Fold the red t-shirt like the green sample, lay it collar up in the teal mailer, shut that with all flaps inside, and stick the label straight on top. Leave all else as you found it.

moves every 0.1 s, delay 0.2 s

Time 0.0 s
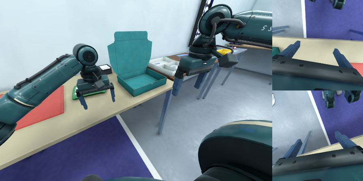C534 R547553323499600499409499459110e611511287 L456574327499600500409499460110e408550279 E476535

hold
E509500
E533500
E566500
E600500
E626499
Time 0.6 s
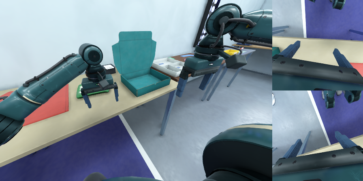C534 R553553320499600500406499465110e615511280 L463574330499600500406499466110e412550285 E480535

E639499
E635499
E618500
E587500
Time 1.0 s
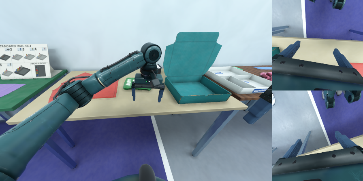C534 R591553280499600500401499517110e625511215 L518574334499600500401499517110e451550320 E510534

E551500
hold
hold
hold
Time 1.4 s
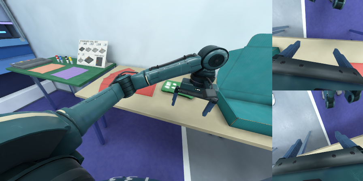C534 R603553244499600500414499551110e612511170 L554574320499600500414499551110e487550330 E531534

hold
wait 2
L483497503e483495509
L466494507e466488517
L457493509e457482519
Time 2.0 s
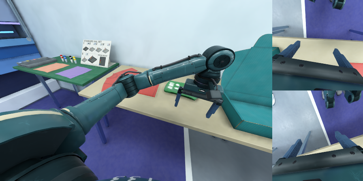C534 R604553242499600500415499552110e611511169 L556574319499600500415499552110e489550331 E532534

L458493508e455482516
L458492508e454480512
L458493508e452479509
L458493508e452478505
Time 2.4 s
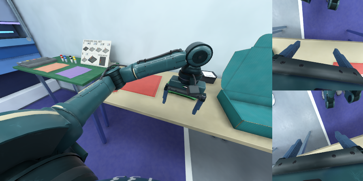C534 R604553242499600500415499552110e611511169 L540572322499600500415499552110e472544337 E532534

L458493508500500500500e452478501
L458493508e452478497
L459493508e453481494
L459493508e456491493
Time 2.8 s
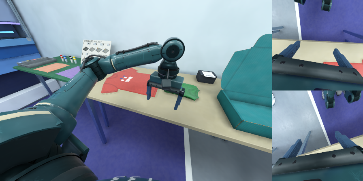C534 R604553242499600500415499552110e611511169 L522569325500600500415500552110e452535340 E532534

L459493508e459499492
L458493509e460503490
L458493508e461505488
L459493508e463504486
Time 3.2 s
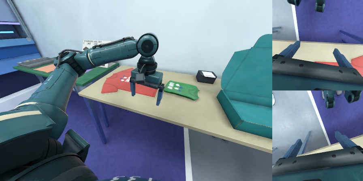C534 R604553242499600500415499552110e611511169 L507567328500600500415500552110e433531337 E532534

L459493508
L459494508
L459494508
L459493509
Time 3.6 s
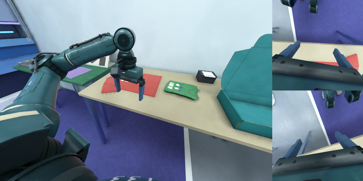C534 R604553242499600500415499552110e611511169 L487563332500600500415500552110e416532331 E532534

L458493508
L458493508
L462494507
L476496505
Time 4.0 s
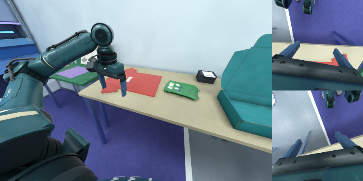C534 R604553242499600500415499552110e611511169 L469560335500600500415500552110e402536322 E532534

L491499502
hold
hold
hold
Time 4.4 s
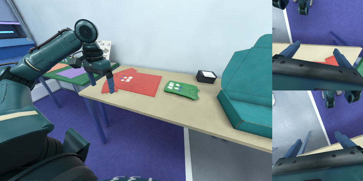C534 R604553242499600500415499552110e611511169 L459558337500600500415500552110e395538316 E532534

B501502501
B503505502
B506509503
B509513503
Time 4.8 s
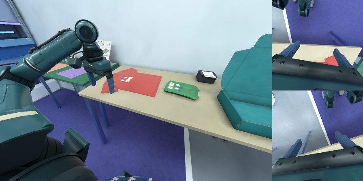C534 R604553242499600500415499552110e611511169 L459559337500600500415500552110e395538316 E532534

B511517505
B513521506
B515524507
B517527508
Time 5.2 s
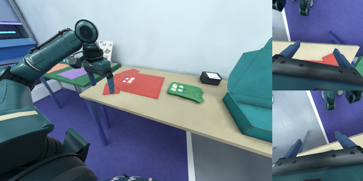C534 R604553242499600500415499552110e611511169 L459559337500600500415500552110e395538316 E532534

B519529509
B521532510
B522534510
B523536510
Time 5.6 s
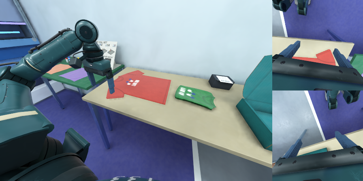C534 R604553242499600500415499552110e611511166 L459559337500600500415500552110e397538315 E532534

B524537511
B525539512
B525540512
B525540512
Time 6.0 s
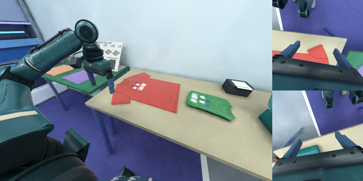C534 R604553242499600500415499552110e611511166 L459559337500600500415500552110e397538314 E532534

B525540512
B525539512
B525539511
B524537511
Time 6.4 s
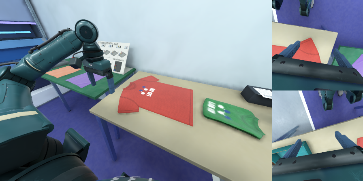C534 R604553242499600500415499552110e611511169 L459559337500600500415500552110e395538316 E532534

B523536511
B522534510
B520532509
B519529509
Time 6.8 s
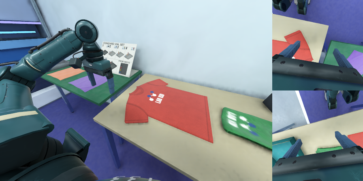C534 R604553242499600500415499552110e611511168 L459559337500600500415500552110e395538316 E532534

B517526508
B515523507
B513520506
B511517505
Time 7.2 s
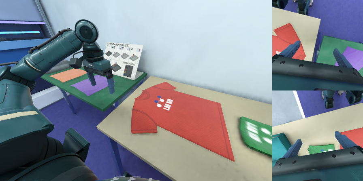C534 R604553242499600500415499552110e611511167 L459559337500600500415500552110e396538315 E532534

B508513504
B506509503
B503505502
hold
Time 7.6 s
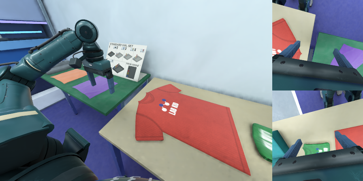C534 R604553242499600500415499552110e611511168 L459559337500600500415500552110e396538315 E532534

hold
hold
hold
hold
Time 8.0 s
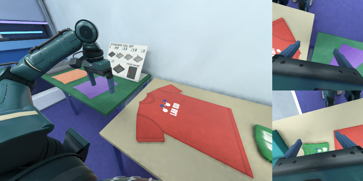C534 R604553242499600500415499552110e611511169 L459559337500600500415500552110e395538316 E532534

E499500
E486507
E459521
E426538
E403549
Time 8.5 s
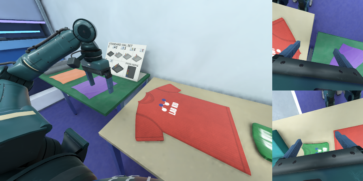C535 R603553245499600500413499550110e612510172 L456558336500600500413500550110e393537313 E530535

E397552
E414544
E445528
hold
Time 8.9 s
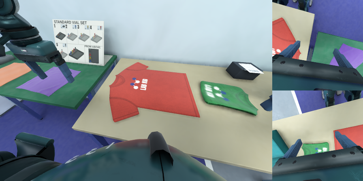C546 R589549285499600500401499514110e625506220 L419554314500600500401500514110e369533270 E508546

hold
hold
hold
hold
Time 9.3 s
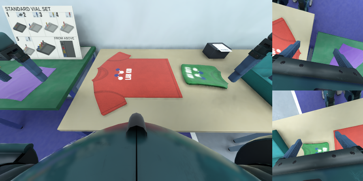C550 R581548298499600500400499500110e625505239 L408553304500600500400500500110e365532253 E500550

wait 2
R501500500500501500500
R502501500500503501500
R504502501501506502500
R507503501501509503500e504509495
R509505502501512504500e504510493
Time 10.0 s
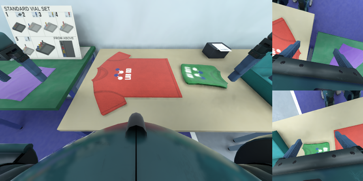C550 R581548298498600500400498503110e626506239 L408553304500600500400500500110e365532252 E500550

R509507503501514505500e506514493
R510508503500517506500e507518494
R509510504500519507500e507521495
R508512505499520508500e507524496
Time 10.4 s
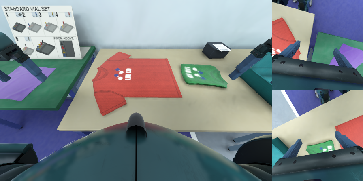C550 R585550299492600502403492521110e628511236 L408553303500600500400500500110e365532252 E500550

R506514506498520509500
R504517508497520509500e506527502
R501519510497521509500e505530506
R497519512495520509500e504529511
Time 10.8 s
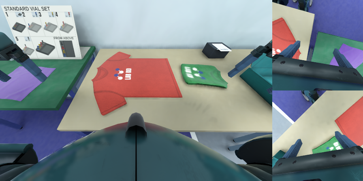C550 R588555302480598504415481548110e631521235 L408553304500600500400500500110e365532252 E500550

R492519514494519508500e503529515
R487520515493518507500e501529518
R483519517493518506500
R480517519492516505500e496532531
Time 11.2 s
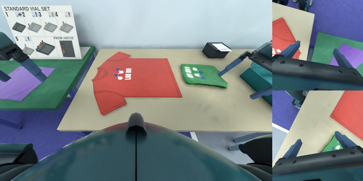C550 R585563307469595504435476572110e632533239 L408553304500600500400500500110e365532252 E500550

R477516520491515503500e496511528
R475513519492514501500e495498527
R473512518492513499500e492498532
R473510518493512496500e491498533
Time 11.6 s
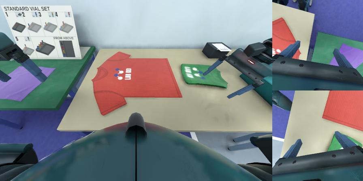C550 R576570315464593500455483588110e631545251 L408553303500600500400500500110e365532252 E500550

R475507517494511494500e489496533
R477505516495511493500e487492533
R480504514496510491500e487489530
R484503514497510490500e488484527
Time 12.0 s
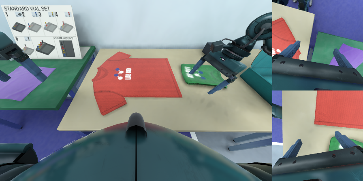C550 R565574322470595496470495595110e627544265 L408553304500600500400500500110e365532252 E500550

R487501512499510490500e488482522 Le500500500
R490500511500510490500e488483519
R492499510501509491500e489484516
R495499509501508491500e490483513
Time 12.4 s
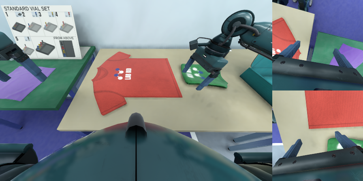C550 R559575328484599496484502599110e621537277 L408553304500600500400500500110e365532252 E500550

R497499508501506492500e491486511
R498498506502505494500e492487508
R499498505502504495500e495491505
R500499503501503497500e497495503
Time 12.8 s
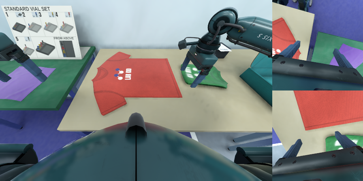C550 R557575331496600498496502600110e617531283 L408553303500600500400500500110e365532252 E500550

hold
hold
hold
R499501501500500499460 L507502505500494500460
R498502502500500499460 L514504511500487500460
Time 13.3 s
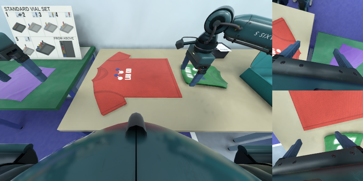C550 R557574332500600500499500600110e615528284 L408553304500600500400500500110e365532252 E500550

R498504502500500500460 L517505514500485500460
R498504501500500500460 L516505513500485500460
R498503501500500500460 L516505512500485500461
R498503502 L516506512500485499500
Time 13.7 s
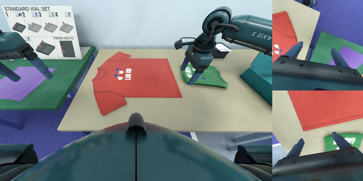C550 R556575333500600500500500600089e615528285 L412555307500600500401499486089e366531257 E500550

R498504502 L515507512500485499500
R498503502 L515507512500485500500
R499503502 L515507512500485500500
R499503501 L514508511500485500500
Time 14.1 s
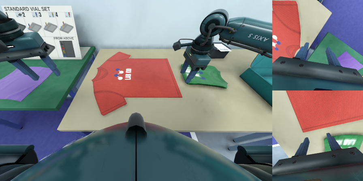C550 R556576333500600500500500600058e614529286 L418557312500600499406500467057e369530265 E500550

R499504501 L513509511501485500500
R498504502 L512509511501485500500e506498511
R498503502 L513509510500485499500e506496510
R498503501 L512509510500485499500
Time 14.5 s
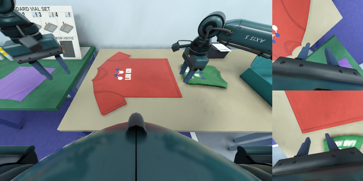C550 R555578334500600500500500600049e614529287 L425561317499600500417499444050e372530271 E500550

R499503501 L512510510500485500500
R499504501 L511511510500485500500
R499504502 L511511510500485500500
R498504501 L511510510500485500500
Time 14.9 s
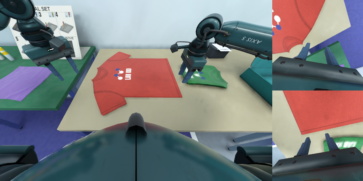C550 R554579335500600500500500600049e613530287 L430564322500600500432500427050e374529276 E500550

R499503501 L510510510501485500500
R499503501 L510511509501485500500
R499503502 L509512508500485500500
R499504502 L509512509500485499500
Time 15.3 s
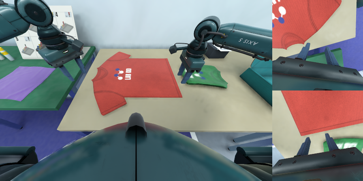C550 R554581335500600500500500600049e613530288 L435569326500600500450500414050e377530280 E500550

R499505501 L509512509500485499500
R498506501 L509514510500485500500
R498510502 L511522512500485500500
R497516504 L513530515500485500500
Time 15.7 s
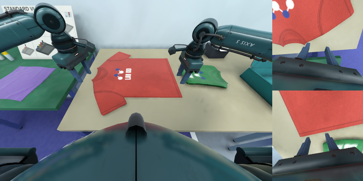C550 R553582336500600500500500600049e612531289 L438573329500600500468500405050e380531284 E500550

R497519504 L513535515500485500500e510510512
R497518504 L511535514501486500500e510510511
R499512502 L506523508501491500500
hold
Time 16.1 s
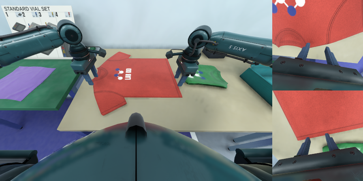C550 R552588337500600500500500600049e611533290 L444586335500600499492499400050e384535290 E500550

R500500500501501500500 L500500500
hold
hold
L500500500
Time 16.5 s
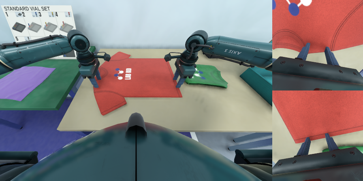C550 R552591338500600500500500600049e611534290 L445591337500600500500500400050e386537291 E500550

R500503500 L500503500
R500506500 L500507500
R500508500 L500509500
R500508500 L500508500
R500506500 L500506500
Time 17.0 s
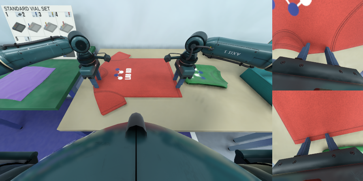C550 R552592338500600500500500600049e611535290 L445592337500600500500500400050e386537291 E500550

R500505500 L500504500
R500504500 L500504500
hold
hold
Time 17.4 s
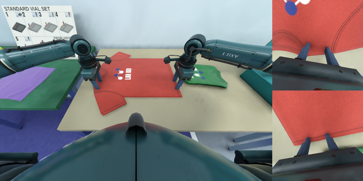C550 R552594338500600501500499600049e611536291 L445595337500600500500500400050e386539292 E500550

R500503500
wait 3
R500503500500500500497 L500504500500500500497
hold
L500503500
R500503500500500500497 L500503500500500500497
hold
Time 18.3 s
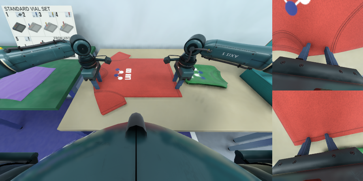C550 R552594338500600501500499600047e611536291 L445595337500600500500500400047e386539292 E500550

R500503500500500500497 L499504501500500500497
hold
R500503500499500500497 L499503500500499500497
hold
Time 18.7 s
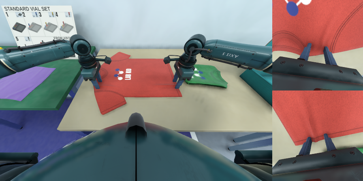C550 R552594338500600501500499600041e611536291 L445595338500600500500500400042e386539292 E500550

R501504500500500500497 L500504500500500500497
R501503500
R500503500500500500497 L500503501500500500497
hold
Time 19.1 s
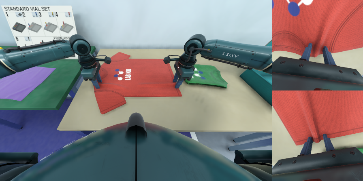C550 R552594338500600501500499600036e611536291 L445595337500600500500500400036e386539292 E500550

R500504500500500500497 L500504500500500500497
hold
R501503500500500500497 L499503500500500501497
hold
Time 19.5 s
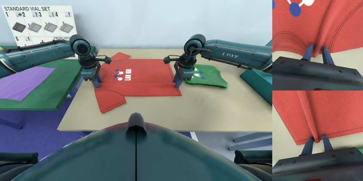C550 R552594338500600501500499600031e611536291 L445595338500600500500500400031e386539292 E500550

R500503501499500500497 L500504500500500500497
hold
R500504500500500500497 L500504500500500500497
hold
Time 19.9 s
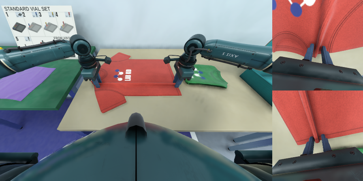C550 R552594338500600500500500600025e611536291 L445595337500600500500500400026e386539292 E500550

R501503500500500500497 L499503500500500500497
hold
R501503500499500500497 L500504500499500500497
L500504500
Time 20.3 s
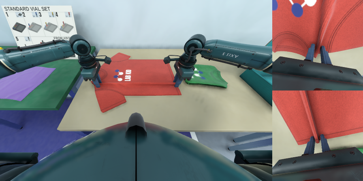C550 R551594338500600501500499600020e611536291 L445595337500600501500501400021e386539291 E500550

R500504500500500500497 L500504500500500500497
hold
R500503500500500500497 L500503500500500500497
hold
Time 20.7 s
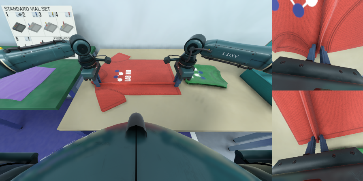C550 R552594338500600500500500600015e611536291 L445595337500600500500500400015e386539291 E500550

R500504500499500500497 L500504500500500501497
hold
R501503500500500499497 L499504500499500500497
hold
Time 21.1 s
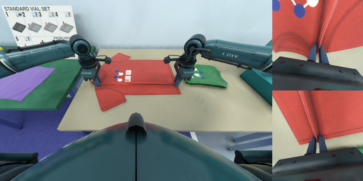C550 R551594338500600500500500600010e611536291 L445595338500600501501501400010e386539292 E500550

R500503500500500500497
hold
R500504500
hold
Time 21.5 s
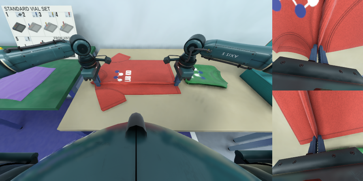C550 R551594338500600501500499600004e611536291 L445595338500600500500500400007e386539292 E500550

hold
R501503500499500500507
hold
hold
R500504500
hold
R500503500
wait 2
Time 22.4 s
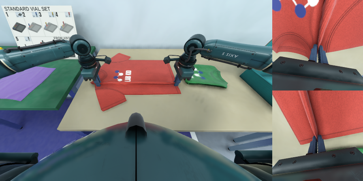C550 R552594338500600500500500600004e611536291 L445595338500600500500500400007e386539292 E500550

hold
hold
R500504500
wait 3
R500503500500500500492 L499503500500500500497
hold
hold
R501502500 L500502500
R500494500 L500494500
R500485499 L500484500
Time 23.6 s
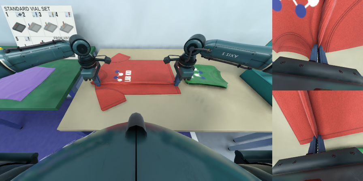C550 R551594338500600501500499600004e611536291 L445595337501600500500500400005e386539291 E500550

R500477499500499500500 L500477499
R501476499 L500475498
R500477499 L500476498
R500477498 L500476498499500501500
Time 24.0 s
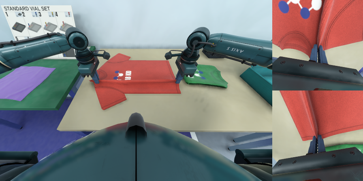C550 R552589337500600500500500600004e611534290 L445589337501600500501500400005e386537291 E500550

R500477498 L500476498
R500477498499500500500 L500476498
R500477498 L500476498
R500477497 L500476498e501486499
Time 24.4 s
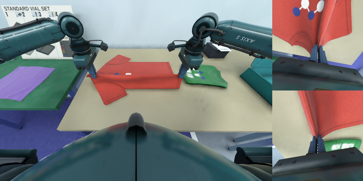C550 R552579337500600500500500600004e611530290 L445579336500600500500500400005e386533291 E500550

R500477497 L500477497e501487499
R500477496 L500477496
R500477496 L500477496
R500476496 L500477496
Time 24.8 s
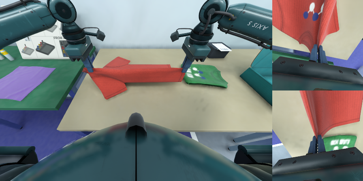C550 R552568336500600500500500600004e610527290 L445568335500600500501500400005e387528291 E500550

R500476496e500488497 L500477495e500485497
R500477494500499501500e500488497 L499477495e500479494
R500477494e500489497 L500477494e500478493
R500477494e499486496 L500477493e501480493
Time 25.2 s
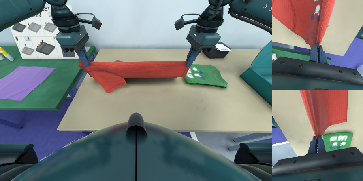C550 R552558334500600500500500600004e610523289 L445558333499600500501500400005e387524291 E500550

R500477494e498482494 L500477493e501480493
R500477493e499480493 L500477493e501479491
R500477492e499480492 L500478493e501479491
R500479493e498485494 L500479493e501481491
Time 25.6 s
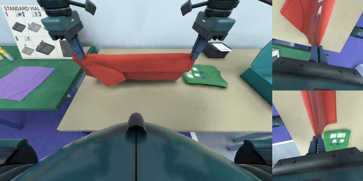C550 R552549331500600500499500600004e610516287 L445549331499600500501500400005e387514288 E500550

R500487496 L500487495e501489494
hold
R500500500
hold
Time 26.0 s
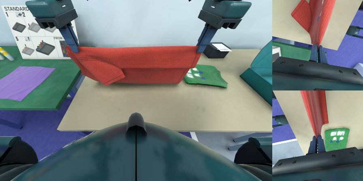C550 R552541329500600500499500600004e609510285 L445541328500600500501500400005e388507285 E500550

hold
hold
hold
hold
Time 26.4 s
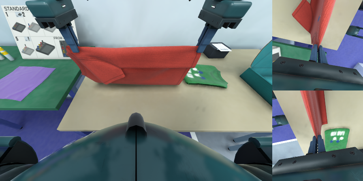C550 R552541328500600500499500600004e609510285 L445541328499600499501499400005e388507285 E500550

hold
hold
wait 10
R500491498501500500500e499491496 L500490498501500500500e500492495
R500482496502500500500e499484492 L499481496502500500500e501484491
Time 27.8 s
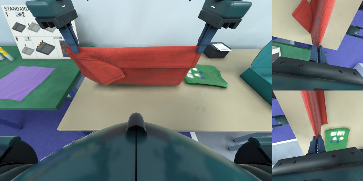C550 R552541329500600500499500600004e609510285 L445541328499600499501499400005e388507284 E500550

R500477494502500500500e498480489 L500477494503501500500e502481488
R500478494502500500500e498482489 L500479494e502482488
R500479493502500500500e498486490 L500479493502500500500e502485489
R500479492502500500500e499486490 L500478492502500500500e502486489
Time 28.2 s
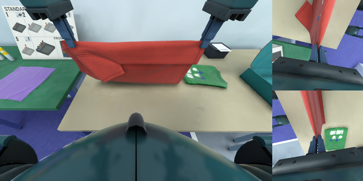C550 R552537327500600502499498600004e609505282 L445537327500600501501501400005e389502281 E500550

R500479491502500500500e498485489 L500479491502500500500e502486488
R500480491502500500500e499487490 L500480491502500500500e501487488
R500481490502500500500e500491491 L499481490503500500500e501487487
R500481489503500500500e500489489 L499482489e501487485
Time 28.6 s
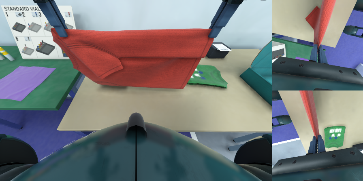C550 R552528324500600504499496600004e608498278 L445527324500600505500505400005e389495277 E500550

R500481487503500500500e500487486 L500482487502500500500e500489486
R499483486503500500500e500489486 L500483486503500500500
R500485486502500500500 L500484485503500500500
R500485484503500500500 L499485484503500500500
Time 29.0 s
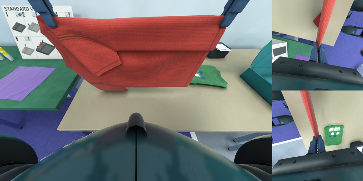C550 R552519319500600509500491600004e608494273 L445519319500600508500508400005e390490271 E500550

R500486483503500500500 L500486484503500500500
R500487482503500500500 L500487483503500500500
R500488482503500500500 L500488482502500500500
R500488482503500500500 L500489481502500500500
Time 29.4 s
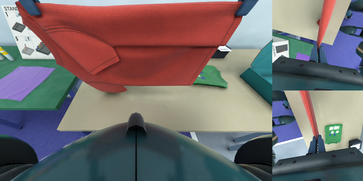C550 R552512312500599513500487599004e609491268 L445512312500599513500513401005e388489266 E500550

R500489481502500500500 L500489480503500500500
R500490480502500500500 L500491480503500500500
R500491480502500500500 L500492480502500500500
R500492480502500500500 L500492480502500500500
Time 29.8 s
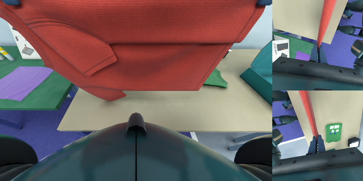C550 R552507305500599517500483599004e610491264 L445507304500599517500517401005e387488262 E500550

R500493479502500500500 L499493480502500500500
R500494479503500500500 L500493479502500500500
R500494479 L500495479502500500500
R500495479502500500500 L500496479502500500500
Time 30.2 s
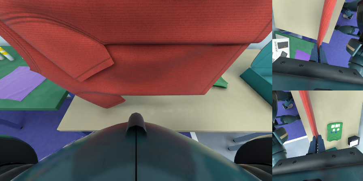C550 R552504296500598520500480598004e611490260 L445504296500598520500520402005e385488258 E500550

R499496479502500500500 L500496479502500500500
R500497480502500500500 L500497480502500500500
R500498487e502499491 L500499487
hold
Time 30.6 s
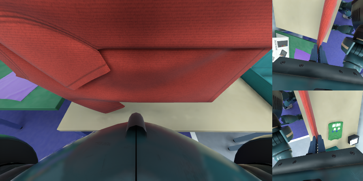C550 R552502288500597524500476597004e613490256 L445502288500597523500523403005e384488253 E500550

hold
hold
hold
hold
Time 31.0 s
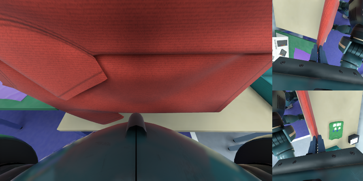C550 R552501284500597525500475597004e613490254 L445502284500597524500524403005e383488252 E500550

R500505508 L500504508
R500509517499499500500 L500508516499500501500
R500511521498499500500 L500511521
R500511521498500500500 L501511521499500500500
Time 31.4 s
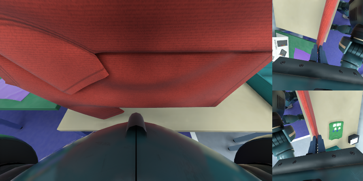C550 R552502285500597525500475597004e613490255 L445502285500597525500525403005e383488253 E500550

R500512519499500500500 L501511519499500500500
R500512519499500500500 L500512519499500500500
R500513519499500500500e500503506 L500512519499500500500
R499513519499500500500 L500513518498500500500
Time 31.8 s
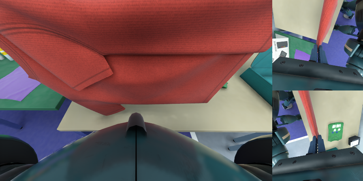C550 R552507293500598522499478598004e613492259 L445507293500598522500522402005e384489257 E500550

R500513518499500500500 L500513518
R500514518499500500500 L500514518499500500500
R500515517499500500500 L500515517
R500515517499500500500 L500515517499500500500e501502506
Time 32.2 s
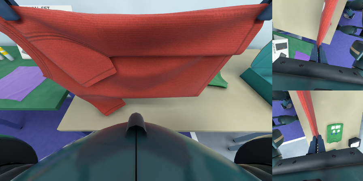C550 R552513301500598520499480598004e613493262 L445512301500598520500520402005e384491261 E500550

R500516517499500500500 L500515517
R500516516499500500500 L500515517499500500500
R500516516499500500500 L500516516499500500500
R500516516 L500516516499500500500
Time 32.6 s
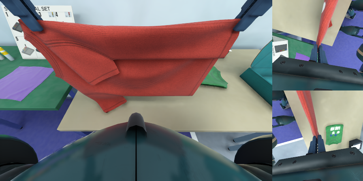C550 R552519309500598518499482598004e613496266 L445519308500598518500518402005e384492264 E500550

R500517516499500500500 L500516516
R500517515e498503506 L499516516499500500500
R500516515499500500500e498502506 L500516515499500500500
R501516515 L500517515
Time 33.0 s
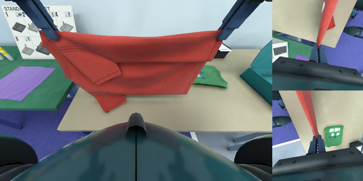C550 R552526315500599516499484599004e613498270 L445526315500599516500516401005e385495268 E500550

R501517516499500500500 L500517515499500500500
R500518516499500500500 L499517515
R500517515499500500500 L500517515499500500500
R500517514 L500517515
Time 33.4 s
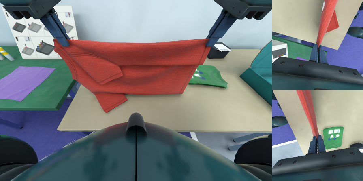C550 R552533322500599514499486599004e612500273 L445533322500599514500514401005e385497272 E500550

R500517515499500500500 L500516515499500500500
R500517515 L499517516499500500500
R500517516499500500500 L499517516499500500500
R500517515499500500500 L500516516e505502508
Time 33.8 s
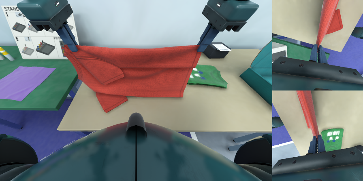C550 R552541328500599513499487599004e611502277 L445540328500599513500513401005e386499276 E500550

R500516515499500500500 L500516515499500500500
R500516515499500500500 L500516516499500500500
R501516516e494503509 L500517516499500500500
R500517516499500500500e493502509 L500516516499500500500
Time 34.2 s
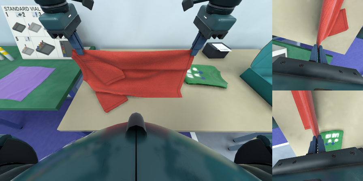C550 R551548335499599511499489599004e609505281 L445547335500599511500511401005e388501280 E500550

R500516516499500500500 L500516516
R500516516499500500500 L500516516499500500500
R501516516499500500500 L500516516
R501517516499500500500 L500516516499500500500
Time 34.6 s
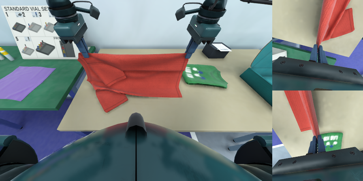C550 R551554341499600509499491600004e606506285 L445553341500600509500509400005e391504285 E500550

R500517516499500499500 L500516516499500500500
R500516515499500499500 L500516516499500500500
R500516515499500500500 L499516516499500500500
R500516516499500500500 L500516516499500500500
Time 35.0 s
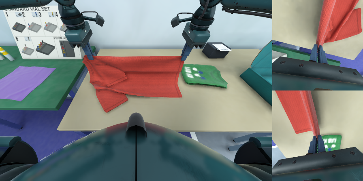C550 R551562349500600507499493600004e603509290 L445561348500600507500507400005e394507289 E500550

R500517516498500500500 L500516516499500500500
R500517516 L500516516499500500500e511505511
R500516516499500500500 L500516516499500500500
R500516515499500500500 L500515516499500500500
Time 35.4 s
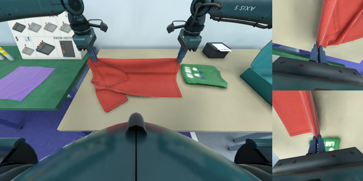C550 R551569355500600505499495600004e600512295 L445568355500600505500505400005e397510294 E500550

R500517515 L499516516499500500500
R500516516499500500500 L500516516499500500500
R501516516499500500500 L500516516499500500500
R500516515499500500500 L500516516499500500500
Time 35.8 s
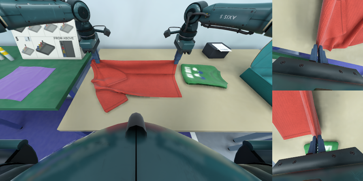C550 R551576362500600503499497600004e595516299 L445575362500600503500503400005e402513299 E500550

R500516515499500500500 L500516516499500501500
R500515515499500500500 L500515515499500501500
R500510509 L500510509
hold
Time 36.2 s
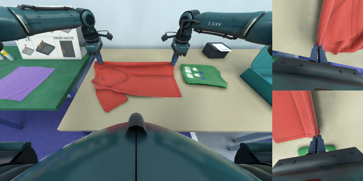C550 R551582369499600501499499600004e590521304 L445582369500600501500501400005e407518304 E500550

hold
R501499500
hold
hold
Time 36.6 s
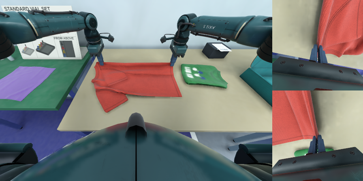C550 R551585371499600501499499600004e588523305 L445584371499600501500501400005e409520305 E500550

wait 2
R500503503499500499500 L500504503499500500500
R501507506 L499508506
R502509508 L500510507
R502508508 L500509507
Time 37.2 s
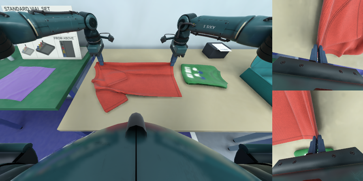C550 R551585372500600500499500600004e587523306 L445585372499600501500501400005e410521306 E500550

R501507508 L500508508
R501507508 L500508509500500499500
R501506509 L500508509
R501506509500501499500 L500507509
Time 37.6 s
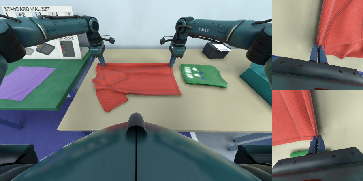C550 R552589375500600500499500600004e584526308 L445589375500600500500500400005e413524307 E500550

R502506510 L500506510
R501506510 L500505511
R501505511 L500505511
R500504510 L499504510
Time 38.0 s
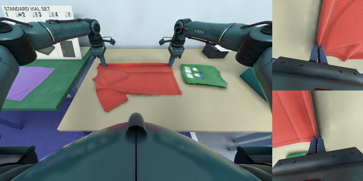C550 R552591379501600500500500600004e579528310 L445592379501600500500500400005e417527309 E500550

R500503506 L499502506
L500501502
hold
hold
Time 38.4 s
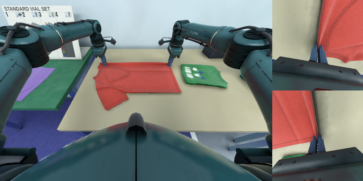C550 R552593383501600500500500600004e574531311 L445593382501600500500500400005e422530311 E500550

hold
hold
L499500500499500500500
R501500500
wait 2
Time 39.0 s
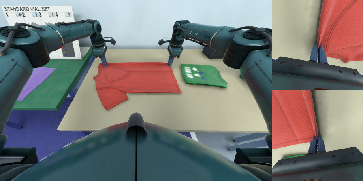C550 R552593383501600500500500600004e574531311 L445593383501600500500500400005e422530311 E500550

hold
R500500500499500500518 L500500500500500500517
hold
hold
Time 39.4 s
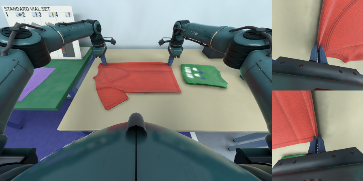C550 R552593383501600500500500600004e574531311 L445593383501600499500499400006e423531311 E500550

hold
hold
hold
hold
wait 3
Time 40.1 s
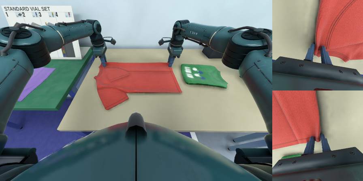C550 R552593383501600499500501600022e573531312 L445593383501600499500499400022e423531311 E500550

R500499502501500500500 L501498502501500501500
R500496506502500500500 L501496506502500501500
R499493508503500501500 L501493509503500500500
R499492508503500501500 L500493508504500500500
R499491508503499500500 L500492507504500500500
R499490507503499500500 L500491507503500500500
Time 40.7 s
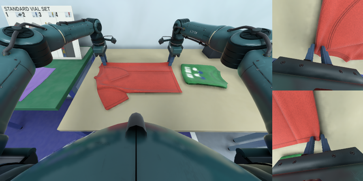C550 R552591385500600502500498600022e572531312 L445592385500600502500502400022e424530312 E500550

R500490506503500500500 L500490507503500500500
R501491506 L500490505
R500490505502500500500 L500489504502500500500
R499490504503500500500 L500489504503500500500e500491500
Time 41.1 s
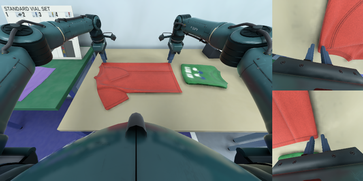C550 R552587388500600506499494600022e571530312 L445588388500600507500507400022e425529312 E500550

R501491503 L500491503
hold
hold
hold
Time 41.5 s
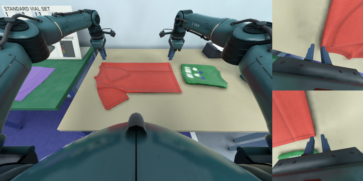C550 R552584390500600509499491600022e571528312 L445584389500600510500510400022e425526311 E500550

hold
hold
R499499488500500500510 L504499485500500500514
R499498476499500500500 L508498468499500500500
R500497468e537481485 L510496458498500500500
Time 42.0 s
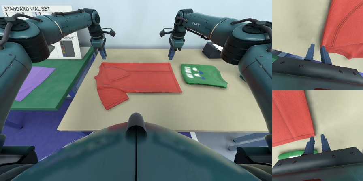C550 R552583389500600509499491600022e570528312 L445584389500599510500510401022e425526311 E500550

R499498466498500500500e532484484 L511497457e470481484
R500499466e530488484 L511498456498500500500e474483484
R499498466498500501500 L512498455497500500500e478486485
R499498466498500501500 L512499455497500500500e482489487
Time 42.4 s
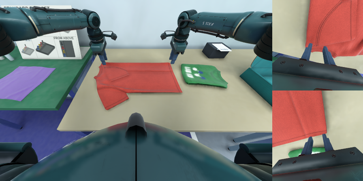C550 R552582376500600507499493600032e585521306 L449582372499600509500509400036e411518305 E500550

R500499466497500500500 L512500455497500499500e483490487
R500499467497500500500 L512499456497500499500
R499499467497500500500 L512499456497500500500
R499500467 L512500455497500500500
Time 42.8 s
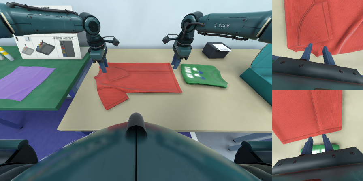C550 R552582363500600505500495600032e596518299 L454582355500600506500506400036e402513299 E500550

R499500468498500500500 L512500456497500500500
R499500467498500500500 L512500456e494492492
R500500468498500500500 L512501456498500500500e496490492
R500505469498500500500 L512507457498500500500
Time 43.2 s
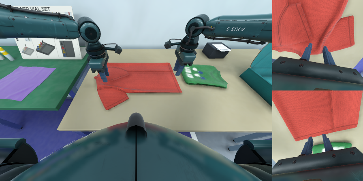C550 R552582347500600502500498600032e603516293 L460582334500600502500502400036e398511295 E500550

R500513471 L512514459
R500519473e510504491 L511521463
R500523475e509505492 L511525465e509496505
R499517482 L507519475e512488502
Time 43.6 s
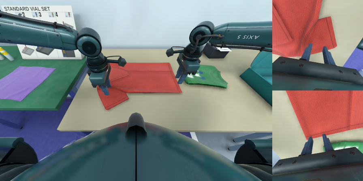C550 R552584336500600500500500600032e609517288 L464585318499600501500501400036e397508293 E500550

R500508492 L503508489e507490500
Le501498500
hold
hold
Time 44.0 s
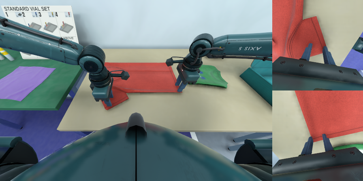C550 R552591328500600500500500600032e612518286 L467592308499600501500501400036e400505294 E500550

R500503501 L500502501
R500506502 L500506501
R500509502 L500508501
R500509502 L500508501
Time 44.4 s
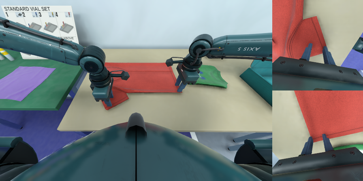C550 R552592328500600500500500600032e612519286 L467593308500600501500501400036e400506294 E500550

R500508501 L500506501
R500505501 L500504500
R500504500 L500504500
hold
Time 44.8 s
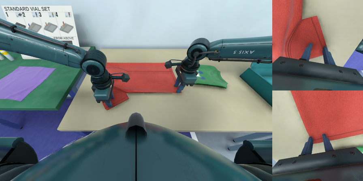C550 R552595329500600500500500600032e611520287 L467595309499600500500500400036e401507296 E500550

L500503500
hold
L500502500
R500503500
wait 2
R500503500500500500497 L500502500500500500497
hold
L500503500
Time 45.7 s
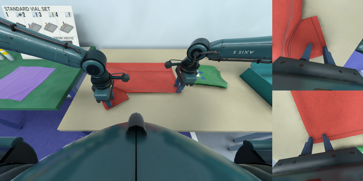C550 R552595329500600500500500600032e611520287 L467595309500600500500500400036e402506296 E500550

R501503499499500500497
L500503500500500500497
R501503499500500500497
L499502501500500500497
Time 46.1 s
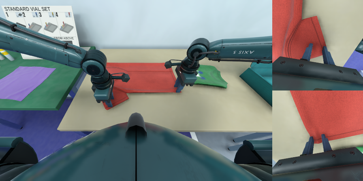C550 R552595329500600500500500600026e611520287 L467595309500600500500500400033e402506296 E500550

R500504499499500500497
L500503500500500500497
R501503500499500500497 L500503500
L500503500500500500497
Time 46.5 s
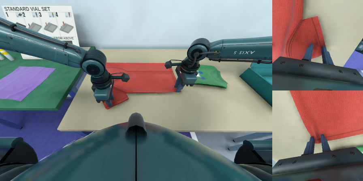C550 R552595329500600501500499600021e611520287 L467595309500600500500500400028e401506295 E500550

R500503499500500500497
L499502500500500500497
R501504499499500500497
L499503500500500500497
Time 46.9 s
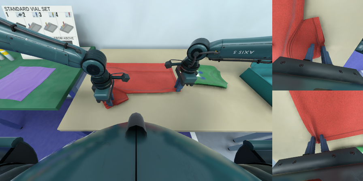C550 R552595329500600501500499600016e611520287 L467595309500600500500500400023e401506296 E500550

R501503499499500500497
L500503500500500501497
R500503499500500500497
L500503501500500500497
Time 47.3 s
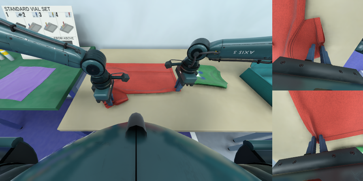C550 R552595329500600500500500600011e611520287 L467595309500600500500500400018e401506295 E500550

R500504499499500500497
L499502500500500500497
R501503500 L499503500
L499503500500500500497
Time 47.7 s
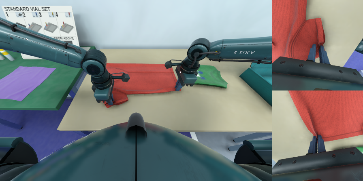C550 R552595329500600501500499600004e611520287 L467595309500600500500500400013e401506296 E500550

hold
L499503500500500500497
hold
hold
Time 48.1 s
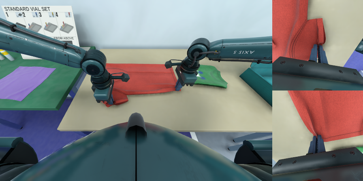C550 R552595329500600500499500600003e611520287 L467595309500600500500500400006e401506295 E500550

hold
R500504499
L499503500500500501507
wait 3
R501503500
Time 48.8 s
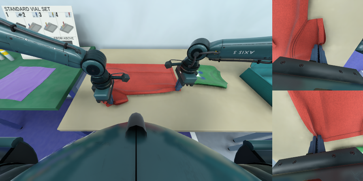C550 R552595329500600500500500600003e611520287 L467595309500600500500500400003e401506296 E500550

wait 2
R500503499500500500497 L499503500500500500492e509486498
L500501500
R501501500498500500500 L500494501499500500500
R501498500496500500500 L499486502498499500500
R500496500496501500500 L500480503498499500500
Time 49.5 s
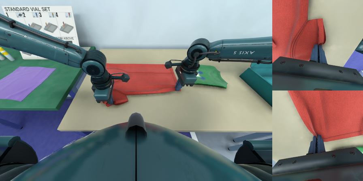C550 R551595329500600501499499600003e611520287 L467595309500600501500501400002e403503295 E500550

R500494501496501500500 L500479504498500500500
R500493502496500499500 L500480506498500500500
R500493503496500500500 L500481508498500500500
R500494503496500500500 L500482510
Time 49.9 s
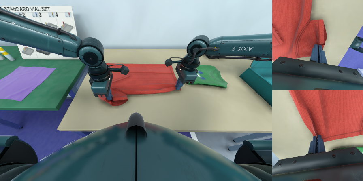C550 R552593329500600494500506600003e610520288 L467587310500600497501497400002e402501292 E500550

R500495503496500500500 L500483511498500500500
R500496503496500500500 L500484512
R500495504496500500500 L500485514498500500500
R500495505497500500500 L500486515
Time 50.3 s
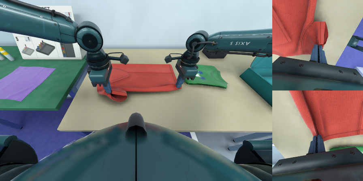C550 R552590331500599488500512599003e608519290 L467579314500600495501495400002e401500291 E500550

R500496505497500500500 L500487516498500501500
R500497505496500500500 L500488516
R500497505496500500500 L500490517499500500500e507498502
R500497505497500500500 L499492518499500500500
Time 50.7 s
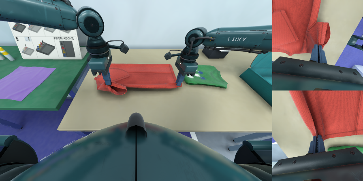C550 R552588333500599483500517599003e606519291 L467573321500600492501492400002e402499292 E500550

R500497505497500500500 L499492519498500500500
R500497506496500500500 L500494519
R500498506496500500500 L500496520498500500500
R500499506497500500500 L500496520
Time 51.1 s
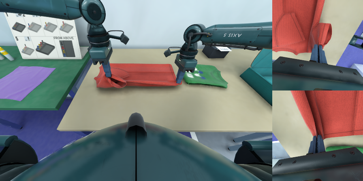C550 R552586335500598478500522598003e604519294 L467569329500599490501490401002e405499293 E500550

R500499506497500500500 L500497520499500500500
R500499506496500500500 L500498520499500500500
R501499506496500500500 L500499520499500500500
R501500506497500500500 L500501520499500500500
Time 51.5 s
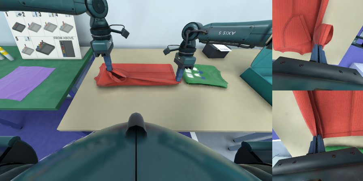C550 R552586338500596473500527596003e601519296 L467568337500599488501488401002e409501296 E500550

R500500506497500500500 L500502520498500500500e514505509
R500501506496500500500 L500504520
R500501506496500500500 L500506520499500500500
R500501505496500500500 L499507519499500500500
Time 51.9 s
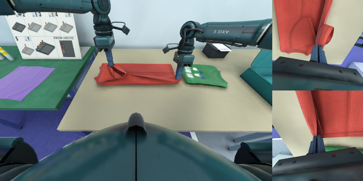C550 R552586340500595468500532595003e598520299 L467568346500599485501485401002e414503300 E500550

R500501505497500500500 L500507519498500500500
R500502505497500500500 L500509518
R500502506496500500500 L500511517499500500500
R500503505496500500500 L500512516499500501500
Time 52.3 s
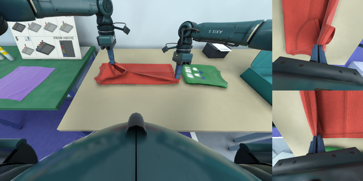C550 R552586343500593463500537593003e594522301 L467571354500598483501483402002e419508304 E500550

R500504504496500500500 L500514516498500501500
R501504504496500500500 L500515515498500500500
R501504504496500500500 L499516513
R500504504496500500500 L499516512499500500500
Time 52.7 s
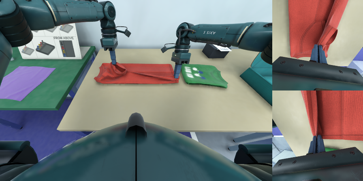C550 R552587345500591459500541591003e591524304 L467576360500598481501481402002e426513308 E500550

R500504503496500500500 L500516510
L500511506499500500500
hold
hold
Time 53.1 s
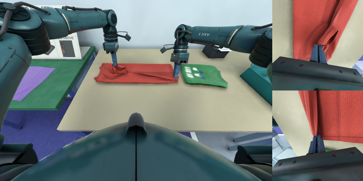C550 R552589346500588453500547588003e587527306 L466582365500598479501479402002e431520311 E500550

hold
hold
hold
hold
hold
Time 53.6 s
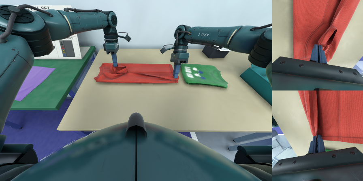C550 R552589346500588453500547588003e586527307 L467583365500598478501478402002e431521311 E500550

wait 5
R500501500499500500500 L500504501499500500500
R500502500498499500500 L500509502
R500502500497499500500 L501511502498501500500
R500501500497500499500 L501511501
R500501499497500499500 L501511501499500500500e507504502
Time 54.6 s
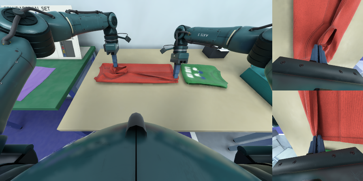C550 R552589346500588452500548588003e586527307 L466584366500597477501477403002e432523312 E500550

R500502499497500500500 L500510502499500500500e507504501
L500506502
hold
hold
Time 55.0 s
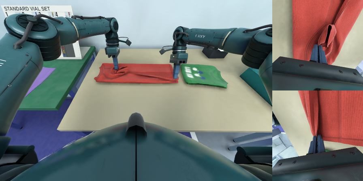C550 R552590346501585448500552585003e584529308 L467590367500597475500475403002e435525313 E500550

hold
hold
R500500500500500500519 L500500500500500500524
hold
hold
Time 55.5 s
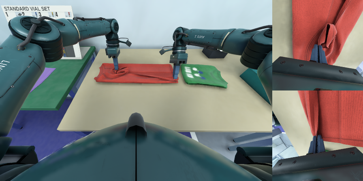C550 R552590346500585448500552585003e583529308 L467590367500597475500475403002e436526313 E500550

hold
hold
hold
hold
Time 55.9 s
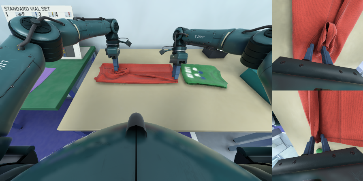C550 R552590346500585448500552585022e583529308 L467590367500597475500475403026e436526313 E500550

hold
hold
hold
R500498503501500500500 L499498502501500500500
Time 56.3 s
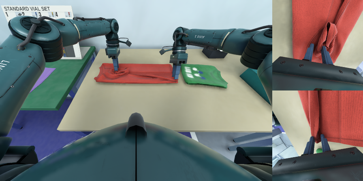C550 R552590346500585448500552585022e583529308 L467590367500597475500475403026e436526313 E500550

R500496507502500500500 L499495507504500500500
R500494509503500500500 L499493511506500500500
R500493510503500500500 L499492512506500500500
R500492510504500500500 L499491510506500500500
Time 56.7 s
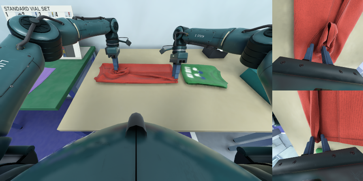C550 R552589348500586449500551586022e583529308 L467589368500597478500478403026e435525313 E500550

R500492510505500500500 L499491509506500500500
R499491510505500500500 L498491508505499500500
R499491510505500500500 L498491508504500500500
R499491510506500500500 L498491507504500500500
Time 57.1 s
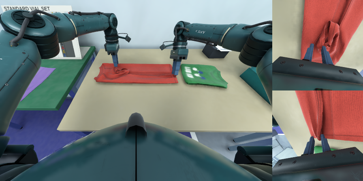C550 R552587351500588453500547588022e581527309 L466586372500599485500485401026e435523312 E500550

R500490509506500500500 L499490506505500500500
R499490508506500500500 L498490506504500500500
R499490508506500500500 L498490506504500500500
R499489508505500500500 L498490505504500500500
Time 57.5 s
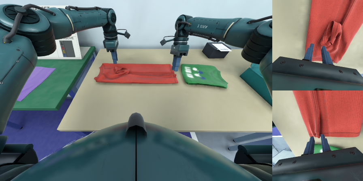C550 R551582356500592461500539592022e581524308 L465582375500600493500493400026e434520312 E500550

R499488507505500500500 L498489504504500500500
R498491505504500500500 L498491503503500500500
R499496502
hold
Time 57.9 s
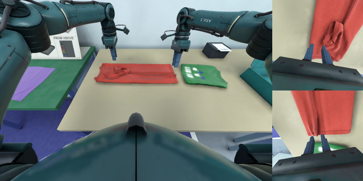C550 R551577359500595469500531595022e581521308 L464577378500600498500498400026e432518311 E500550

hold
R500500498502494501508e504494497 L501500496501506501494
R500501496503487502500 L502500491501512501500
R500500495504485502500 L502500488501515501500
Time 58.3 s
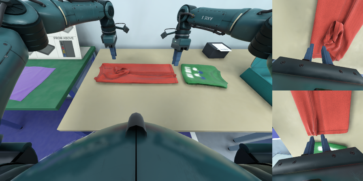C550 R550576360500596470500530596022e582521307 L464576378500600500500500400026e432517310 E500550

R500501495503485502500 L502501489501515501500
R500501495503485502500 L502501489501515501500e490491495
R499501495504485502500 L502500489501515500500
R499501495504485502500 L502501489501515500500
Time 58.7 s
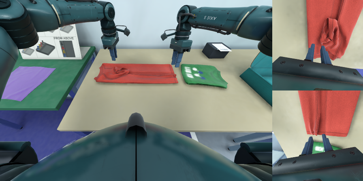C550 R550577358503597475480525595030e585519305 L465577374499600501481501402020e427515309 E500550

R499502496503486502500 L502501490501515501500
R500502496503485502500 L502501491501515501500
R500502496503485503500 L502501491501515501500
R499501495503485503500 L502502490501515501500
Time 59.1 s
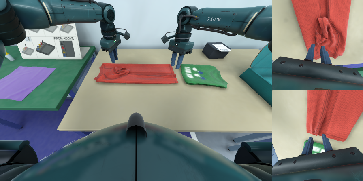C550 R550578356505598481459519589030e589518303 L466577369498600504459503409020e423512307 E500550

R499502495503485502500 L502502490501515501500
R499502496504485502500 L502502491501515501500
R499502496504486502500 L502502491501515501500e494496496
R499502496503486502500 L502502492501514501500e495496496
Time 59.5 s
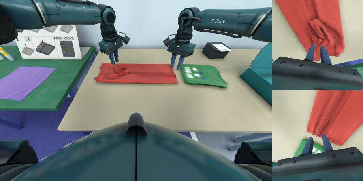C550 R550578354505599486441514580030e593518301 L467578366498600505442503418020e419511306 E500550

R499502496503485502500 L502502492501514501500e494498497
R499502497503485502500 L502502492501515500500e493499497
R499502497503485502500 L502502492501515500500
R500502496503485502500 L501503492501515501500
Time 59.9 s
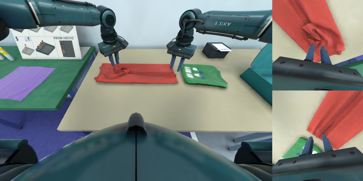C550 R550579352504600492425508566030e597518299 L467578362498600508426504433020e417510305 E500550

R499502496503485503500 L502503492501515501500
R499504495503485502500e508499494 L502504492501515501500
R499505494502485501500 L502504492501515501500
R499506492501485501500 L502507491501515502500
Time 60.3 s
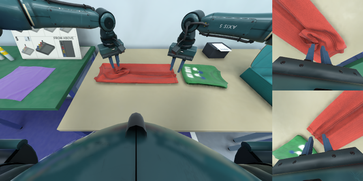C550 R549580350501600498411502545030e600519297 L468580358499600510411504454020e414510304 E500550

R499508491500485501500 L502510490501515502500
R499510491500485500500 L502512490501515502500
R499511491500485499500 L502513491500515502500
R499512491500485500500 L502514492500516502500
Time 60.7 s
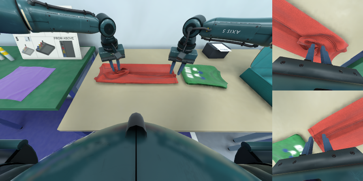C550 R549582348500600500404500527030e603520295 L469582355499599511404503472020e412511303 E500550

R499511492500486500500 L502513493501514501500
R499507495500491500500 L501509496501509501500
Le502498500
hold
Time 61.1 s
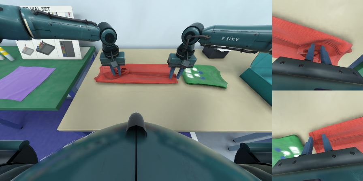C550 R548588343500600501400500502030e605523294 L470588351500599512400500497020e410514303 E500550

L500499500
R500500501 L500501500
R500504504 L500505501
R500509507499500500500 L500509504
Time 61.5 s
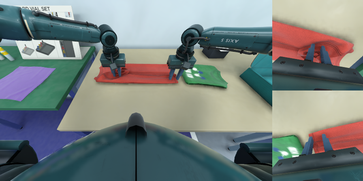C550 R548588343500600500400500500030e605523294 L470589350500599513400500500020e410513303 E500550

R500509509 L500509508499500500500
R500506510 L500505511
R501503509 L501502512
R500502509 L500501513
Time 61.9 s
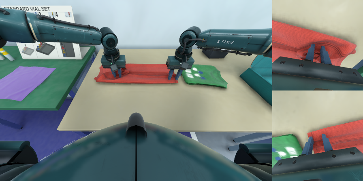C550 R548591345500600499400500500030e603524296 L470592352500599512400500499020e411515304 E500550

R500501509 L500500514
R500501509 L500500514
R501501508 L500500514
R500501508 L500500514
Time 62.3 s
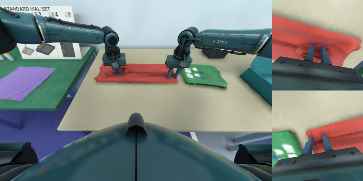C550 R548592349500600500400500500030e601525297 L470592358500599512400500500020e414517306 E500550

R500501508 L500499514
R500501508 L500500514
R500501508 L499500514
R500501508 L500500514e509500502
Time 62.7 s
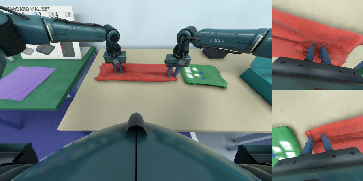C550 R548592353500600500400500500030e599526299 L470592363500599511400500500020e417519308 E500550

R500501508 L500500513e509500502
R500500508 L500499514
R500500508 L500500514
R500501508 L499500514
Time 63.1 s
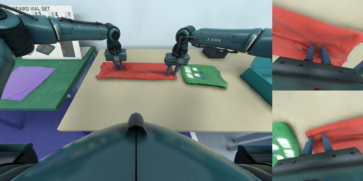C550 R548592356500600500400500500030e597526300 L470592369500599512400500500020e421520309 E500550

R500501508 L499499514501500500500
R500500509 L499499514502499500500
R501500509 L499500514
R500499509 L500499514502500500500
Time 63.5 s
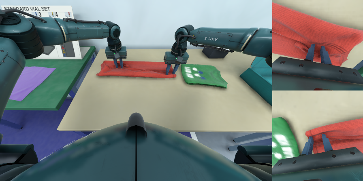C550 R548592360500600500400500500030e595527302 L470592375500599512400500500020e425523311 E500550

R500498509 L499497513
R499496510e492495503 L498495512502500500500
R499493509e491496505 L498493510503500500500
R498489508e493496503 L498490507
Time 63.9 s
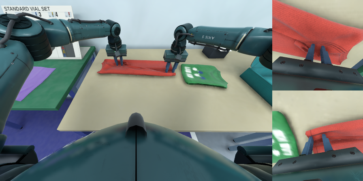C550 R548592364500600500400500500030e593527304 L470591381500599514400500499020e428525312 E500550

R499489506e495497502 L498488505502500500500
R499487505e495495502 L498487504
R499487504e496495501 L498487503502500500500
R499486503e496494501 L499487502
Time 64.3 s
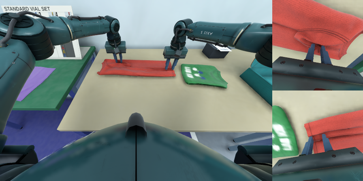C550 R548588367500600500400500500030e589526305 L469588384500599517400500499020e429524312 E500550

R499486502 L499488502501500500500
R498487501 L499489502501500500500
R499492500 L499493501
hold
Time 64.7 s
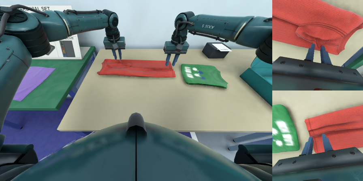C550 R547582369500600500400500500030e588523305 L468582385500598519400500499020e429521311 E500550

hold
hold
R501500500500506500526 L498500498499494499530
R501500500500512500500 L495500497498488498500
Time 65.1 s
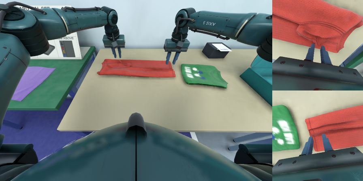C550 R547580368500600500400500500030e588522305 L468580386500598520400500499020e429521311 E500550

R502500500500515500500 L494499497498485498500
R502500500500516500500 L494499497498484498500
R501500500500515500500 L494500497498485498500e499496499
R501500499500515500500 L494500497498485498500
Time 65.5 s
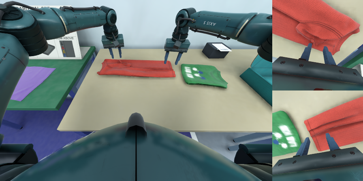C550 R548580368500600500401500517056e588522305 L466580385499598517402502482043e428521311 E500550

R501500499500515500500 L494500497498485498500
R502500500500515500500 L494500497498485498500
R502500500500515500500 L495500497498485498500
R501500499500515500500 L495500497498485498500
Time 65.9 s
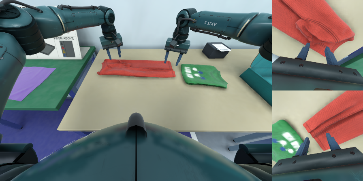C550 R548580368500600500408500538056e588522305 L463580383498599514408504461050e427520310 E500550

R501500499500515500500 L495500497498485498500
R501500500500515500500 L494500497498485498500
R501500500500515500500 L495500497498485498500
R501500500500515500500 L495500497498485498500
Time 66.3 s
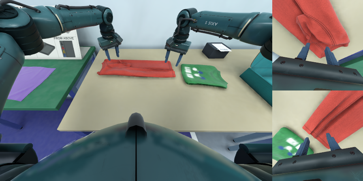C550 R548580368500600500417500556056e589522304 L461580382498599511418505443050e426520310 E500550

R501500499500515500500e500495499 L495500497498485498500e499496498
R501500499500515500500 L495500497498486498500
R501499500500515500500 L496499497499486499500
R501500500500515500500 L496500497498485499500
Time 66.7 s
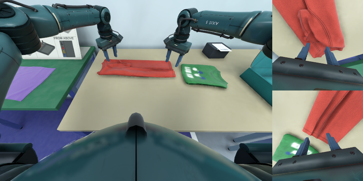C550 R549580368500600500434500575056e589521304 L459580381499600508435505424050e425519310 E500550

R501500500500515500500 L495500497498485498500
R501500499500515500500 L495501496498485498500
R501501499500515500500 L493502496498485499500
R502503499500515500500 L493503495498485499500
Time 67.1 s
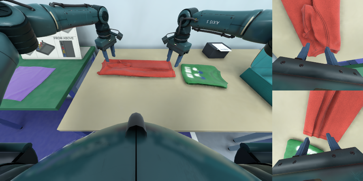C550 R549580368500600500449500586056e589520304 L457580380500600506450505413050e424518310 E500550

R502505499500515500500 L492504495498485499500
R502506499500515500500 L492505495498485500500
R502507499500515500500 L493506495498485500500
R501507499500515500500 L494508495498485500500
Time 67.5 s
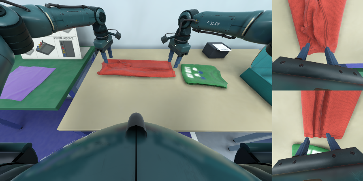C550 R550581367500600500472500596056e590520304 L454581377500600503473502404050e421519309 E500550

R501507500500515500500 L496508497498485499500e499500500
R500508500500514500500 L497508498498486499500
R500511500500509500500 L499510499499491500500
R500514500 L499514499
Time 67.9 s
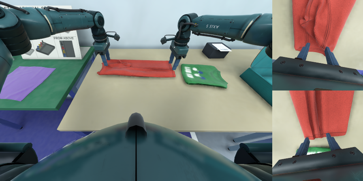C550 R551585367500600500495500600056e590521303 L452585376500600500496500400050e420519309 E500550

R500515500 L500516500
R500514499 L500515501
R500508500 L500510500
L500504500
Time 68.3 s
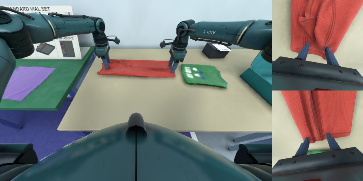C550 R551590367500600500500500600056e590523304 L452590375500600499501499400050e420521309 E500550

R500500500
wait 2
R500501500 L500500500
R500504500 L500503500
R500506500 L500506500
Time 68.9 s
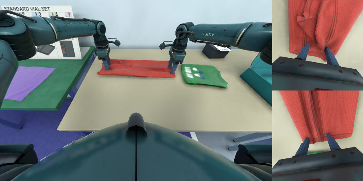C550 R551592367500600500500500600056e590524304 L451592375500600499501499400050e420523309 E500550

R500506500 L500506500
R500504500 L500504500
L500503500
L500503500
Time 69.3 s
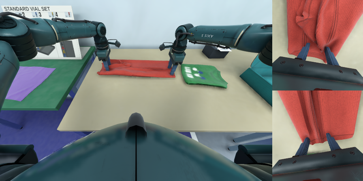C550 R551593367500600500500500600056e590525304 L452594375500600499501499400050e420524310 E500550

R500502500 L500503500
hold
R500502500
L500503500499500500500
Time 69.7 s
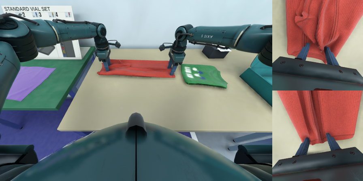C550 R551594367500600500500500600056e590525305 L452595376500600499501499400050e420524310 E500550

R500503500
hold
hold
R500502500
hold
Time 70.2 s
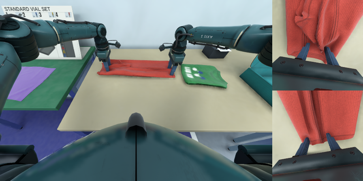C550 R551594367500600500500500600056e590525305 L452595376500600498501498400050e420525310 E500550

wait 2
R500502499500500500530 L500502499500500500538
R500502496 L500502495
R500502493 L499503491
R501502492 L499502489
R501502491 L500502489
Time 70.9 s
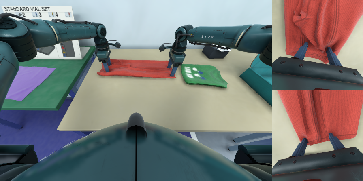C550 R551594366500600500500500600070e591525304 L452595375500600498501498400061e419524310 E500550

R500502491 L500502489
R500502491 L500502489
R501502491 L499503489
R501503492 L499503490
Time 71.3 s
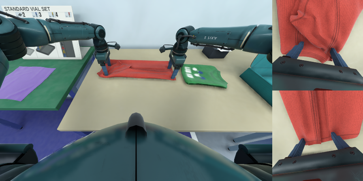C550 R550594363500600500500500600086e594524302 L452595370500600499501499400088e415522308 E500550

R500503495
L500502497
hold
hold
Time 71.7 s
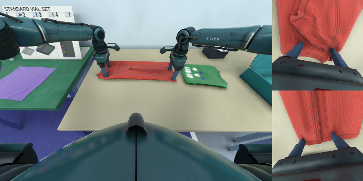C550 R551594360500600500500500600086e596524301 L452595367500600499501499400088e412521307 E500550

R501502497 L500503498
R501502492 L500503492
R500502487 L500502485
R500502484 L499502483
R500502484 L499502483
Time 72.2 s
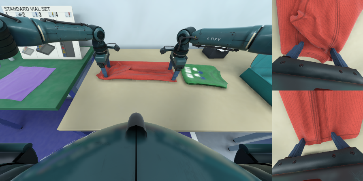C550 R551594359500600500500500600086e597524301 L452595366500600499501499400088e411520306 E500550

R500502484 L500502483
R500502484 L500502483
R501502484 L500502483
R500502484 L500502483
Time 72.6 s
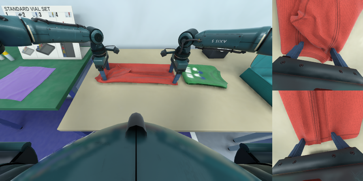C550 R551594352500600500500500600086e600523298 L451595359500600499501499400088e406518303 E500550

R500502484 L500502482
R500502485 L499502482
R501502485 L499502483
R500502484 L500502483
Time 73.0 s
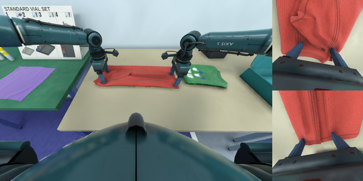C550 R551594346500600500500500600086e604522295 L452595352500600499501499400088e402517300 E500550

R500502484 L500502483
R500502484 L500502483
R501502484 L499502483
R501502484 L500502482
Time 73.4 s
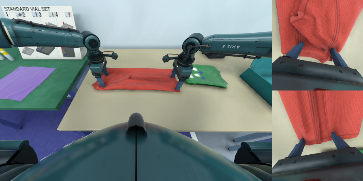C550 R551594339500600500500500600086e607522292 L452595345500600499501499400088e399516298 E500550

R500502484 L500502482
R500502484 L500502483
R500502483 L499502483
R500502484500500500500 L499502483
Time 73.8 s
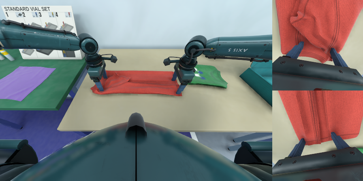C550 R551594333500600500500500600086e610522289 L452595338500600499501499400088e395515295 E500550

R501502484 L500502483
R501502484 L500502483
R500502484 L499502482
R500502484 L499502482
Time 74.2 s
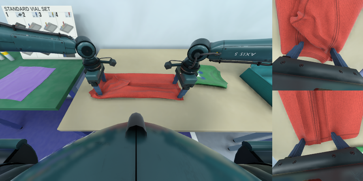C550 R551594326500600501500499600086e613522286 L452595331500600499501499400088e393514293 E500550

R500502484 L500502482
R500502486 L500502485
R500502492 L500502491
hold
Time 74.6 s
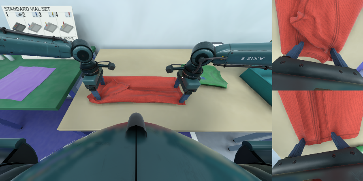C550 R551594321500600501500499600086e615523283 L451595325500600499501499400088e390514290 E500550

R501502499
hold
R501497499499500500492 L501497499500501500492
R503482498 L504482499500504500500
R506469498 L508470500500508500500
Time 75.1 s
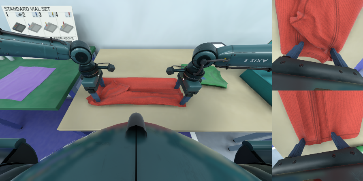C550 R551594318500600500500500600086e616523283 L451595322500600499501499400088e389514289 E500550

R509470497501500500497 L512473501501511500492
R510479497 L516482502500513500500
R511486497501500500500 L520489502500515500492
R513490496501500500500 L523493502500516500500e518492511
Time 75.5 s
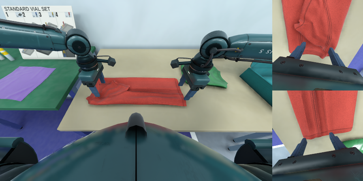C550 R553586317500600500500500600075e618520279 L454586322500600499493499400076e390510289 E500550

R515492496502500500500 L526494502500516500492
R517493495 L529494503500516500500
R518493494501500500500 L532495503500516500492
R519494492501500499500 L534497502500516500500
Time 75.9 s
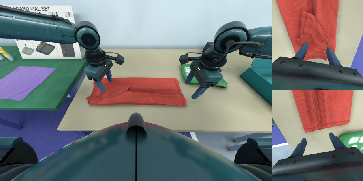C550 R559579315500600502500498600075e622521272 L464582323500600499468499405056e398507293 E500550

R520495492502500499500e510504478 L536497502500516500492
R521495492502500500500 L537497503500516500500
R521495491 L538497503500516499492
R522496491501500500500 L539498503500516499500e533499511
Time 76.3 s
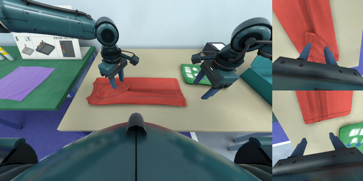C550 R566577312500600505499495600075e626523264 L478580324499600499447499415040e410507300 E500550

R521496491502500499500 L537498502501516500497e534500510
R521496491 L537498502501516500500e534503509
R521496492501500500500 L536499502500516500500e533506508
R520496492501500500500 L536500503500516499500e533507507
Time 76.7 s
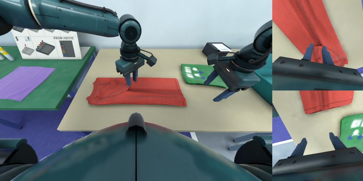C550 R575575309500600507499493600075e630528253 L494579326499600499428499430029e424507306 E500550

R519497492502501500500 L537501502500516499500e534506505
R518497492503501500500 L538501502500516500500
R517497492503500500500 L539502502501515500500
R517497493 L541503502501515499500
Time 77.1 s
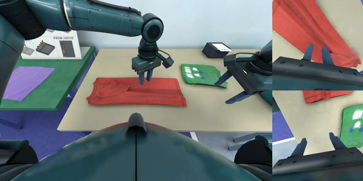C550 R584573306500600510500490600075e632534244 L510578327500600499414499449029e438510308 E500550

R516497493502500499500 L541504502500514499500
R517497493503500499500 L539506502500514500500
R517498492503500500500 L539507502501515500500
R517499492502500500500 L538508501501516500500
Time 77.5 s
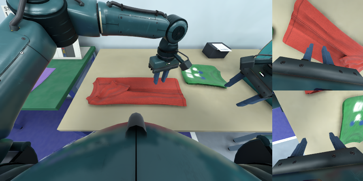C550 R591572303500599514500486599075e633540236 L527580328500600499405500469029e455515309 E500550

R518499492502500500500 L535510501500516499500
R517499492502500500500 L529511500500515499500e528524492
R513499493 L517510500e516538499
R509500495 L506506501e505531502
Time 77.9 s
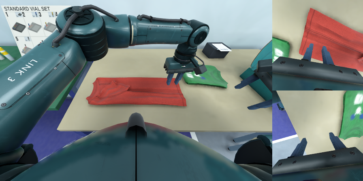C550 R598571300500598518499482598075e632546229 L543583328500600499400500492029e472522305 E500550

R507500496
hold
R502500499
hold
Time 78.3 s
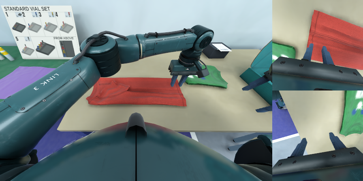C550 R603571298500598519499481598075e631549224 L547586328500600499400500500029e476533305 E500550

hold
hold
L498501500 B500498500
L496501500 B500496500
L494500500 B500494500
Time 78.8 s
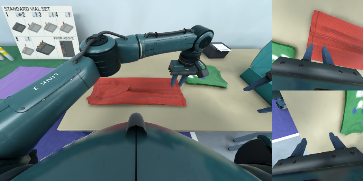C550 R603571297500598519499481598075e631549224 L547586328500600499400500499029e476533305 E500550

L492500500 B500492500
L489500500 B500490500
L488500500 B500488500
L487500500 B500487500
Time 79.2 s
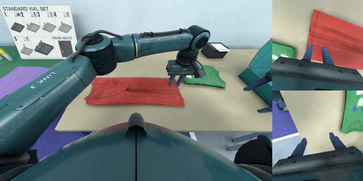C550 R603571297500598519499481598075e631549224 L545586328500600500400500499029e473533307 E500550

L486500500 B500486501
L485500500 B500485501
L484500500 B500484500
L484500500 B500484500
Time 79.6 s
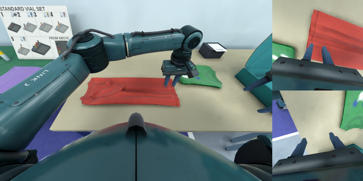C550 R603571297500598519499481598075e630549224 L538586328500600500400500499029e466533309 E500550

L484500500 B500484500
L485500500 B500485500
L486500500 B500486500
L487500500 B500487500
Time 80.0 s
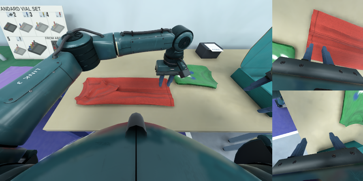C550 R603571297500598519499481598075e631549224 L532586328500600500400500499029e459533311 E500550

L488500500 B500488501
L490500500 B500490500
L492500500 B500493500
L495500500 B500495500
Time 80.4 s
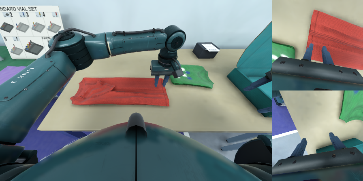C550 R603571297500598519499481598075e630549224 L526586328500600499400500499029e453533313 E500550

hold
hold
L499500500
Le500496500
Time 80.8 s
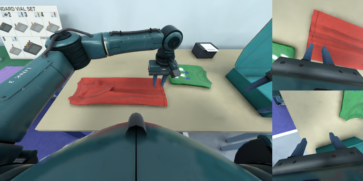C550 R603571297500598519499481598075e631549224 L525586328500600499400500499029e451533313 E500550

hold
hold
hold
L503503500
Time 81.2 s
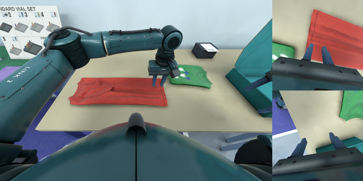C550 R603571297500598519499481598075e631549224 L524586328500600499400500499029e451532313 E500550

L507506500
L508508500
L507508501501500500500
L506509501
L505510500
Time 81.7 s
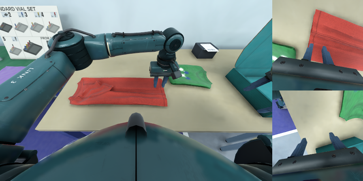C550 R603571297500598519499481598075e631549224 L527588328500600499400500499029e453534313 E500550

L503511500
L502510500500501500500
L501506500
hold
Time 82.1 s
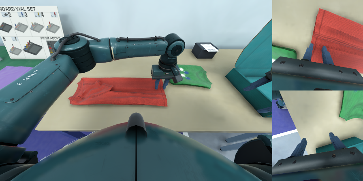C550 R603571297500598519499481598075e631549224 L528592328500600500400500499029e455536312 E500550

hold
hold
L500503500
L500505500
L500506500
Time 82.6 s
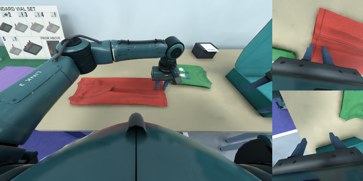C550 R603571297500598519499481598075e631549224 L529594328500600500400500500029e455537312 E500550

L500505500
L500505500
L500504500
hold
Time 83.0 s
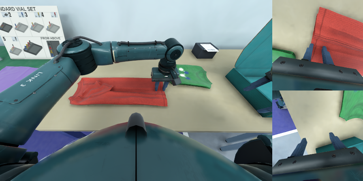C550 R603571297500598519499481598075e631550224 L529595329500600500400500500029e455538313 E500550

hold
hold
L500503500
hold
hold
L500503500500500500497
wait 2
L499504500499500501497
hold
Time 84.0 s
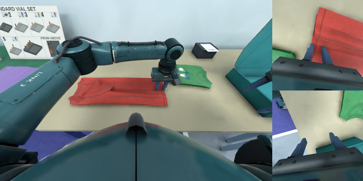C550 R603571297500598519499481598075e631550224 L529595329500600501400500500027e455538312 E500550

L500503500500500500497
hold
L499504500499500500497
hold
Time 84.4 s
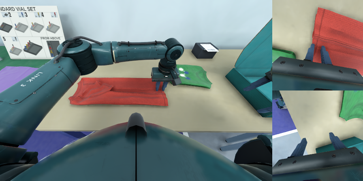C550 R603571297500598519499481598075e631550224 L529595329500600501400500500022e456538312 E500550

L499503499500500501497
hold
L500504500500500500497
L500504500499500500500
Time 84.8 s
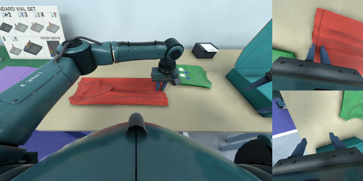C550 R603571297500598519499481598075e631550224 L529595329500600501400500500017e455538312 E500550

L499503500499500500497
hold
L499504499500500501497
hold
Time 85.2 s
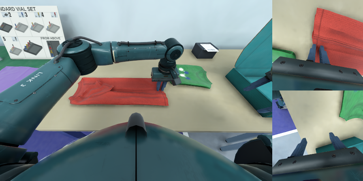C550 R603571297500598519499481598075e631550224 L529595329501600500400501500013e455538312 E500550

L500503499499500501497
L500503500499500500500
L500504500499500500497
hold
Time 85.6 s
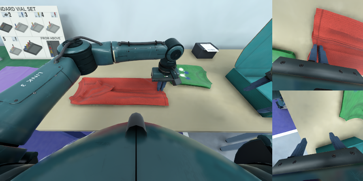C550 R603571297500598519499481598075e631550224 L529595329500600501400500500007e456538312 E500550

hold
hold
L499503499
L499503499500500500507
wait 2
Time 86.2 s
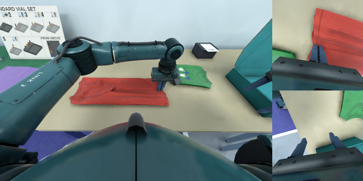C550 R603571297500598519499481598075e631550224 L529595329500600500400500500004e456538312 E500550

hold
hold
hold
L499504500499500501490
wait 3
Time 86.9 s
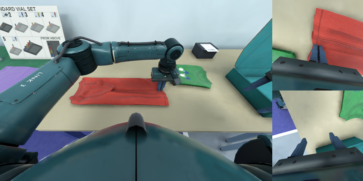C550 R603571297500598519499481598075e631550224 L529595329500600500400500500004e455538312 E500550

hold
L500503500
L499499499
L498494499
L498490500
L499488500
L499488500
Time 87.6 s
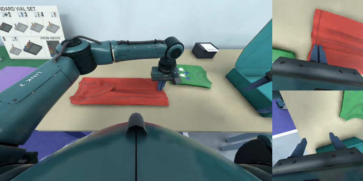C550 R603571297500598519499481598075e631549224 L528593328500600500400500500003e455537312 E500550

L499489500
L499493500499500501500
hold
hold
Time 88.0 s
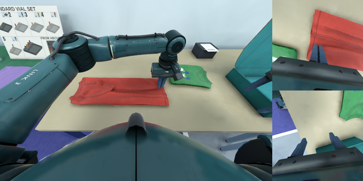C550 R603571297500598519499481598075e631549224 L528589329500600500400500500003e455535312 E500550

hold
L501503502
L502506504501500499500
L503508505
L502507504
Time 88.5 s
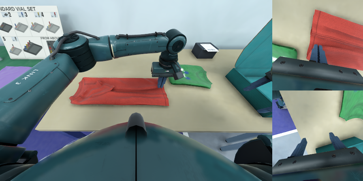C550 R603571297500598519499481598075e631549224 L528589329499600499400499500003e455535312 E500550

L503507504
L503507505501500500500
hold
hold
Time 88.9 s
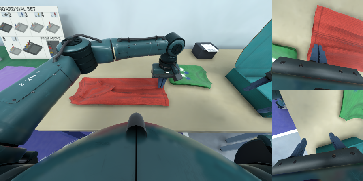C550 R603571297500598519499481598075e631549224 L529592331500600500400500500003e456537312 E500550

hold
L500500500500500500540
L500500500500500500540
L500500500500500500540
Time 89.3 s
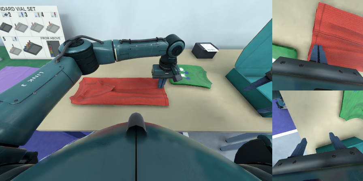C550 R603571297500598519499481598075e631549224 L530593331500600501400500500003e457537312 E500550

L500500500500500500535
hold
hold
hold
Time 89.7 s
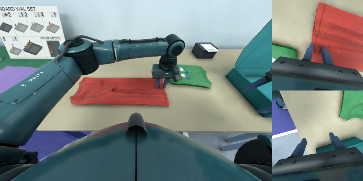C550 R603571297500598519499481598075e631549224 L530593331500600501400500500029e457537312 E500550

hold
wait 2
L500498499
L499494499
L498492498
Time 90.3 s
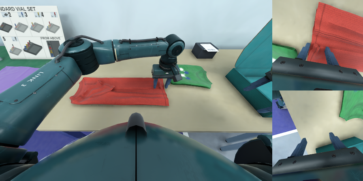C550 R603571297500598519499481598075e631549224 L530593331500600501400500500050e457537312 E500550

L497494495499500499500
L497497493
L497500492
L498501491
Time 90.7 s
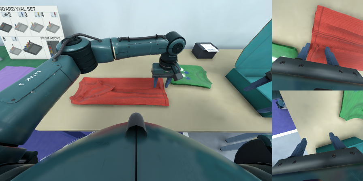C550 R603571297500598519499481598075e631549224 L529590330500600500400500500050e456536312 E500550

L499502491
L499502493
L499502497
hold
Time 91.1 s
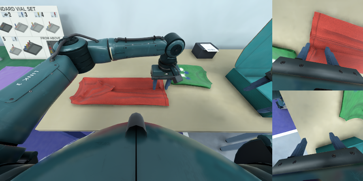C550 R603571297500598519499481598075e631549224 L528591327501600500400501500050e454536313 E500550

hold
hold
L499502500
L498507500500501501500
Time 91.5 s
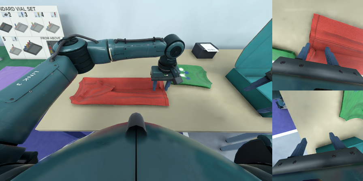C550 R603571297500598519499481598075e631549224 L528591326501600500400501500050e453537313 E500550

L498511500
L499513499
L500511499
L500507500
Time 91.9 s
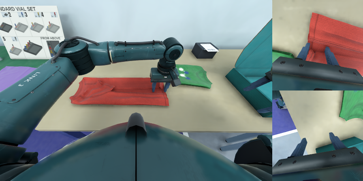C550 R603571297500598519499481598075e631549224 L527594326500600500400500501050e453538313 E500550

hold
hold
L500505500
L500504500
L500503500
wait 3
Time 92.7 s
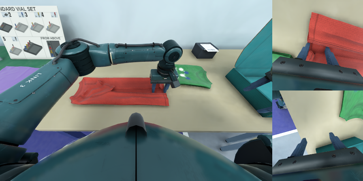C550 R603571297500598519499481598075e631550224 L527595326500600500400500501050e453539313 E500550

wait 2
L500504500500500500497
hold
L500503500500500500497
hold
L500504500500500500497
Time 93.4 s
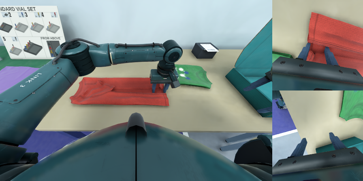C550 R603571297500598519499481598075e631550224 L527595326500600500400500501048e453539313 E500550

hold
L500503500500500500497
hold
L500504500500500500497
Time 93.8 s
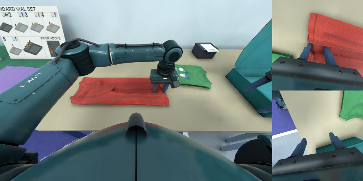C550 R603571297500598519499481598075e631550224 L527595326500600500400500501040e453539313 E500550

hold
L499503500500500500497
hold
L500504500500500500497
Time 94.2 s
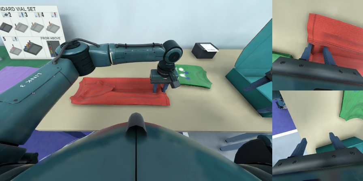C550 R603571297500598519499481598075e631550224 L527595326500600500400500501035e453539313 E500550

hold
L500503500500500500497
hold
L500504500499500500497
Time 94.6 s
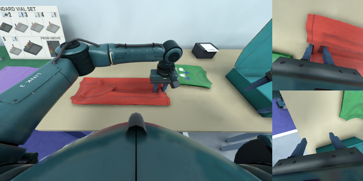C550 R603571297500598519499481598075e631550224 L527595326500600501400500501030e453539313 E500550

hold
L500503500500500500497
hold
L500504500500500500497
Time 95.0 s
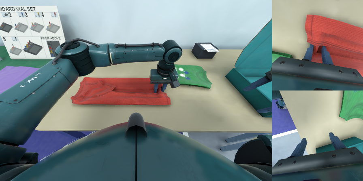C550 R603571297500598519499481598075e631550224 L527595326500600500400500501025e453539313 E500550

hold
L500504500500500500497
hold
L500503500500500501497
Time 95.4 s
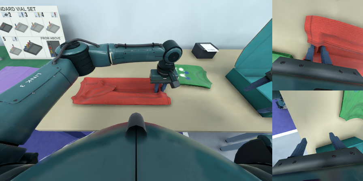C550 R603571297500598519499481598075e631550224 L527595326500600500400500501020e453539313 E500550

hold
L500504500500500500497
hold
L499503500499500500497
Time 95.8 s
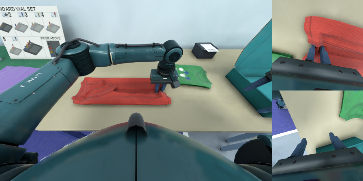C550 R603571297500598519499481598075e631549224 L527595326500600500400500501016e453539313 E500550

hold
L499504500500500500497
hold
L500504500500500501497
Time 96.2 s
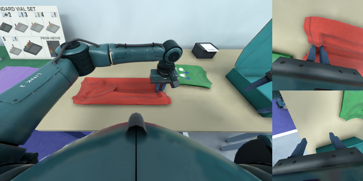C550 R603571297500598519499481598075e631549224 L527595326500600500400500501014e453539313 E500550

hold
hold
hold
L499503500
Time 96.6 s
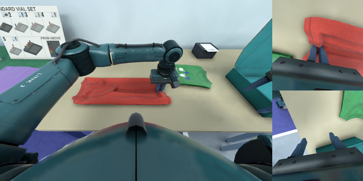C550 R603571297500598519499481598075e631549224 L527595326500600500400500501010e453539313 E500550

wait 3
L500504500500500500495
L500504500500500500495
L499503500500500500495
L499502500
L498495500499499499500
L498487500499499498500
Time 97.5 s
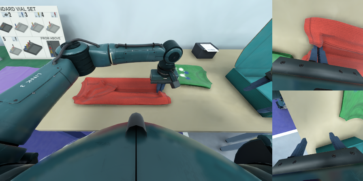C550 R603571297500598519499481598075e631550224 L527595326500600501400500501005e453539313 E500550

L497480500500499497490
L496479500500500497500
L494480500500500497500
L493480500500500496500
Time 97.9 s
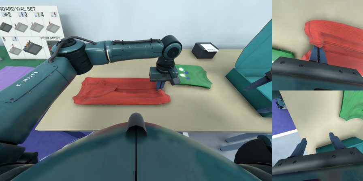C550 R603571297500598519499481598075e631549224 L526591326503600500400503500004e451537313 E500550

L492481500500500497500
L491482500499500497500
L489483500499500497500
L488483500500500497500
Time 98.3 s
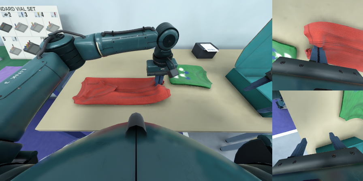C550 R603571297500598519499481598075e631549224 L524582326508600500400508500004e446534314 E500550

L487484500500500497500
L486485500500500497500e482492499
L485486500500500497500
L485487500500500497500
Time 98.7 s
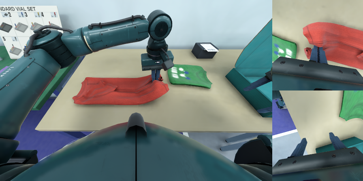C550 R603571297500598519499481598075e631549224 L519576326511599500401511500004e439532314 E500550

L484487500
L483488500500500498500
L483489500500500497500
L483490500500500497500
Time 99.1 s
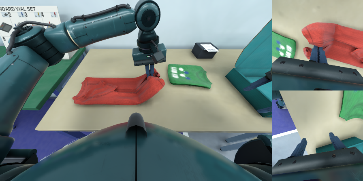C550 R603571297500598519499481598075e631549224 L512569326516599500401516500004e431530313 E500550

L482491500500500497500
L482491500
L481492500499500498500
L482493500499500498500
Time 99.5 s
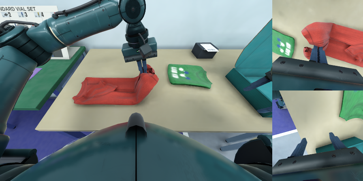C550 R603571297500598519499481598075e631550224 L506565326519598500402519500004e422530311 E500550

L489496500500500498500
hold
L500501500
hold
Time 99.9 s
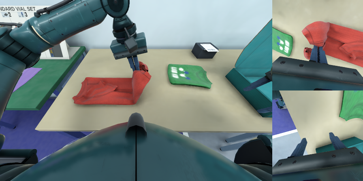C550 R603571297500598519499481598075e631550224 L498562326523597500403523499004e415530309 E500550

hold
hold
hold
hold
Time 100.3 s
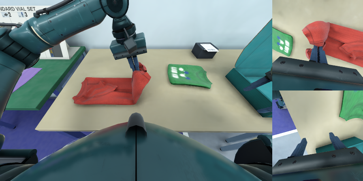C550 R603571297500598519499481598075e631550224 L498562326523597500403523499004e415531309 E500550

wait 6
L493497500500500499500
L486495501500500498500
L482494501500500497500
L482494500
L483496499500501498500
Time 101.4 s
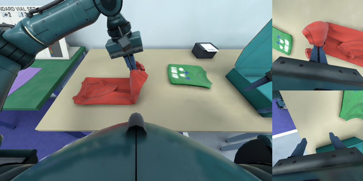C550 R603571297500598519499481598075e631550224 L495561326524597500403524499004e412531308 E500550

L483497500500500498500
L482497501500500497500
L482498500e482500490
L482499500500500498500
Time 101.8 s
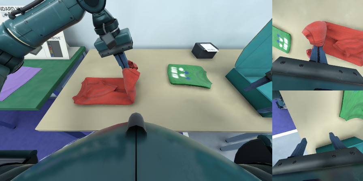C550 R603571297500598519499481598075e631550224 L486559326528596500404528500004e405532305 E500550

L482500500500500498500
L481501500499500498500
L482501500500500498500
L482501500500500498500
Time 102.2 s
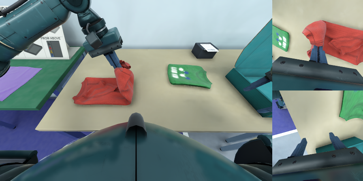C550 R603571297500598519499481598075e631550224 L479559326531595500405531500004e397533300 E500550

L482502500500500498500
L482502501500500497500
L482503500
L482503500500500498500
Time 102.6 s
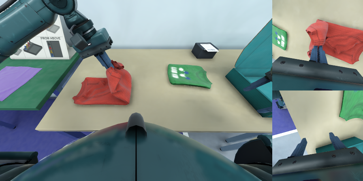C550 R603571297500598519499481598075e631550224 L472560326534594500406534500004e391535296 E500550

L483504500500500498500
L483505500500500497500
L483506500
L483506500500500498500
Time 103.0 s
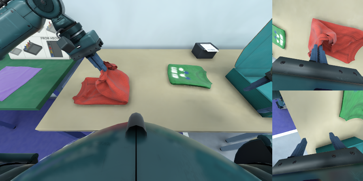C550 R603571297500598519499481598075e631550224 L464561326537593500407537500004e384538290 E500550

L483507500500500498500
L484508500500500497500
L484509500
L484509500500500498500
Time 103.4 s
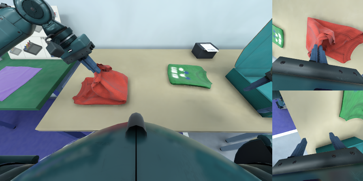C550 R603571297500598519499481598075e631550224 L456564326540591500409540500004e379540284 E500550

L485509500500500497500
L486510501500500497500
L486512501500500497500
L486512500
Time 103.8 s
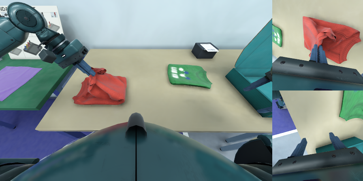C550 R603571297500598519499481598075e631550224 L450568326544590500410544500004e375542277 E500550

L487512500500500498500
L488513500500500497500
L489515500500500497500
L490515500500500497500
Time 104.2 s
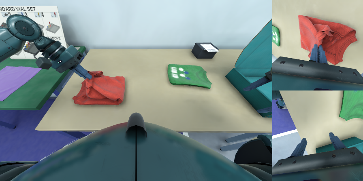C550 R603571297500598519499481598075e631550224 L444573326547588500412547500004e372544271 E500550

L491516500500500497500
L492516500500500497500
L493515500500500497500
L496510500
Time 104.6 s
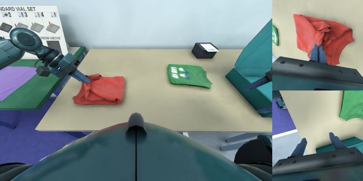C550 R603571297500598519499481598075e631550224 L440580326552586500414552500004e369546266 E500550

hold
hold
hold
hold
L499503500
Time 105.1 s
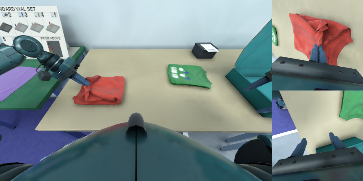C550 R603571297500598519499481598075e631550224 L439583326553585500415553500004e368546264 E500550

L497507500500500499500
L496509500500499498500
L497509500500499498500
L497509500500500498500
L497508500500500498500
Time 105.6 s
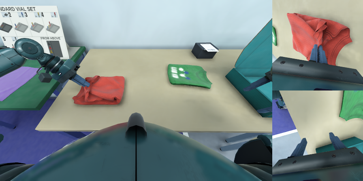C550 R603571297500598519499481598075e631550224 L438585326554584500416554500004e368547263 E500550

L498505500
hold
hold
hold
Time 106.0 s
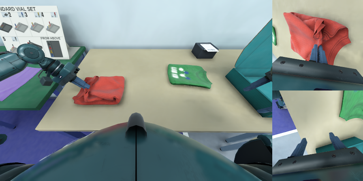C550 R603571297500598519499481598075e631550224 L437589326556583500417556500004e368547261 E500550

L500500500500500500521
hold
hold
hold
hold
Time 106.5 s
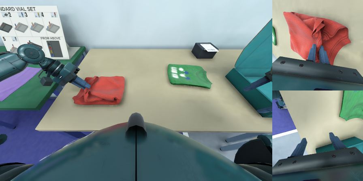C550 R603571297500598519499481598075e631550224 L437589326556583500417556499017e368547261 E500550

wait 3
L497500500
L491499500500500501500
L487498500500501503500
L486498500500501503500
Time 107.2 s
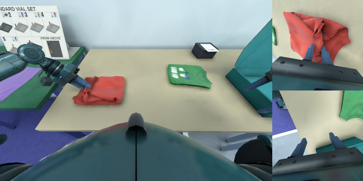C550 R603571297500598519499481598075e631550224 L437589326556583500417556499025e367547261 E500550

L486498500501500503500
L486498500500500503500
L486497500500500503500
L487497500500500503500
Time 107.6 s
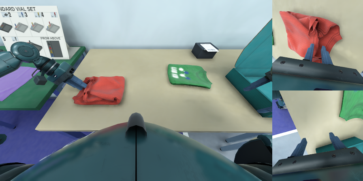C550 R603571297500598519499481598075e631550224 L431588326553585500415553500025e367546259 E500550

L486497500500500504500
L486497500500500504500
L487495500500500504500
L488494500500500504500
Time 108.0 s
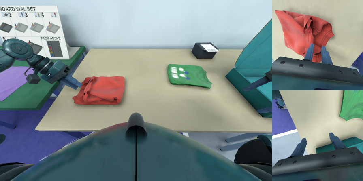C550 R603571297500598519499481598075e631550224 L425587326549587500413549500025e366545258 E500550

L489492500500500505500
L491490500500500506500
L493488500500500505500e500495502
L495488500500500505500e500495502
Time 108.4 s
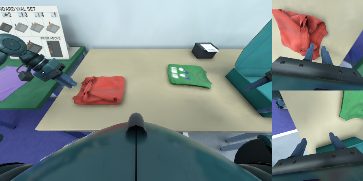C550 R603571297500598519499481598075e631550224 L420585326544590500410544500025e366544257 E500550

L496488500500500504500e500495502
L497487500500500504500
L497487500500500504500
L498487500500500504500
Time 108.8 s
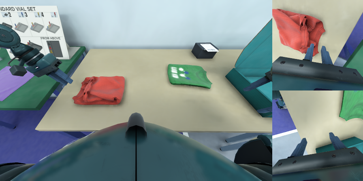C550 R603571297500598519499481598075e631550224 L417579326537593500407537500025e366542258 E500550

L499487500500500503500
L499486500500500503500
L499490500
L499495500
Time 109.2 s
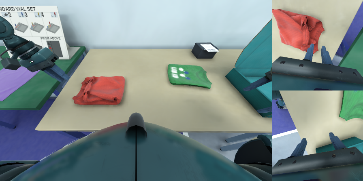C550 R603571297500598519499481598075e631550224 L416573326532595501405532500025e367541260 E500550

hold
hold
hold
R484500503500500502515 L504500500501505501535
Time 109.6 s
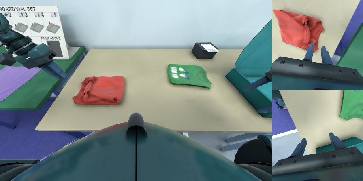C550 R603571297500598519499481598075e631550224 L416571326530595501405530500025e367540261 E500550

R467500507499500504500 L507500500502510502500
R459500509499500504500 L508501501503513503500
R460500509499500504500 L508501500503512503500
R460500508499500505500 L508500500502512502500
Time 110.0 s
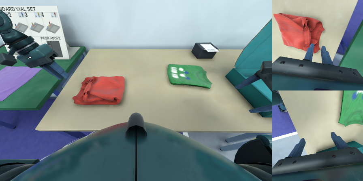C550 R595571299497598518500482598089e632547227 L418571326528596500405528510025e368541263 E500550

R460500508499499505500 L508500500502512502500
R459501509499499505500 L508501501503513502500
R460501509499500505500 L508501500503513502500
R460501510499500505500 L508501500503512502500
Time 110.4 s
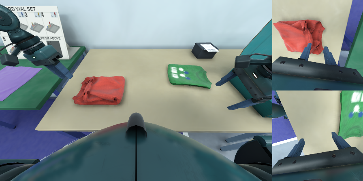C550 R578571302491598516500484599090e633538238 L421571326525597498407524528045e369541266 E500550

R460500510499500505500e493478532 L507501501503512502500
R460500510499500505500e491477532 L508501501503512502500
R460501510499500505500e489479532 L508501500502512502500
R461502509499499505500e486481532 L508501500503512503500
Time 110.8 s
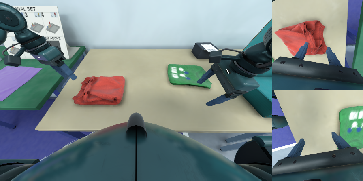C550 R561572305484598514502487599090e631529252 L424571326522598498413520546060e370541269 E500550

R461501510500499505500 L508501501503513503500
R460501510500500505500 L508500501503513502500
R460501510499500505500 L507501501503512502500
R461501510499500505500 L507501500503512502500
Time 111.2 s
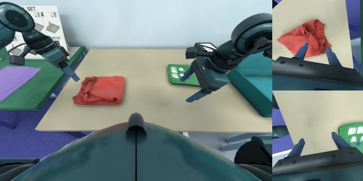C550 R544572309478597512502488599090e625520266 L428572326518598499423515562060e372542272 E500550

R460501510499500506500e477489529 L508501500502512502500
R460502510499499505500e477490528 L510501500502513502500
R461502510499499505500e475492527 L511502501502514503500
R462502511499499505500 L512502501501514503500
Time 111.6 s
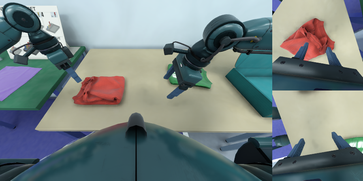C550 R527573313471595510503491600090e615515280 L431572326515599499435510575060e373542275 E500550

R462502511499499505500 L513502501501514503500
R462503512498499504500 L513502501501514503500
R462503512498500504500 L513503501501514503500
R462503512499500504500 L513503501501514502500
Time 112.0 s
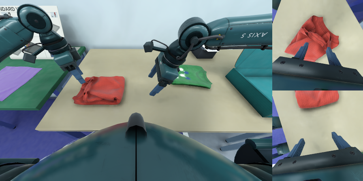C550 R511574317465594507502493600090e604513292 L436573327510599499451506587060e377543280 E500550

R463504512499499505500 L513503500501514502500e509497511
R463505512499499505500 L513504500501514503500e508493510
R464506511498499505500 L512505501501514503500e507491509
R466507510498499504500e473507514 L510505501501515503500e507494508
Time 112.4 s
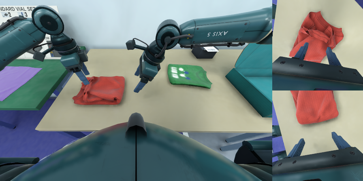C550 R495576322460591504501496600090e591515301 L442574327506600498470503595060e380543285 E500550

R469509509499499504500e475509512 L509505501501515503500
R473511507499499504500e479509510 L508507500501514503500
R477516505499500504500 L507512500501511502500
R482525503 L506521500501507501500
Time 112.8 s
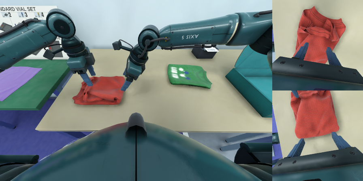C550 R481579326455589501500499600090e579518307 L446576327501600499492501600060e384540289 E500550

R487531500 L504527500
R493521500 L502519500
hold
L500501500
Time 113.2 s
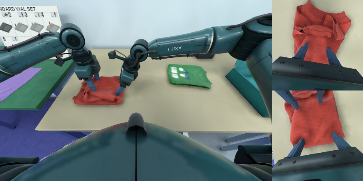C550 R474590327452588500500500600090e572524311 L448585327500600499501501600060e385544290 E500550

hold
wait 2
R499500500
hold
hold
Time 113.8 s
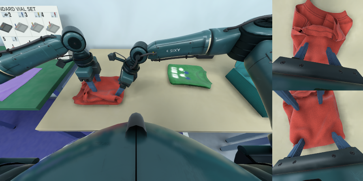C550 R474590327452588500500500600090e572525311 L448586327500600500500500600060e385545290 E500550

hold
R500503500
R500508500
R500509500
hold
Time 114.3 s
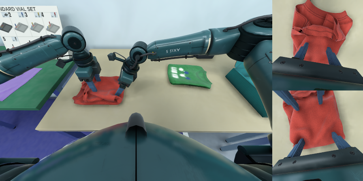C550 R473590327452588500500500600090e572525311 L448586327500600500500500600060e385545290 E500550

hold
R501502500 L500500500
hold
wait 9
L500500500500500500540
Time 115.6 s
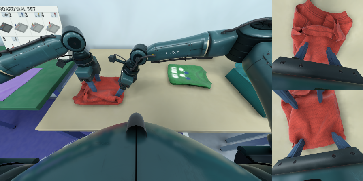C550 R473592327452587500500500600090e572526311 L448586327500600500500500600060e385545290 E500550

L500500500500500500540
L500500500500500500540
L500500500500500500535
hold
hold
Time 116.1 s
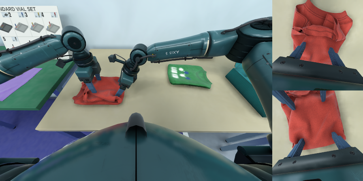C550 R473592327452587500500500600090e572526311 L448586327500600500500500600076e385545290 E500550

R500502500
hold
hold
hold
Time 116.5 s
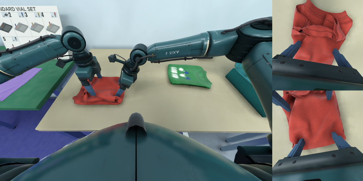C550 R473592327452587500500500600090e572526311 L448586327500600500500500600106e385545290 E500550

L500502500
L500506499
L499509498
L499510499
L498510500
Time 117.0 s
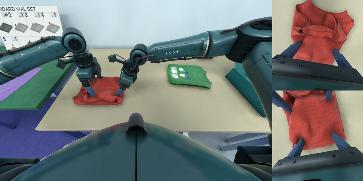C550 R473592327452588500500500600090e572526311 L448587327500600500500500600106e385545290 E500550

L496509500
L494507500
L492504500
L491502500
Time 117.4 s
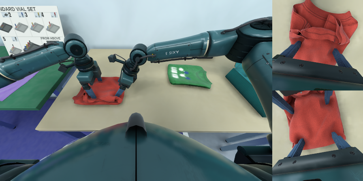C550 R473592327452588500500500600090e572526311 L447591327500600500500500600106e384547288 E500550

L490501501
L489501501
L489501500
L489500499
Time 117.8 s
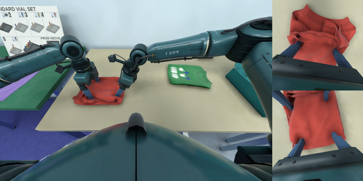C550 R473592327452588500500500600090e572526311 L443592327500600500500500600106e382547286 E500550

L490500500
L490501500
L490501500
L490500500
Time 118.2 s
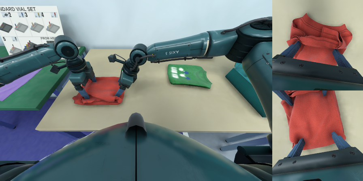C550 R473592327452588500500500600090e571526311 L439592327500600500500500600106e379547283 E500550

L490500500
L490501500
L489501500
L489500500
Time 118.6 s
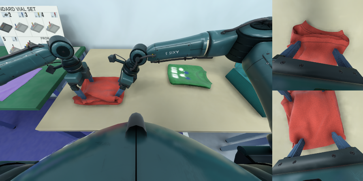C550 R473592327452588500500500600090e572526311 L435592327500600500500500600106e377546280 E500550

L490500500
L490500500
L490500500
L490500500
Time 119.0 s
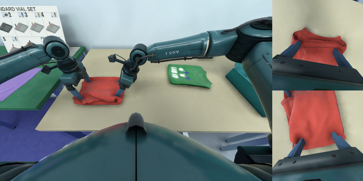C550 R473592327452588500500500600090e572526311 L431592326500600500500500600106e375546277 E500550

L490500500
L490499500
L490498499
L491497499
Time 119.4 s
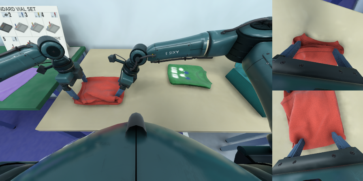C550 R473592327452588500500500600090e572526311 L426592326500600500500500600106e373546274 E500550

L493494500
L495492501
L496491500
L497491500
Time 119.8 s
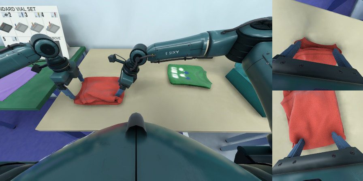C550 R473592327452588500500500600090e572526311 L423591326500600500500500600106e372545272 E500550

L499490500
L500490500
L501490501e499494500
L501490501
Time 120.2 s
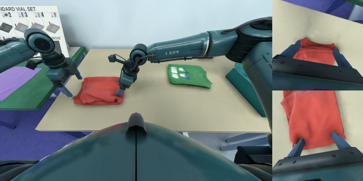C550 R473592327452588500500500600090e572526311 L421587326500600500500500600106e372544272 E500550

L501490500
L501491500
L501491500
L501492500
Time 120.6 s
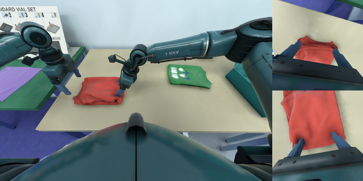C550 R473592327452588500500500600090e571526311 L422582326500600500500500600106e372542272 E500550

L501496500
hold
hold
L506501503500500500474
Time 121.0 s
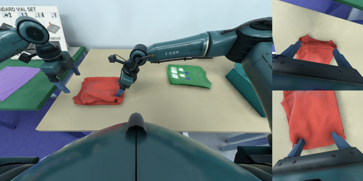C550 R473592327452588500500500600090e571526311 L422580326500600500500500600106e372541273 E500550

L513502506
L515503507
L515505507
L514507506
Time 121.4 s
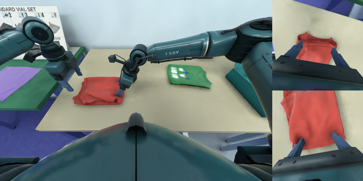C550 R473592327452588500500500600090e571526311 L426580328500600500500500600089e373541275 E500550

L513508505
L512510504
L511512503500499500500
L509514502
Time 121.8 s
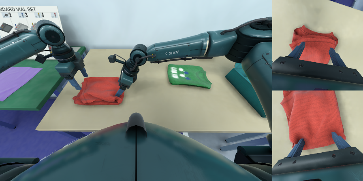C550 R473592327452588500500500600090e571526311 L431583330500600500500500600080e377543280 E500550

L506515501
L504516501
L504515500
L502510500
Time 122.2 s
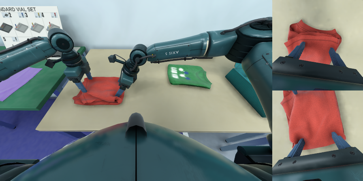C550 R473592327452588500500500600090e571526311 L435589331500600500499500600080e379545283 E500550

hold
hold
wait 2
L500502500
L500504500
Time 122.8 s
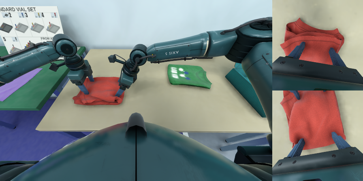C550 R473592327452588500500500600090e571526311 L435592331500600500499500600080e379547283 E500550

L500505500
L500504500
hold
hold
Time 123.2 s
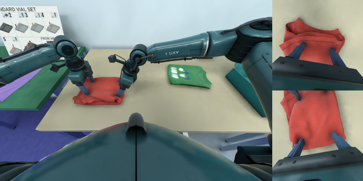C550 R473592327452588500500500600090e571526311 L435594331500600500499500600080e379547283 E500550

hold
L500502500
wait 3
R502502499 L501502499
R505502494 L504502494
R507502490 L508502489
R508503487 L509502487
R508504487 L509502487
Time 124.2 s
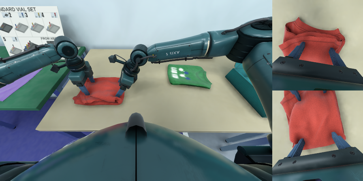C550 R474592326452587500500500600089e572526311 L436594330500600500499500600080e379548282 E500550

R508504487 L509502487
R508505487 L509502487
R509505487 L509502486
R509505487 L509502486
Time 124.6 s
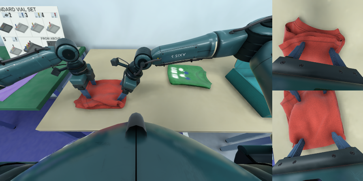C550 R477592321451587500500500600089e576524310 L440594325500600500499500600080e379548282 E500550

R509505487 L509502487
R509506486 L510502487
R509506486 L510502487
R510506487 L509502487
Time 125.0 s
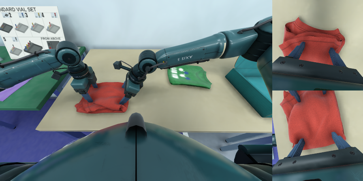C550 R480593316451587500500500600089e579523309 L443594320500600500499500600080e379548282 E500550

R510506487 L509502487
R510507486 L509502486
R510507486 L509502486
R510507486 L509502487
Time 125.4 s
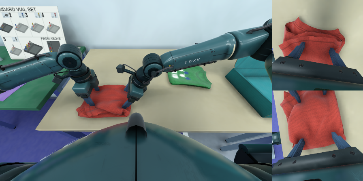C550 R483593311451587500500500600089e583522307 L447594315500600500499500600080e380549283 E500550

R510507486 L510502487
R510507486 L510502487
R510507486 L509502487
R510507486 L509502487
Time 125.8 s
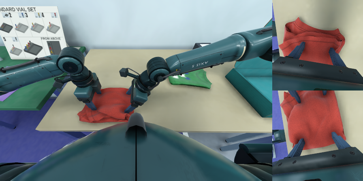C550 R487593306451587500500500600089e586522306 L451594309500600500499500600080e381550285 E500550

R511507486 L509502486
R511507486 L509502486
R510507486 L509502487
R510507486 L509502487
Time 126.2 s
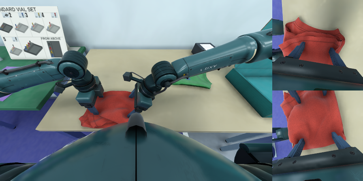C550 R490593301451587500500500600089e589521304 L454594304500600500499500600080e383550286 E500550

R511507487 L510502487
R511507487 L510502487
R510507486 L509502487
R510507486 L509502486
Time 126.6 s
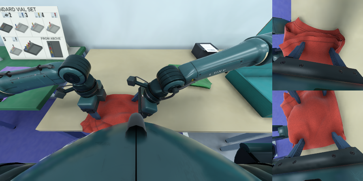C550 R494593295451587500500500600089e593521302 L458594298500600500499500600080e385551289 E500550

R511507486 L509502486
R510507487 L508502488
L505501493
R503507497
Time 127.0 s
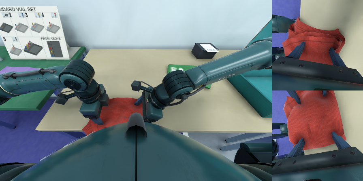C550 R498593290451587500500501600089e596521300 L462594293500600500499500600080e388552292 E500550

hold
L500502500
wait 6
R502506499 L500501500
R502501499e498497501 L500496500e499496499
R502494499e498489502 L500489500e499488499
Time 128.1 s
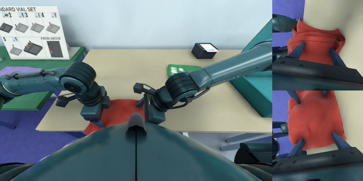C550 R499593288451587500500501600089e597521300 L463594291500600500499500600080e389553293 E500550

R501485499e498481502 L501481501e499480499
R500476500e499475500 L501475500e500475500
R500471500e501472498 L500470500e500473501
R500473500e501475498 L500473500e500476500
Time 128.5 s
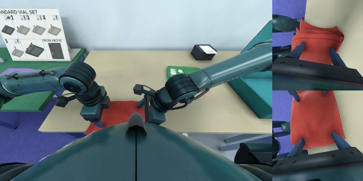C550 R500594288452588500500500600090e596522300 L463594291500600500499500600080e389552293 E500550

R500476500e501477499 L500477500e499478500
R500479501e500479500 L500480500e499480499
R500479501e500479500 L500479500e499479499
R500479500e500478500 L500478500e499478499
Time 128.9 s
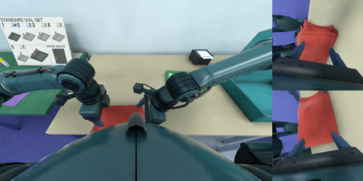C550 R500592287452588500500500600090e597520300 L463592291500600500499500600080e390551293 E500550

R500479500e500478500 L500479500e499478499
R500480500e500479500 L500480500e499479499
R500485500e499482502 L500485500e499481498
R500492500e499489502 L500492500
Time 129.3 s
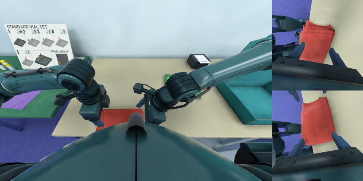C550 R500593288452588500500500600090e597519300 L463592291500600500499500600080e390550293 E500550

hold
hold
hold
hold
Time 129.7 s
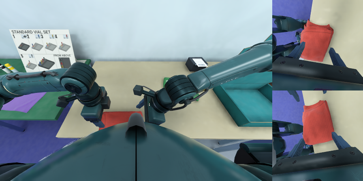C550 R500595288452588500500500600090e596522300 L463594291500600500499500600080e389553293 E500550

hold
B497501500
B489503500
B478505500
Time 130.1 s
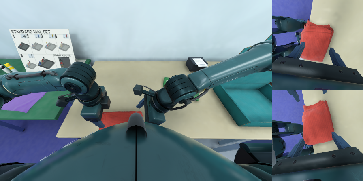C550 R500594288452588500500500600090e596522300 L463594291500600500499500600080e389553293 E500550

B466507500
L500499499 B456509500
B447511500
B442513500
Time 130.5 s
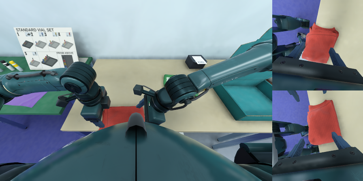C550 R500595288452588500500500600090e597522302 L463594291499600500499500600080e390553295 E500550

B437514500
B435515500
B434514500
B436514499
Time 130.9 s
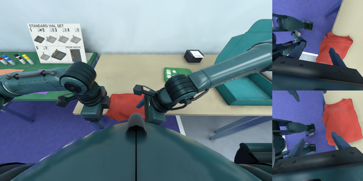C550 R500594288452588500500500600090e597522304 L463594291500600500499500600080e390553296 E500550

B439513499
R500500500 B445512500
B452510500
B461509500
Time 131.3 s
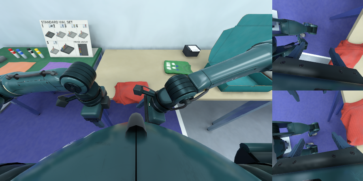C550 R500594288452588500500500600090e597522303 L463594291500600500499500600080e390553296 E500550

B471507500
B483504500
hold
hold
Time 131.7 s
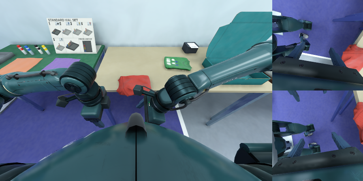C550 R500594288452588500500500600090e597522302 L463594291500600500499500600080e390553294 E500550

hold
hold
hold
hold
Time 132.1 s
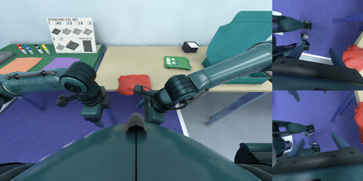C550 R500594288452588500500500600090e596522300 L463594291500600500499500600080e389552293 E500550

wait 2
L500502503501499500500
L501505507503498500500
L501509511505497500500
L502511515507496500500
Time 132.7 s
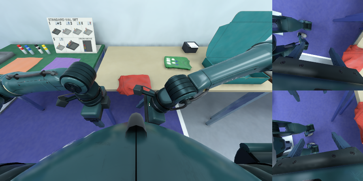C550 R500594288452588500500500600090e596522300 L463594292500600501499499600080e389553293 E500550

L502513519509495500500e499502500
L501516523511495499500e500502498
L501517526513495499500e499504498
L500518528515495500500e500505499
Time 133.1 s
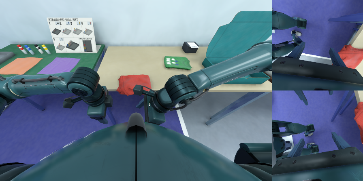C550 R500594288452588500500500600090e596522300 L464599298499599510493490599080e390554293 E500550

L500518529517496500500e500508498
L500518529518497499500e500508497
L499518528518498499500e499506497
L499516527519499499500e500507497
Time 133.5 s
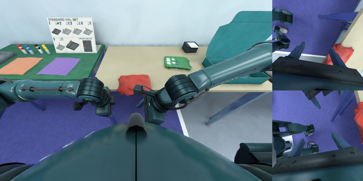C550 R500594288452588500500500600090e596522300 L464605308499596528487472595080e390556292 E500550

L500513525519501499500e499508496
L502511522520503499500e499509496
L503509518519505499500e500506497
L505508513518507500500e500507497
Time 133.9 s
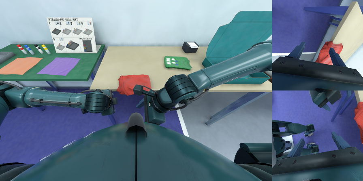C550 R500594288452588500500500600090e596522300 L464613321499583555485445582080e390560291 E500550

L506505510517508499500e500507496
L507504506516508499500e499507496
L508503502514508499500e499506497
L509503499512509499500e499505497
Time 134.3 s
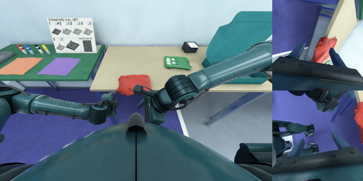C550 R500595288452588500500500600090e596522300 L466617327506566575491426566080e390563289 E500550

L509502497510509499500e499504497
L507501496509508499500e499503498
L506501496507507499500
L505501497505505499500
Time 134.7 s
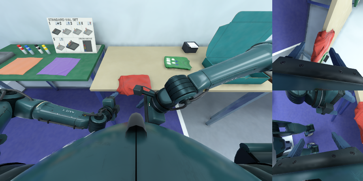C550 R500595288452588500500500600090e596522300 L469618327517551584497415552080e390565288 E500550

L504500497503503500500
hold
hold
hold
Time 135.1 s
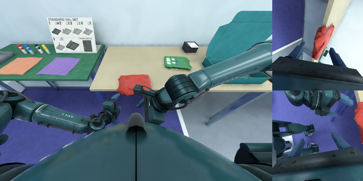C550 R500594288452588500500500600090e596522300 L472618326524544586500411545080e389566287 E500550

hold
R498500497498500501500
R494500493494501504500
R491499488490502506500e501505501
R487498484487504509500e501506501
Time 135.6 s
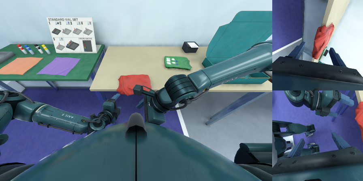C550 R499594287452588499500501600090e596522300 L472618325524544586500411545080e389566288 E500550

R483495481483505511500e501509501 L500501500
R480492480480507514500e503515500
R477487483477509516500e503516500
R475483486475512518500e503518500
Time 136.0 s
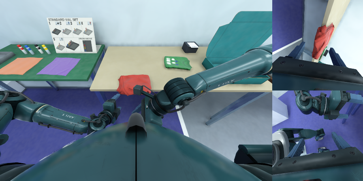C550 R493593280439578484505524597090e597525301 L472619326524544586500411545080e390566288 E500550

R474479493473515519500e503518500
R475477501472518520500e504521499
R478477513471522521500e505522499
R482479524471525521500
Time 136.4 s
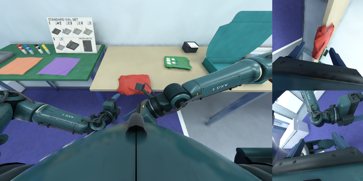C550 R482584275418550473511561579090e598532301 L472618326524544586500411545080e389566288 E500550

R488484536472529519500
R496491546472532517500
R505501553474534515500
R515512557475536512500
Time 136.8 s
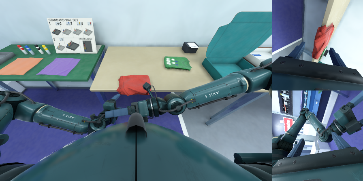C550 R475577287401517495513591540090e599542300 L472619326524544586500411545080e390566287 E500550

R524523557477537509500e503522494
R533533553479537505500e502519494
R540539546481537502500e502518494
R546543537483535499500e502517493
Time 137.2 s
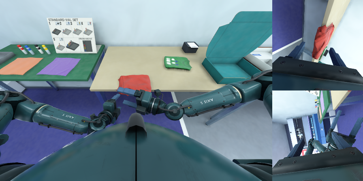C550 R480582308407507536509600503090e601552297 L472619326524544586500411545080e389566288 E500550

R548545527485532497500e502516493
R548543518486529495500e502514493
R546539511488526494500e502513493
R542534505490522493500e501510495
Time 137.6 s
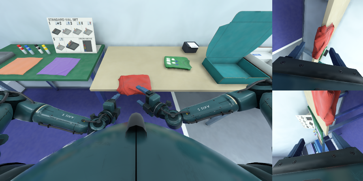C550 R498599324436522573503596473090e603558294 L472618326524544586500411545080e389566288 E500550

R535528501493518494500e500509496
R528522498494514495500e500508496
R520515498496510496500e500505498
R512508499498506497500
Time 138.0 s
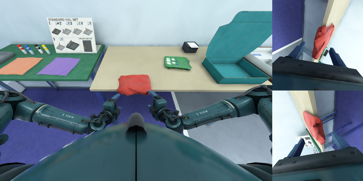C550 R518616327468540586500591458090e604563291 L472619326524544586500411545080e389566287 E500550

R504503499499502499500
R500500500
hold
hold
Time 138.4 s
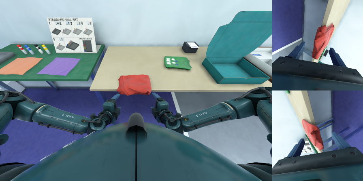C550 R522619327475544586500589455090e604565291 L472618326524544586500411545080e389566288 E500550

R498506504505500500505 L505506505505500500512
R496512509511500499500 L510512510511500500500
R495514511513500499497 L512514513513500500500
R495512512514500500500 L511512514514500500500
R495510514515499500500 L511509516515501500500
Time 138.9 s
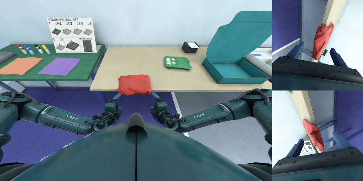C550 R521621329475537589500592461095e602568291 L474621328524537590500408539091e393570288 E500550

R496508515515499500500 L510507517515501500500e520514505
R496505516514500500500 L508504519514500500500e519510506
R495502518511500500500 L507502520512500499500e516508505
R495500521506500500500 L505501521e511503505
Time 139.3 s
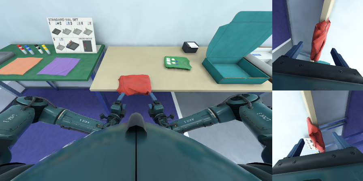C550 R519625335475517595500598482091e596575291 L478625334525517595500402518092e401577290 E500550

R496500521 L504501521502500500500
R498500513 L503500514
hold
R500500500
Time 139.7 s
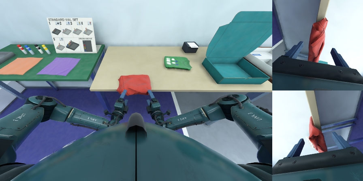C550 R517626342475507597500600493091e591577293 L481626342525507597499400507092e406579292 E500550

R500500500
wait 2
R500500501 L500500501
R499500504 L500500503
R499500506501500500500 L501500505
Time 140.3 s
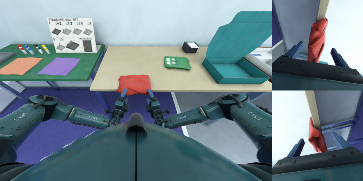C550 R517626345475507597500600492091e591577293 L481626345525506597500400507092e406579292 E500550

R499500505 L501500506
R499500505 L501500506
R499500506 L501500506
R499500506e497497504 L502500506
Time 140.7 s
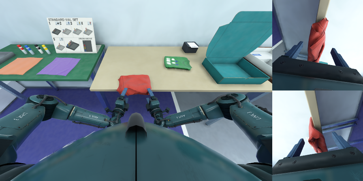C550 R516626347475506597500600493091e590577293 L481626347525507597500400507092e407579293 E500550

R499501505 L501500506
R499500506 L501500505
R499500506 L501500505
R499500506 L501500506
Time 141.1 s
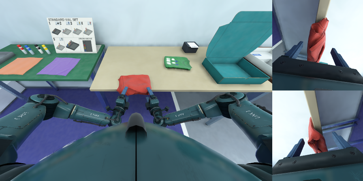C550 R516626349475506597500600493091e589576295 L482626349525507597500400507092e407578293 E500550

R499500505 L501500506
R499500506 L501500506
R499500506 L501500506
R499500506 L501500506
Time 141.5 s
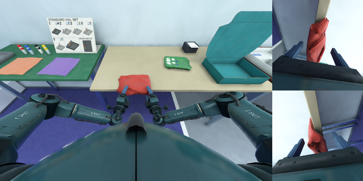C550 R515626352475506597500600493091e589576295 L482626351525506597500400507092e408578294 E500550

R499500505 L501500505
R499500505 L501500505
R499500506 L501500506
R499500506 L501500506e504497504
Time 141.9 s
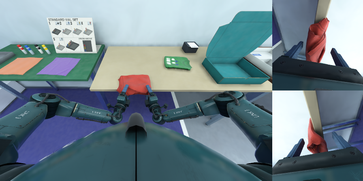C550 R515626354475506597500600493091e588576296 L483626354525506597500400507092e409578295 E500550

R499500506 L501500505
R499501505 L501501505499499501500
R499500505 L500501505
R500499501 L500498501500500500500
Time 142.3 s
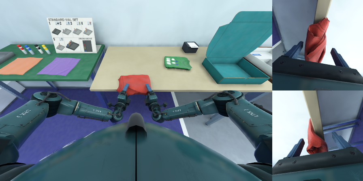C550 R514626357475506597500600493091e587576296 L483626356525507597500400507092e410577296 E500550

R500497497 L500496497
R500496495 L500496496
R500496496 L500496496
R500496496 L500496495
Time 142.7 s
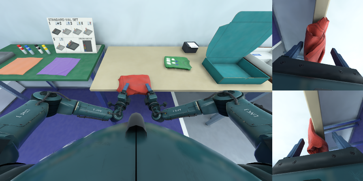C550 R514625356475506597500600493091e587576296 L483625356524507597500400507092e410577296 E500550

R500497495 L500497495
R500497495e501497502 L500497495
R500497495 L500497495
R500497497 L500497497
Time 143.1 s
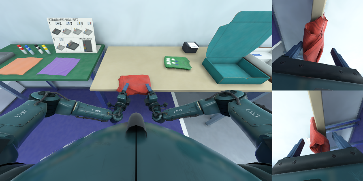C550 R514624355475506597500600493091e588575296 L483624355524507597500400507092e409577296 E500550

hold
L500500500
hold
hold
R499500500500500499494 L500500500500500500494
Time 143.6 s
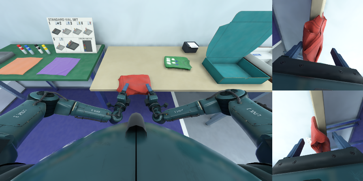C550 R514623353475507597500600493091e588574296 L483623353524507597500400507092e408576295 E500550

hold
R500500500500500500494
L500500500500500500494
R500500500500500500494
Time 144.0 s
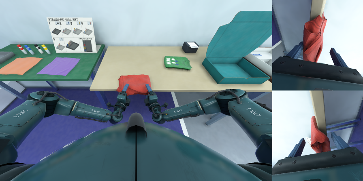C550 R514623353475507597501600493081e588574297 L483623353524507597500400507086e408576295 E500550

L500500500500500500494
R500500500500500500494
L500500500500500500494
R500500500500500500494
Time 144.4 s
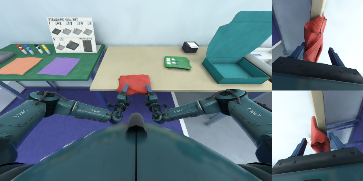C550 R514623353475507597501600493069e588574297 L483623353524507597500400507074e408576295 E500550

L500500500500500500494
R500500500500500500494
L500500500500500500494
R500500500500500500494
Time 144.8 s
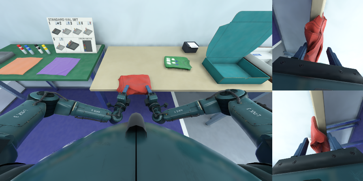C550 R514623353475507597501600493062e588574296 L483623353524507597500400507062e408576295 E500550

L500500500500500500494
R500500500500500500494
L500500500500500500494
R500500500500500500494
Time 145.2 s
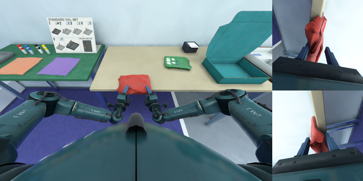C550 R514623353475507597501600493045e588574296 L483623353524507597500400507050e408576295 E500550

L500500500500500500494
R500500500500500500494
L500500500500500500494
R500500500500500500494
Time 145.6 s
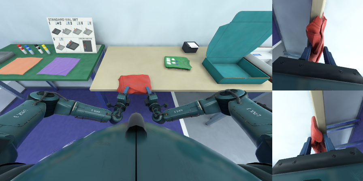C550 R514623353475507597501600493033e588574296 L483623353524507597500400507038e408576295 E500550

L500500500500500500494
R500500500500500500494
L500500500500500500494
R500500500500500500494
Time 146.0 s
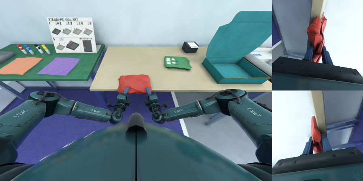C550 R514623353475507597501600493022e588574296 L483623353524507597500400507026e408576295 E500550

L500500500500500500494
R500500500500500500494
L500500500500500500495
R500500500500500500495
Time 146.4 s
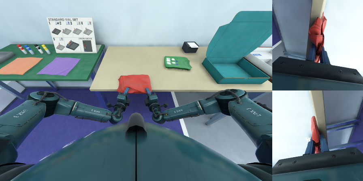C550 R514623353475507597501600493013e588574296 L483623353524507597500400507015e408576295 E500550

L500500500500500500496
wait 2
R500500499500500500496
L500500500500500500497
L500500500500500500497
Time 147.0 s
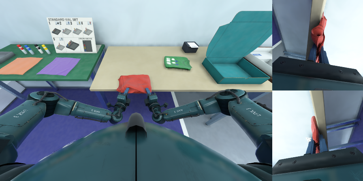C550 R514623353475506597500600493012e588574297 L483623353524507597500400507010e408576295 E500550

L500500500500500500497
hold
L500499500500500500497
hold
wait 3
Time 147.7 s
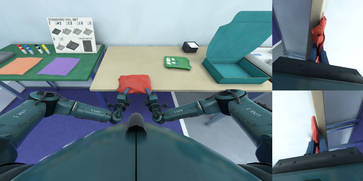C550 R514623353475506597500600493012e588574296 L483623353524507597500400508010e408576295 E500550

hold
R500493502495500500500 L500493502496500500500
R501486504490500500500 L500486503491500500500
R501482504488500501500 L500482503489500500500
R500482503489500501500 L500483502488500500500e491478506
R500481502489500500500 L500482502488500500500e492476507
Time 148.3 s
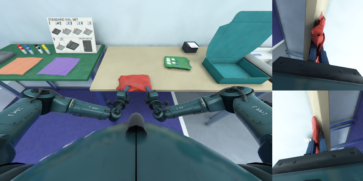C550 R514619354475515596501599484012e591571297 L483619354524515596500401516010e406573296 E500550

R500482501488500500500 L501482501489500500500
R500482501488500501500 L500482500489500500500
R500481501488500501500e506475504 L500481500489500500500
R500480500488500500500e506473504 L500481499488500500500
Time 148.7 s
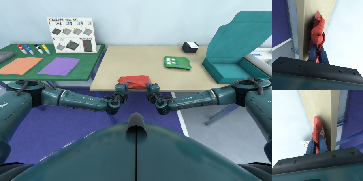C550 R514611355475531592500595468012e595562298 L483612355524531592500405532010e402564298 E500550

R499481499488500500500e504473504 L500481498488500500497
R500481499488501500500e504474503 L501480498488500500500
R500480499488501500500 L500480498488500500500
R500480498488500500500 L500480498488500500500
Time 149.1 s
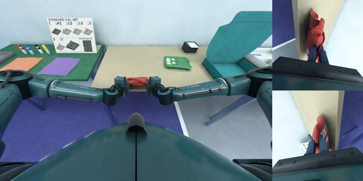C550 R514604354474546585500588452012e598551300 L483604354524546585500412548010e400555300 E500550

R499480498488500501500 L500480498488500500500
R500480498488500501500 L501481497488500500500
R500481497488500500504 L500482497488500500500
R500481497489500500500 L500481497489500500500
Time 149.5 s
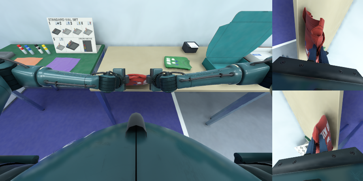C550 R514595353475560576500578438012e599541300 L483595353524560576500422562010e398545301 E500550

R499481497489500501500 L500481497489500500500
R499480495489500501500 L500481495489500500500
R499479493489500500500 L500480492490500500500e501480499
R500480490490500500500e500480497 L500480490490500500500e501480498
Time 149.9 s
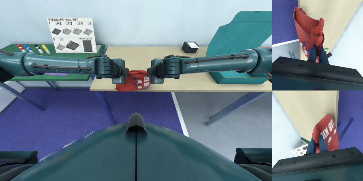C550 R514588352475570566500569427011e600532299 L484588352524571567500431573010e398537301 E500550

R499481488491500500500e501481496 L500481488491500500500
R500482486491500500500 L500482487491500500500
R499483485491500500500 L500483485491500500500
R500483484491500501500 L500484484491500500500
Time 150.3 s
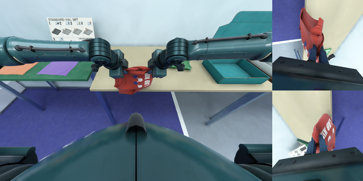C550 R514579347475580554501556417011e600524298 L484579347524580555500444583010e397529300 E500550

R500485483490500501500 L500484483491500500500
R499486482490500500500 L500486482490500500500
R499487481490500500500 L500487481490500500500
R499488480491500500500 L500489480491500500500
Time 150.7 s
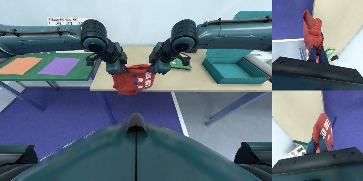C550 R514573341475586545500546411011e601519296 L483573341524586545500453588009e397524299 E500550

R500489480492500500500 L501490479492500500500
R500491479493500500500 L501491478493500500497
R500492477494500500500e502492495 L500493477493500500500e499492497
R500494477494500500500 L500494477494500500500
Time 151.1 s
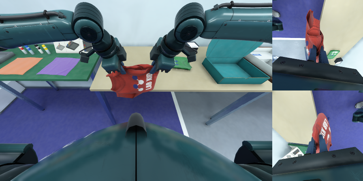C550 R514567332475591532500533406011e601516295 L484567332524591533500466594009e397521298 E500550

R500495478494500500500 L500495478494500500500
R499497486 L500498486
R499500495498500500500
R500501500 L500500500
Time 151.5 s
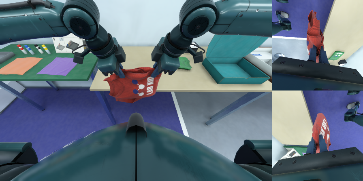C550 R515564323476594525500526403011e602514293 L484565322524594525500474597009e396519297 E500550

R500500501 L500500500499500500500
hold
hold
R500500500
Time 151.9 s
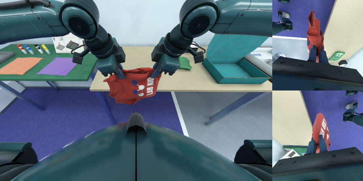C550 R515565322476594524500525403011e602514293 L484565322524594524500475597009e396519297 E500550

hold
hold
hold
hold
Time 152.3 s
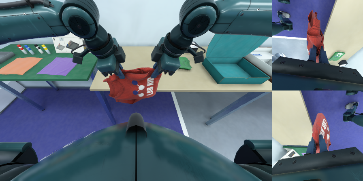C550 R515565322476594524500525403011e602514293 L484565322524594524500475597009e396519297 E500550

hold
hold
hold
hold
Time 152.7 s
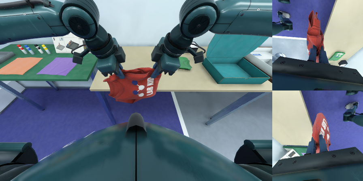C550 R515565322476594524500525403011e602514293 L484565322524594524500475597009e396519297 E500550

hold
hold
hold
hold
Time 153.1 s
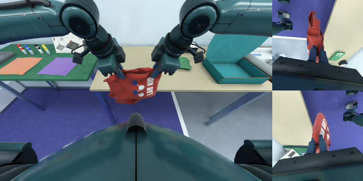C550 R515565322476594524500525403011e602514293 L484565322524594524500475597009e396519297 E500550

hold
hold
hold
hold
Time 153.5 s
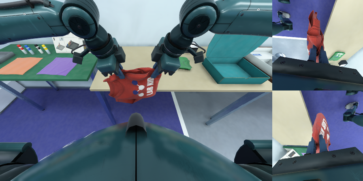C550 R515565322476594524500525403011e602514293 L484565322524594524500475597009e396519297 E500550

hold
hold
hold
hold
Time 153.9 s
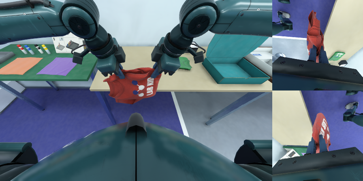C550 R515565322476594524500525403011e602514293 L484565322524594524500475597009e396519297 E500550

hold
hold
hold
R500493500 L500492500
R500485500499500501500 L500485500
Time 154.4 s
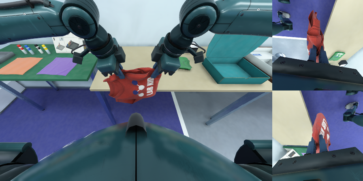C550 R515565322476594524500525403011e602514293 L484565322524594524500475597009e396519297 E500550

R500481499 L500481500
R500482500 L500482500
R499482500 L501482500500500499500
R499484500 L500483500
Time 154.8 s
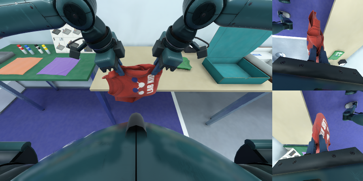C550 R515560322475594524500524403011e602512293 L483560322524594524500475597009e396517297 E500550

R499490500 L500490500
R500496500 L500496500
hold
hold
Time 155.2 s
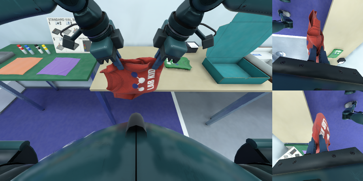C550 R514553322475594524500525403011e601510292 L484553322525594524500475597009e397514296 E500550

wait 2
B501499500
B501497500
B502494500
B502492500
B503491500
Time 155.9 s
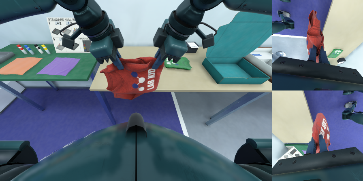C550 R514553322475594524500524403011e602510292 L484553322525594524500475597009e397514296 E500550

B503489500
B503487500
B504485500
L501500500 B505484500
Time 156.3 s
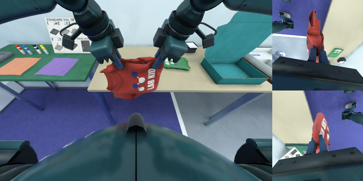C550 R514553322475594524500524403011e602510292 L484553322525594524500475597009e397514296 E500550

R500500500 B505482500
B505480500
B506479500
B506477500
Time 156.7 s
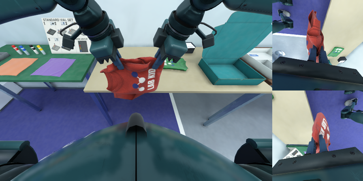C550 R514553322475594524500524403011e602510292 L484553322525594524500475597009e397514296 E500550

B507475500
B507473500
B508472500
B508471500
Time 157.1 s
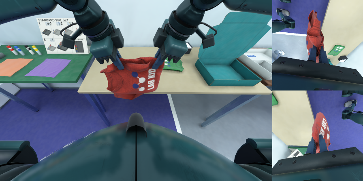C550 R514553322475594524500524403011e602510292 L484553322525594524500475597009e397514296 E500550

B508470500
B509468500
B509467500
B510466500
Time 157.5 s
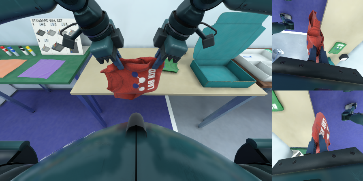C550 R514553322475594524500524403011e603510292 L484553322525594524500475597009e399514296 E500550

B510464500
B510463500
B510463500
B510462500
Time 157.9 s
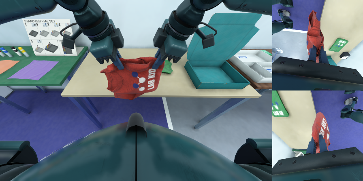C550 R514553322475594524500524403011e602510292 L484553322525594524500475597009e397514296 E500550

B511461500
B511460500
B511460500
B511460500
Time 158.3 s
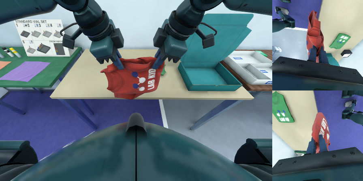C550 R514553322475594524500524403011e601510292 L484553322525594524500475597009e397514296 E500550

B511459500
B511459500
B511458500
B512458500
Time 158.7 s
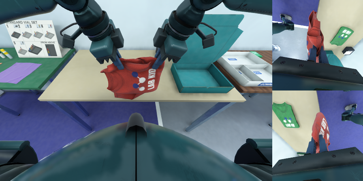C550 R514553322475594524500524403011e601510292 L484553322525594524500475597009e397514296 E500550

B512458500
B512458500
B511458500
B511459500
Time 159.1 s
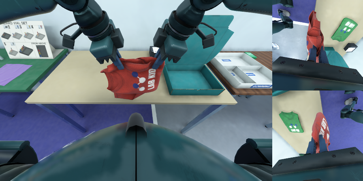C550 R514553322475594524500524403011e601510292 L484553322525594524500475597009e397514296 E500550

B511459500
B511459500
B511459500
B511460500
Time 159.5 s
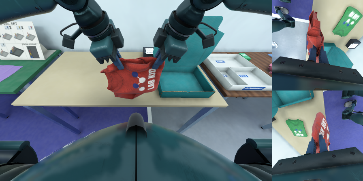C550 R514553322475594524500524403011e601510292 L484553322525594524500475597009e397514296 E500550

B511461500
B511462500
B510462500
B510463500
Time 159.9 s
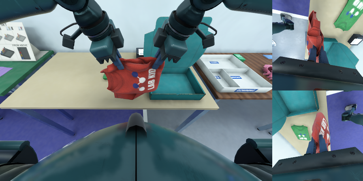C550 R514553322475594524500524403011e601510292 L484553322525594524500475597009e397514296 E500550

B510464500
B510465500
B509467500
B509468500
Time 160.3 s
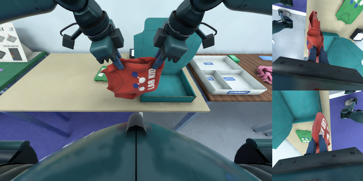C550 R514553322475594524500524403011e601510292 L484553322525594524500475597009e397514296 E500550

B508469500
B508470500
B508471500
B508473500
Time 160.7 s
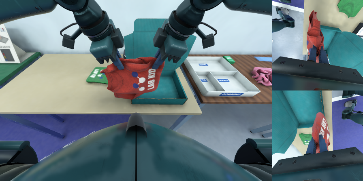C550 R514553322475594524500524403011e603510293 L484553322525594524500475597009e398514296 E500550

B507475500
B506476500
B506477500
B506479500
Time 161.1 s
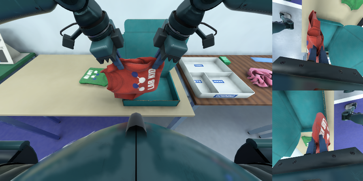C550 R514553322475594524500524403011e601510292 L484553322525594524500475597009e397514296 E500550

B505481500
B504483500
B504485500
B504487500
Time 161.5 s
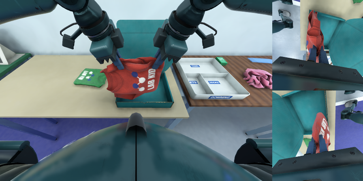C550 R514553322475594524500524403011e601510292 L484553322525594524500475597009e397514296 E500550

B504488500
B503490500
B502492500
B501494500
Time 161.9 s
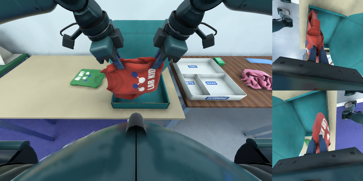C550 R514553322475594524500524403011e601510292 L484553322525594524500475597009e397514296 E500550

B501496500
hold
hold
hold
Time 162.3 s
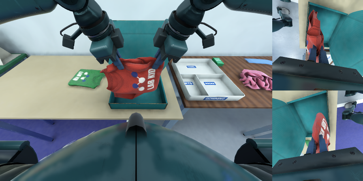C550 R514553322475594524500524403011e602510292 L484553322525594524500475597009e397514296 E500550

hold
hold
hold
hold
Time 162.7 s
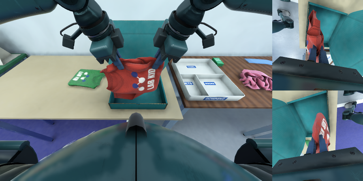C550 R514553322475594524500524403011e601510292 L484553322525594524500475597009e397514296 E500550

hold
hold
hold
R503500506 L503500506
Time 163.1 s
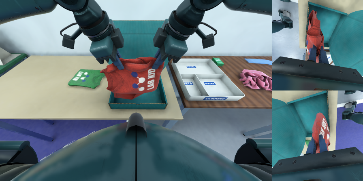C550 R514553322475594524500524403011e601510292 L484553322525594524500475597009e397514296 E500550

R507500512 L506500511
R509501515 L508501514
R508501514 L508501514
R507501514 L507500515
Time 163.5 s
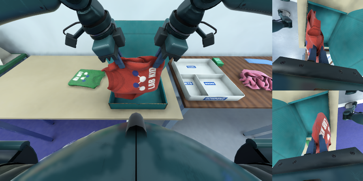C550 R516553325475594524500524403011e602511292 L485553324525594524500475597009e398514297 E500550

R506501514 L506500515
R506501515 L506501515
R506501515 L505501515
R506501515 L505501515
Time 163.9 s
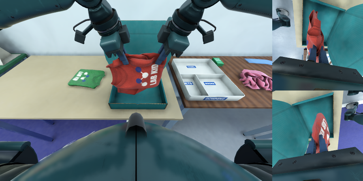C550 R518554331475594523500524403011e603513292 L488553331525594524500475597009e402515300 E500550

R505501515 L504501515
R504502515 L504502515
R504502515 L503502515
R503503516e497499502 L503503515
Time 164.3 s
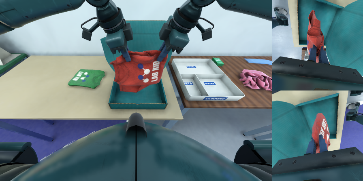C550 R521554337475594523500524403011e603514293 L490554337525594524500475597009e406516302 E500550

R502504515 L502503515
R501505515501500499500 L501505515e506500503
R501506514 L500506515
R500508513 L499508513
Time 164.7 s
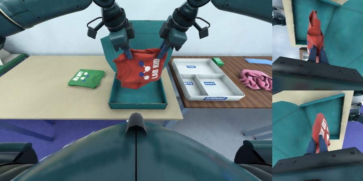C550 R522555343475594523500524403011e601515294 L491555343525594524500475597009e408517304 E500550

R500510512 L499510511
R500512507 L500512507
R500514502 L500513502
R500514496 L500514496
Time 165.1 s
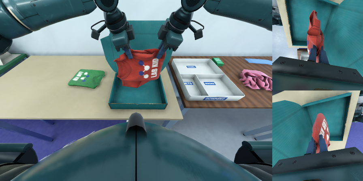C550 R522558349475594524501525403011e599516297 L491558349525594524500475597009e410519305 E500550

R500514493 L500514493
R500514491 L500513492
R500513491 L500513491
R500512490 L499513490
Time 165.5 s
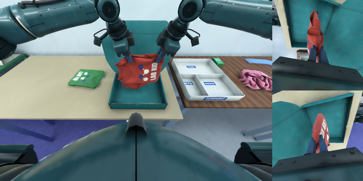C550 R522565349475594524500525403011e600519297 L491565348525594524500475597009e409522305 E500550

R499512490 L500512490
R499513490499500500500 L500512490
R500512489 L500512489499500501500
R500512489 L500512489
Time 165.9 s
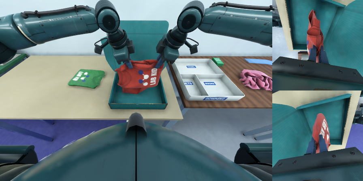C550 R522569345475594524500525403011e602521296 L491569345525594524500475597009e407524305 E500550

R500511489 L500512489e498501499
R500512489e504501497 L500512489
R500511489 L500511489
R500511489 L500511489
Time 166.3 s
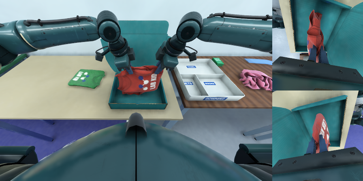C550 R522575340475594524500525403011e604523295 L491575340524594524500476597009e406525305 E500550

R500512489 L500511489
R500512489 L500511489
R500511488 L500512489
R500511489 L500512489
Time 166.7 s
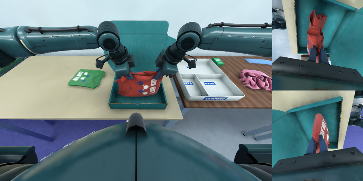C550 R522580335475594524500525403011e605525294 L491580335524594524500475597009e405527304 E500550

R499511490 L500511489
R499507493 L500506493
R500502497
L500500500
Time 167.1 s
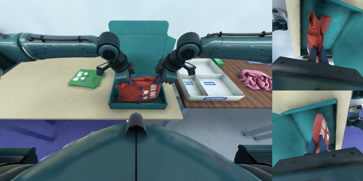C550 R522585331475594524500525403011e607527293 L491585331524594524500475597009e404529304 E500550

hold
hold
hold
hold
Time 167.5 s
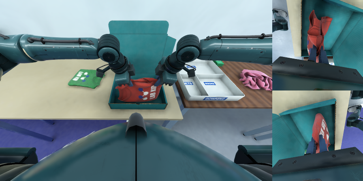C550 R522585330475594524500524403011e607527293 L491585330524594524500475597009e404529304 E500550

hold
hold
hold
hold
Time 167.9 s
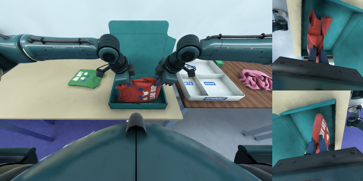C550 R522585330475594524500524403011e607527293 L491585330524594524500476597009e404529304 E500550

hold
R500505502 L500505502
R500510504 L499510504500500499500
R500512507 L499512507
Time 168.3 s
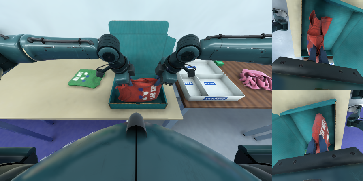C550 R522585330475594524500525403011e607527293 L491586330524594524500475597009e404529304 E500550

R501510509 L499510509
R501509511 L500508511
R500508511 L500507512
R500508511 L500508511
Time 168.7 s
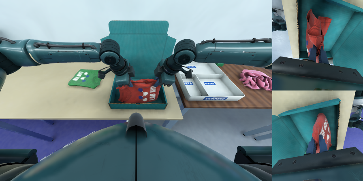C550 R522590333475594523500524403011e606529294 L491590333525594524499475597009e404532304 E500550

R501508511 L500509510
R501509510 L500509510
R500509510499500500500e495501504 L500508510499500500500
R500509510 L500509510e504501502
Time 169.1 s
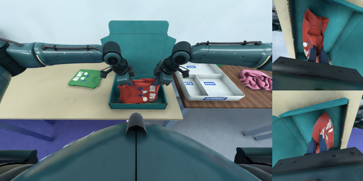C550 R522593338475594523500524403011e605531296 L491594338525594524499476597009e405534305 E500550

R500509510 L500509510499500500500
R501509509499501500500 L500508510
R500509510 L500509510499500500500
R500509510499500500500 L500509510
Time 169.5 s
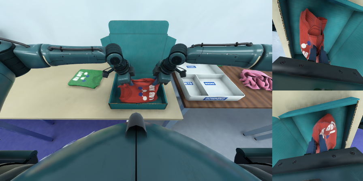C550 R522597342475594522500523403011e603532297 L491597342525594523500477597009e406535306 E500550

R500510510 L500509510499500500500
R501509510499500500500 L500509510499500500500
R500508510498500500500 L500509510498500500500
R500509510 L500509511498500500500
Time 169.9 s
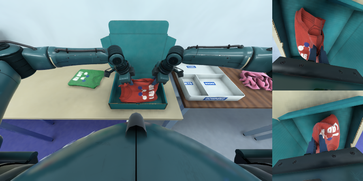C550 R522601347475594521500522402011e601534299 L491601346525594521500478598009e408538307 E500550

R501509510498500500500 L500508511
R501509510 L500508510499500500500
R500508510499500500500 L500508510498500500500
R500509510499500499500 L500509510
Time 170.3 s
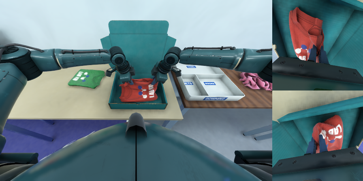C550 R522605351475595519500519402011e598537301 L491605351525595519500480598009e410540308 E500550

R500508511498500500500 L500509510498500500500
R500509510498500500500 L500508510
R501509510498500500500 L500508511498500500500
R501509510 L500508510
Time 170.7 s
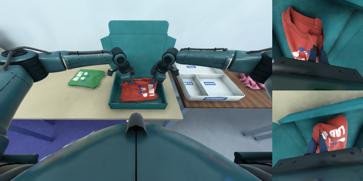C550 R522608356475595517500517401011e595539303 L491609355525595517500483598009e413543309 E500550

R501508510499500500500 L500508510499500500500
R500505506 L499505506499500500500
L500502502
hold
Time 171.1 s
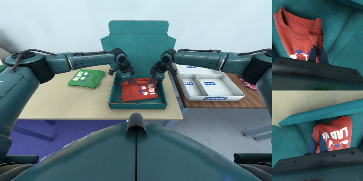C550 R522612360475596515500515401011e592542304 L491612360525596515500484599009e416545309 E500550

hold
hold
R501504502498500500500 L499504502499500500500
R501508504497500500500 L499508504498500500500
R500511505497500500500 L500511505497499500500
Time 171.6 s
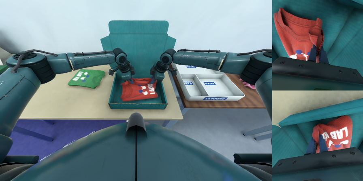C550 R522612360475596515500516401011e592542305 L491612360525596515500485599009e417546310 E500550

R500511505498500500500 L500510505497499500500
R500510505498500500500 L500510505
R500509505498500500500 L500509505498500500500
R501507502e496500502 L500506503
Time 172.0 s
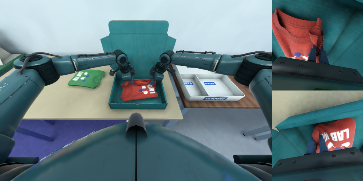C550 R522616362475596511500512401011e589544306 L491616362525596512499488599009e419548310 E500550

hold
R500500500
hold
hold
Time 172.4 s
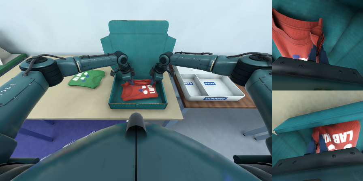C550 R522618363475596510500510401011e588545306 L491618363525596510499490600009e421550310 E500550

R500501500499500500524 L499500500500500500525
hold
hold
hold
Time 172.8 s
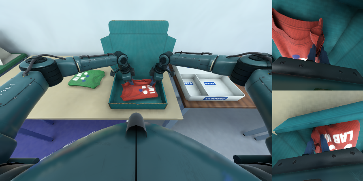C550 R522618363475596509500510400023e587545307 L491618363525596510499490599017e421550310 E500550

hold
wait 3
R500500501501500500500 L500500502501500501500
R500499507506500499500 L500499507506500501500e500495501
R500498513510500499500 L500498513510500500500e497493500
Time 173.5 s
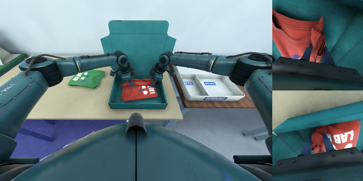C550 R522618363475596509500509400035e587545307 L491618363525596510499490599034e420550310 E500550

R500496516512500500500 L500496516512501500500
R500495516513500500500 L500494516513501500500
R500493515514500500500 L500493514513500500500
R500490512513500500500 L500491512512500500500
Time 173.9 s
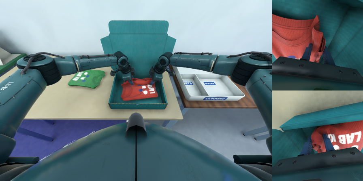C550 R522618367476595518500519402035e588544307 L491618367525595519499480598034e420548310 E500550

R500488507509500500500 L500488507509500500500
R500487503 L500487502505500500500
R500487501502500500500 L500487500
R500486500 L499487500
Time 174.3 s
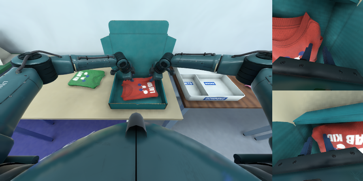C550 R522614372475590536500538407035e590543305 L491614372524590537500462593034e418546310 E500550

R500486499 L500487499501500500500
R500486499 L500486498
R500487498 L500486498
R499487497 L500487498
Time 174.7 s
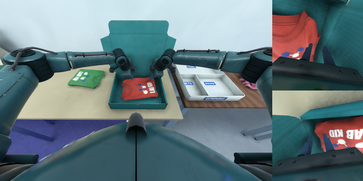C550 R522609373475589538500540408035e592540305 L491609372525589538500460592034e416543310 E500550

R499488496 L500488496499500500500
R499488495498500500500e501490499 L500488494498500500500e499497500
R500488494 L500489493498500500500e498490500
R500489493498500500500 L500490492498500500500e499490501
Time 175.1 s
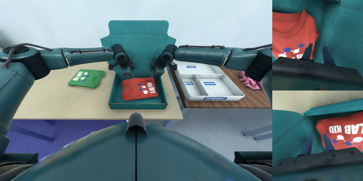C550 R522603371476589538501539408035e593538304 L491603371525589539500460592034e415541309 E500550

R500491491498501500500 L500490491498500500500e498493500
R499489491498500500500 L501490491498500500500
R500491490498500500500 L500491490498500500500
R500492489 L500492489498500500500
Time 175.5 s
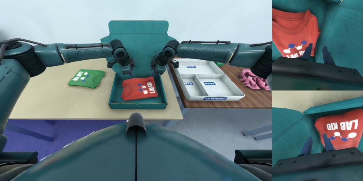C550 R521598368476590536500537407035e594535303 L491598368524590536500463593034e414538309 E500550

R500492489498500500500 L500492489
R500493490 L500493490499500500500
R499496494 L500496494
L500499498499500500500
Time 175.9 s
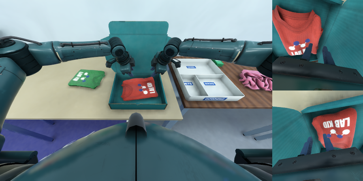C550 R522595364476591533500534406035e596533302 L491595363524591534500465594034e412536308 E500550

hold
hold
R502508496495500499540 L507507495495500502540
R505515492491501497540 L512514490491499504540
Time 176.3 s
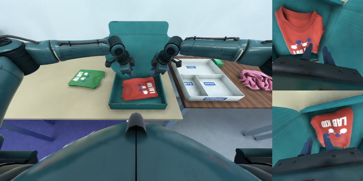C550 R521594362476591533500534406035e596532302 L491594362524591533500466594034e411535308 E500550

R506519491489501496540 L515518488489499505540
R505519491489501495540 L513519488489499505540
R504520491488500495532 L511520489488499505500
R504521492487500495500 L509521491487499505500
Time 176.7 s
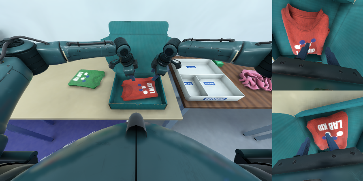C550 R523599360480595523500524403056e595534303 L495599358520595524500476597057e418537310 E500550

R504521493488501495500 L506522492487499505500
R503522494489501495500e484508508 L503523494489499505500
R501523497493500497500e488508506 L501523497494500503500e515509502
R500523499 L500524499498500501500
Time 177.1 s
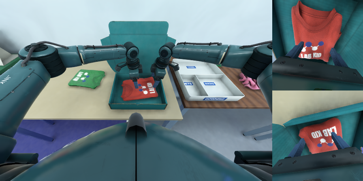C550 R525608356487599506501506400088e589538306 L499608354512599506500494600088e428542313 E500550

R501523500 L500523500
R501520500 L500522500500500500500
R500513500 L500514500
L500505500
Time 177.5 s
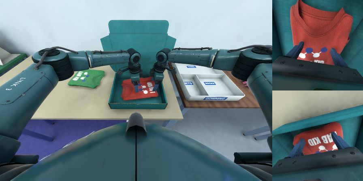C550 R525615355490599499501499400088e585541308 L499615353510600500500500600088e432545313 E500550

hold
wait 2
R500501500
L500501500
hold
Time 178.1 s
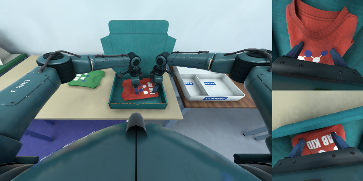C550 R525620355490599500501500400088e585543308 L499620353510600500500500600088e433548313 E500550

R500501500 L500502500
R500502500
L500502500
hold
hold
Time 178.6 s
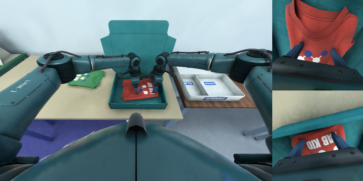C550 R525620355490599500501500400088e585543308 L499621353510600500500500600088e433548313 E500550

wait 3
R500502500500500500522 L500501500500500500522
hold
R500503500
L500500500
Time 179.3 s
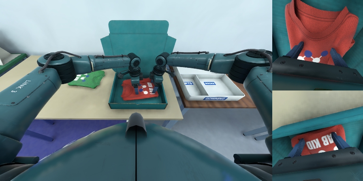C550 R525620355490599500501500400088e585543308 L499621353510600500500500600088e433548313 E500550

hold
R499503500
L500501501
R500503500 L500502501
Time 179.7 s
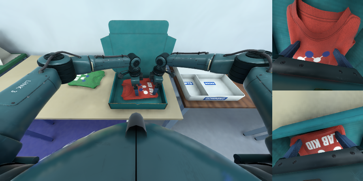C550 R525621356490599500501500400109e585543308 L499621353510600500500500600110e433548313 E500550

L501503500
R500503500 L501504500
L500504500
R500504500
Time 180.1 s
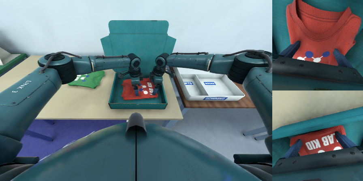C550 R525621356490599500501500400109e585544308 L499622353510600500500500600110e433548313 E500550

L500502500
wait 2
R500502500 L500501501
R499495500 L500493501
R499487500 L499484500
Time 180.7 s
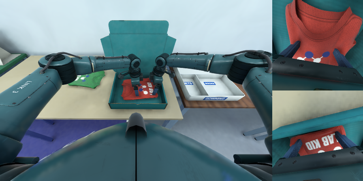C550 R525621356490599500501500400109e585544308 L499622354510600501500499600110e433549313 E500550

R499481500 L498479500
R498479500 L497478500
R497478500500501500500 L496477500499500500500
R496480500 L493479499
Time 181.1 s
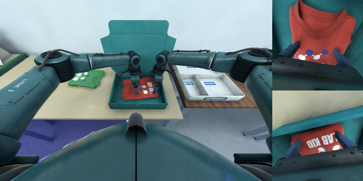C550 R525617355490599500501500400109e586542308 L499617353510600500500500600110e432546313 E500550

R493481500 L491480499
R490483499e494489503 L488483499e486488498
R487484499 L485485498e485487498
R486485499 L484486498
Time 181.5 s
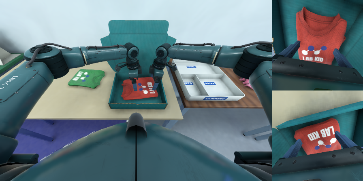C550 R523608355490599500500500400109e585538308 L496608353510600499500501600110e429542313 E500550

R484487499 L483487498
R484488499 L483488498
R490493498 L489493498
L496498499
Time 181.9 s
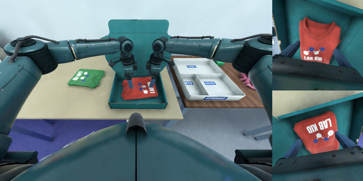C550 R517601355490600500500500400109e582534309 L489601352510600499500501600110e422537312 E500550

L500501500500500500500
L500501500
R500502500 L500502500
R500510500 L501510499
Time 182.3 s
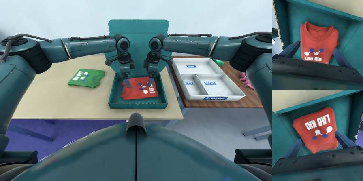C550 R515599354490600500500500400109e580533310 L486599352510600499500501600110e419536311 E500550

R501519499 L502519499
R501524498e499509501 L503524499
R501524498e498508502 L503524499
R500523497 L503524499
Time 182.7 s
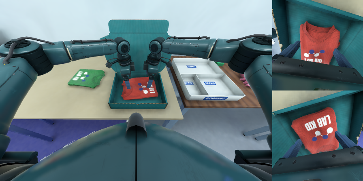C550 R515603354490600500500500400109e580535310 L487603352510600499500501600110e419538311 E500550

R500523497 L503525499
R500523498500499500500 L503524499
R501521498 L503522498501500500500
R500513499 L501514499
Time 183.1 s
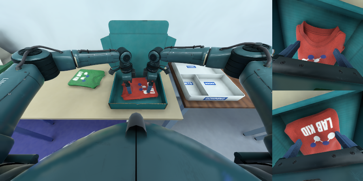C550 R515614353490599500500500400109e580540310 L488614351510600499500501600110e421544311 E500550

R500505500
hold
hold
hold
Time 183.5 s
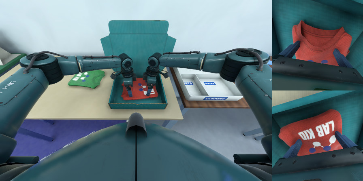C550 R515620353490599500501500400109e579543310 L489620351510600500500500600110e422547311 E500550

hold
R500502500 L500502500
R500504500 L501505500
R500505500 L501506500
R499504500 L501506500
R499504499 L501506500
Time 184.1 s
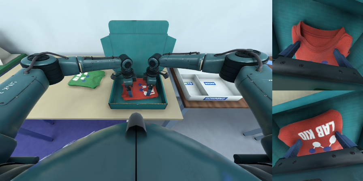C550 R515620353490599500501500400109e579544310 L489621351510600500500500600110e423548311 E500550

R500504499 L501506500
R500504500 L501506500
R500504500
R500505499 L500505500
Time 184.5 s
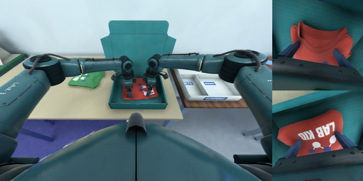C550 R515621353490599500501500400110e579544310 L489623351510600501500499600110e423549311 E500550

R500506499
L500506499
hold
R500506500
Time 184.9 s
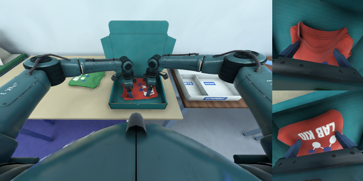C550 R515622353490599501500501400110e579545310 L489624352510599501499499600110e423549311 E500550

hold
R500506499
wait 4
L501507499
hold
L500506499
hold
hold
hold
R500497499 L500495499
R500487499498500500500 L500483499497501500500
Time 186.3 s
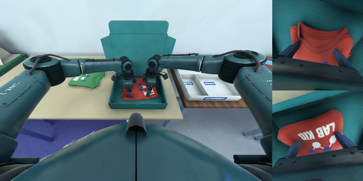C550 R515622353490599501500501400109e579545311 L489624352510599502499498600110e423549311 E500550

R500479500 L500474500
R500475500 L499471500
R501474499501500500500 L498472499501500500500
R501474498503500500500 L497473499502500500500
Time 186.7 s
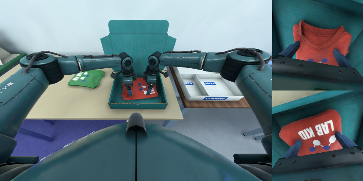C550 R515617352490599499500499400109e579542310 L489618351510599499500501600110e422547311 E500550

R502474496504500500500e510482496 L494473497504500500500e487483497
R503474494505500500500e512482495 L492474494504500500500e484482497
R505475492505500500500e513483494 L490476491504500500500e483483494
R505478491504500500500 L490479491504500500500
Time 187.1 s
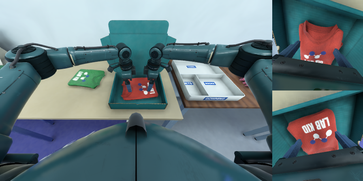C550 R516606351490599503500503400109e583536309 L488606350510599503500497600110e418541310 E500550

R503486494 L493487494
hold
hold
R500501500
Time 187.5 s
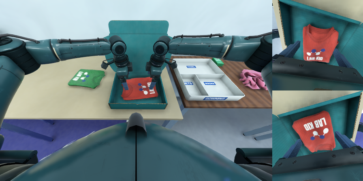C550 R518597348490599509500509400109e588531307 L484597347510599508500491600110e412535309 E500550

E500498
L500500500 E500483
E500459
E500441
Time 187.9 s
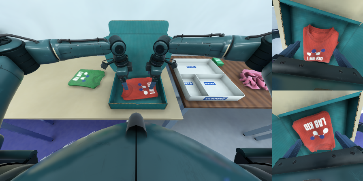C550 R518597348490599509500509400109e588531306 L484597347510599508500492600110e412535308 E500550

E500443
hold
hold
hold
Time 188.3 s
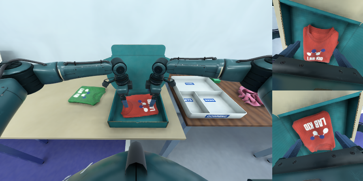C539 R517601346490599508500509400109e588535304 L484601345510599508500492600110e412539306 E500539

hold
hold
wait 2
R500499500 L500499500
R500494500e500493500 L500494500e500493500
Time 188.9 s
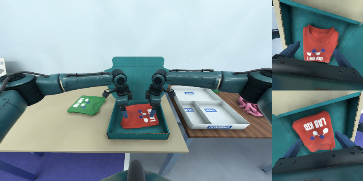C535 R517603346490599508500509400109e588536304 L484603344510599508500492600110e412540306 E500536

R500486500e500485500 L500486500e500485500
R500478500e500479500 L500478500e500479500
R500474500e500477500 L500474500e500477500
R500473500e500475500 L500473500e500475500
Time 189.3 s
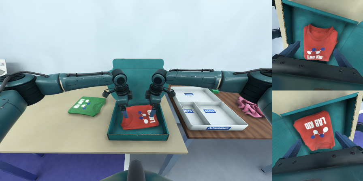C535 R517602346490599509500509400109e588537304 L484602344510599508500492600110e412541306 E500536

R500474500e500475500 L500474500e500475500
R500476500e500476500 L500476500e500476500
R500478500e500478500 L500478500e500477500
R500479500e500478500 L500479500e500478500
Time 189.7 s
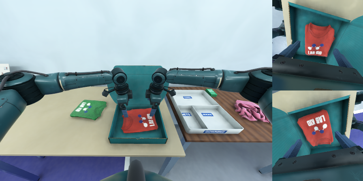C535 R517601346490599509500509400109e588536304 L484601344510599508500492600110e412541306 E500536

R500481500e500479500 L500480500e500479500
R500486500e500482500 L500486500e500483500
L500494500
hold
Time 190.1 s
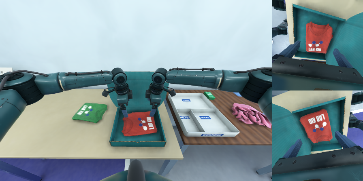C535 R517601346490599509500509400109e588535304 L484601344510599508500492600110e412539306 E500536

hold
hold
hold
R509486499500500501494 L492486502500500499494
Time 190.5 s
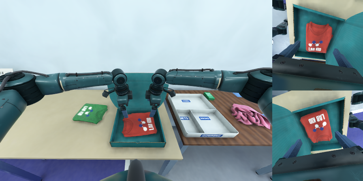C535 R517602346490599508500508400109e588535304 L484602344510599508500492600110e412540306 E500536

R518472499500500502500 L483473504500500498500
R523465500500500502494 L479466505501500498494
R522467502500500503494 L480467506500500498500
R523469506500500503494 L480468509500500498494
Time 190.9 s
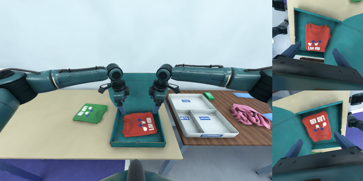C535 R522595345488599509500509400101e591533302 L479595345512599508500492600100e409538304 E500536

R524470509500500502494e514489489 L479470510500500498500e487486491
R524471512500500503494e511488490 L478472511500500497494
R524473515499500503494e508494493 L475473514500500497500
R525481520499500503494e504499497 L473481518499500497494
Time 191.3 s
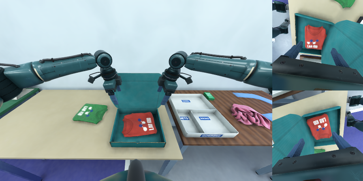C535 R532582348485598509500509400089e599530297 L471582349515598509500491600090e402533300 E500536

R524489525498500503494e499502501 L473487523498501497500
R522495530498500503494e492502506 L476494528497500497494
R519498533497499503494 L480498532497500497500
R517500535497500502494 L484499535497500498494
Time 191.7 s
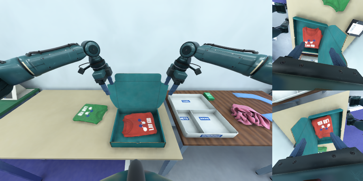C535 R542575358479598507500507400077e601528295 L460574357520598506500494600078e399531298 E500536

R514500535497500501494 L488499537498500499500
R511501533498500501494 L491500535498500499494
R509501531498500501494 L492501532498500499500
R507501523499500501494 L494501523499500499494
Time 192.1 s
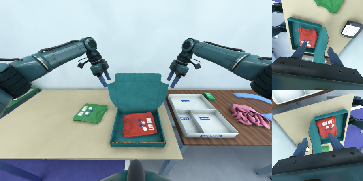C535 R548574373476597502501502400065e591530301 L453574372523597502500498600066e407532303 E500536

R503500511500500500494 L498500511
R501500502500501499494 L500499503500500501494
R500500500500501499494
R500500501500500500494 L500500500501500500494
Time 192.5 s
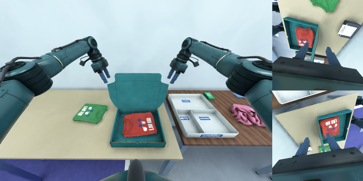C535 R551574380475597500501500400053e579531307 L451574380525597500500500600054e420532308 E500536

R500500501500500500494 L500501500
R499500500500500500494 L500500500500499500494
R500500499501500500494
R500500500501500500494 L500500500500500500494
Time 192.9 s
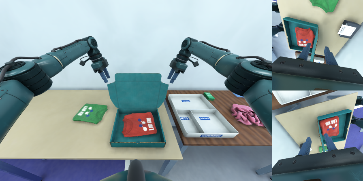C535 R550574380475597500500500400041e578531307 L451574380525597501500499600041e420532308 E500536

R500500500500500500494
hold
R500500500 L500500500
hold
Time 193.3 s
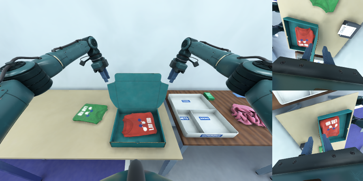C535 R550574380475597500500500400031e579531307 L451574380525597501500500600034e420532308 E500536

hold
R496504497 L501506499500500500503
R493509495 L501511498
R493512496 L501514499
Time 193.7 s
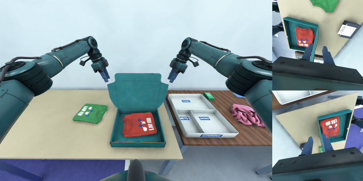C535 R550574380475597500500500400031e578531307 L451574380525597501500500600034e420532308 E500536

R494512498 L502514499499500500496
R495513499 L503514499
R496514499e502502500 L503515500
R496514499 L503515500
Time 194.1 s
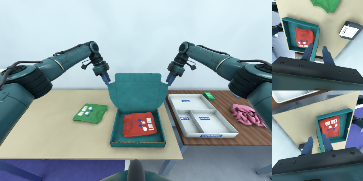C535 R547579379475597500500500400031e581533306 L452580379525597500500500600033e418535308 E500536

R496513500 L503514500
R497515500 L504514500
R498513500 L504513501
R499508500 L503508500
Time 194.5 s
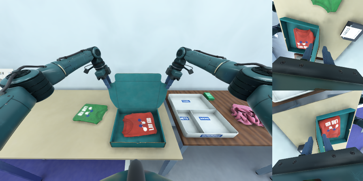C535 R546585378475597500500500400031e582535306 L453586379525597500500501600033e418538308 E500536

R500503500
hold
hold
R500500500500500500497 L500500500500500500497
hold
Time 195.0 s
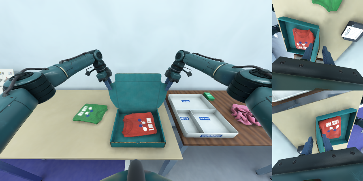C535 R545588378475597500500500400031e582537307 L454589379525597500500500600033e418540308 E500536

R500500500500500500497 L500500500500500500497
hold
R500500500500500500497 L500500500500500500497
hold
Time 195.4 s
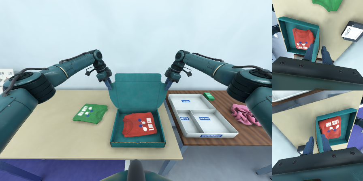C535 R545588378475597500500500400025e582537307 L454589379525597500500500600027e418540308 E500536

R500500500500500500497 L500500500500500500497
hold
R500500500500500500497 L500500500500500500497
hold
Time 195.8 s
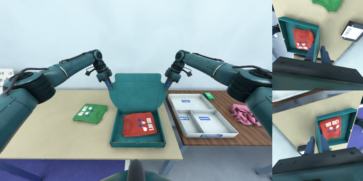C535 R545588378475597500500500400019e582537307 L454589379525597500500500600021e418540308 E500536

R500500500500500500497 L500500500500500500497
hold
R500500500500500500497 L500500500500500500497
hold
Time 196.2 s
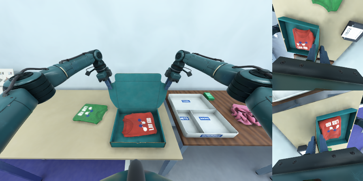C535 R545588378475597500500500400013e582537307 L454589379525597500500500600015e418540308 E500536

R500500500500500500497 L500500500500500500497
hold
R500500500500500500497 L500500500500500500497
hold
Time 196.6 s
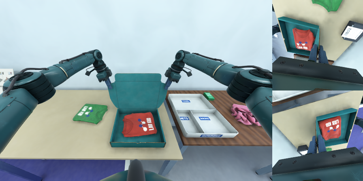C535 R545588378475597500500500400005e582537307 L454589379525597500500500600007e418540308 E500536

hold
hold
hold
R500500500500500500507
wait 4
R500500499500505500500 L500500499500495500500e495496499
R500500498500510499500 L500499498501490500500
R499499497500512499500 L500499497501488500500
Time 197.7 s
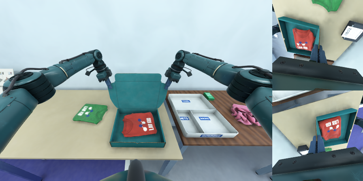C535 R545588378475597500500500400003e582537307 L454589379525597500500500600003e418540308 E500536

R499499497500512500500 L500499497500488500500
R499499497500512500500 L501499497500488500500
R499500497500512500500 L501500497501488500500
R499500496500512500500 L501500496501488500500
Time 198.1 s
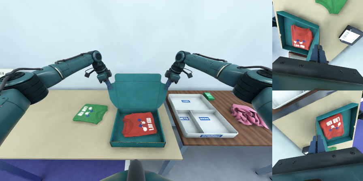C535 R545588377476597504485500401003e586537305 L454589378524597504484500599003e413540306 E500536

R499499496501512500500 L501500496501488500500
R499499496501512500500 L501499496500488500500
R498499496501512500500 L501500496500487499500
R498500496501513500500 L502500496501487499500e490495494
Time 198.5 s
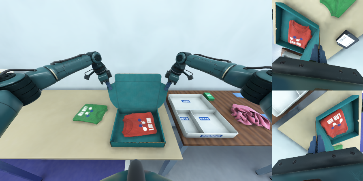C535 R545589376477597508468501405003e590536303 L455589377523597509468499595003e409539304 E500536

R498500496501513500500e507494495 L502500495501488500500
R498499495501512501500 L502499495501488500500
R498499495501512501500 L502500495501488499500
R497500495502512501500 L502501494501488499500
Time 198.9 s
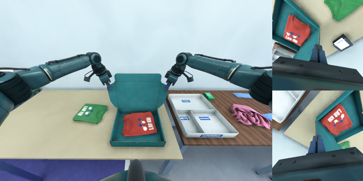C535 R544588374479597514452502412003e594534301 L455589375521597514452498588003e405537302 E500536

R497500495502512500500 L503501494501488499500
R498500495502512500500 L503500494501488499500
R497500495501512501500 L503500495502487499500
R497500495501512501500 L503501495502487499500
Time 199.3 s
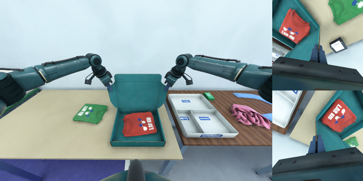C535 R544588372481596519439503420003e597533299 L456589373520596519439497579003e402537300 E500536

R497500495501512501500 L503501495501488499500
R497500495502513501500 L503501495501488499500
R497500496502512501500 L503501495501488499500
R497500496502512501500e501493498 L503501495502488499500
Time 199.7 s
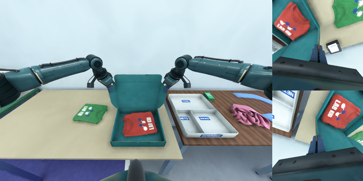C535 R543589370484596524427504432003e599532297 L457589371516595525426496567003e400536299 E500536

R497500496501511501500 L503501496502489499500
R498500497501507501500 L502500497501493499500
R499500499500503500500
L500500500
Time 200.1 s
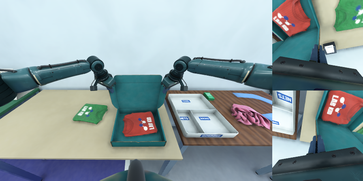C535 R542589368487595529416505446003e600530296 L458590368513595529415495553003e398536298 E500536

hold
R500500499500501500500 L500500500500499500500
R499500497501505501500 L501500498501495500500
R498500496502510501500 L503501496502491499500
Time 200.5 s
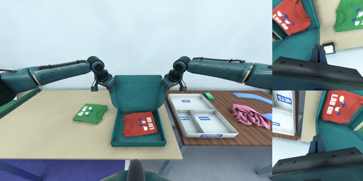C535 R541589367488595530414505449003e600530296 L458590368512595530413496550003e398536298 E500536

R497500495502512501500 L503501495502489499500
R496500495502512502500 L503501494502488499500e498495498
R496500495502512502500 L503502494502488499500
R497500494503512502500 L503502494502488498500
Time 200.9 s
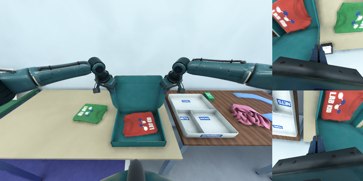C535 R541589366490594533409505460003e600529296 L459590367510594533409496540003e398535298 E500536

R496501494503512502500 L503502495503488498500
R496501494503512502500 L503502495503488498500
R496501495503511502500 L503502495503489498500
R496501495503511502500 L503502494503489498500
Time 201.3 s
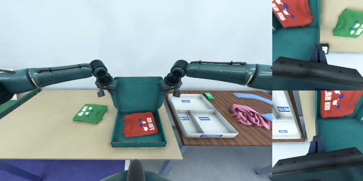C535 R539590364494593537404504474003e601529295 L460591364507593537403497526003e398535298 E500536

R496502494503512503500 L503502494503488498500
R497502494503512503500 L503503494503488498500
R497502493503511503500 L504503493504489498500
R497502493504511503500e498496500 L504504493504489498500
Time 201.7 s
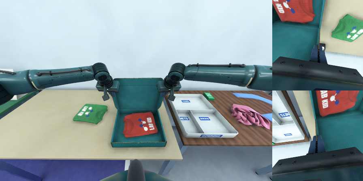C535 R538591361498590543400502493003e600529295 L462591362502591542400499507003e398535298 E500536

R496503492504511503500e499497500 L503504492505489497500e501499500
R496503492505511503500 L503505492505489497500
R497503492505510503500 L503505492505490497500
R497503493504510503500 L503505493504490497500
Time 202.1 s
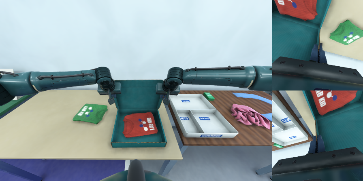C535 R537592358502588548400498509003e600528296 L463592359497588548400502491003e398535298 E500536

R498502495503507502500 L501504495503494498500
hold
L500502500
hold
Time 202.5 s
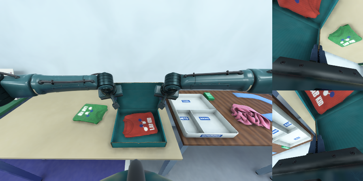C535 R535593355506585553403494521003e599529296 L464593356494584553402506479003e399536299 E500536

R500500499 L500502500
R500503495503500501500 L500505495502499499500
R500505490506500501500 L500508490505499499500
R500507488507500500500 L500509487507499500500
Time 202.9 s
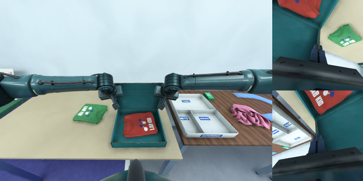C535 R535593355506584554403493522003e599529296 L464593356494584554403507479003e399536299 E500536

R499507488507500500500 L500510488507500500500
R499508488507500501500 L500510488507500499500
R499509488507500501500 L500511488507500499500
R500509488507500500500 L500511489506500500500
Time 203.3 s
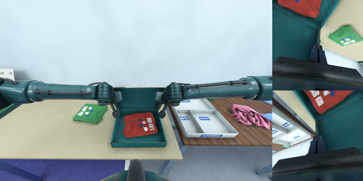C535 R536596350506578563403491520003e602531295 L464596351494578563403509479003e397538298 E500536

R500509489507499500500e500506500 L499512489506500500500
R500510489507499500500 L499512489507501500500
R499510489507499499500 L499513489507501500500
R499510490507500499500 L499513490506500500500
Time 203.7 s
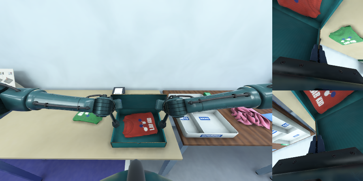C535 R536600345505570571402488518003e603535294 L464600346494570571403512480003e396542297 E500536

R499511490507499499500 L500513490506500500500e504508502
R500511490507499499500 L500513491507501500500
R500512490507499499500 L500514491507501501500
R499511491507500499500 L500514491507501501500
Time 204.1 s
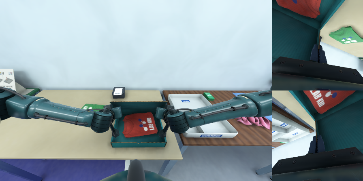C535 R536604340504561579402487516003e603540295 L464604341494561579402513482003e396546297 E500536

R499512491507500499500 L500514491507501501500
R499512491508499499500 L500514492507501501500
R500511492507499499500 L500513493506500500500
R500507495 L500509495503500500500
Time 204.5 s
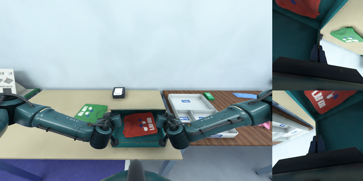C535 R536609336504552585402485514003e601546296 L464609337495551586402514485003e397552298 E500536

hold
R500501500500500500500
hold
R499500500
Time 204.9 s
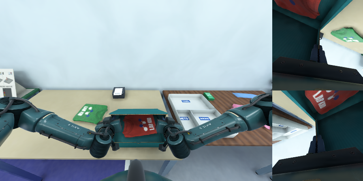C535 R536611335504547588402485512003e600551297 L464611336495547588402515486003e399556298 E500536

R499500500e502505498 L500503500
R499505497503500499500e502515497 L500507497502501501500
R500511494506500499500e501525495 L500512495505501501500
R500513493507500499500e499528494 L500514494507501501500
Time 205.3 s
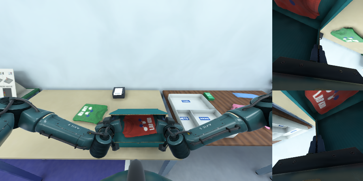C535 R536611335504547588402485512003e600552296 L464612335495546588402515486003e399556298 E500536

R500513493508500498500e500530492 L499515494507501501500
R500513493508500498500e500529490 L499515494507501502500e502525493
R500514493507499498500e500527489 L499515494507500502500e499529489
R500514494507499498500e500525489 L499516495507500502500e499528488
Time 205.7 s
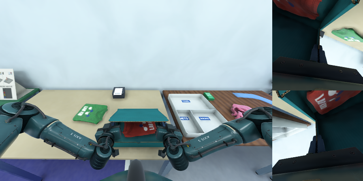C535 R536616332504536593402485510003e601563294 L464617333496536593402515490003e401562298 E500536

R500514494507500498500e499525488 L499516495507501502500e499526488
R500513495507500499500e499524487 L499515495507501502500e499525486
R501514495507499498500e499523486 L499515495507500502500e500525486
R501514495507499498500e499522486 L499516496507500502500e501524485
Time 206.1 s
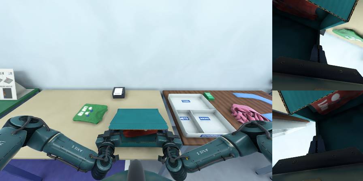C535 R536622329504525597401486507003e601574289 L464622330496525597401514493003e400574293 E500536

R501513495507500498500e498520487 L499515496506500502500e501521486
R500508497504500499500e498512492 L499510498503500501500e500512491
hold
R500500500
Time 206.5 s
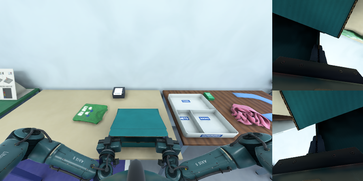C535 R536627328503514599401488505003e600583283 L463628328497514599401513495003e401583287 E500536

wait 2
E500505
E500523
E500548
E500564
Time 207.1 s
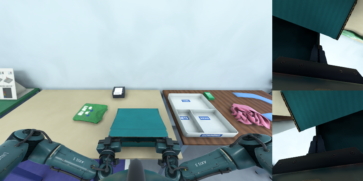C536 R536627328503514599401488505003e600584282 L463628328497514599401513495003e400584286 E500536

E500558
hold
hold
hold
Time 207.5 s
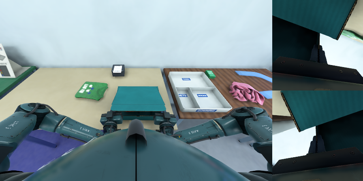C549 R536623330503514599401488505003e600579284 L464623331497514599401513495003e401579288 E500550

hold
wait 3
L500502500499500501509
hold
hold
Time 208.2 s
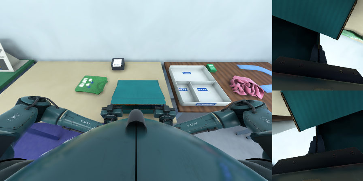C551 R536622330503514599401488505003e600578285 L464622331497514599401513495003e401579289 E500552

L500500501500499500500
hold
hold
L501500497
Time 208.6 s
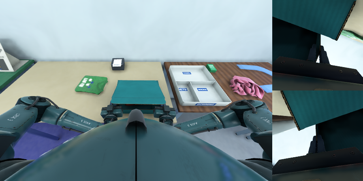C551 R536622330503514599401488505003e600578285 L463623331497514599401512495012e401579289 E500552

L501499489e496508490
L501498483e493512484
L500497481e493513482
L501497481e494513483
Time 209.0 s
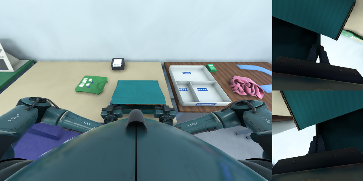C551 R536622330503514599401487505003e600578285 L464623329496514599401512494012e400580287 E500552

L501497481e495513482
L501498484e497510485
R500501500500501500507 L501499492e499505492
hold
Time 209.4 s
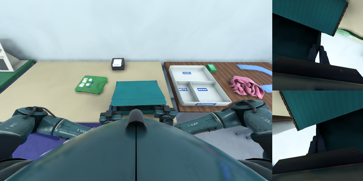C551 R536622330502514599401487504004e601578285 L464621322496514599401512494012e397585280 E500552

hold
hold
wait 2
L494499496504505503518e489497492
L488497493508510506500e479493484
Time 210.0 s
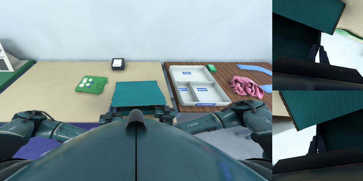C551 R536622330502514599401487504004e600578285 L464621320496514599401512494012e397587278 E500552

R500500500 L485497491510512508500
L486497493510512508500
L487497495510512508500
L488497497510512509500
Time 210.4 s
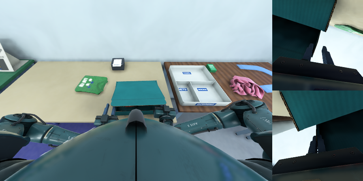C551 R536622330502514599401487504004e600578285 L461620318504507600400507504030e390584273 E500552

L490497498509513509500
L493497500509513508500
L495497500509512508500e488488491
L496496500509512508500e488489490
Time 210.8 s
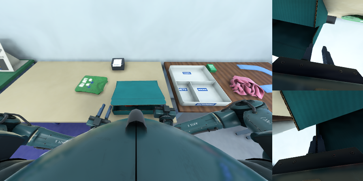C551 R536622330502514599401487504003e600578285 L455619316525493597403491524030e383577271 E500552

L495496500509512508500e488488490
R500500500500501500507 L495495501510512508500e489489490
L495495500510512508500
L495495499509512509500
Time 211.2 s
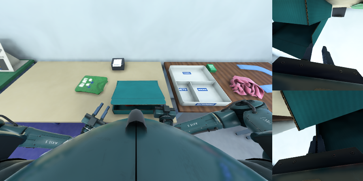C551 R536622330503514599401487504003e600578285 L453617316543485589411476539030e378571267 E500552

L496494500509512509500
L496494499509512508500
L497494499510512508500
L497495499510512508500e495492495
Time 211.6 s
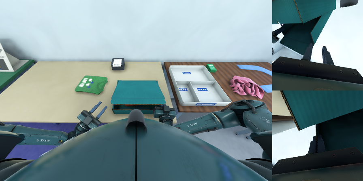C551 R536622330503514599401488505003e600578285 L451615315558480579421461548030e374566265 E500552

L499495499509512508500
L499496498509512508500
L501495498509512508500
L502496498509512508500
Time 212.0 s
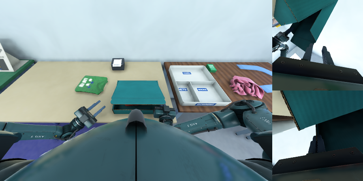C551 R536622330503514599401488505003e600578285 L450613315575478562438444554030e372562264 E500552

L503496499510512508500
L503496500510512508500
L505496500509512508500
L506496500509512509500
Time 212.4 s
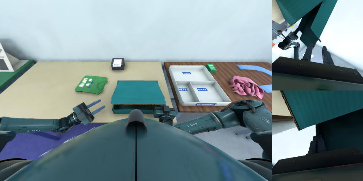C551 R536622330503514599401488505003e600578285 L451611314587480544456429555030e371558265 E500552

L507496501509512509500
L507496502510512508500
L508497502510512508500
L509497502509512508500
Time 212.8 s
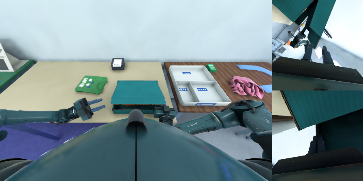C551 R536622330503514599401488505003e600578285 L453609314596486526474418551030e372555268 E500552

L509497502509512508500e506488516
L509497502509512508500
L506498501505507505500
hold
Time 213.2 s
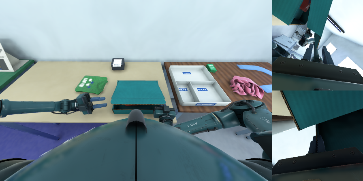C551 R536622330503514599401488505003e600578285 L456608315599494510491410543030e374551274 E500552

L500500499500500500500
hold
L501499500
L504497497499501500500
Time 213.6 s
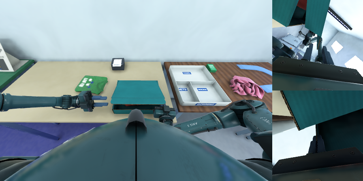C551 R536622330503514599401488505003e600578285 L458607315600500501500407538030e375549276 E500552

L508495495
L511495494499500500500
L512496495499500500500
L512498497
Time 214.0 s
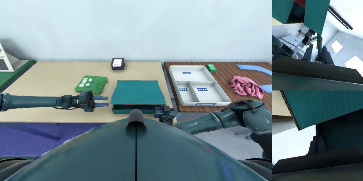C551 R536622330503514599401488505003e600578285 L461606313600500500500408538030e375549276 E500552

L513500499
L514501500
L513500501
L508500501
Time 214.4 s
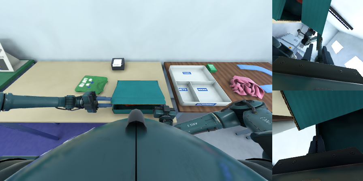C551 R536622330503514599401488505003e600578285 L465605312600500500500408539030e375549277 E500552

hold
L500500500
hold
L500500500499500500470
hold
L500500500500500500500
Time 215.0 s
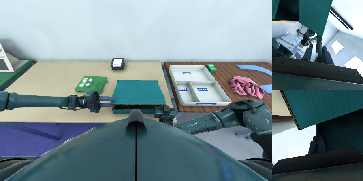C551 R536622330503514599401488505003e600578285 L469605313600500500500408539030e376550279 E500552

hold
hold
hold
hold
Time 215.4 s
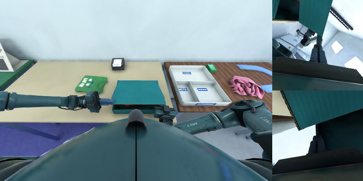C551 R536622330503514599401488505003e600578285 L469605313600500500500408539003e376550279 E500552

hold
R501501501500501501514
R501501501500501501513
R500500500500500500500
hold
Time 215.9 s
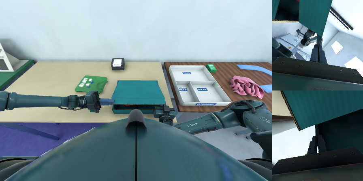C551 R536622330503514599401487505006e600578285 L469605313600500500500408539002e376550279 E500552

hold
hold
R499499492e502505493
R499498484e504509487
R498497479e504509487
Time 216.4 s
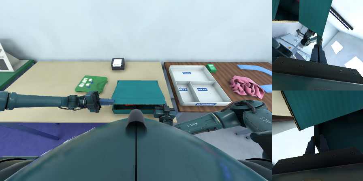C551 R536622330503514599401487505016e600578285 L469605313600500500500408539002e376550279 E500552

R498497480e504509487
R498497480500500499500e505510484
R501498481e507509482
R508498487499499498500e513502482
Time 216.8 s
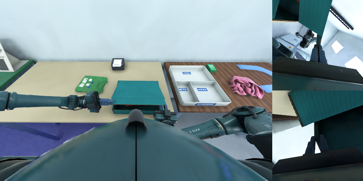C551 R536621323503514599401487505016e602582279 L469605312600500499500408539002e377550279 E500552

R516498495498498496500e519492486
R519498499497497494500
R520498499497497494500
R520499499498498495500
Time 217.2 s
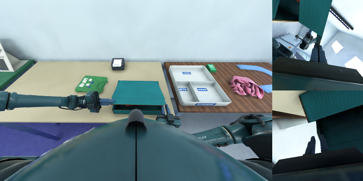C551 R539620318503515599401491504016e607583273 L469605313600500499500408539002e377550279 E500552

R519499499498498495500
R511499500
hold
hold
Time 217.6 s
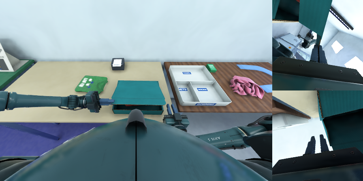C551 R546619317501518598400498501016e615576269 L469605312600500499500408539002e376550279 E500552

R501499502499500500497 L500503500506500500500
R501498503 L499505500512499500500
R500498503498500500497 L499506499515499500500
R499498503498500500497 L499505500515499500500
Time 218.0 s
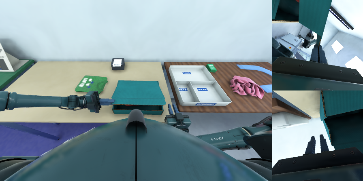C551 R548619317500520598400499500015e616574268 L469605312600500499500407536002e376550279 E500552

R500497504498500500500 L499506500515499500500
R500498504498500500497 L500506500516499500500
R500498504498500500500 L500506500516500500500
R500498503498500500497 L500505500516500500500
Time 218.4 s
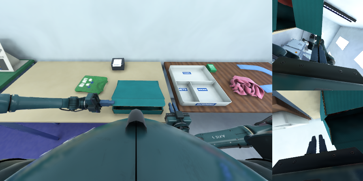C551 R548618319500522597400500500010e616573268 L469608312600500500500401516002e376552278 E500552

R500497503498500500500 L500505500516500500500
R500498503498500500500 L500505500516499501500
R500498504 L500506501516499501500
R501497504498500500500 L500506500516500500500
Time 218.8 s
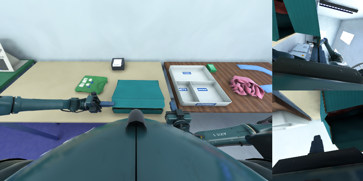C551 R548617320500525597400500500000e617572269 L468610312600500500500400495002e377555277 E500552

R501497504 L500506501516500500500
R500498503498500500500e500495504 L500506501516499500500
R499498503498500500500 L500506502516499501500e503502503
R499497503498500500500 L500507502516499501500e503501504
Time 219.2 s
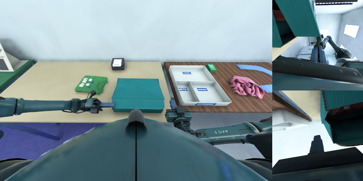C551 R548616322500528596400500500000e618570269 L468613312600499500499404473002e377557277 E500552

R500498503498500500500 L500506502516500501500
R501498503498501500500 L500507501516500501500
R500498504 L500506502516500501500
R500498504498500500500 L500506502516499501500e504502505
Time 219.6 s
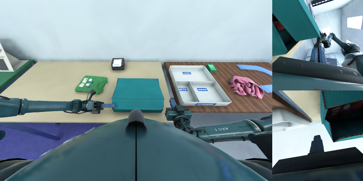C551 R548615323500531595400500500000e618569270 L468615313600499500500412453002e379559278 E500552

R500498504 L500507503516499501500
R500497503498500500500 L500506503516500501500
R500497503498500500500 L500506502516500501500
R500497504498500500500 L500507502516500501500
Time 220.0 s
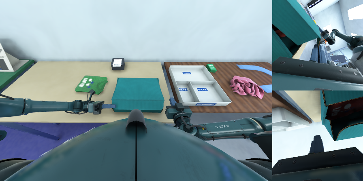C551 R548614324500533594400500500000e618568271 L468618313600499500500424435002e380560280 E500552

R501497504498500500500 L500506504516499501500e504501505
R501497504498500500500 L500507504516499501500
R500497504497500500500 L500506504516499501500
R500497504497500500500 L500507502516500502500
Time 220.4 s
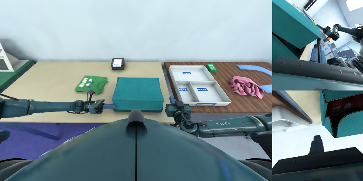C551 R548613326500536593400500500000e619566271 L468620314600499500499441420002e381562280 E500552

R500496505498500500500 L500506503516500502500e503502503
R500497505498500500500 L500506503516500501500e504500505
R500497505497500500500 L500506504516500501500e504502504
R500496505497500500500 L500507503516500501500e503504501
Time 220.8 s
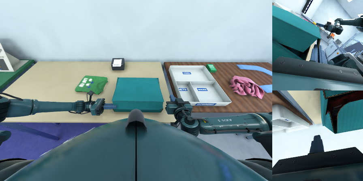C551 R548611328500539592400500500000e619564271 L469623316600499500500460408002e383564282 E500552

R500495506496500500500 L500508503516500501500e504503502
R501496506496500500500 L500507503515499501500e505501505
R501497504 L500505502509499501500
R500499502
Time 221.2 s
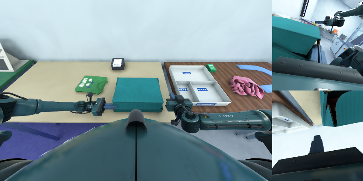C551 R548610330500544590400500500000e619562272 L468626317600499500500481402002e385566283 E500552

L500500500501500501500
R500500500
hold
hold
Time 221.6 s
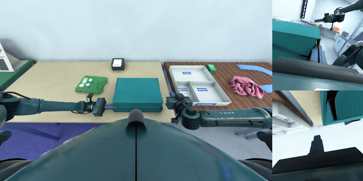C551 R548609331500545589400500500000e620561273 L469627317600499500500488401002e386566284 E500552

hold
hold
hold
hold
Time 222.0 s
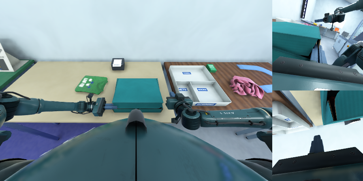C551 R548609331500545589400500500000e620561273 L468627317600499501501488401002e386566284 E500552

hold
hold
hold
hold
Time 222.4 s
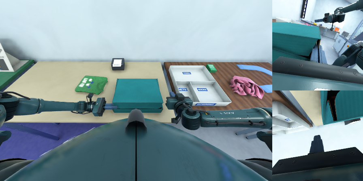C551 R548609331500545589400500500000e620561273 L468627317600499501501488401002e386566284 E500552

hold
hold
hold
hold
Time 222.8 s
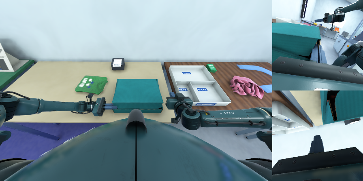C551 R548609331500545589400500500000e620561273 L468627317600499501500488401002e386566284 E500552

hold
hold
R492495508494501500500
R485490515488501501500
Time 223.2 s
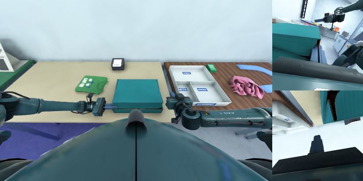C551 R548609331500545589400500500000e620561273 L468627317600499501500488401002e386566284 E500552

R480489518485500501500
R480491516484500501500
R479493515484500501500e482488528
R478495514485500501500e480488528
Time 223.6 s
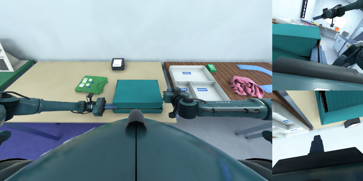C551 R544607335500555584400500500000e616559279 L469627317600499500500488401002e386566284 E500552

R477498513485501501500
R476501512486500500500
R473502512487500500500
R471504512489500501500 L500500500
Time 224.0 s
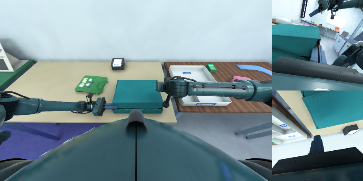C551 R534604342500574567400500500000e608555291 L469626317600500500500488401002e386565284 E500552

R471506511490500501500
R471507511490500501500
R471509510489500500500
R471511509489500500500e468500516
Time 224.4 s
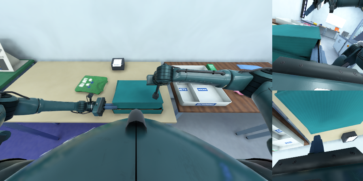C551 R524605346500583555400500500000e596555300 L469627317600500500500488401002e386565284 E500552

R473514507489500500500
R475518504489500501500
R480524501490500501500
R487526500494500500500
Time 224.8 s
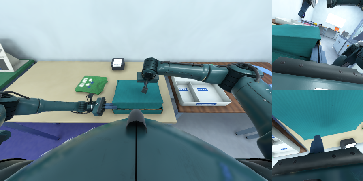C551 R510610350501592540400500500000e583556307 L469627317600500500500488401002e386565284 E500552

R494519500497500500500
hold
hold
hold
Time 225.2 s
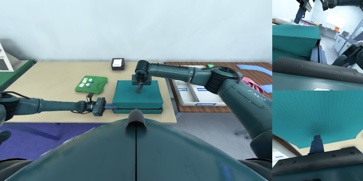C551 R504620351500596530400500500000e575561308 L469627317600500500500488401002e386565284 E500552

hold
hold
R500502499
R500504499
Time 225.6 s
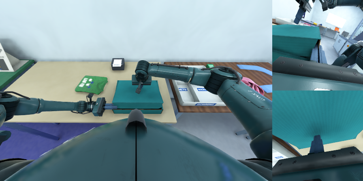C551 R504620351500595530400500500000e575561308 L468627318600500501501488401002e386566284 E500552

R500505499
R500504500
R500504500
R500505500
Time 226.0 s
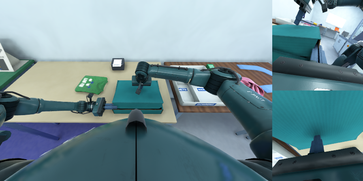C551 R504621351500595530400500500000e575561308 L468627317600500500500488401002e386565284 E500552

R500505500
R500505500
R500504500
R500500500 L500500500500500500500
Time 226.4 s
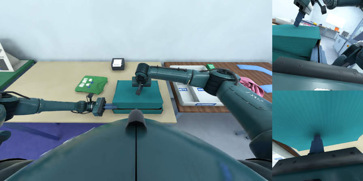C551 R504623351500595530400500500000e574562308 L468627317600500500500488401002e386566284 E500552

hold
hold
hold
hold
hold
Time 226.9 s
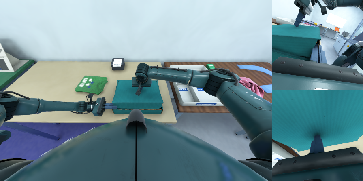C551 R504624351500595530400500500000e574563308 L468627318600500501501488401002e386565284 E500552

hold
L500500501503500500500
L500500501504500500500
L500501501505500500500
L500501501506499500500
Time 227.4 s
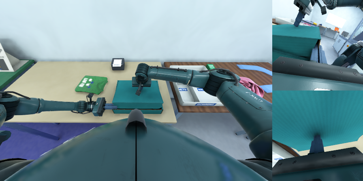C551 R504624351500595530400500500000e574563308 L468627318600500500500489401002e386566284 E500552

R500501500 L500501501505499500500
L500501501505500501500
L500501502506500501500
L500501502506500501500
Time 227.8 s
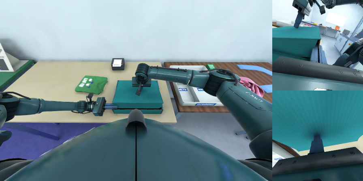C551 R504624351500595530400500500000e574563308 L469627318600500500500495400002e386566284 E500552

L500500501
hold
hold
L500500500502499500500
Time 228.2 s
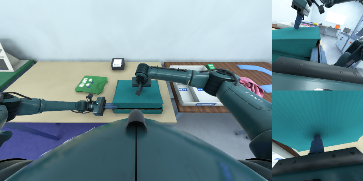C551 R504624351500595530400500500000e574563308 L468627318600500500500500400003e386566284 E500552

hold
hold
hold
R500502499 L500501501503500500500
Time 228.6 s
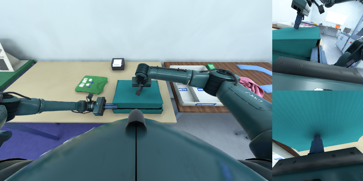C551 R504624351500595530400500500000e574563308 L469627318600500500500500400003e386566284 E500552

R500503499 L500503501504500500500
R500504499 L500504500505499500500
R500504499 L500504500
R500503499 L500504501504499501500
R501503499 L500504501504500501500
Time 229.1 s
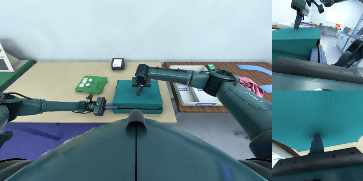C551 R504624351500595530400500500000e574563307 L468629318600500500500502400003e387567284 E500552

R500504499 L500505500
R500504499 L500504500503499501500
L500503500503499501500
hold
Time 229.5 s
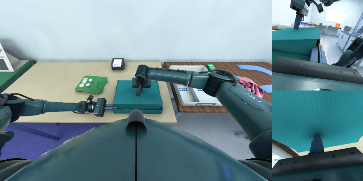C551 R504625350500595530400500500000e574564307 L468630318600499500500505400003e388569284 E500552

hold
hold
R500502500 L500501500500499501500
L501502500499499501500
R500503499 L501502499498499501500
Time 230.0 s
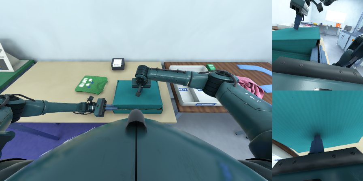C551 R504626350500595530400500500000e574564307 L468631318600500500500506400003e388569284 E500552

L501502499497500501500
L501502498496500501500
L500502498497500501500
L501503498498499501500
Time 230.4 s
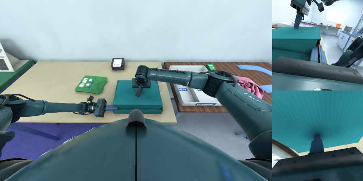C551 R504626350500595530400500500000e574564307 L468631318600500500500503400003e388569284 E500552

hold
hold
L500501499499500500514
L500500498499500500506
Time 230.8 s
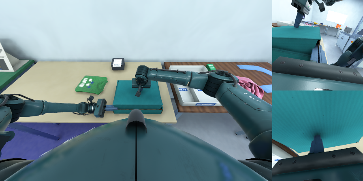C551 R504626350500595530400500500000e574564307 L469631318600500501501500400002e388569284 E500552

hold
L501500501
hold
hold
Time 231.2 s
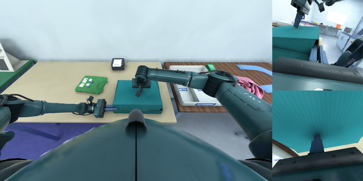C551 R504626350500595530400500500000e574564307 L468631317600500501501500400007e387569284 E500552

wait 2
L499499501
L496499501
L493499501
R501502500 L490500500
L489500499
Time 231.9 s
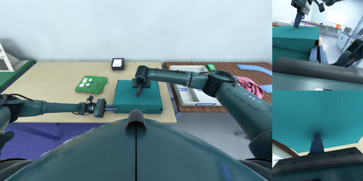C551 R504626350500595530400500500000e574564307 L468631317600500501501499400007e387568284 E500552

L488500499
L488500500
L488500500
L486499500
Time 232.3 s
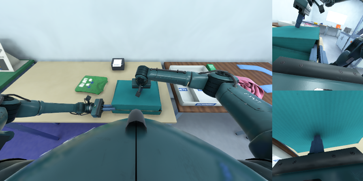C551 R504626350499596530400499500000e574564307 L464631317600500501501499400007e386568283 E500552

L483498500
L482498500
L483498500
L490499499
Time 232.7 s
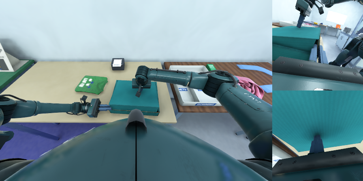C551 R504626350500596530400500500000e574564307 L459630317600500501501499400007e384566281 E500552

hold
L500500500
hold
L500500500
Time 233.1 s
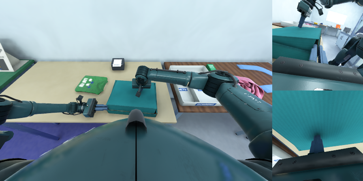C551 R504626350500595530400500500000e574564307 L453630317600500501501499400006e383566280 E500552

L496500500
L492499500
L487497500
L483495500
L481493500
L483493500
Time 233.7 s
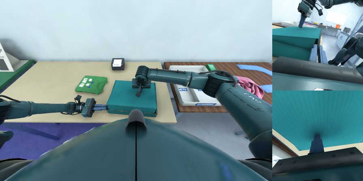C551 R504626350500595530400500500000e574564307 L451629317600500501501499400006e382565279 E500552

L489496500
hold
hold
L500500500
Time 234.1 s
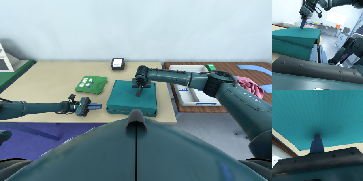C551 R504626350500595530400500500000e574564307 L444627317600500501501499400006e380563278 E500552

hold
R500502500
R500503500
R500504499
R500505499
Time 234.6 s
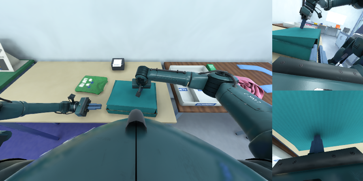C551 R504627350500595530400500500000e574564307 L444627317600500501501499400006e380563278 E500552

R500506499
R500508499
R500509499
R500508499
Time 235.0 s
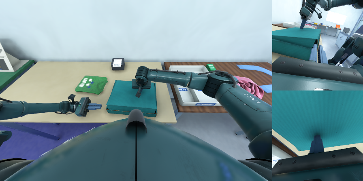C551 R504627350500595530400500500000e574565307 L444627317600500501501499400006e380563278 E500552

R500507499
R500507499
R500507499
R500507499
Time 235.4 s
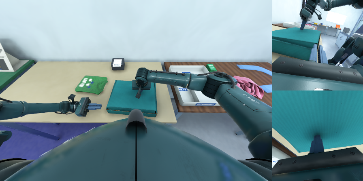C551 R504629350500595530400500500000e574566307 L444627317600500501501499400006e380563278 E500552

R500507499
R500507499
R500507499
R500507499
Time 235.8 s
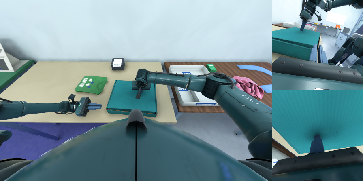C551 R504630350500595530400500500000e574566306 L444627317600500501501499400006e380563278 E500552

R500506499
R500506499
R500507499
R500507499
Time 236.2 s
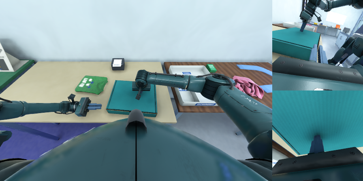C551 R504632350500595530400500500000e574567306 L444627317600500501501499400006e380563278 E500552

hold
hold
R500501498 L498489503495497498522
R500496498 L497478506490494495500
R500491498 L497474507489492494500
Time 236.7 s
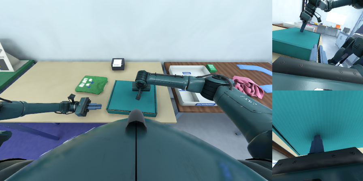C551 R504633350500595530400500500000e573568306 L444627317600500501501499400006e380563278 E500552

R500488499 L498475508489491493500
R500489499 L499477510488491493500
R500490500 L499479511489492493500
R500490500 L500482511489492493500
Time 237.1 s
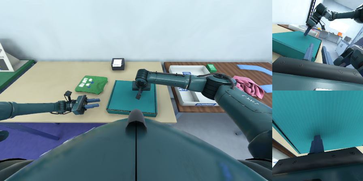C551 R504630349500595530400500500000e574566306 L443617320599493512511484402028e375558273 E500552

R500491500500499500500 L500484511488492494500
R500492499499495499500 L501487511488492494500
R501493499498491498500e503490503 L501490511489491493500
R503493499498488498500 L502493512489491493500
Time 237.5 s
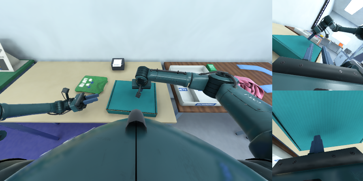C551 R504626349500595530400500500000e575565307 L443609325596487525520466408028e373555270 E500552

R505492499498488499500 L503493513489492494500
R507493498498488499500 L505493514489492494500
R508493498498488498500 L505493515488491493500
R508494498498488498500 L505494515488491493500
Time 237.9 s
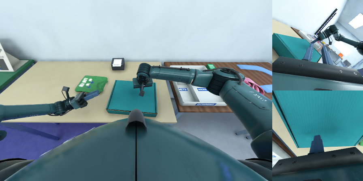C551 R505622348498596527401502484000e577561307 L443605330591484539527449418028e372554268 E500552

R509494498498488498500 L506494515488492494500
R511494498498489498500 L507495516489492494500
R511494497497489498500 L507495517489492494500
R512495497497488498500 L507496517488492494500
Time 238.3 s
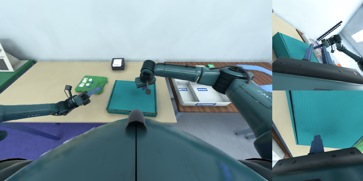C551 R509620347496597524406504467000e581558307 L446602336583484553530433432028e371554267 E500552

R512495497498488498500 L507496517489491494500e502498505
R513495497498488499500 L507497517489491494500e503500506
R512496497498488499500 L508498518489491493500
R512496497498488498500 L507499517488492493500
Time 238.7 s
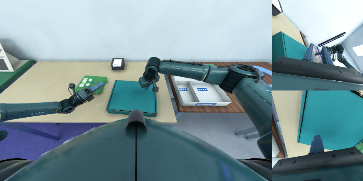C551 R514617346495598520413505451000e586556305 L449601344575487565531420448028e372555269 E500552

R511497497498488498500 L507499516489492494500
R512497497498488498500 L507500517489492494500
R512497497498487498500 L508501519489492494500
R513497497497486498500 L509501521489492494500
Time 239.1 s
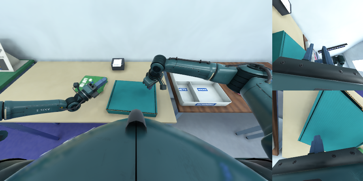C551 R519616345494599516423506436000e590554304 L452600351565492576528410466028e373556271 E500552

R514498496497485497500 L510501522490492494500
R515498496497485497500 L510502522490492494500
R515498495497485498500e509492496 L510502523490493495500
R515497496497485498500 L511502523490493495500
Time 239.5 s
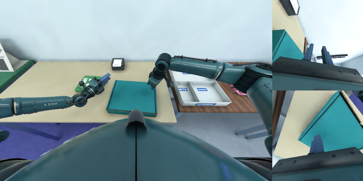C551 R523615344494599512436505424000e594553302 L455600358556498583523404482028e377559275 E500552

R515498496498485498500 L511502522490492494500
R515498495498485498500 L511503522489492494500e515498520
R516498495497485498500 L510503523489492495500
R516498496497485497500 L511503522490493495500
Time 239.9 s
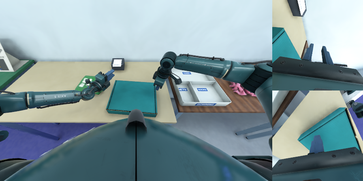C551 R531614342496600506457504410000e598550300 L460602369546507588515401500028e382561282 E500552

R516499495497485497500 L511504522490493494500
R515500495497485498500 L511505522490492494500
R515500495498486498500 L510505520490493495500
R510500497499491498500 L507503513493496497500
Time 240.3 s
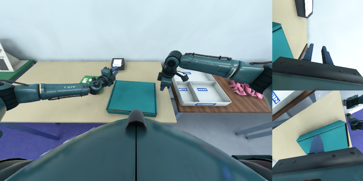C551 R537613340498600502478501402000e601549298 L465603379538518591506402516028e389559290 E500552

hold
hold
hold
hold
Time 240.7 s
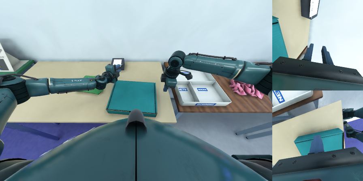C551 R541613338500600500492500400000e603548296 L468604384533525591500403526028e394559295 E500552

B500504500
B501512500
B502521500
B503527500
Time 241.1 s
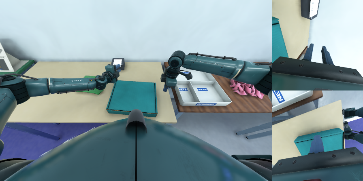C551 R541613338500600500492500400000e603548297 L467604384533525591501403526028e394559295 E500552

B503530500
B503530500
B503528500
B502523500
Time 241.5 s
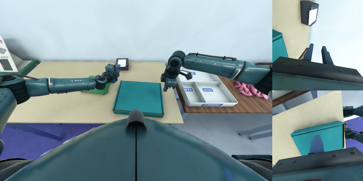C551 R541613338500600500492500400000e605548296 L468604384533525591500403526028e396559295 E500552

B501515500
B502506500
B510500500
B525499500
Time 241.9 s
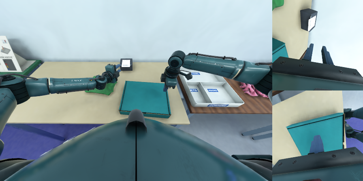C551 R542613338501600500492500400000e604548296 L468605384533525591500403526028e395559295 E500552

B539501500
B545502500
B541502500
B526501500
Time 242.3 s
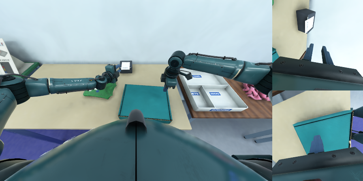C551 R541613338500600500492500400000e604548294 L468604384533525591500403526028e394559293 E500552

hold
hold
hold
hold
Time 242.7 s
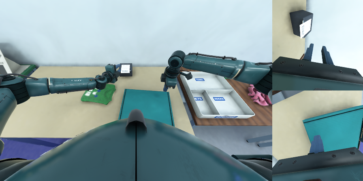C551 R541613338501600499492499400000e603548296 L468605384533525591500404526028e394558294 E500552

hold
hold
hold
L500511503
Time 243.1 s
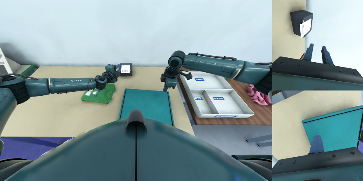C551 R541613338501600500492500400000e603548296 L468605384533525591500403526028e394559295 E500552

L501523507
L502528509
L502526510500499500500
L502524511
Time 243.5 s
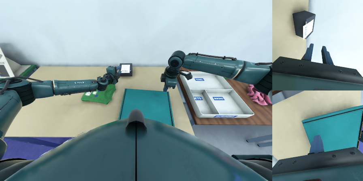C551 R541613338501600500492500400000e603548296 L468611386533525591500403526028e396562295 E500552

L502525513e518516504
L502524515500500499500e520515505
L503523515
L505522516
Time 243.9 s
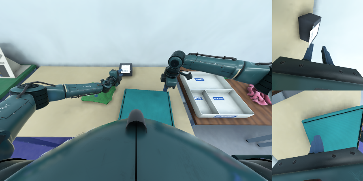C551 R541613338501600500492500400000e603548297 L469621392532525591500403526028e403569296 E500552

L506521515
L504512510
hold
L499500500
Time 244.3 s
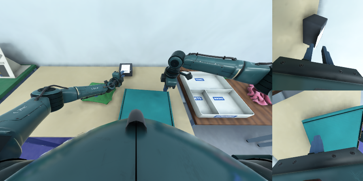C551 R541613338501600500492500400000e603548296 L471630398532524591499403526028e413576298 E500552

hold
L500501501
L502502505
L504502510500499500500
L504503513
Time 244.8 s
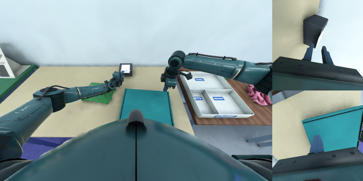C551 R541613338501600500492500400000e603548297 L471630398532524591499403526028e414577298 E500552

L504503513
L504504512
L504503512
hold
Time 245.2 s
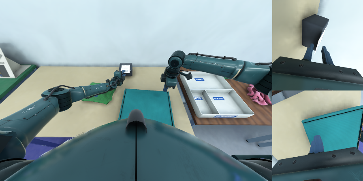C551 R541613338501600500492500400000e603548296 L473631403532524592499403526028e420578299 E500552

L501500503
hold
L500500500
hold
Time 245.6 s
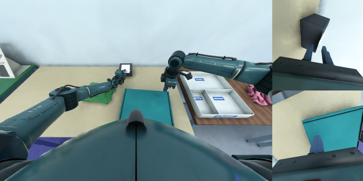C551 R541613338501600500492500400000e603548297 L474632407532524592499403526028e425579300 E500552

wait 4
L500500499500500501496
hold
L500500500500500500496
hold
L500500500500500500496
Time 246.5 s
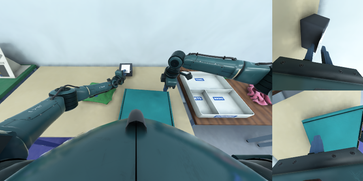C551 R541613338501600500492500400000e603548296 L474632406531524592500403526024e425579300 E500552

hold
L500500500500500500496
hold
L500500500500500500497
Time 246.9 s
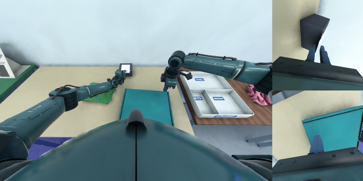C551 R541613338501600500492500400000e603548297 L474632406531524592500403526016e425579300 E500552

hold
L500500500500500500497
hold
hold
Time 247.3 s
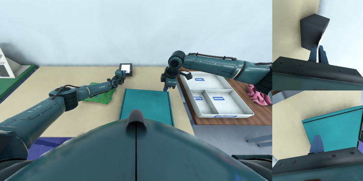C551 R541613338501600500492500400000e603548297 L474632406531524592500403526008e425579300 E500552

hold
hold
L500504500499500500497
hold
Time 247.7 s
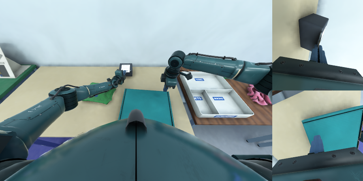C551 R541613338501600500492500400000e603548297 L474631407531523592500403525003e425579301 E500552

hold
hold
L500504500
L500502500497500500500
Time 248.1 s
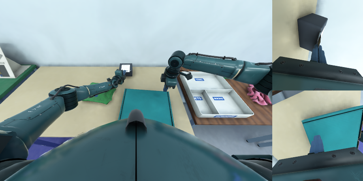C551 R541613338501600500492500400000e603548297 L474631407531522592499403524000e425579301 E500552

L500500500497500500500
L500498500496500500500
L500496500495500500500
L500495501495500500500
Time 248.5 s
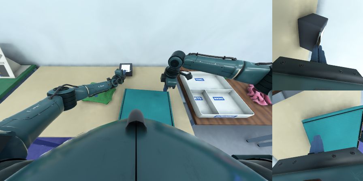C551 R541613338501600500492500400000e603548296 L474630406531525592499403526000e424578301 E500552

L500495501495500500500
L500495501495500500500
L500495501495501500500
L500496501495501500500
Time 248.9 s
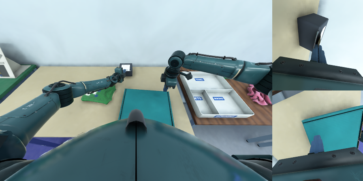C551 R541613338501600500492500400000e603548296 L474628407531532590499406533000e422574302 E500552

L501495502495500499500
L501495502495500499500
L501496502495500500500
L500496502495500500500
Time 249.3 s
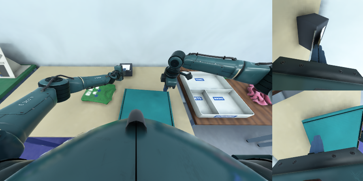C551 R541613338501600500492500400000e603548297 L474627407532538587499408540000e421569305 E500552

L500495502496500500500
L500494502496500500500
L500495502
L500495502498500500500
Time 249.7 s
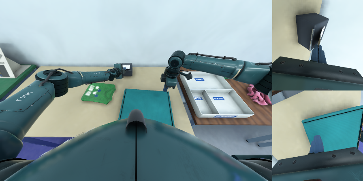C551 R541613338501600500492500400000e603548296 L474625408532543585499411546000e421563307 E500552

L500495501498500500500
L500494501
L500495501499500500500
L499495502
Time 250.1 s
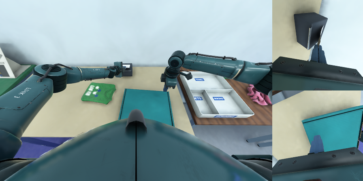C551 R541613338501600500492500400000e603548296 L474622409532546583499413549000e422558309 E500552

L500494503
L500495502
L500495501
L500494501
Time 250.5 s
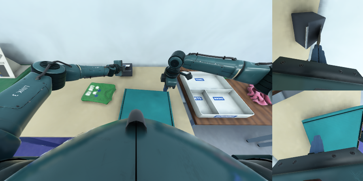C551 R541613338501600500492500400000e603548297 L473620410532547583498413550000e422556310 E500552

L500494502
L500494502
L500495501
L500494500
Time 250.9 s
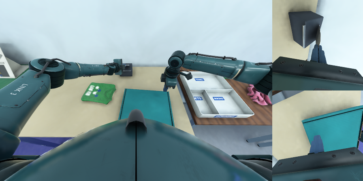C551 R541613338501600500492500400000e603548297 L473618410531547583499413549000e422553310 E500552

L500494500
L500494500
L500495499
L500494499
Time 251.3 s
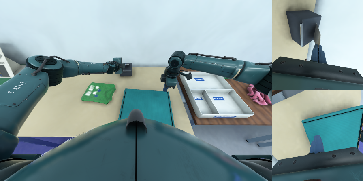C551 R541613338501600500492500400000e603548297 L474615410531547583499413549000e422551311 E500552

L500494499
L500494498
L500495498
hold
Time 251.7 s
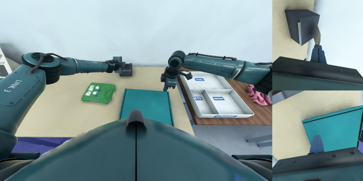C551 R541613338501600500492500400000e603548297 L473613410531547583498413550000e421549311 E500552

L500499500
hold
hold
hold
hold
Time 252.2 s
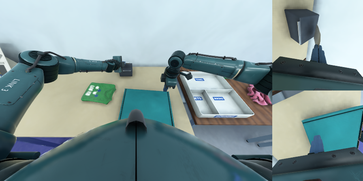C551 R541613338501600500492500400000e603548296 L473612409531547583498413550000e420547311 E500552

L502490491499501500500
L504481481499502500500
L507482473500502500500
L509492469
L511497468500501500500e488491496
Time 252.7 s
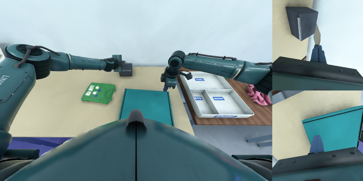C551 R541613338500600500492500400000e603548297 L475607404533547582499413550000e417542310 E500552

L512499468500501500500e491492497
L513499468500501500500
L513500469500501500500
L514499469
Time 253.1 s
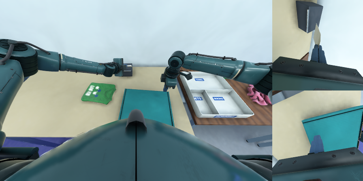C551 R541613338501600500492500400000e603548297 L479606390534547581500413550000e411538308 E500552

L514500469500501500500
L515501469500502500500
L515502470e501500501
L515502470e504500502
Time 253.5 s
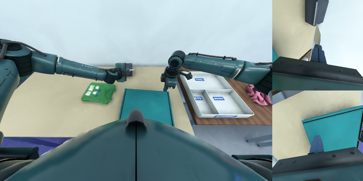C551 R541613338500600500492500400000e603548297 L485605377535547581501413550000e409537307 E500552

L516502470500501500500e504501502
L517503470499502500500
L517503471
L517504470500501500500
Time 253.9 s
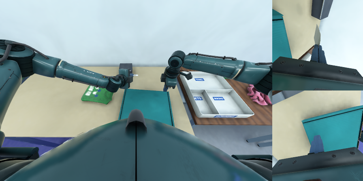C551 R541613338500600500492500400000e603548297 L491606364536547580502413550000e410538308 E500552

L517505470
L517505470500501499500e512509504
L517504470500502499500e513508504
L516505470e514509504
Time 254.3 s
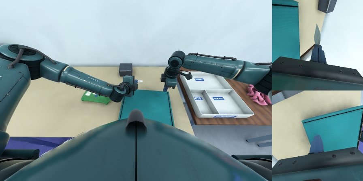C551 R541613338501600500492500400000e603548297 L499608351537547580503414550000e413542309 E500552

L516505470e516511504
L515506471500501500500e517513503
L515508470500502500500e519515502
L515509470
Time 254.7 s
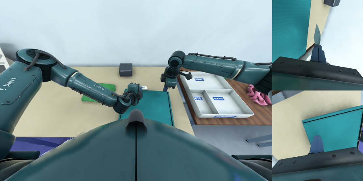C551 R541613338501600500492500400000e603548296 L505610339539547579503414550000e420546311 E500552

L515509470500501500500
L514510470500501500500
L513510472
L508506482500501500500e515508500
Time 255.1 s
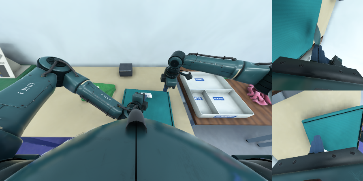C551 R541613338501600500492500400000e603548297 L512613326541547578504414550000e427553311 E500552

L503502494e506500501
Le501499500
hold
R499500500
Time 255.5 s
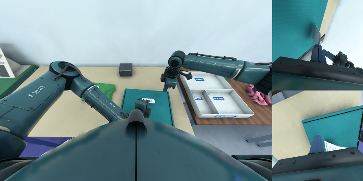C551 R541613338501600500492500400000e603548297 L515615320542547578504413550000e433557311 E500552

R496501498 L500501500
R492501497
R489500496 L500502500
R489500496
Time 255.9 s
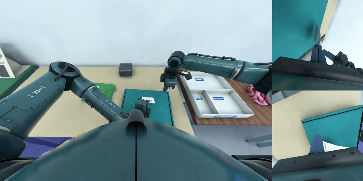C551 R540613338500600500492500400000e603548297 L514616320542547578504414550000e433557311 E500552

R489501496 L500502500500499501500
R489502496
R489502496 L500502500
R489501496 L500502500
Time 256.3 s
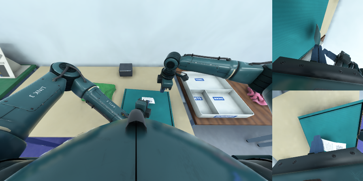C551 R536613336501600500492500400000e601549298 L515616320541547578505414550000e433558311 E500552

R490501497 L500502499
R490502497 L500502497
R489503497 L500503496
R489502497500500501500 L500503496
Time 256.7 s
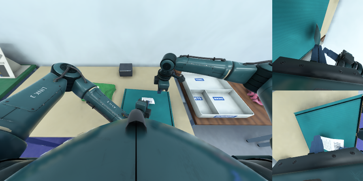C551 R532614335501600500492500400000e598550300 L515617320541547578505414550000e434558311 E500552

R490502497 L499503496
R490503497 L499503496
R490504497 L500503497
R490504498 L500503497
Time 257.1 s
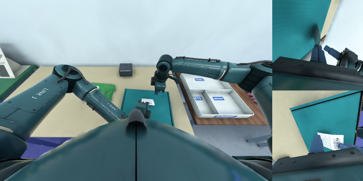C551 R527615333500600500492500400000e596551302 L514618318541547578505414550000e434560311 E500552

R490504498 L500504497
R490505498 L500504497
R490506498 L500504497
R491507498 L500504497
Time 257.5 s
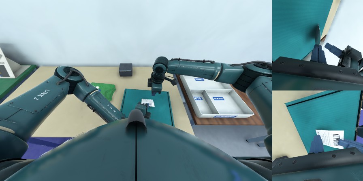C551 R523617332500600500492500400000e593552303 L514620316541547578505414550000e435561310 E500552

R492507498 L500504498
R492507498 L500504498499500500500
R492507498 L499505497
R493508499 L499505497499500500500
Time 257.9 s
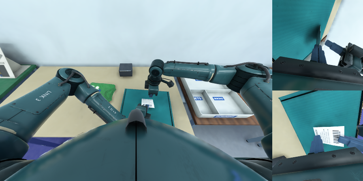C551 R519620331500600500492500400000e589554304 L514621315540547578505414550000e435563310 E500552

R494509499 L499507497499500500500
R495510498 L500509496498500500500
R496511499e497502501 L500510496498500500500
R497511499 L500510498498500500500e503503499
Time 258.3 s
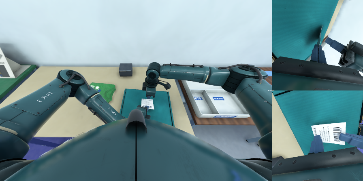C551 R516623331500600500492500400000e587556305 L514624314541549577505414552000e435565309 E500552

R497510500 L500511498
R498510499 L500509499499500500500
R499506499 L499506499
L499502500499500500500
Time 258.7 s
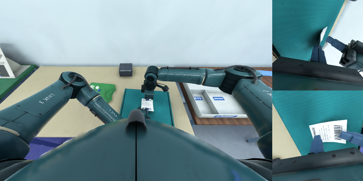C551 R515627330500600500492500400000e585557306 L514628313541551576505416554000e436566308 E500552

R500500500
hold
hold
hold
hold
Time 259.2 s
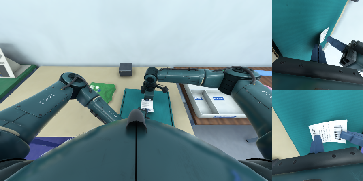C551 R515629330500600500492500400000e585558305 L514629313541551575505416555000e435567308 E500552

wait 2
R500501501 L500500501
R501504501
R501506500
R502506499
R502505500
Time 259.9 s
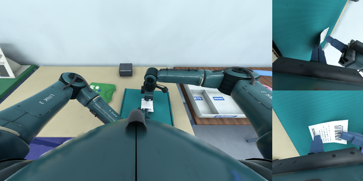C551 R515629330500600500492500400000e585559305 L514629313541551575505416555000e435567308 E500552

R501505500
R500504500
R499504500 L500500500
R500503500
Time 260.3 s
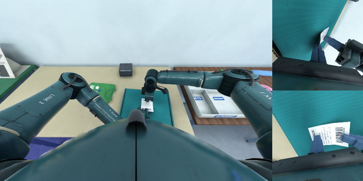C551 R515632330500600500492500400000e585560305 L514629313541551576505416555000e435567308 E500552

R500503500
R500503500
R500504500
R500504500
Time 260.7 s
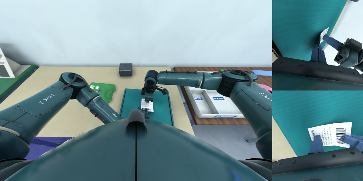C551 R515633330500600500492500400000e584560305 L514629313541551576505416554000e435567308 E500552

R500505500
R501506500
R500500500
hold
hold
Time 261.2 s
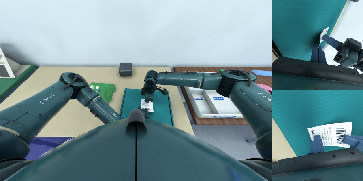C551 R515633330500600500492500400000e584561305 L514629313540551576505416554000e435567308 E500552

hold
hold
L500500501
R500501500
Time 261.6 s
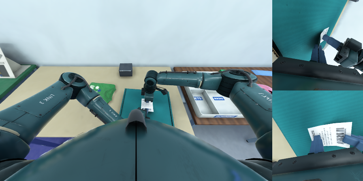C551 R515633330500600500492500400000e584561305 L514629313540551576505416554000e435567308 E500552

R501502500
R501503500
R501504500
hold
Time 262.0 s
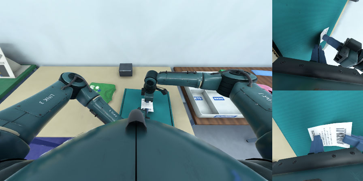C551 R515633330499600500492500400000e584561305 L514629313541552576505416555000e435567308 E500552

hold
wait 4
L500500501500500500514
L500500501500500500512
hold
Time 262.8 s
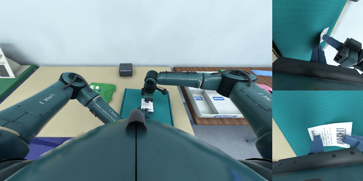C551 R515633330499600500492500400000e584561305 L514629313540551576505416554002e435567308 E500552

hold
hold
hold
L499499497
L497498495
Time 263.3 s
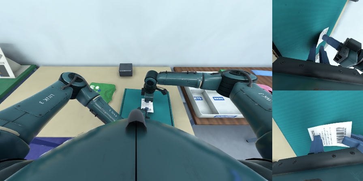C551 R515633330499600500492500400000e584561305 L514629313541551576505416554012e435567308 E500552

L496497493
L497497494
L498497494
L497497494
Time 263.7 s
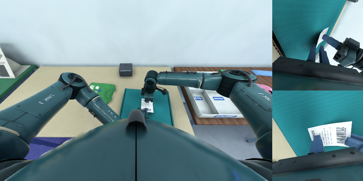C551 R515633330499600500492500400000e584561305 L513628312540551576505416554012e435567308 E500552

L497497494
L498497495
L499498497
hold
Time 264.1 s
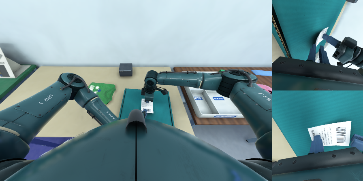C551 R515633330499600500492500400000e584561305 L512627309541552576505416555012e434567308 E500552

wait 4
L500501501
hold
hold
hold
L486488499500500500540
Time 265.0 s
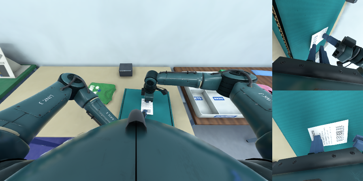C551 R515633330499600500492500400000e584561305 L511626308540551576505416554012e434568308 E500552

L472476498499500500540e469485501
R501504500500500499500 L463473498499500500540e457483498
L462475498498500500540e453483494
L461477499498500501540e445488485
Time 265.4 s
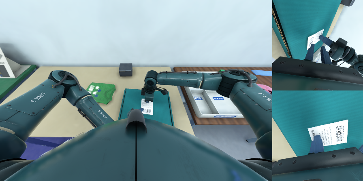C551 R515634330499600500492500400000e584561305 L504620307541552575505417555026e428565308 E500552

L462478500498500500540e440491476
L473486500499500500540e456495479
L489495501500500500540
L499500501500500500540
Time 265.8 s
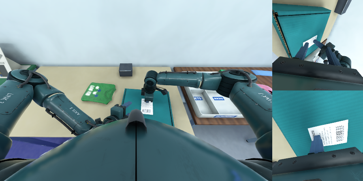C551 R515633330500600500492500400000e584561305 L488610307540555573505419558062e405559302 E500552

R501505500 L500501501500500500534
hold
R501504500
hold
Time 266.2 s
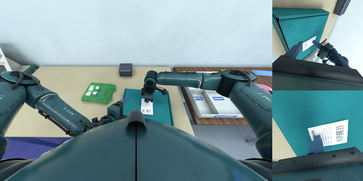C551 R515634330500600500492500400000e584561305 L486610307541554573505418558098e400558300 E500552

R500500500
R500497500
R500495497
R499494489
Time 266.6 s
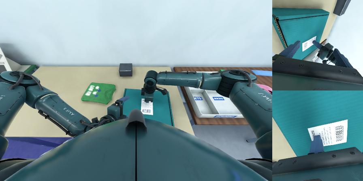C551 R515633330500600500492500400000e584561305 L486610307541554573505418558110e400558299 E500552

R498495482
R497499478
R498503480
R499504488
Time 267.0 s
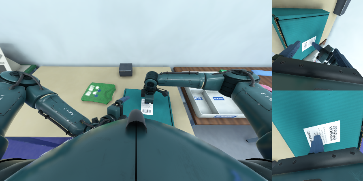C551 R515631325500600500492500400000e586560304 L486610307541554573505418558110e400558300 E500552

R500505497
R500505500
R500505500
hold
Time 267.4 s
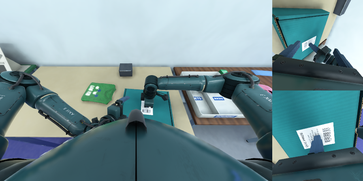C551 R514633321500600500492500400000e586562304 L486610307541554573505418558110e400558300 E500552

hold
hold
R500502500
R500503500
R500504500
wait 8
R500498500
R500495498
R499493491
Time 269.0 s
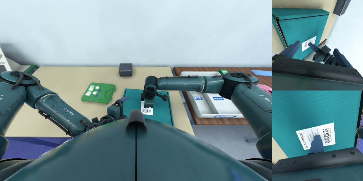C551 R514634321500600500492500400000e586562304 L486610307541554573505418558110e400558300 E500552

R498494483
R497497478
R497502479
R499504487
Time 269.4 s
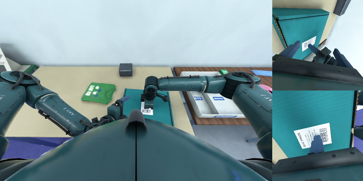C551 R514631317500600500492500400000e587562303 L486610307541554573505418558110e400558300 E500552

R500505495
R500505500
R500505501
hold
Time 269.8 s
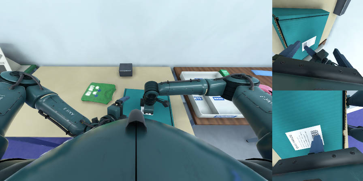C551 R514633311500600500492500400000e587563302 L486610307541554573505418558110e400558300 E500552

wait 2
R500501500
R500503500
R500504500
R500505500
hold
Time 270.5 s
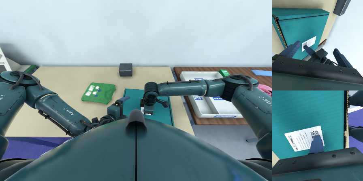C551 R514634311500600500492500400000e587564302 L486610307541554573505418558110e400558300 E500552

hold
R500504500
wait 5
R500496500
R501490500
R509479503
R517472504
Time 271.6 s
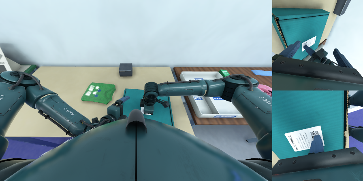C551 R514633311500600500492500400000e587564302 L486610307541554573505418558110e400558300 E500552

R513479503
R505492501
hold
hold
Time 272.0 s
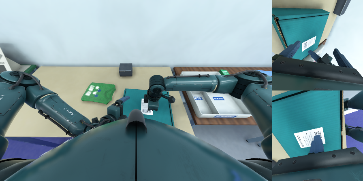C551 R518624313500600500492500400000e592559301 L486610307541554573505418558110e400558300 E500552

R515492504500501500540 L495497513
R529484509500500500540 L489495526
R536480512500500500540 L486493532
R536480511500500500540 L485493531e474484483
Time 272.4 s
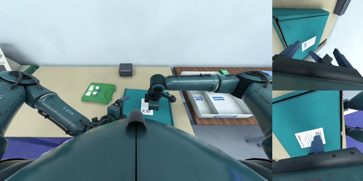C551 R519624312500600500492500400000e594558300 L486610307541555573505419558110e399557299 E500552

R536480510500500500540 L483493530e475487481
R535480510500500500540 L480494528
R533481510500500500540 L478493528
R531483510500500500540 L475492528
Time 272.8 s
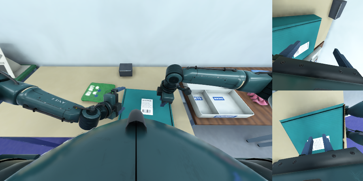C551 R534616317500600500491500400031e607551293 L480607320541555573505419558110e388549293 E500552

R529484509500500500540e514487485 L472492528
R528484508500500500540 L469493528
R528484508500500500539 L468492526e483491475
R528485508 L467492524e483492475
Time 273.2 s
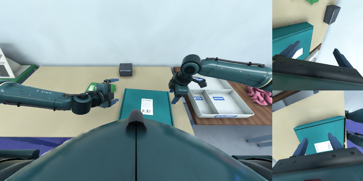C551 R549607322500600500492500400071e615546285 L469604334541554573505418558110e379541284 E500552

R527485509 L466492523e485493476
R525486508 L467493520
R515492504 L479495512
R506497501
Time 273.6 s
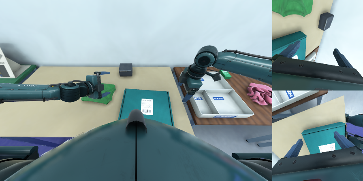C551 R561600326499600500492500400107e620542279 L455601344541554573505419558110e372538274 E500552

hold
hold
hold
hold
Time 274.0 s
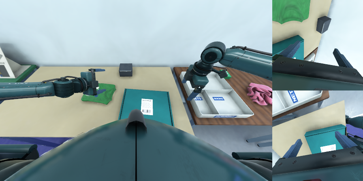C551 R565598327499600500492500400110e622541276 L450600347541554573505419558110e371536270 E500552

hold
hold
hold
hold
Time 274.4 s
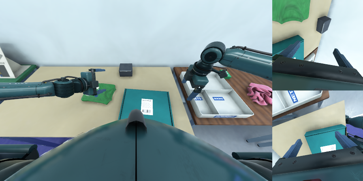C551 R564598327500600500492500400110e621541277 L450600347541554573505418558110e371536270 E500552

hold
hold
hold
hold
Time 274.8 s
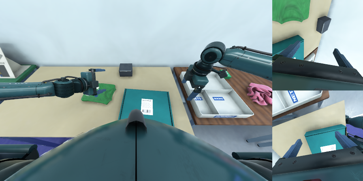C551 R564598327500600500492500400110e621541277 L450600347541554573505418558110e371536270 E500552

done
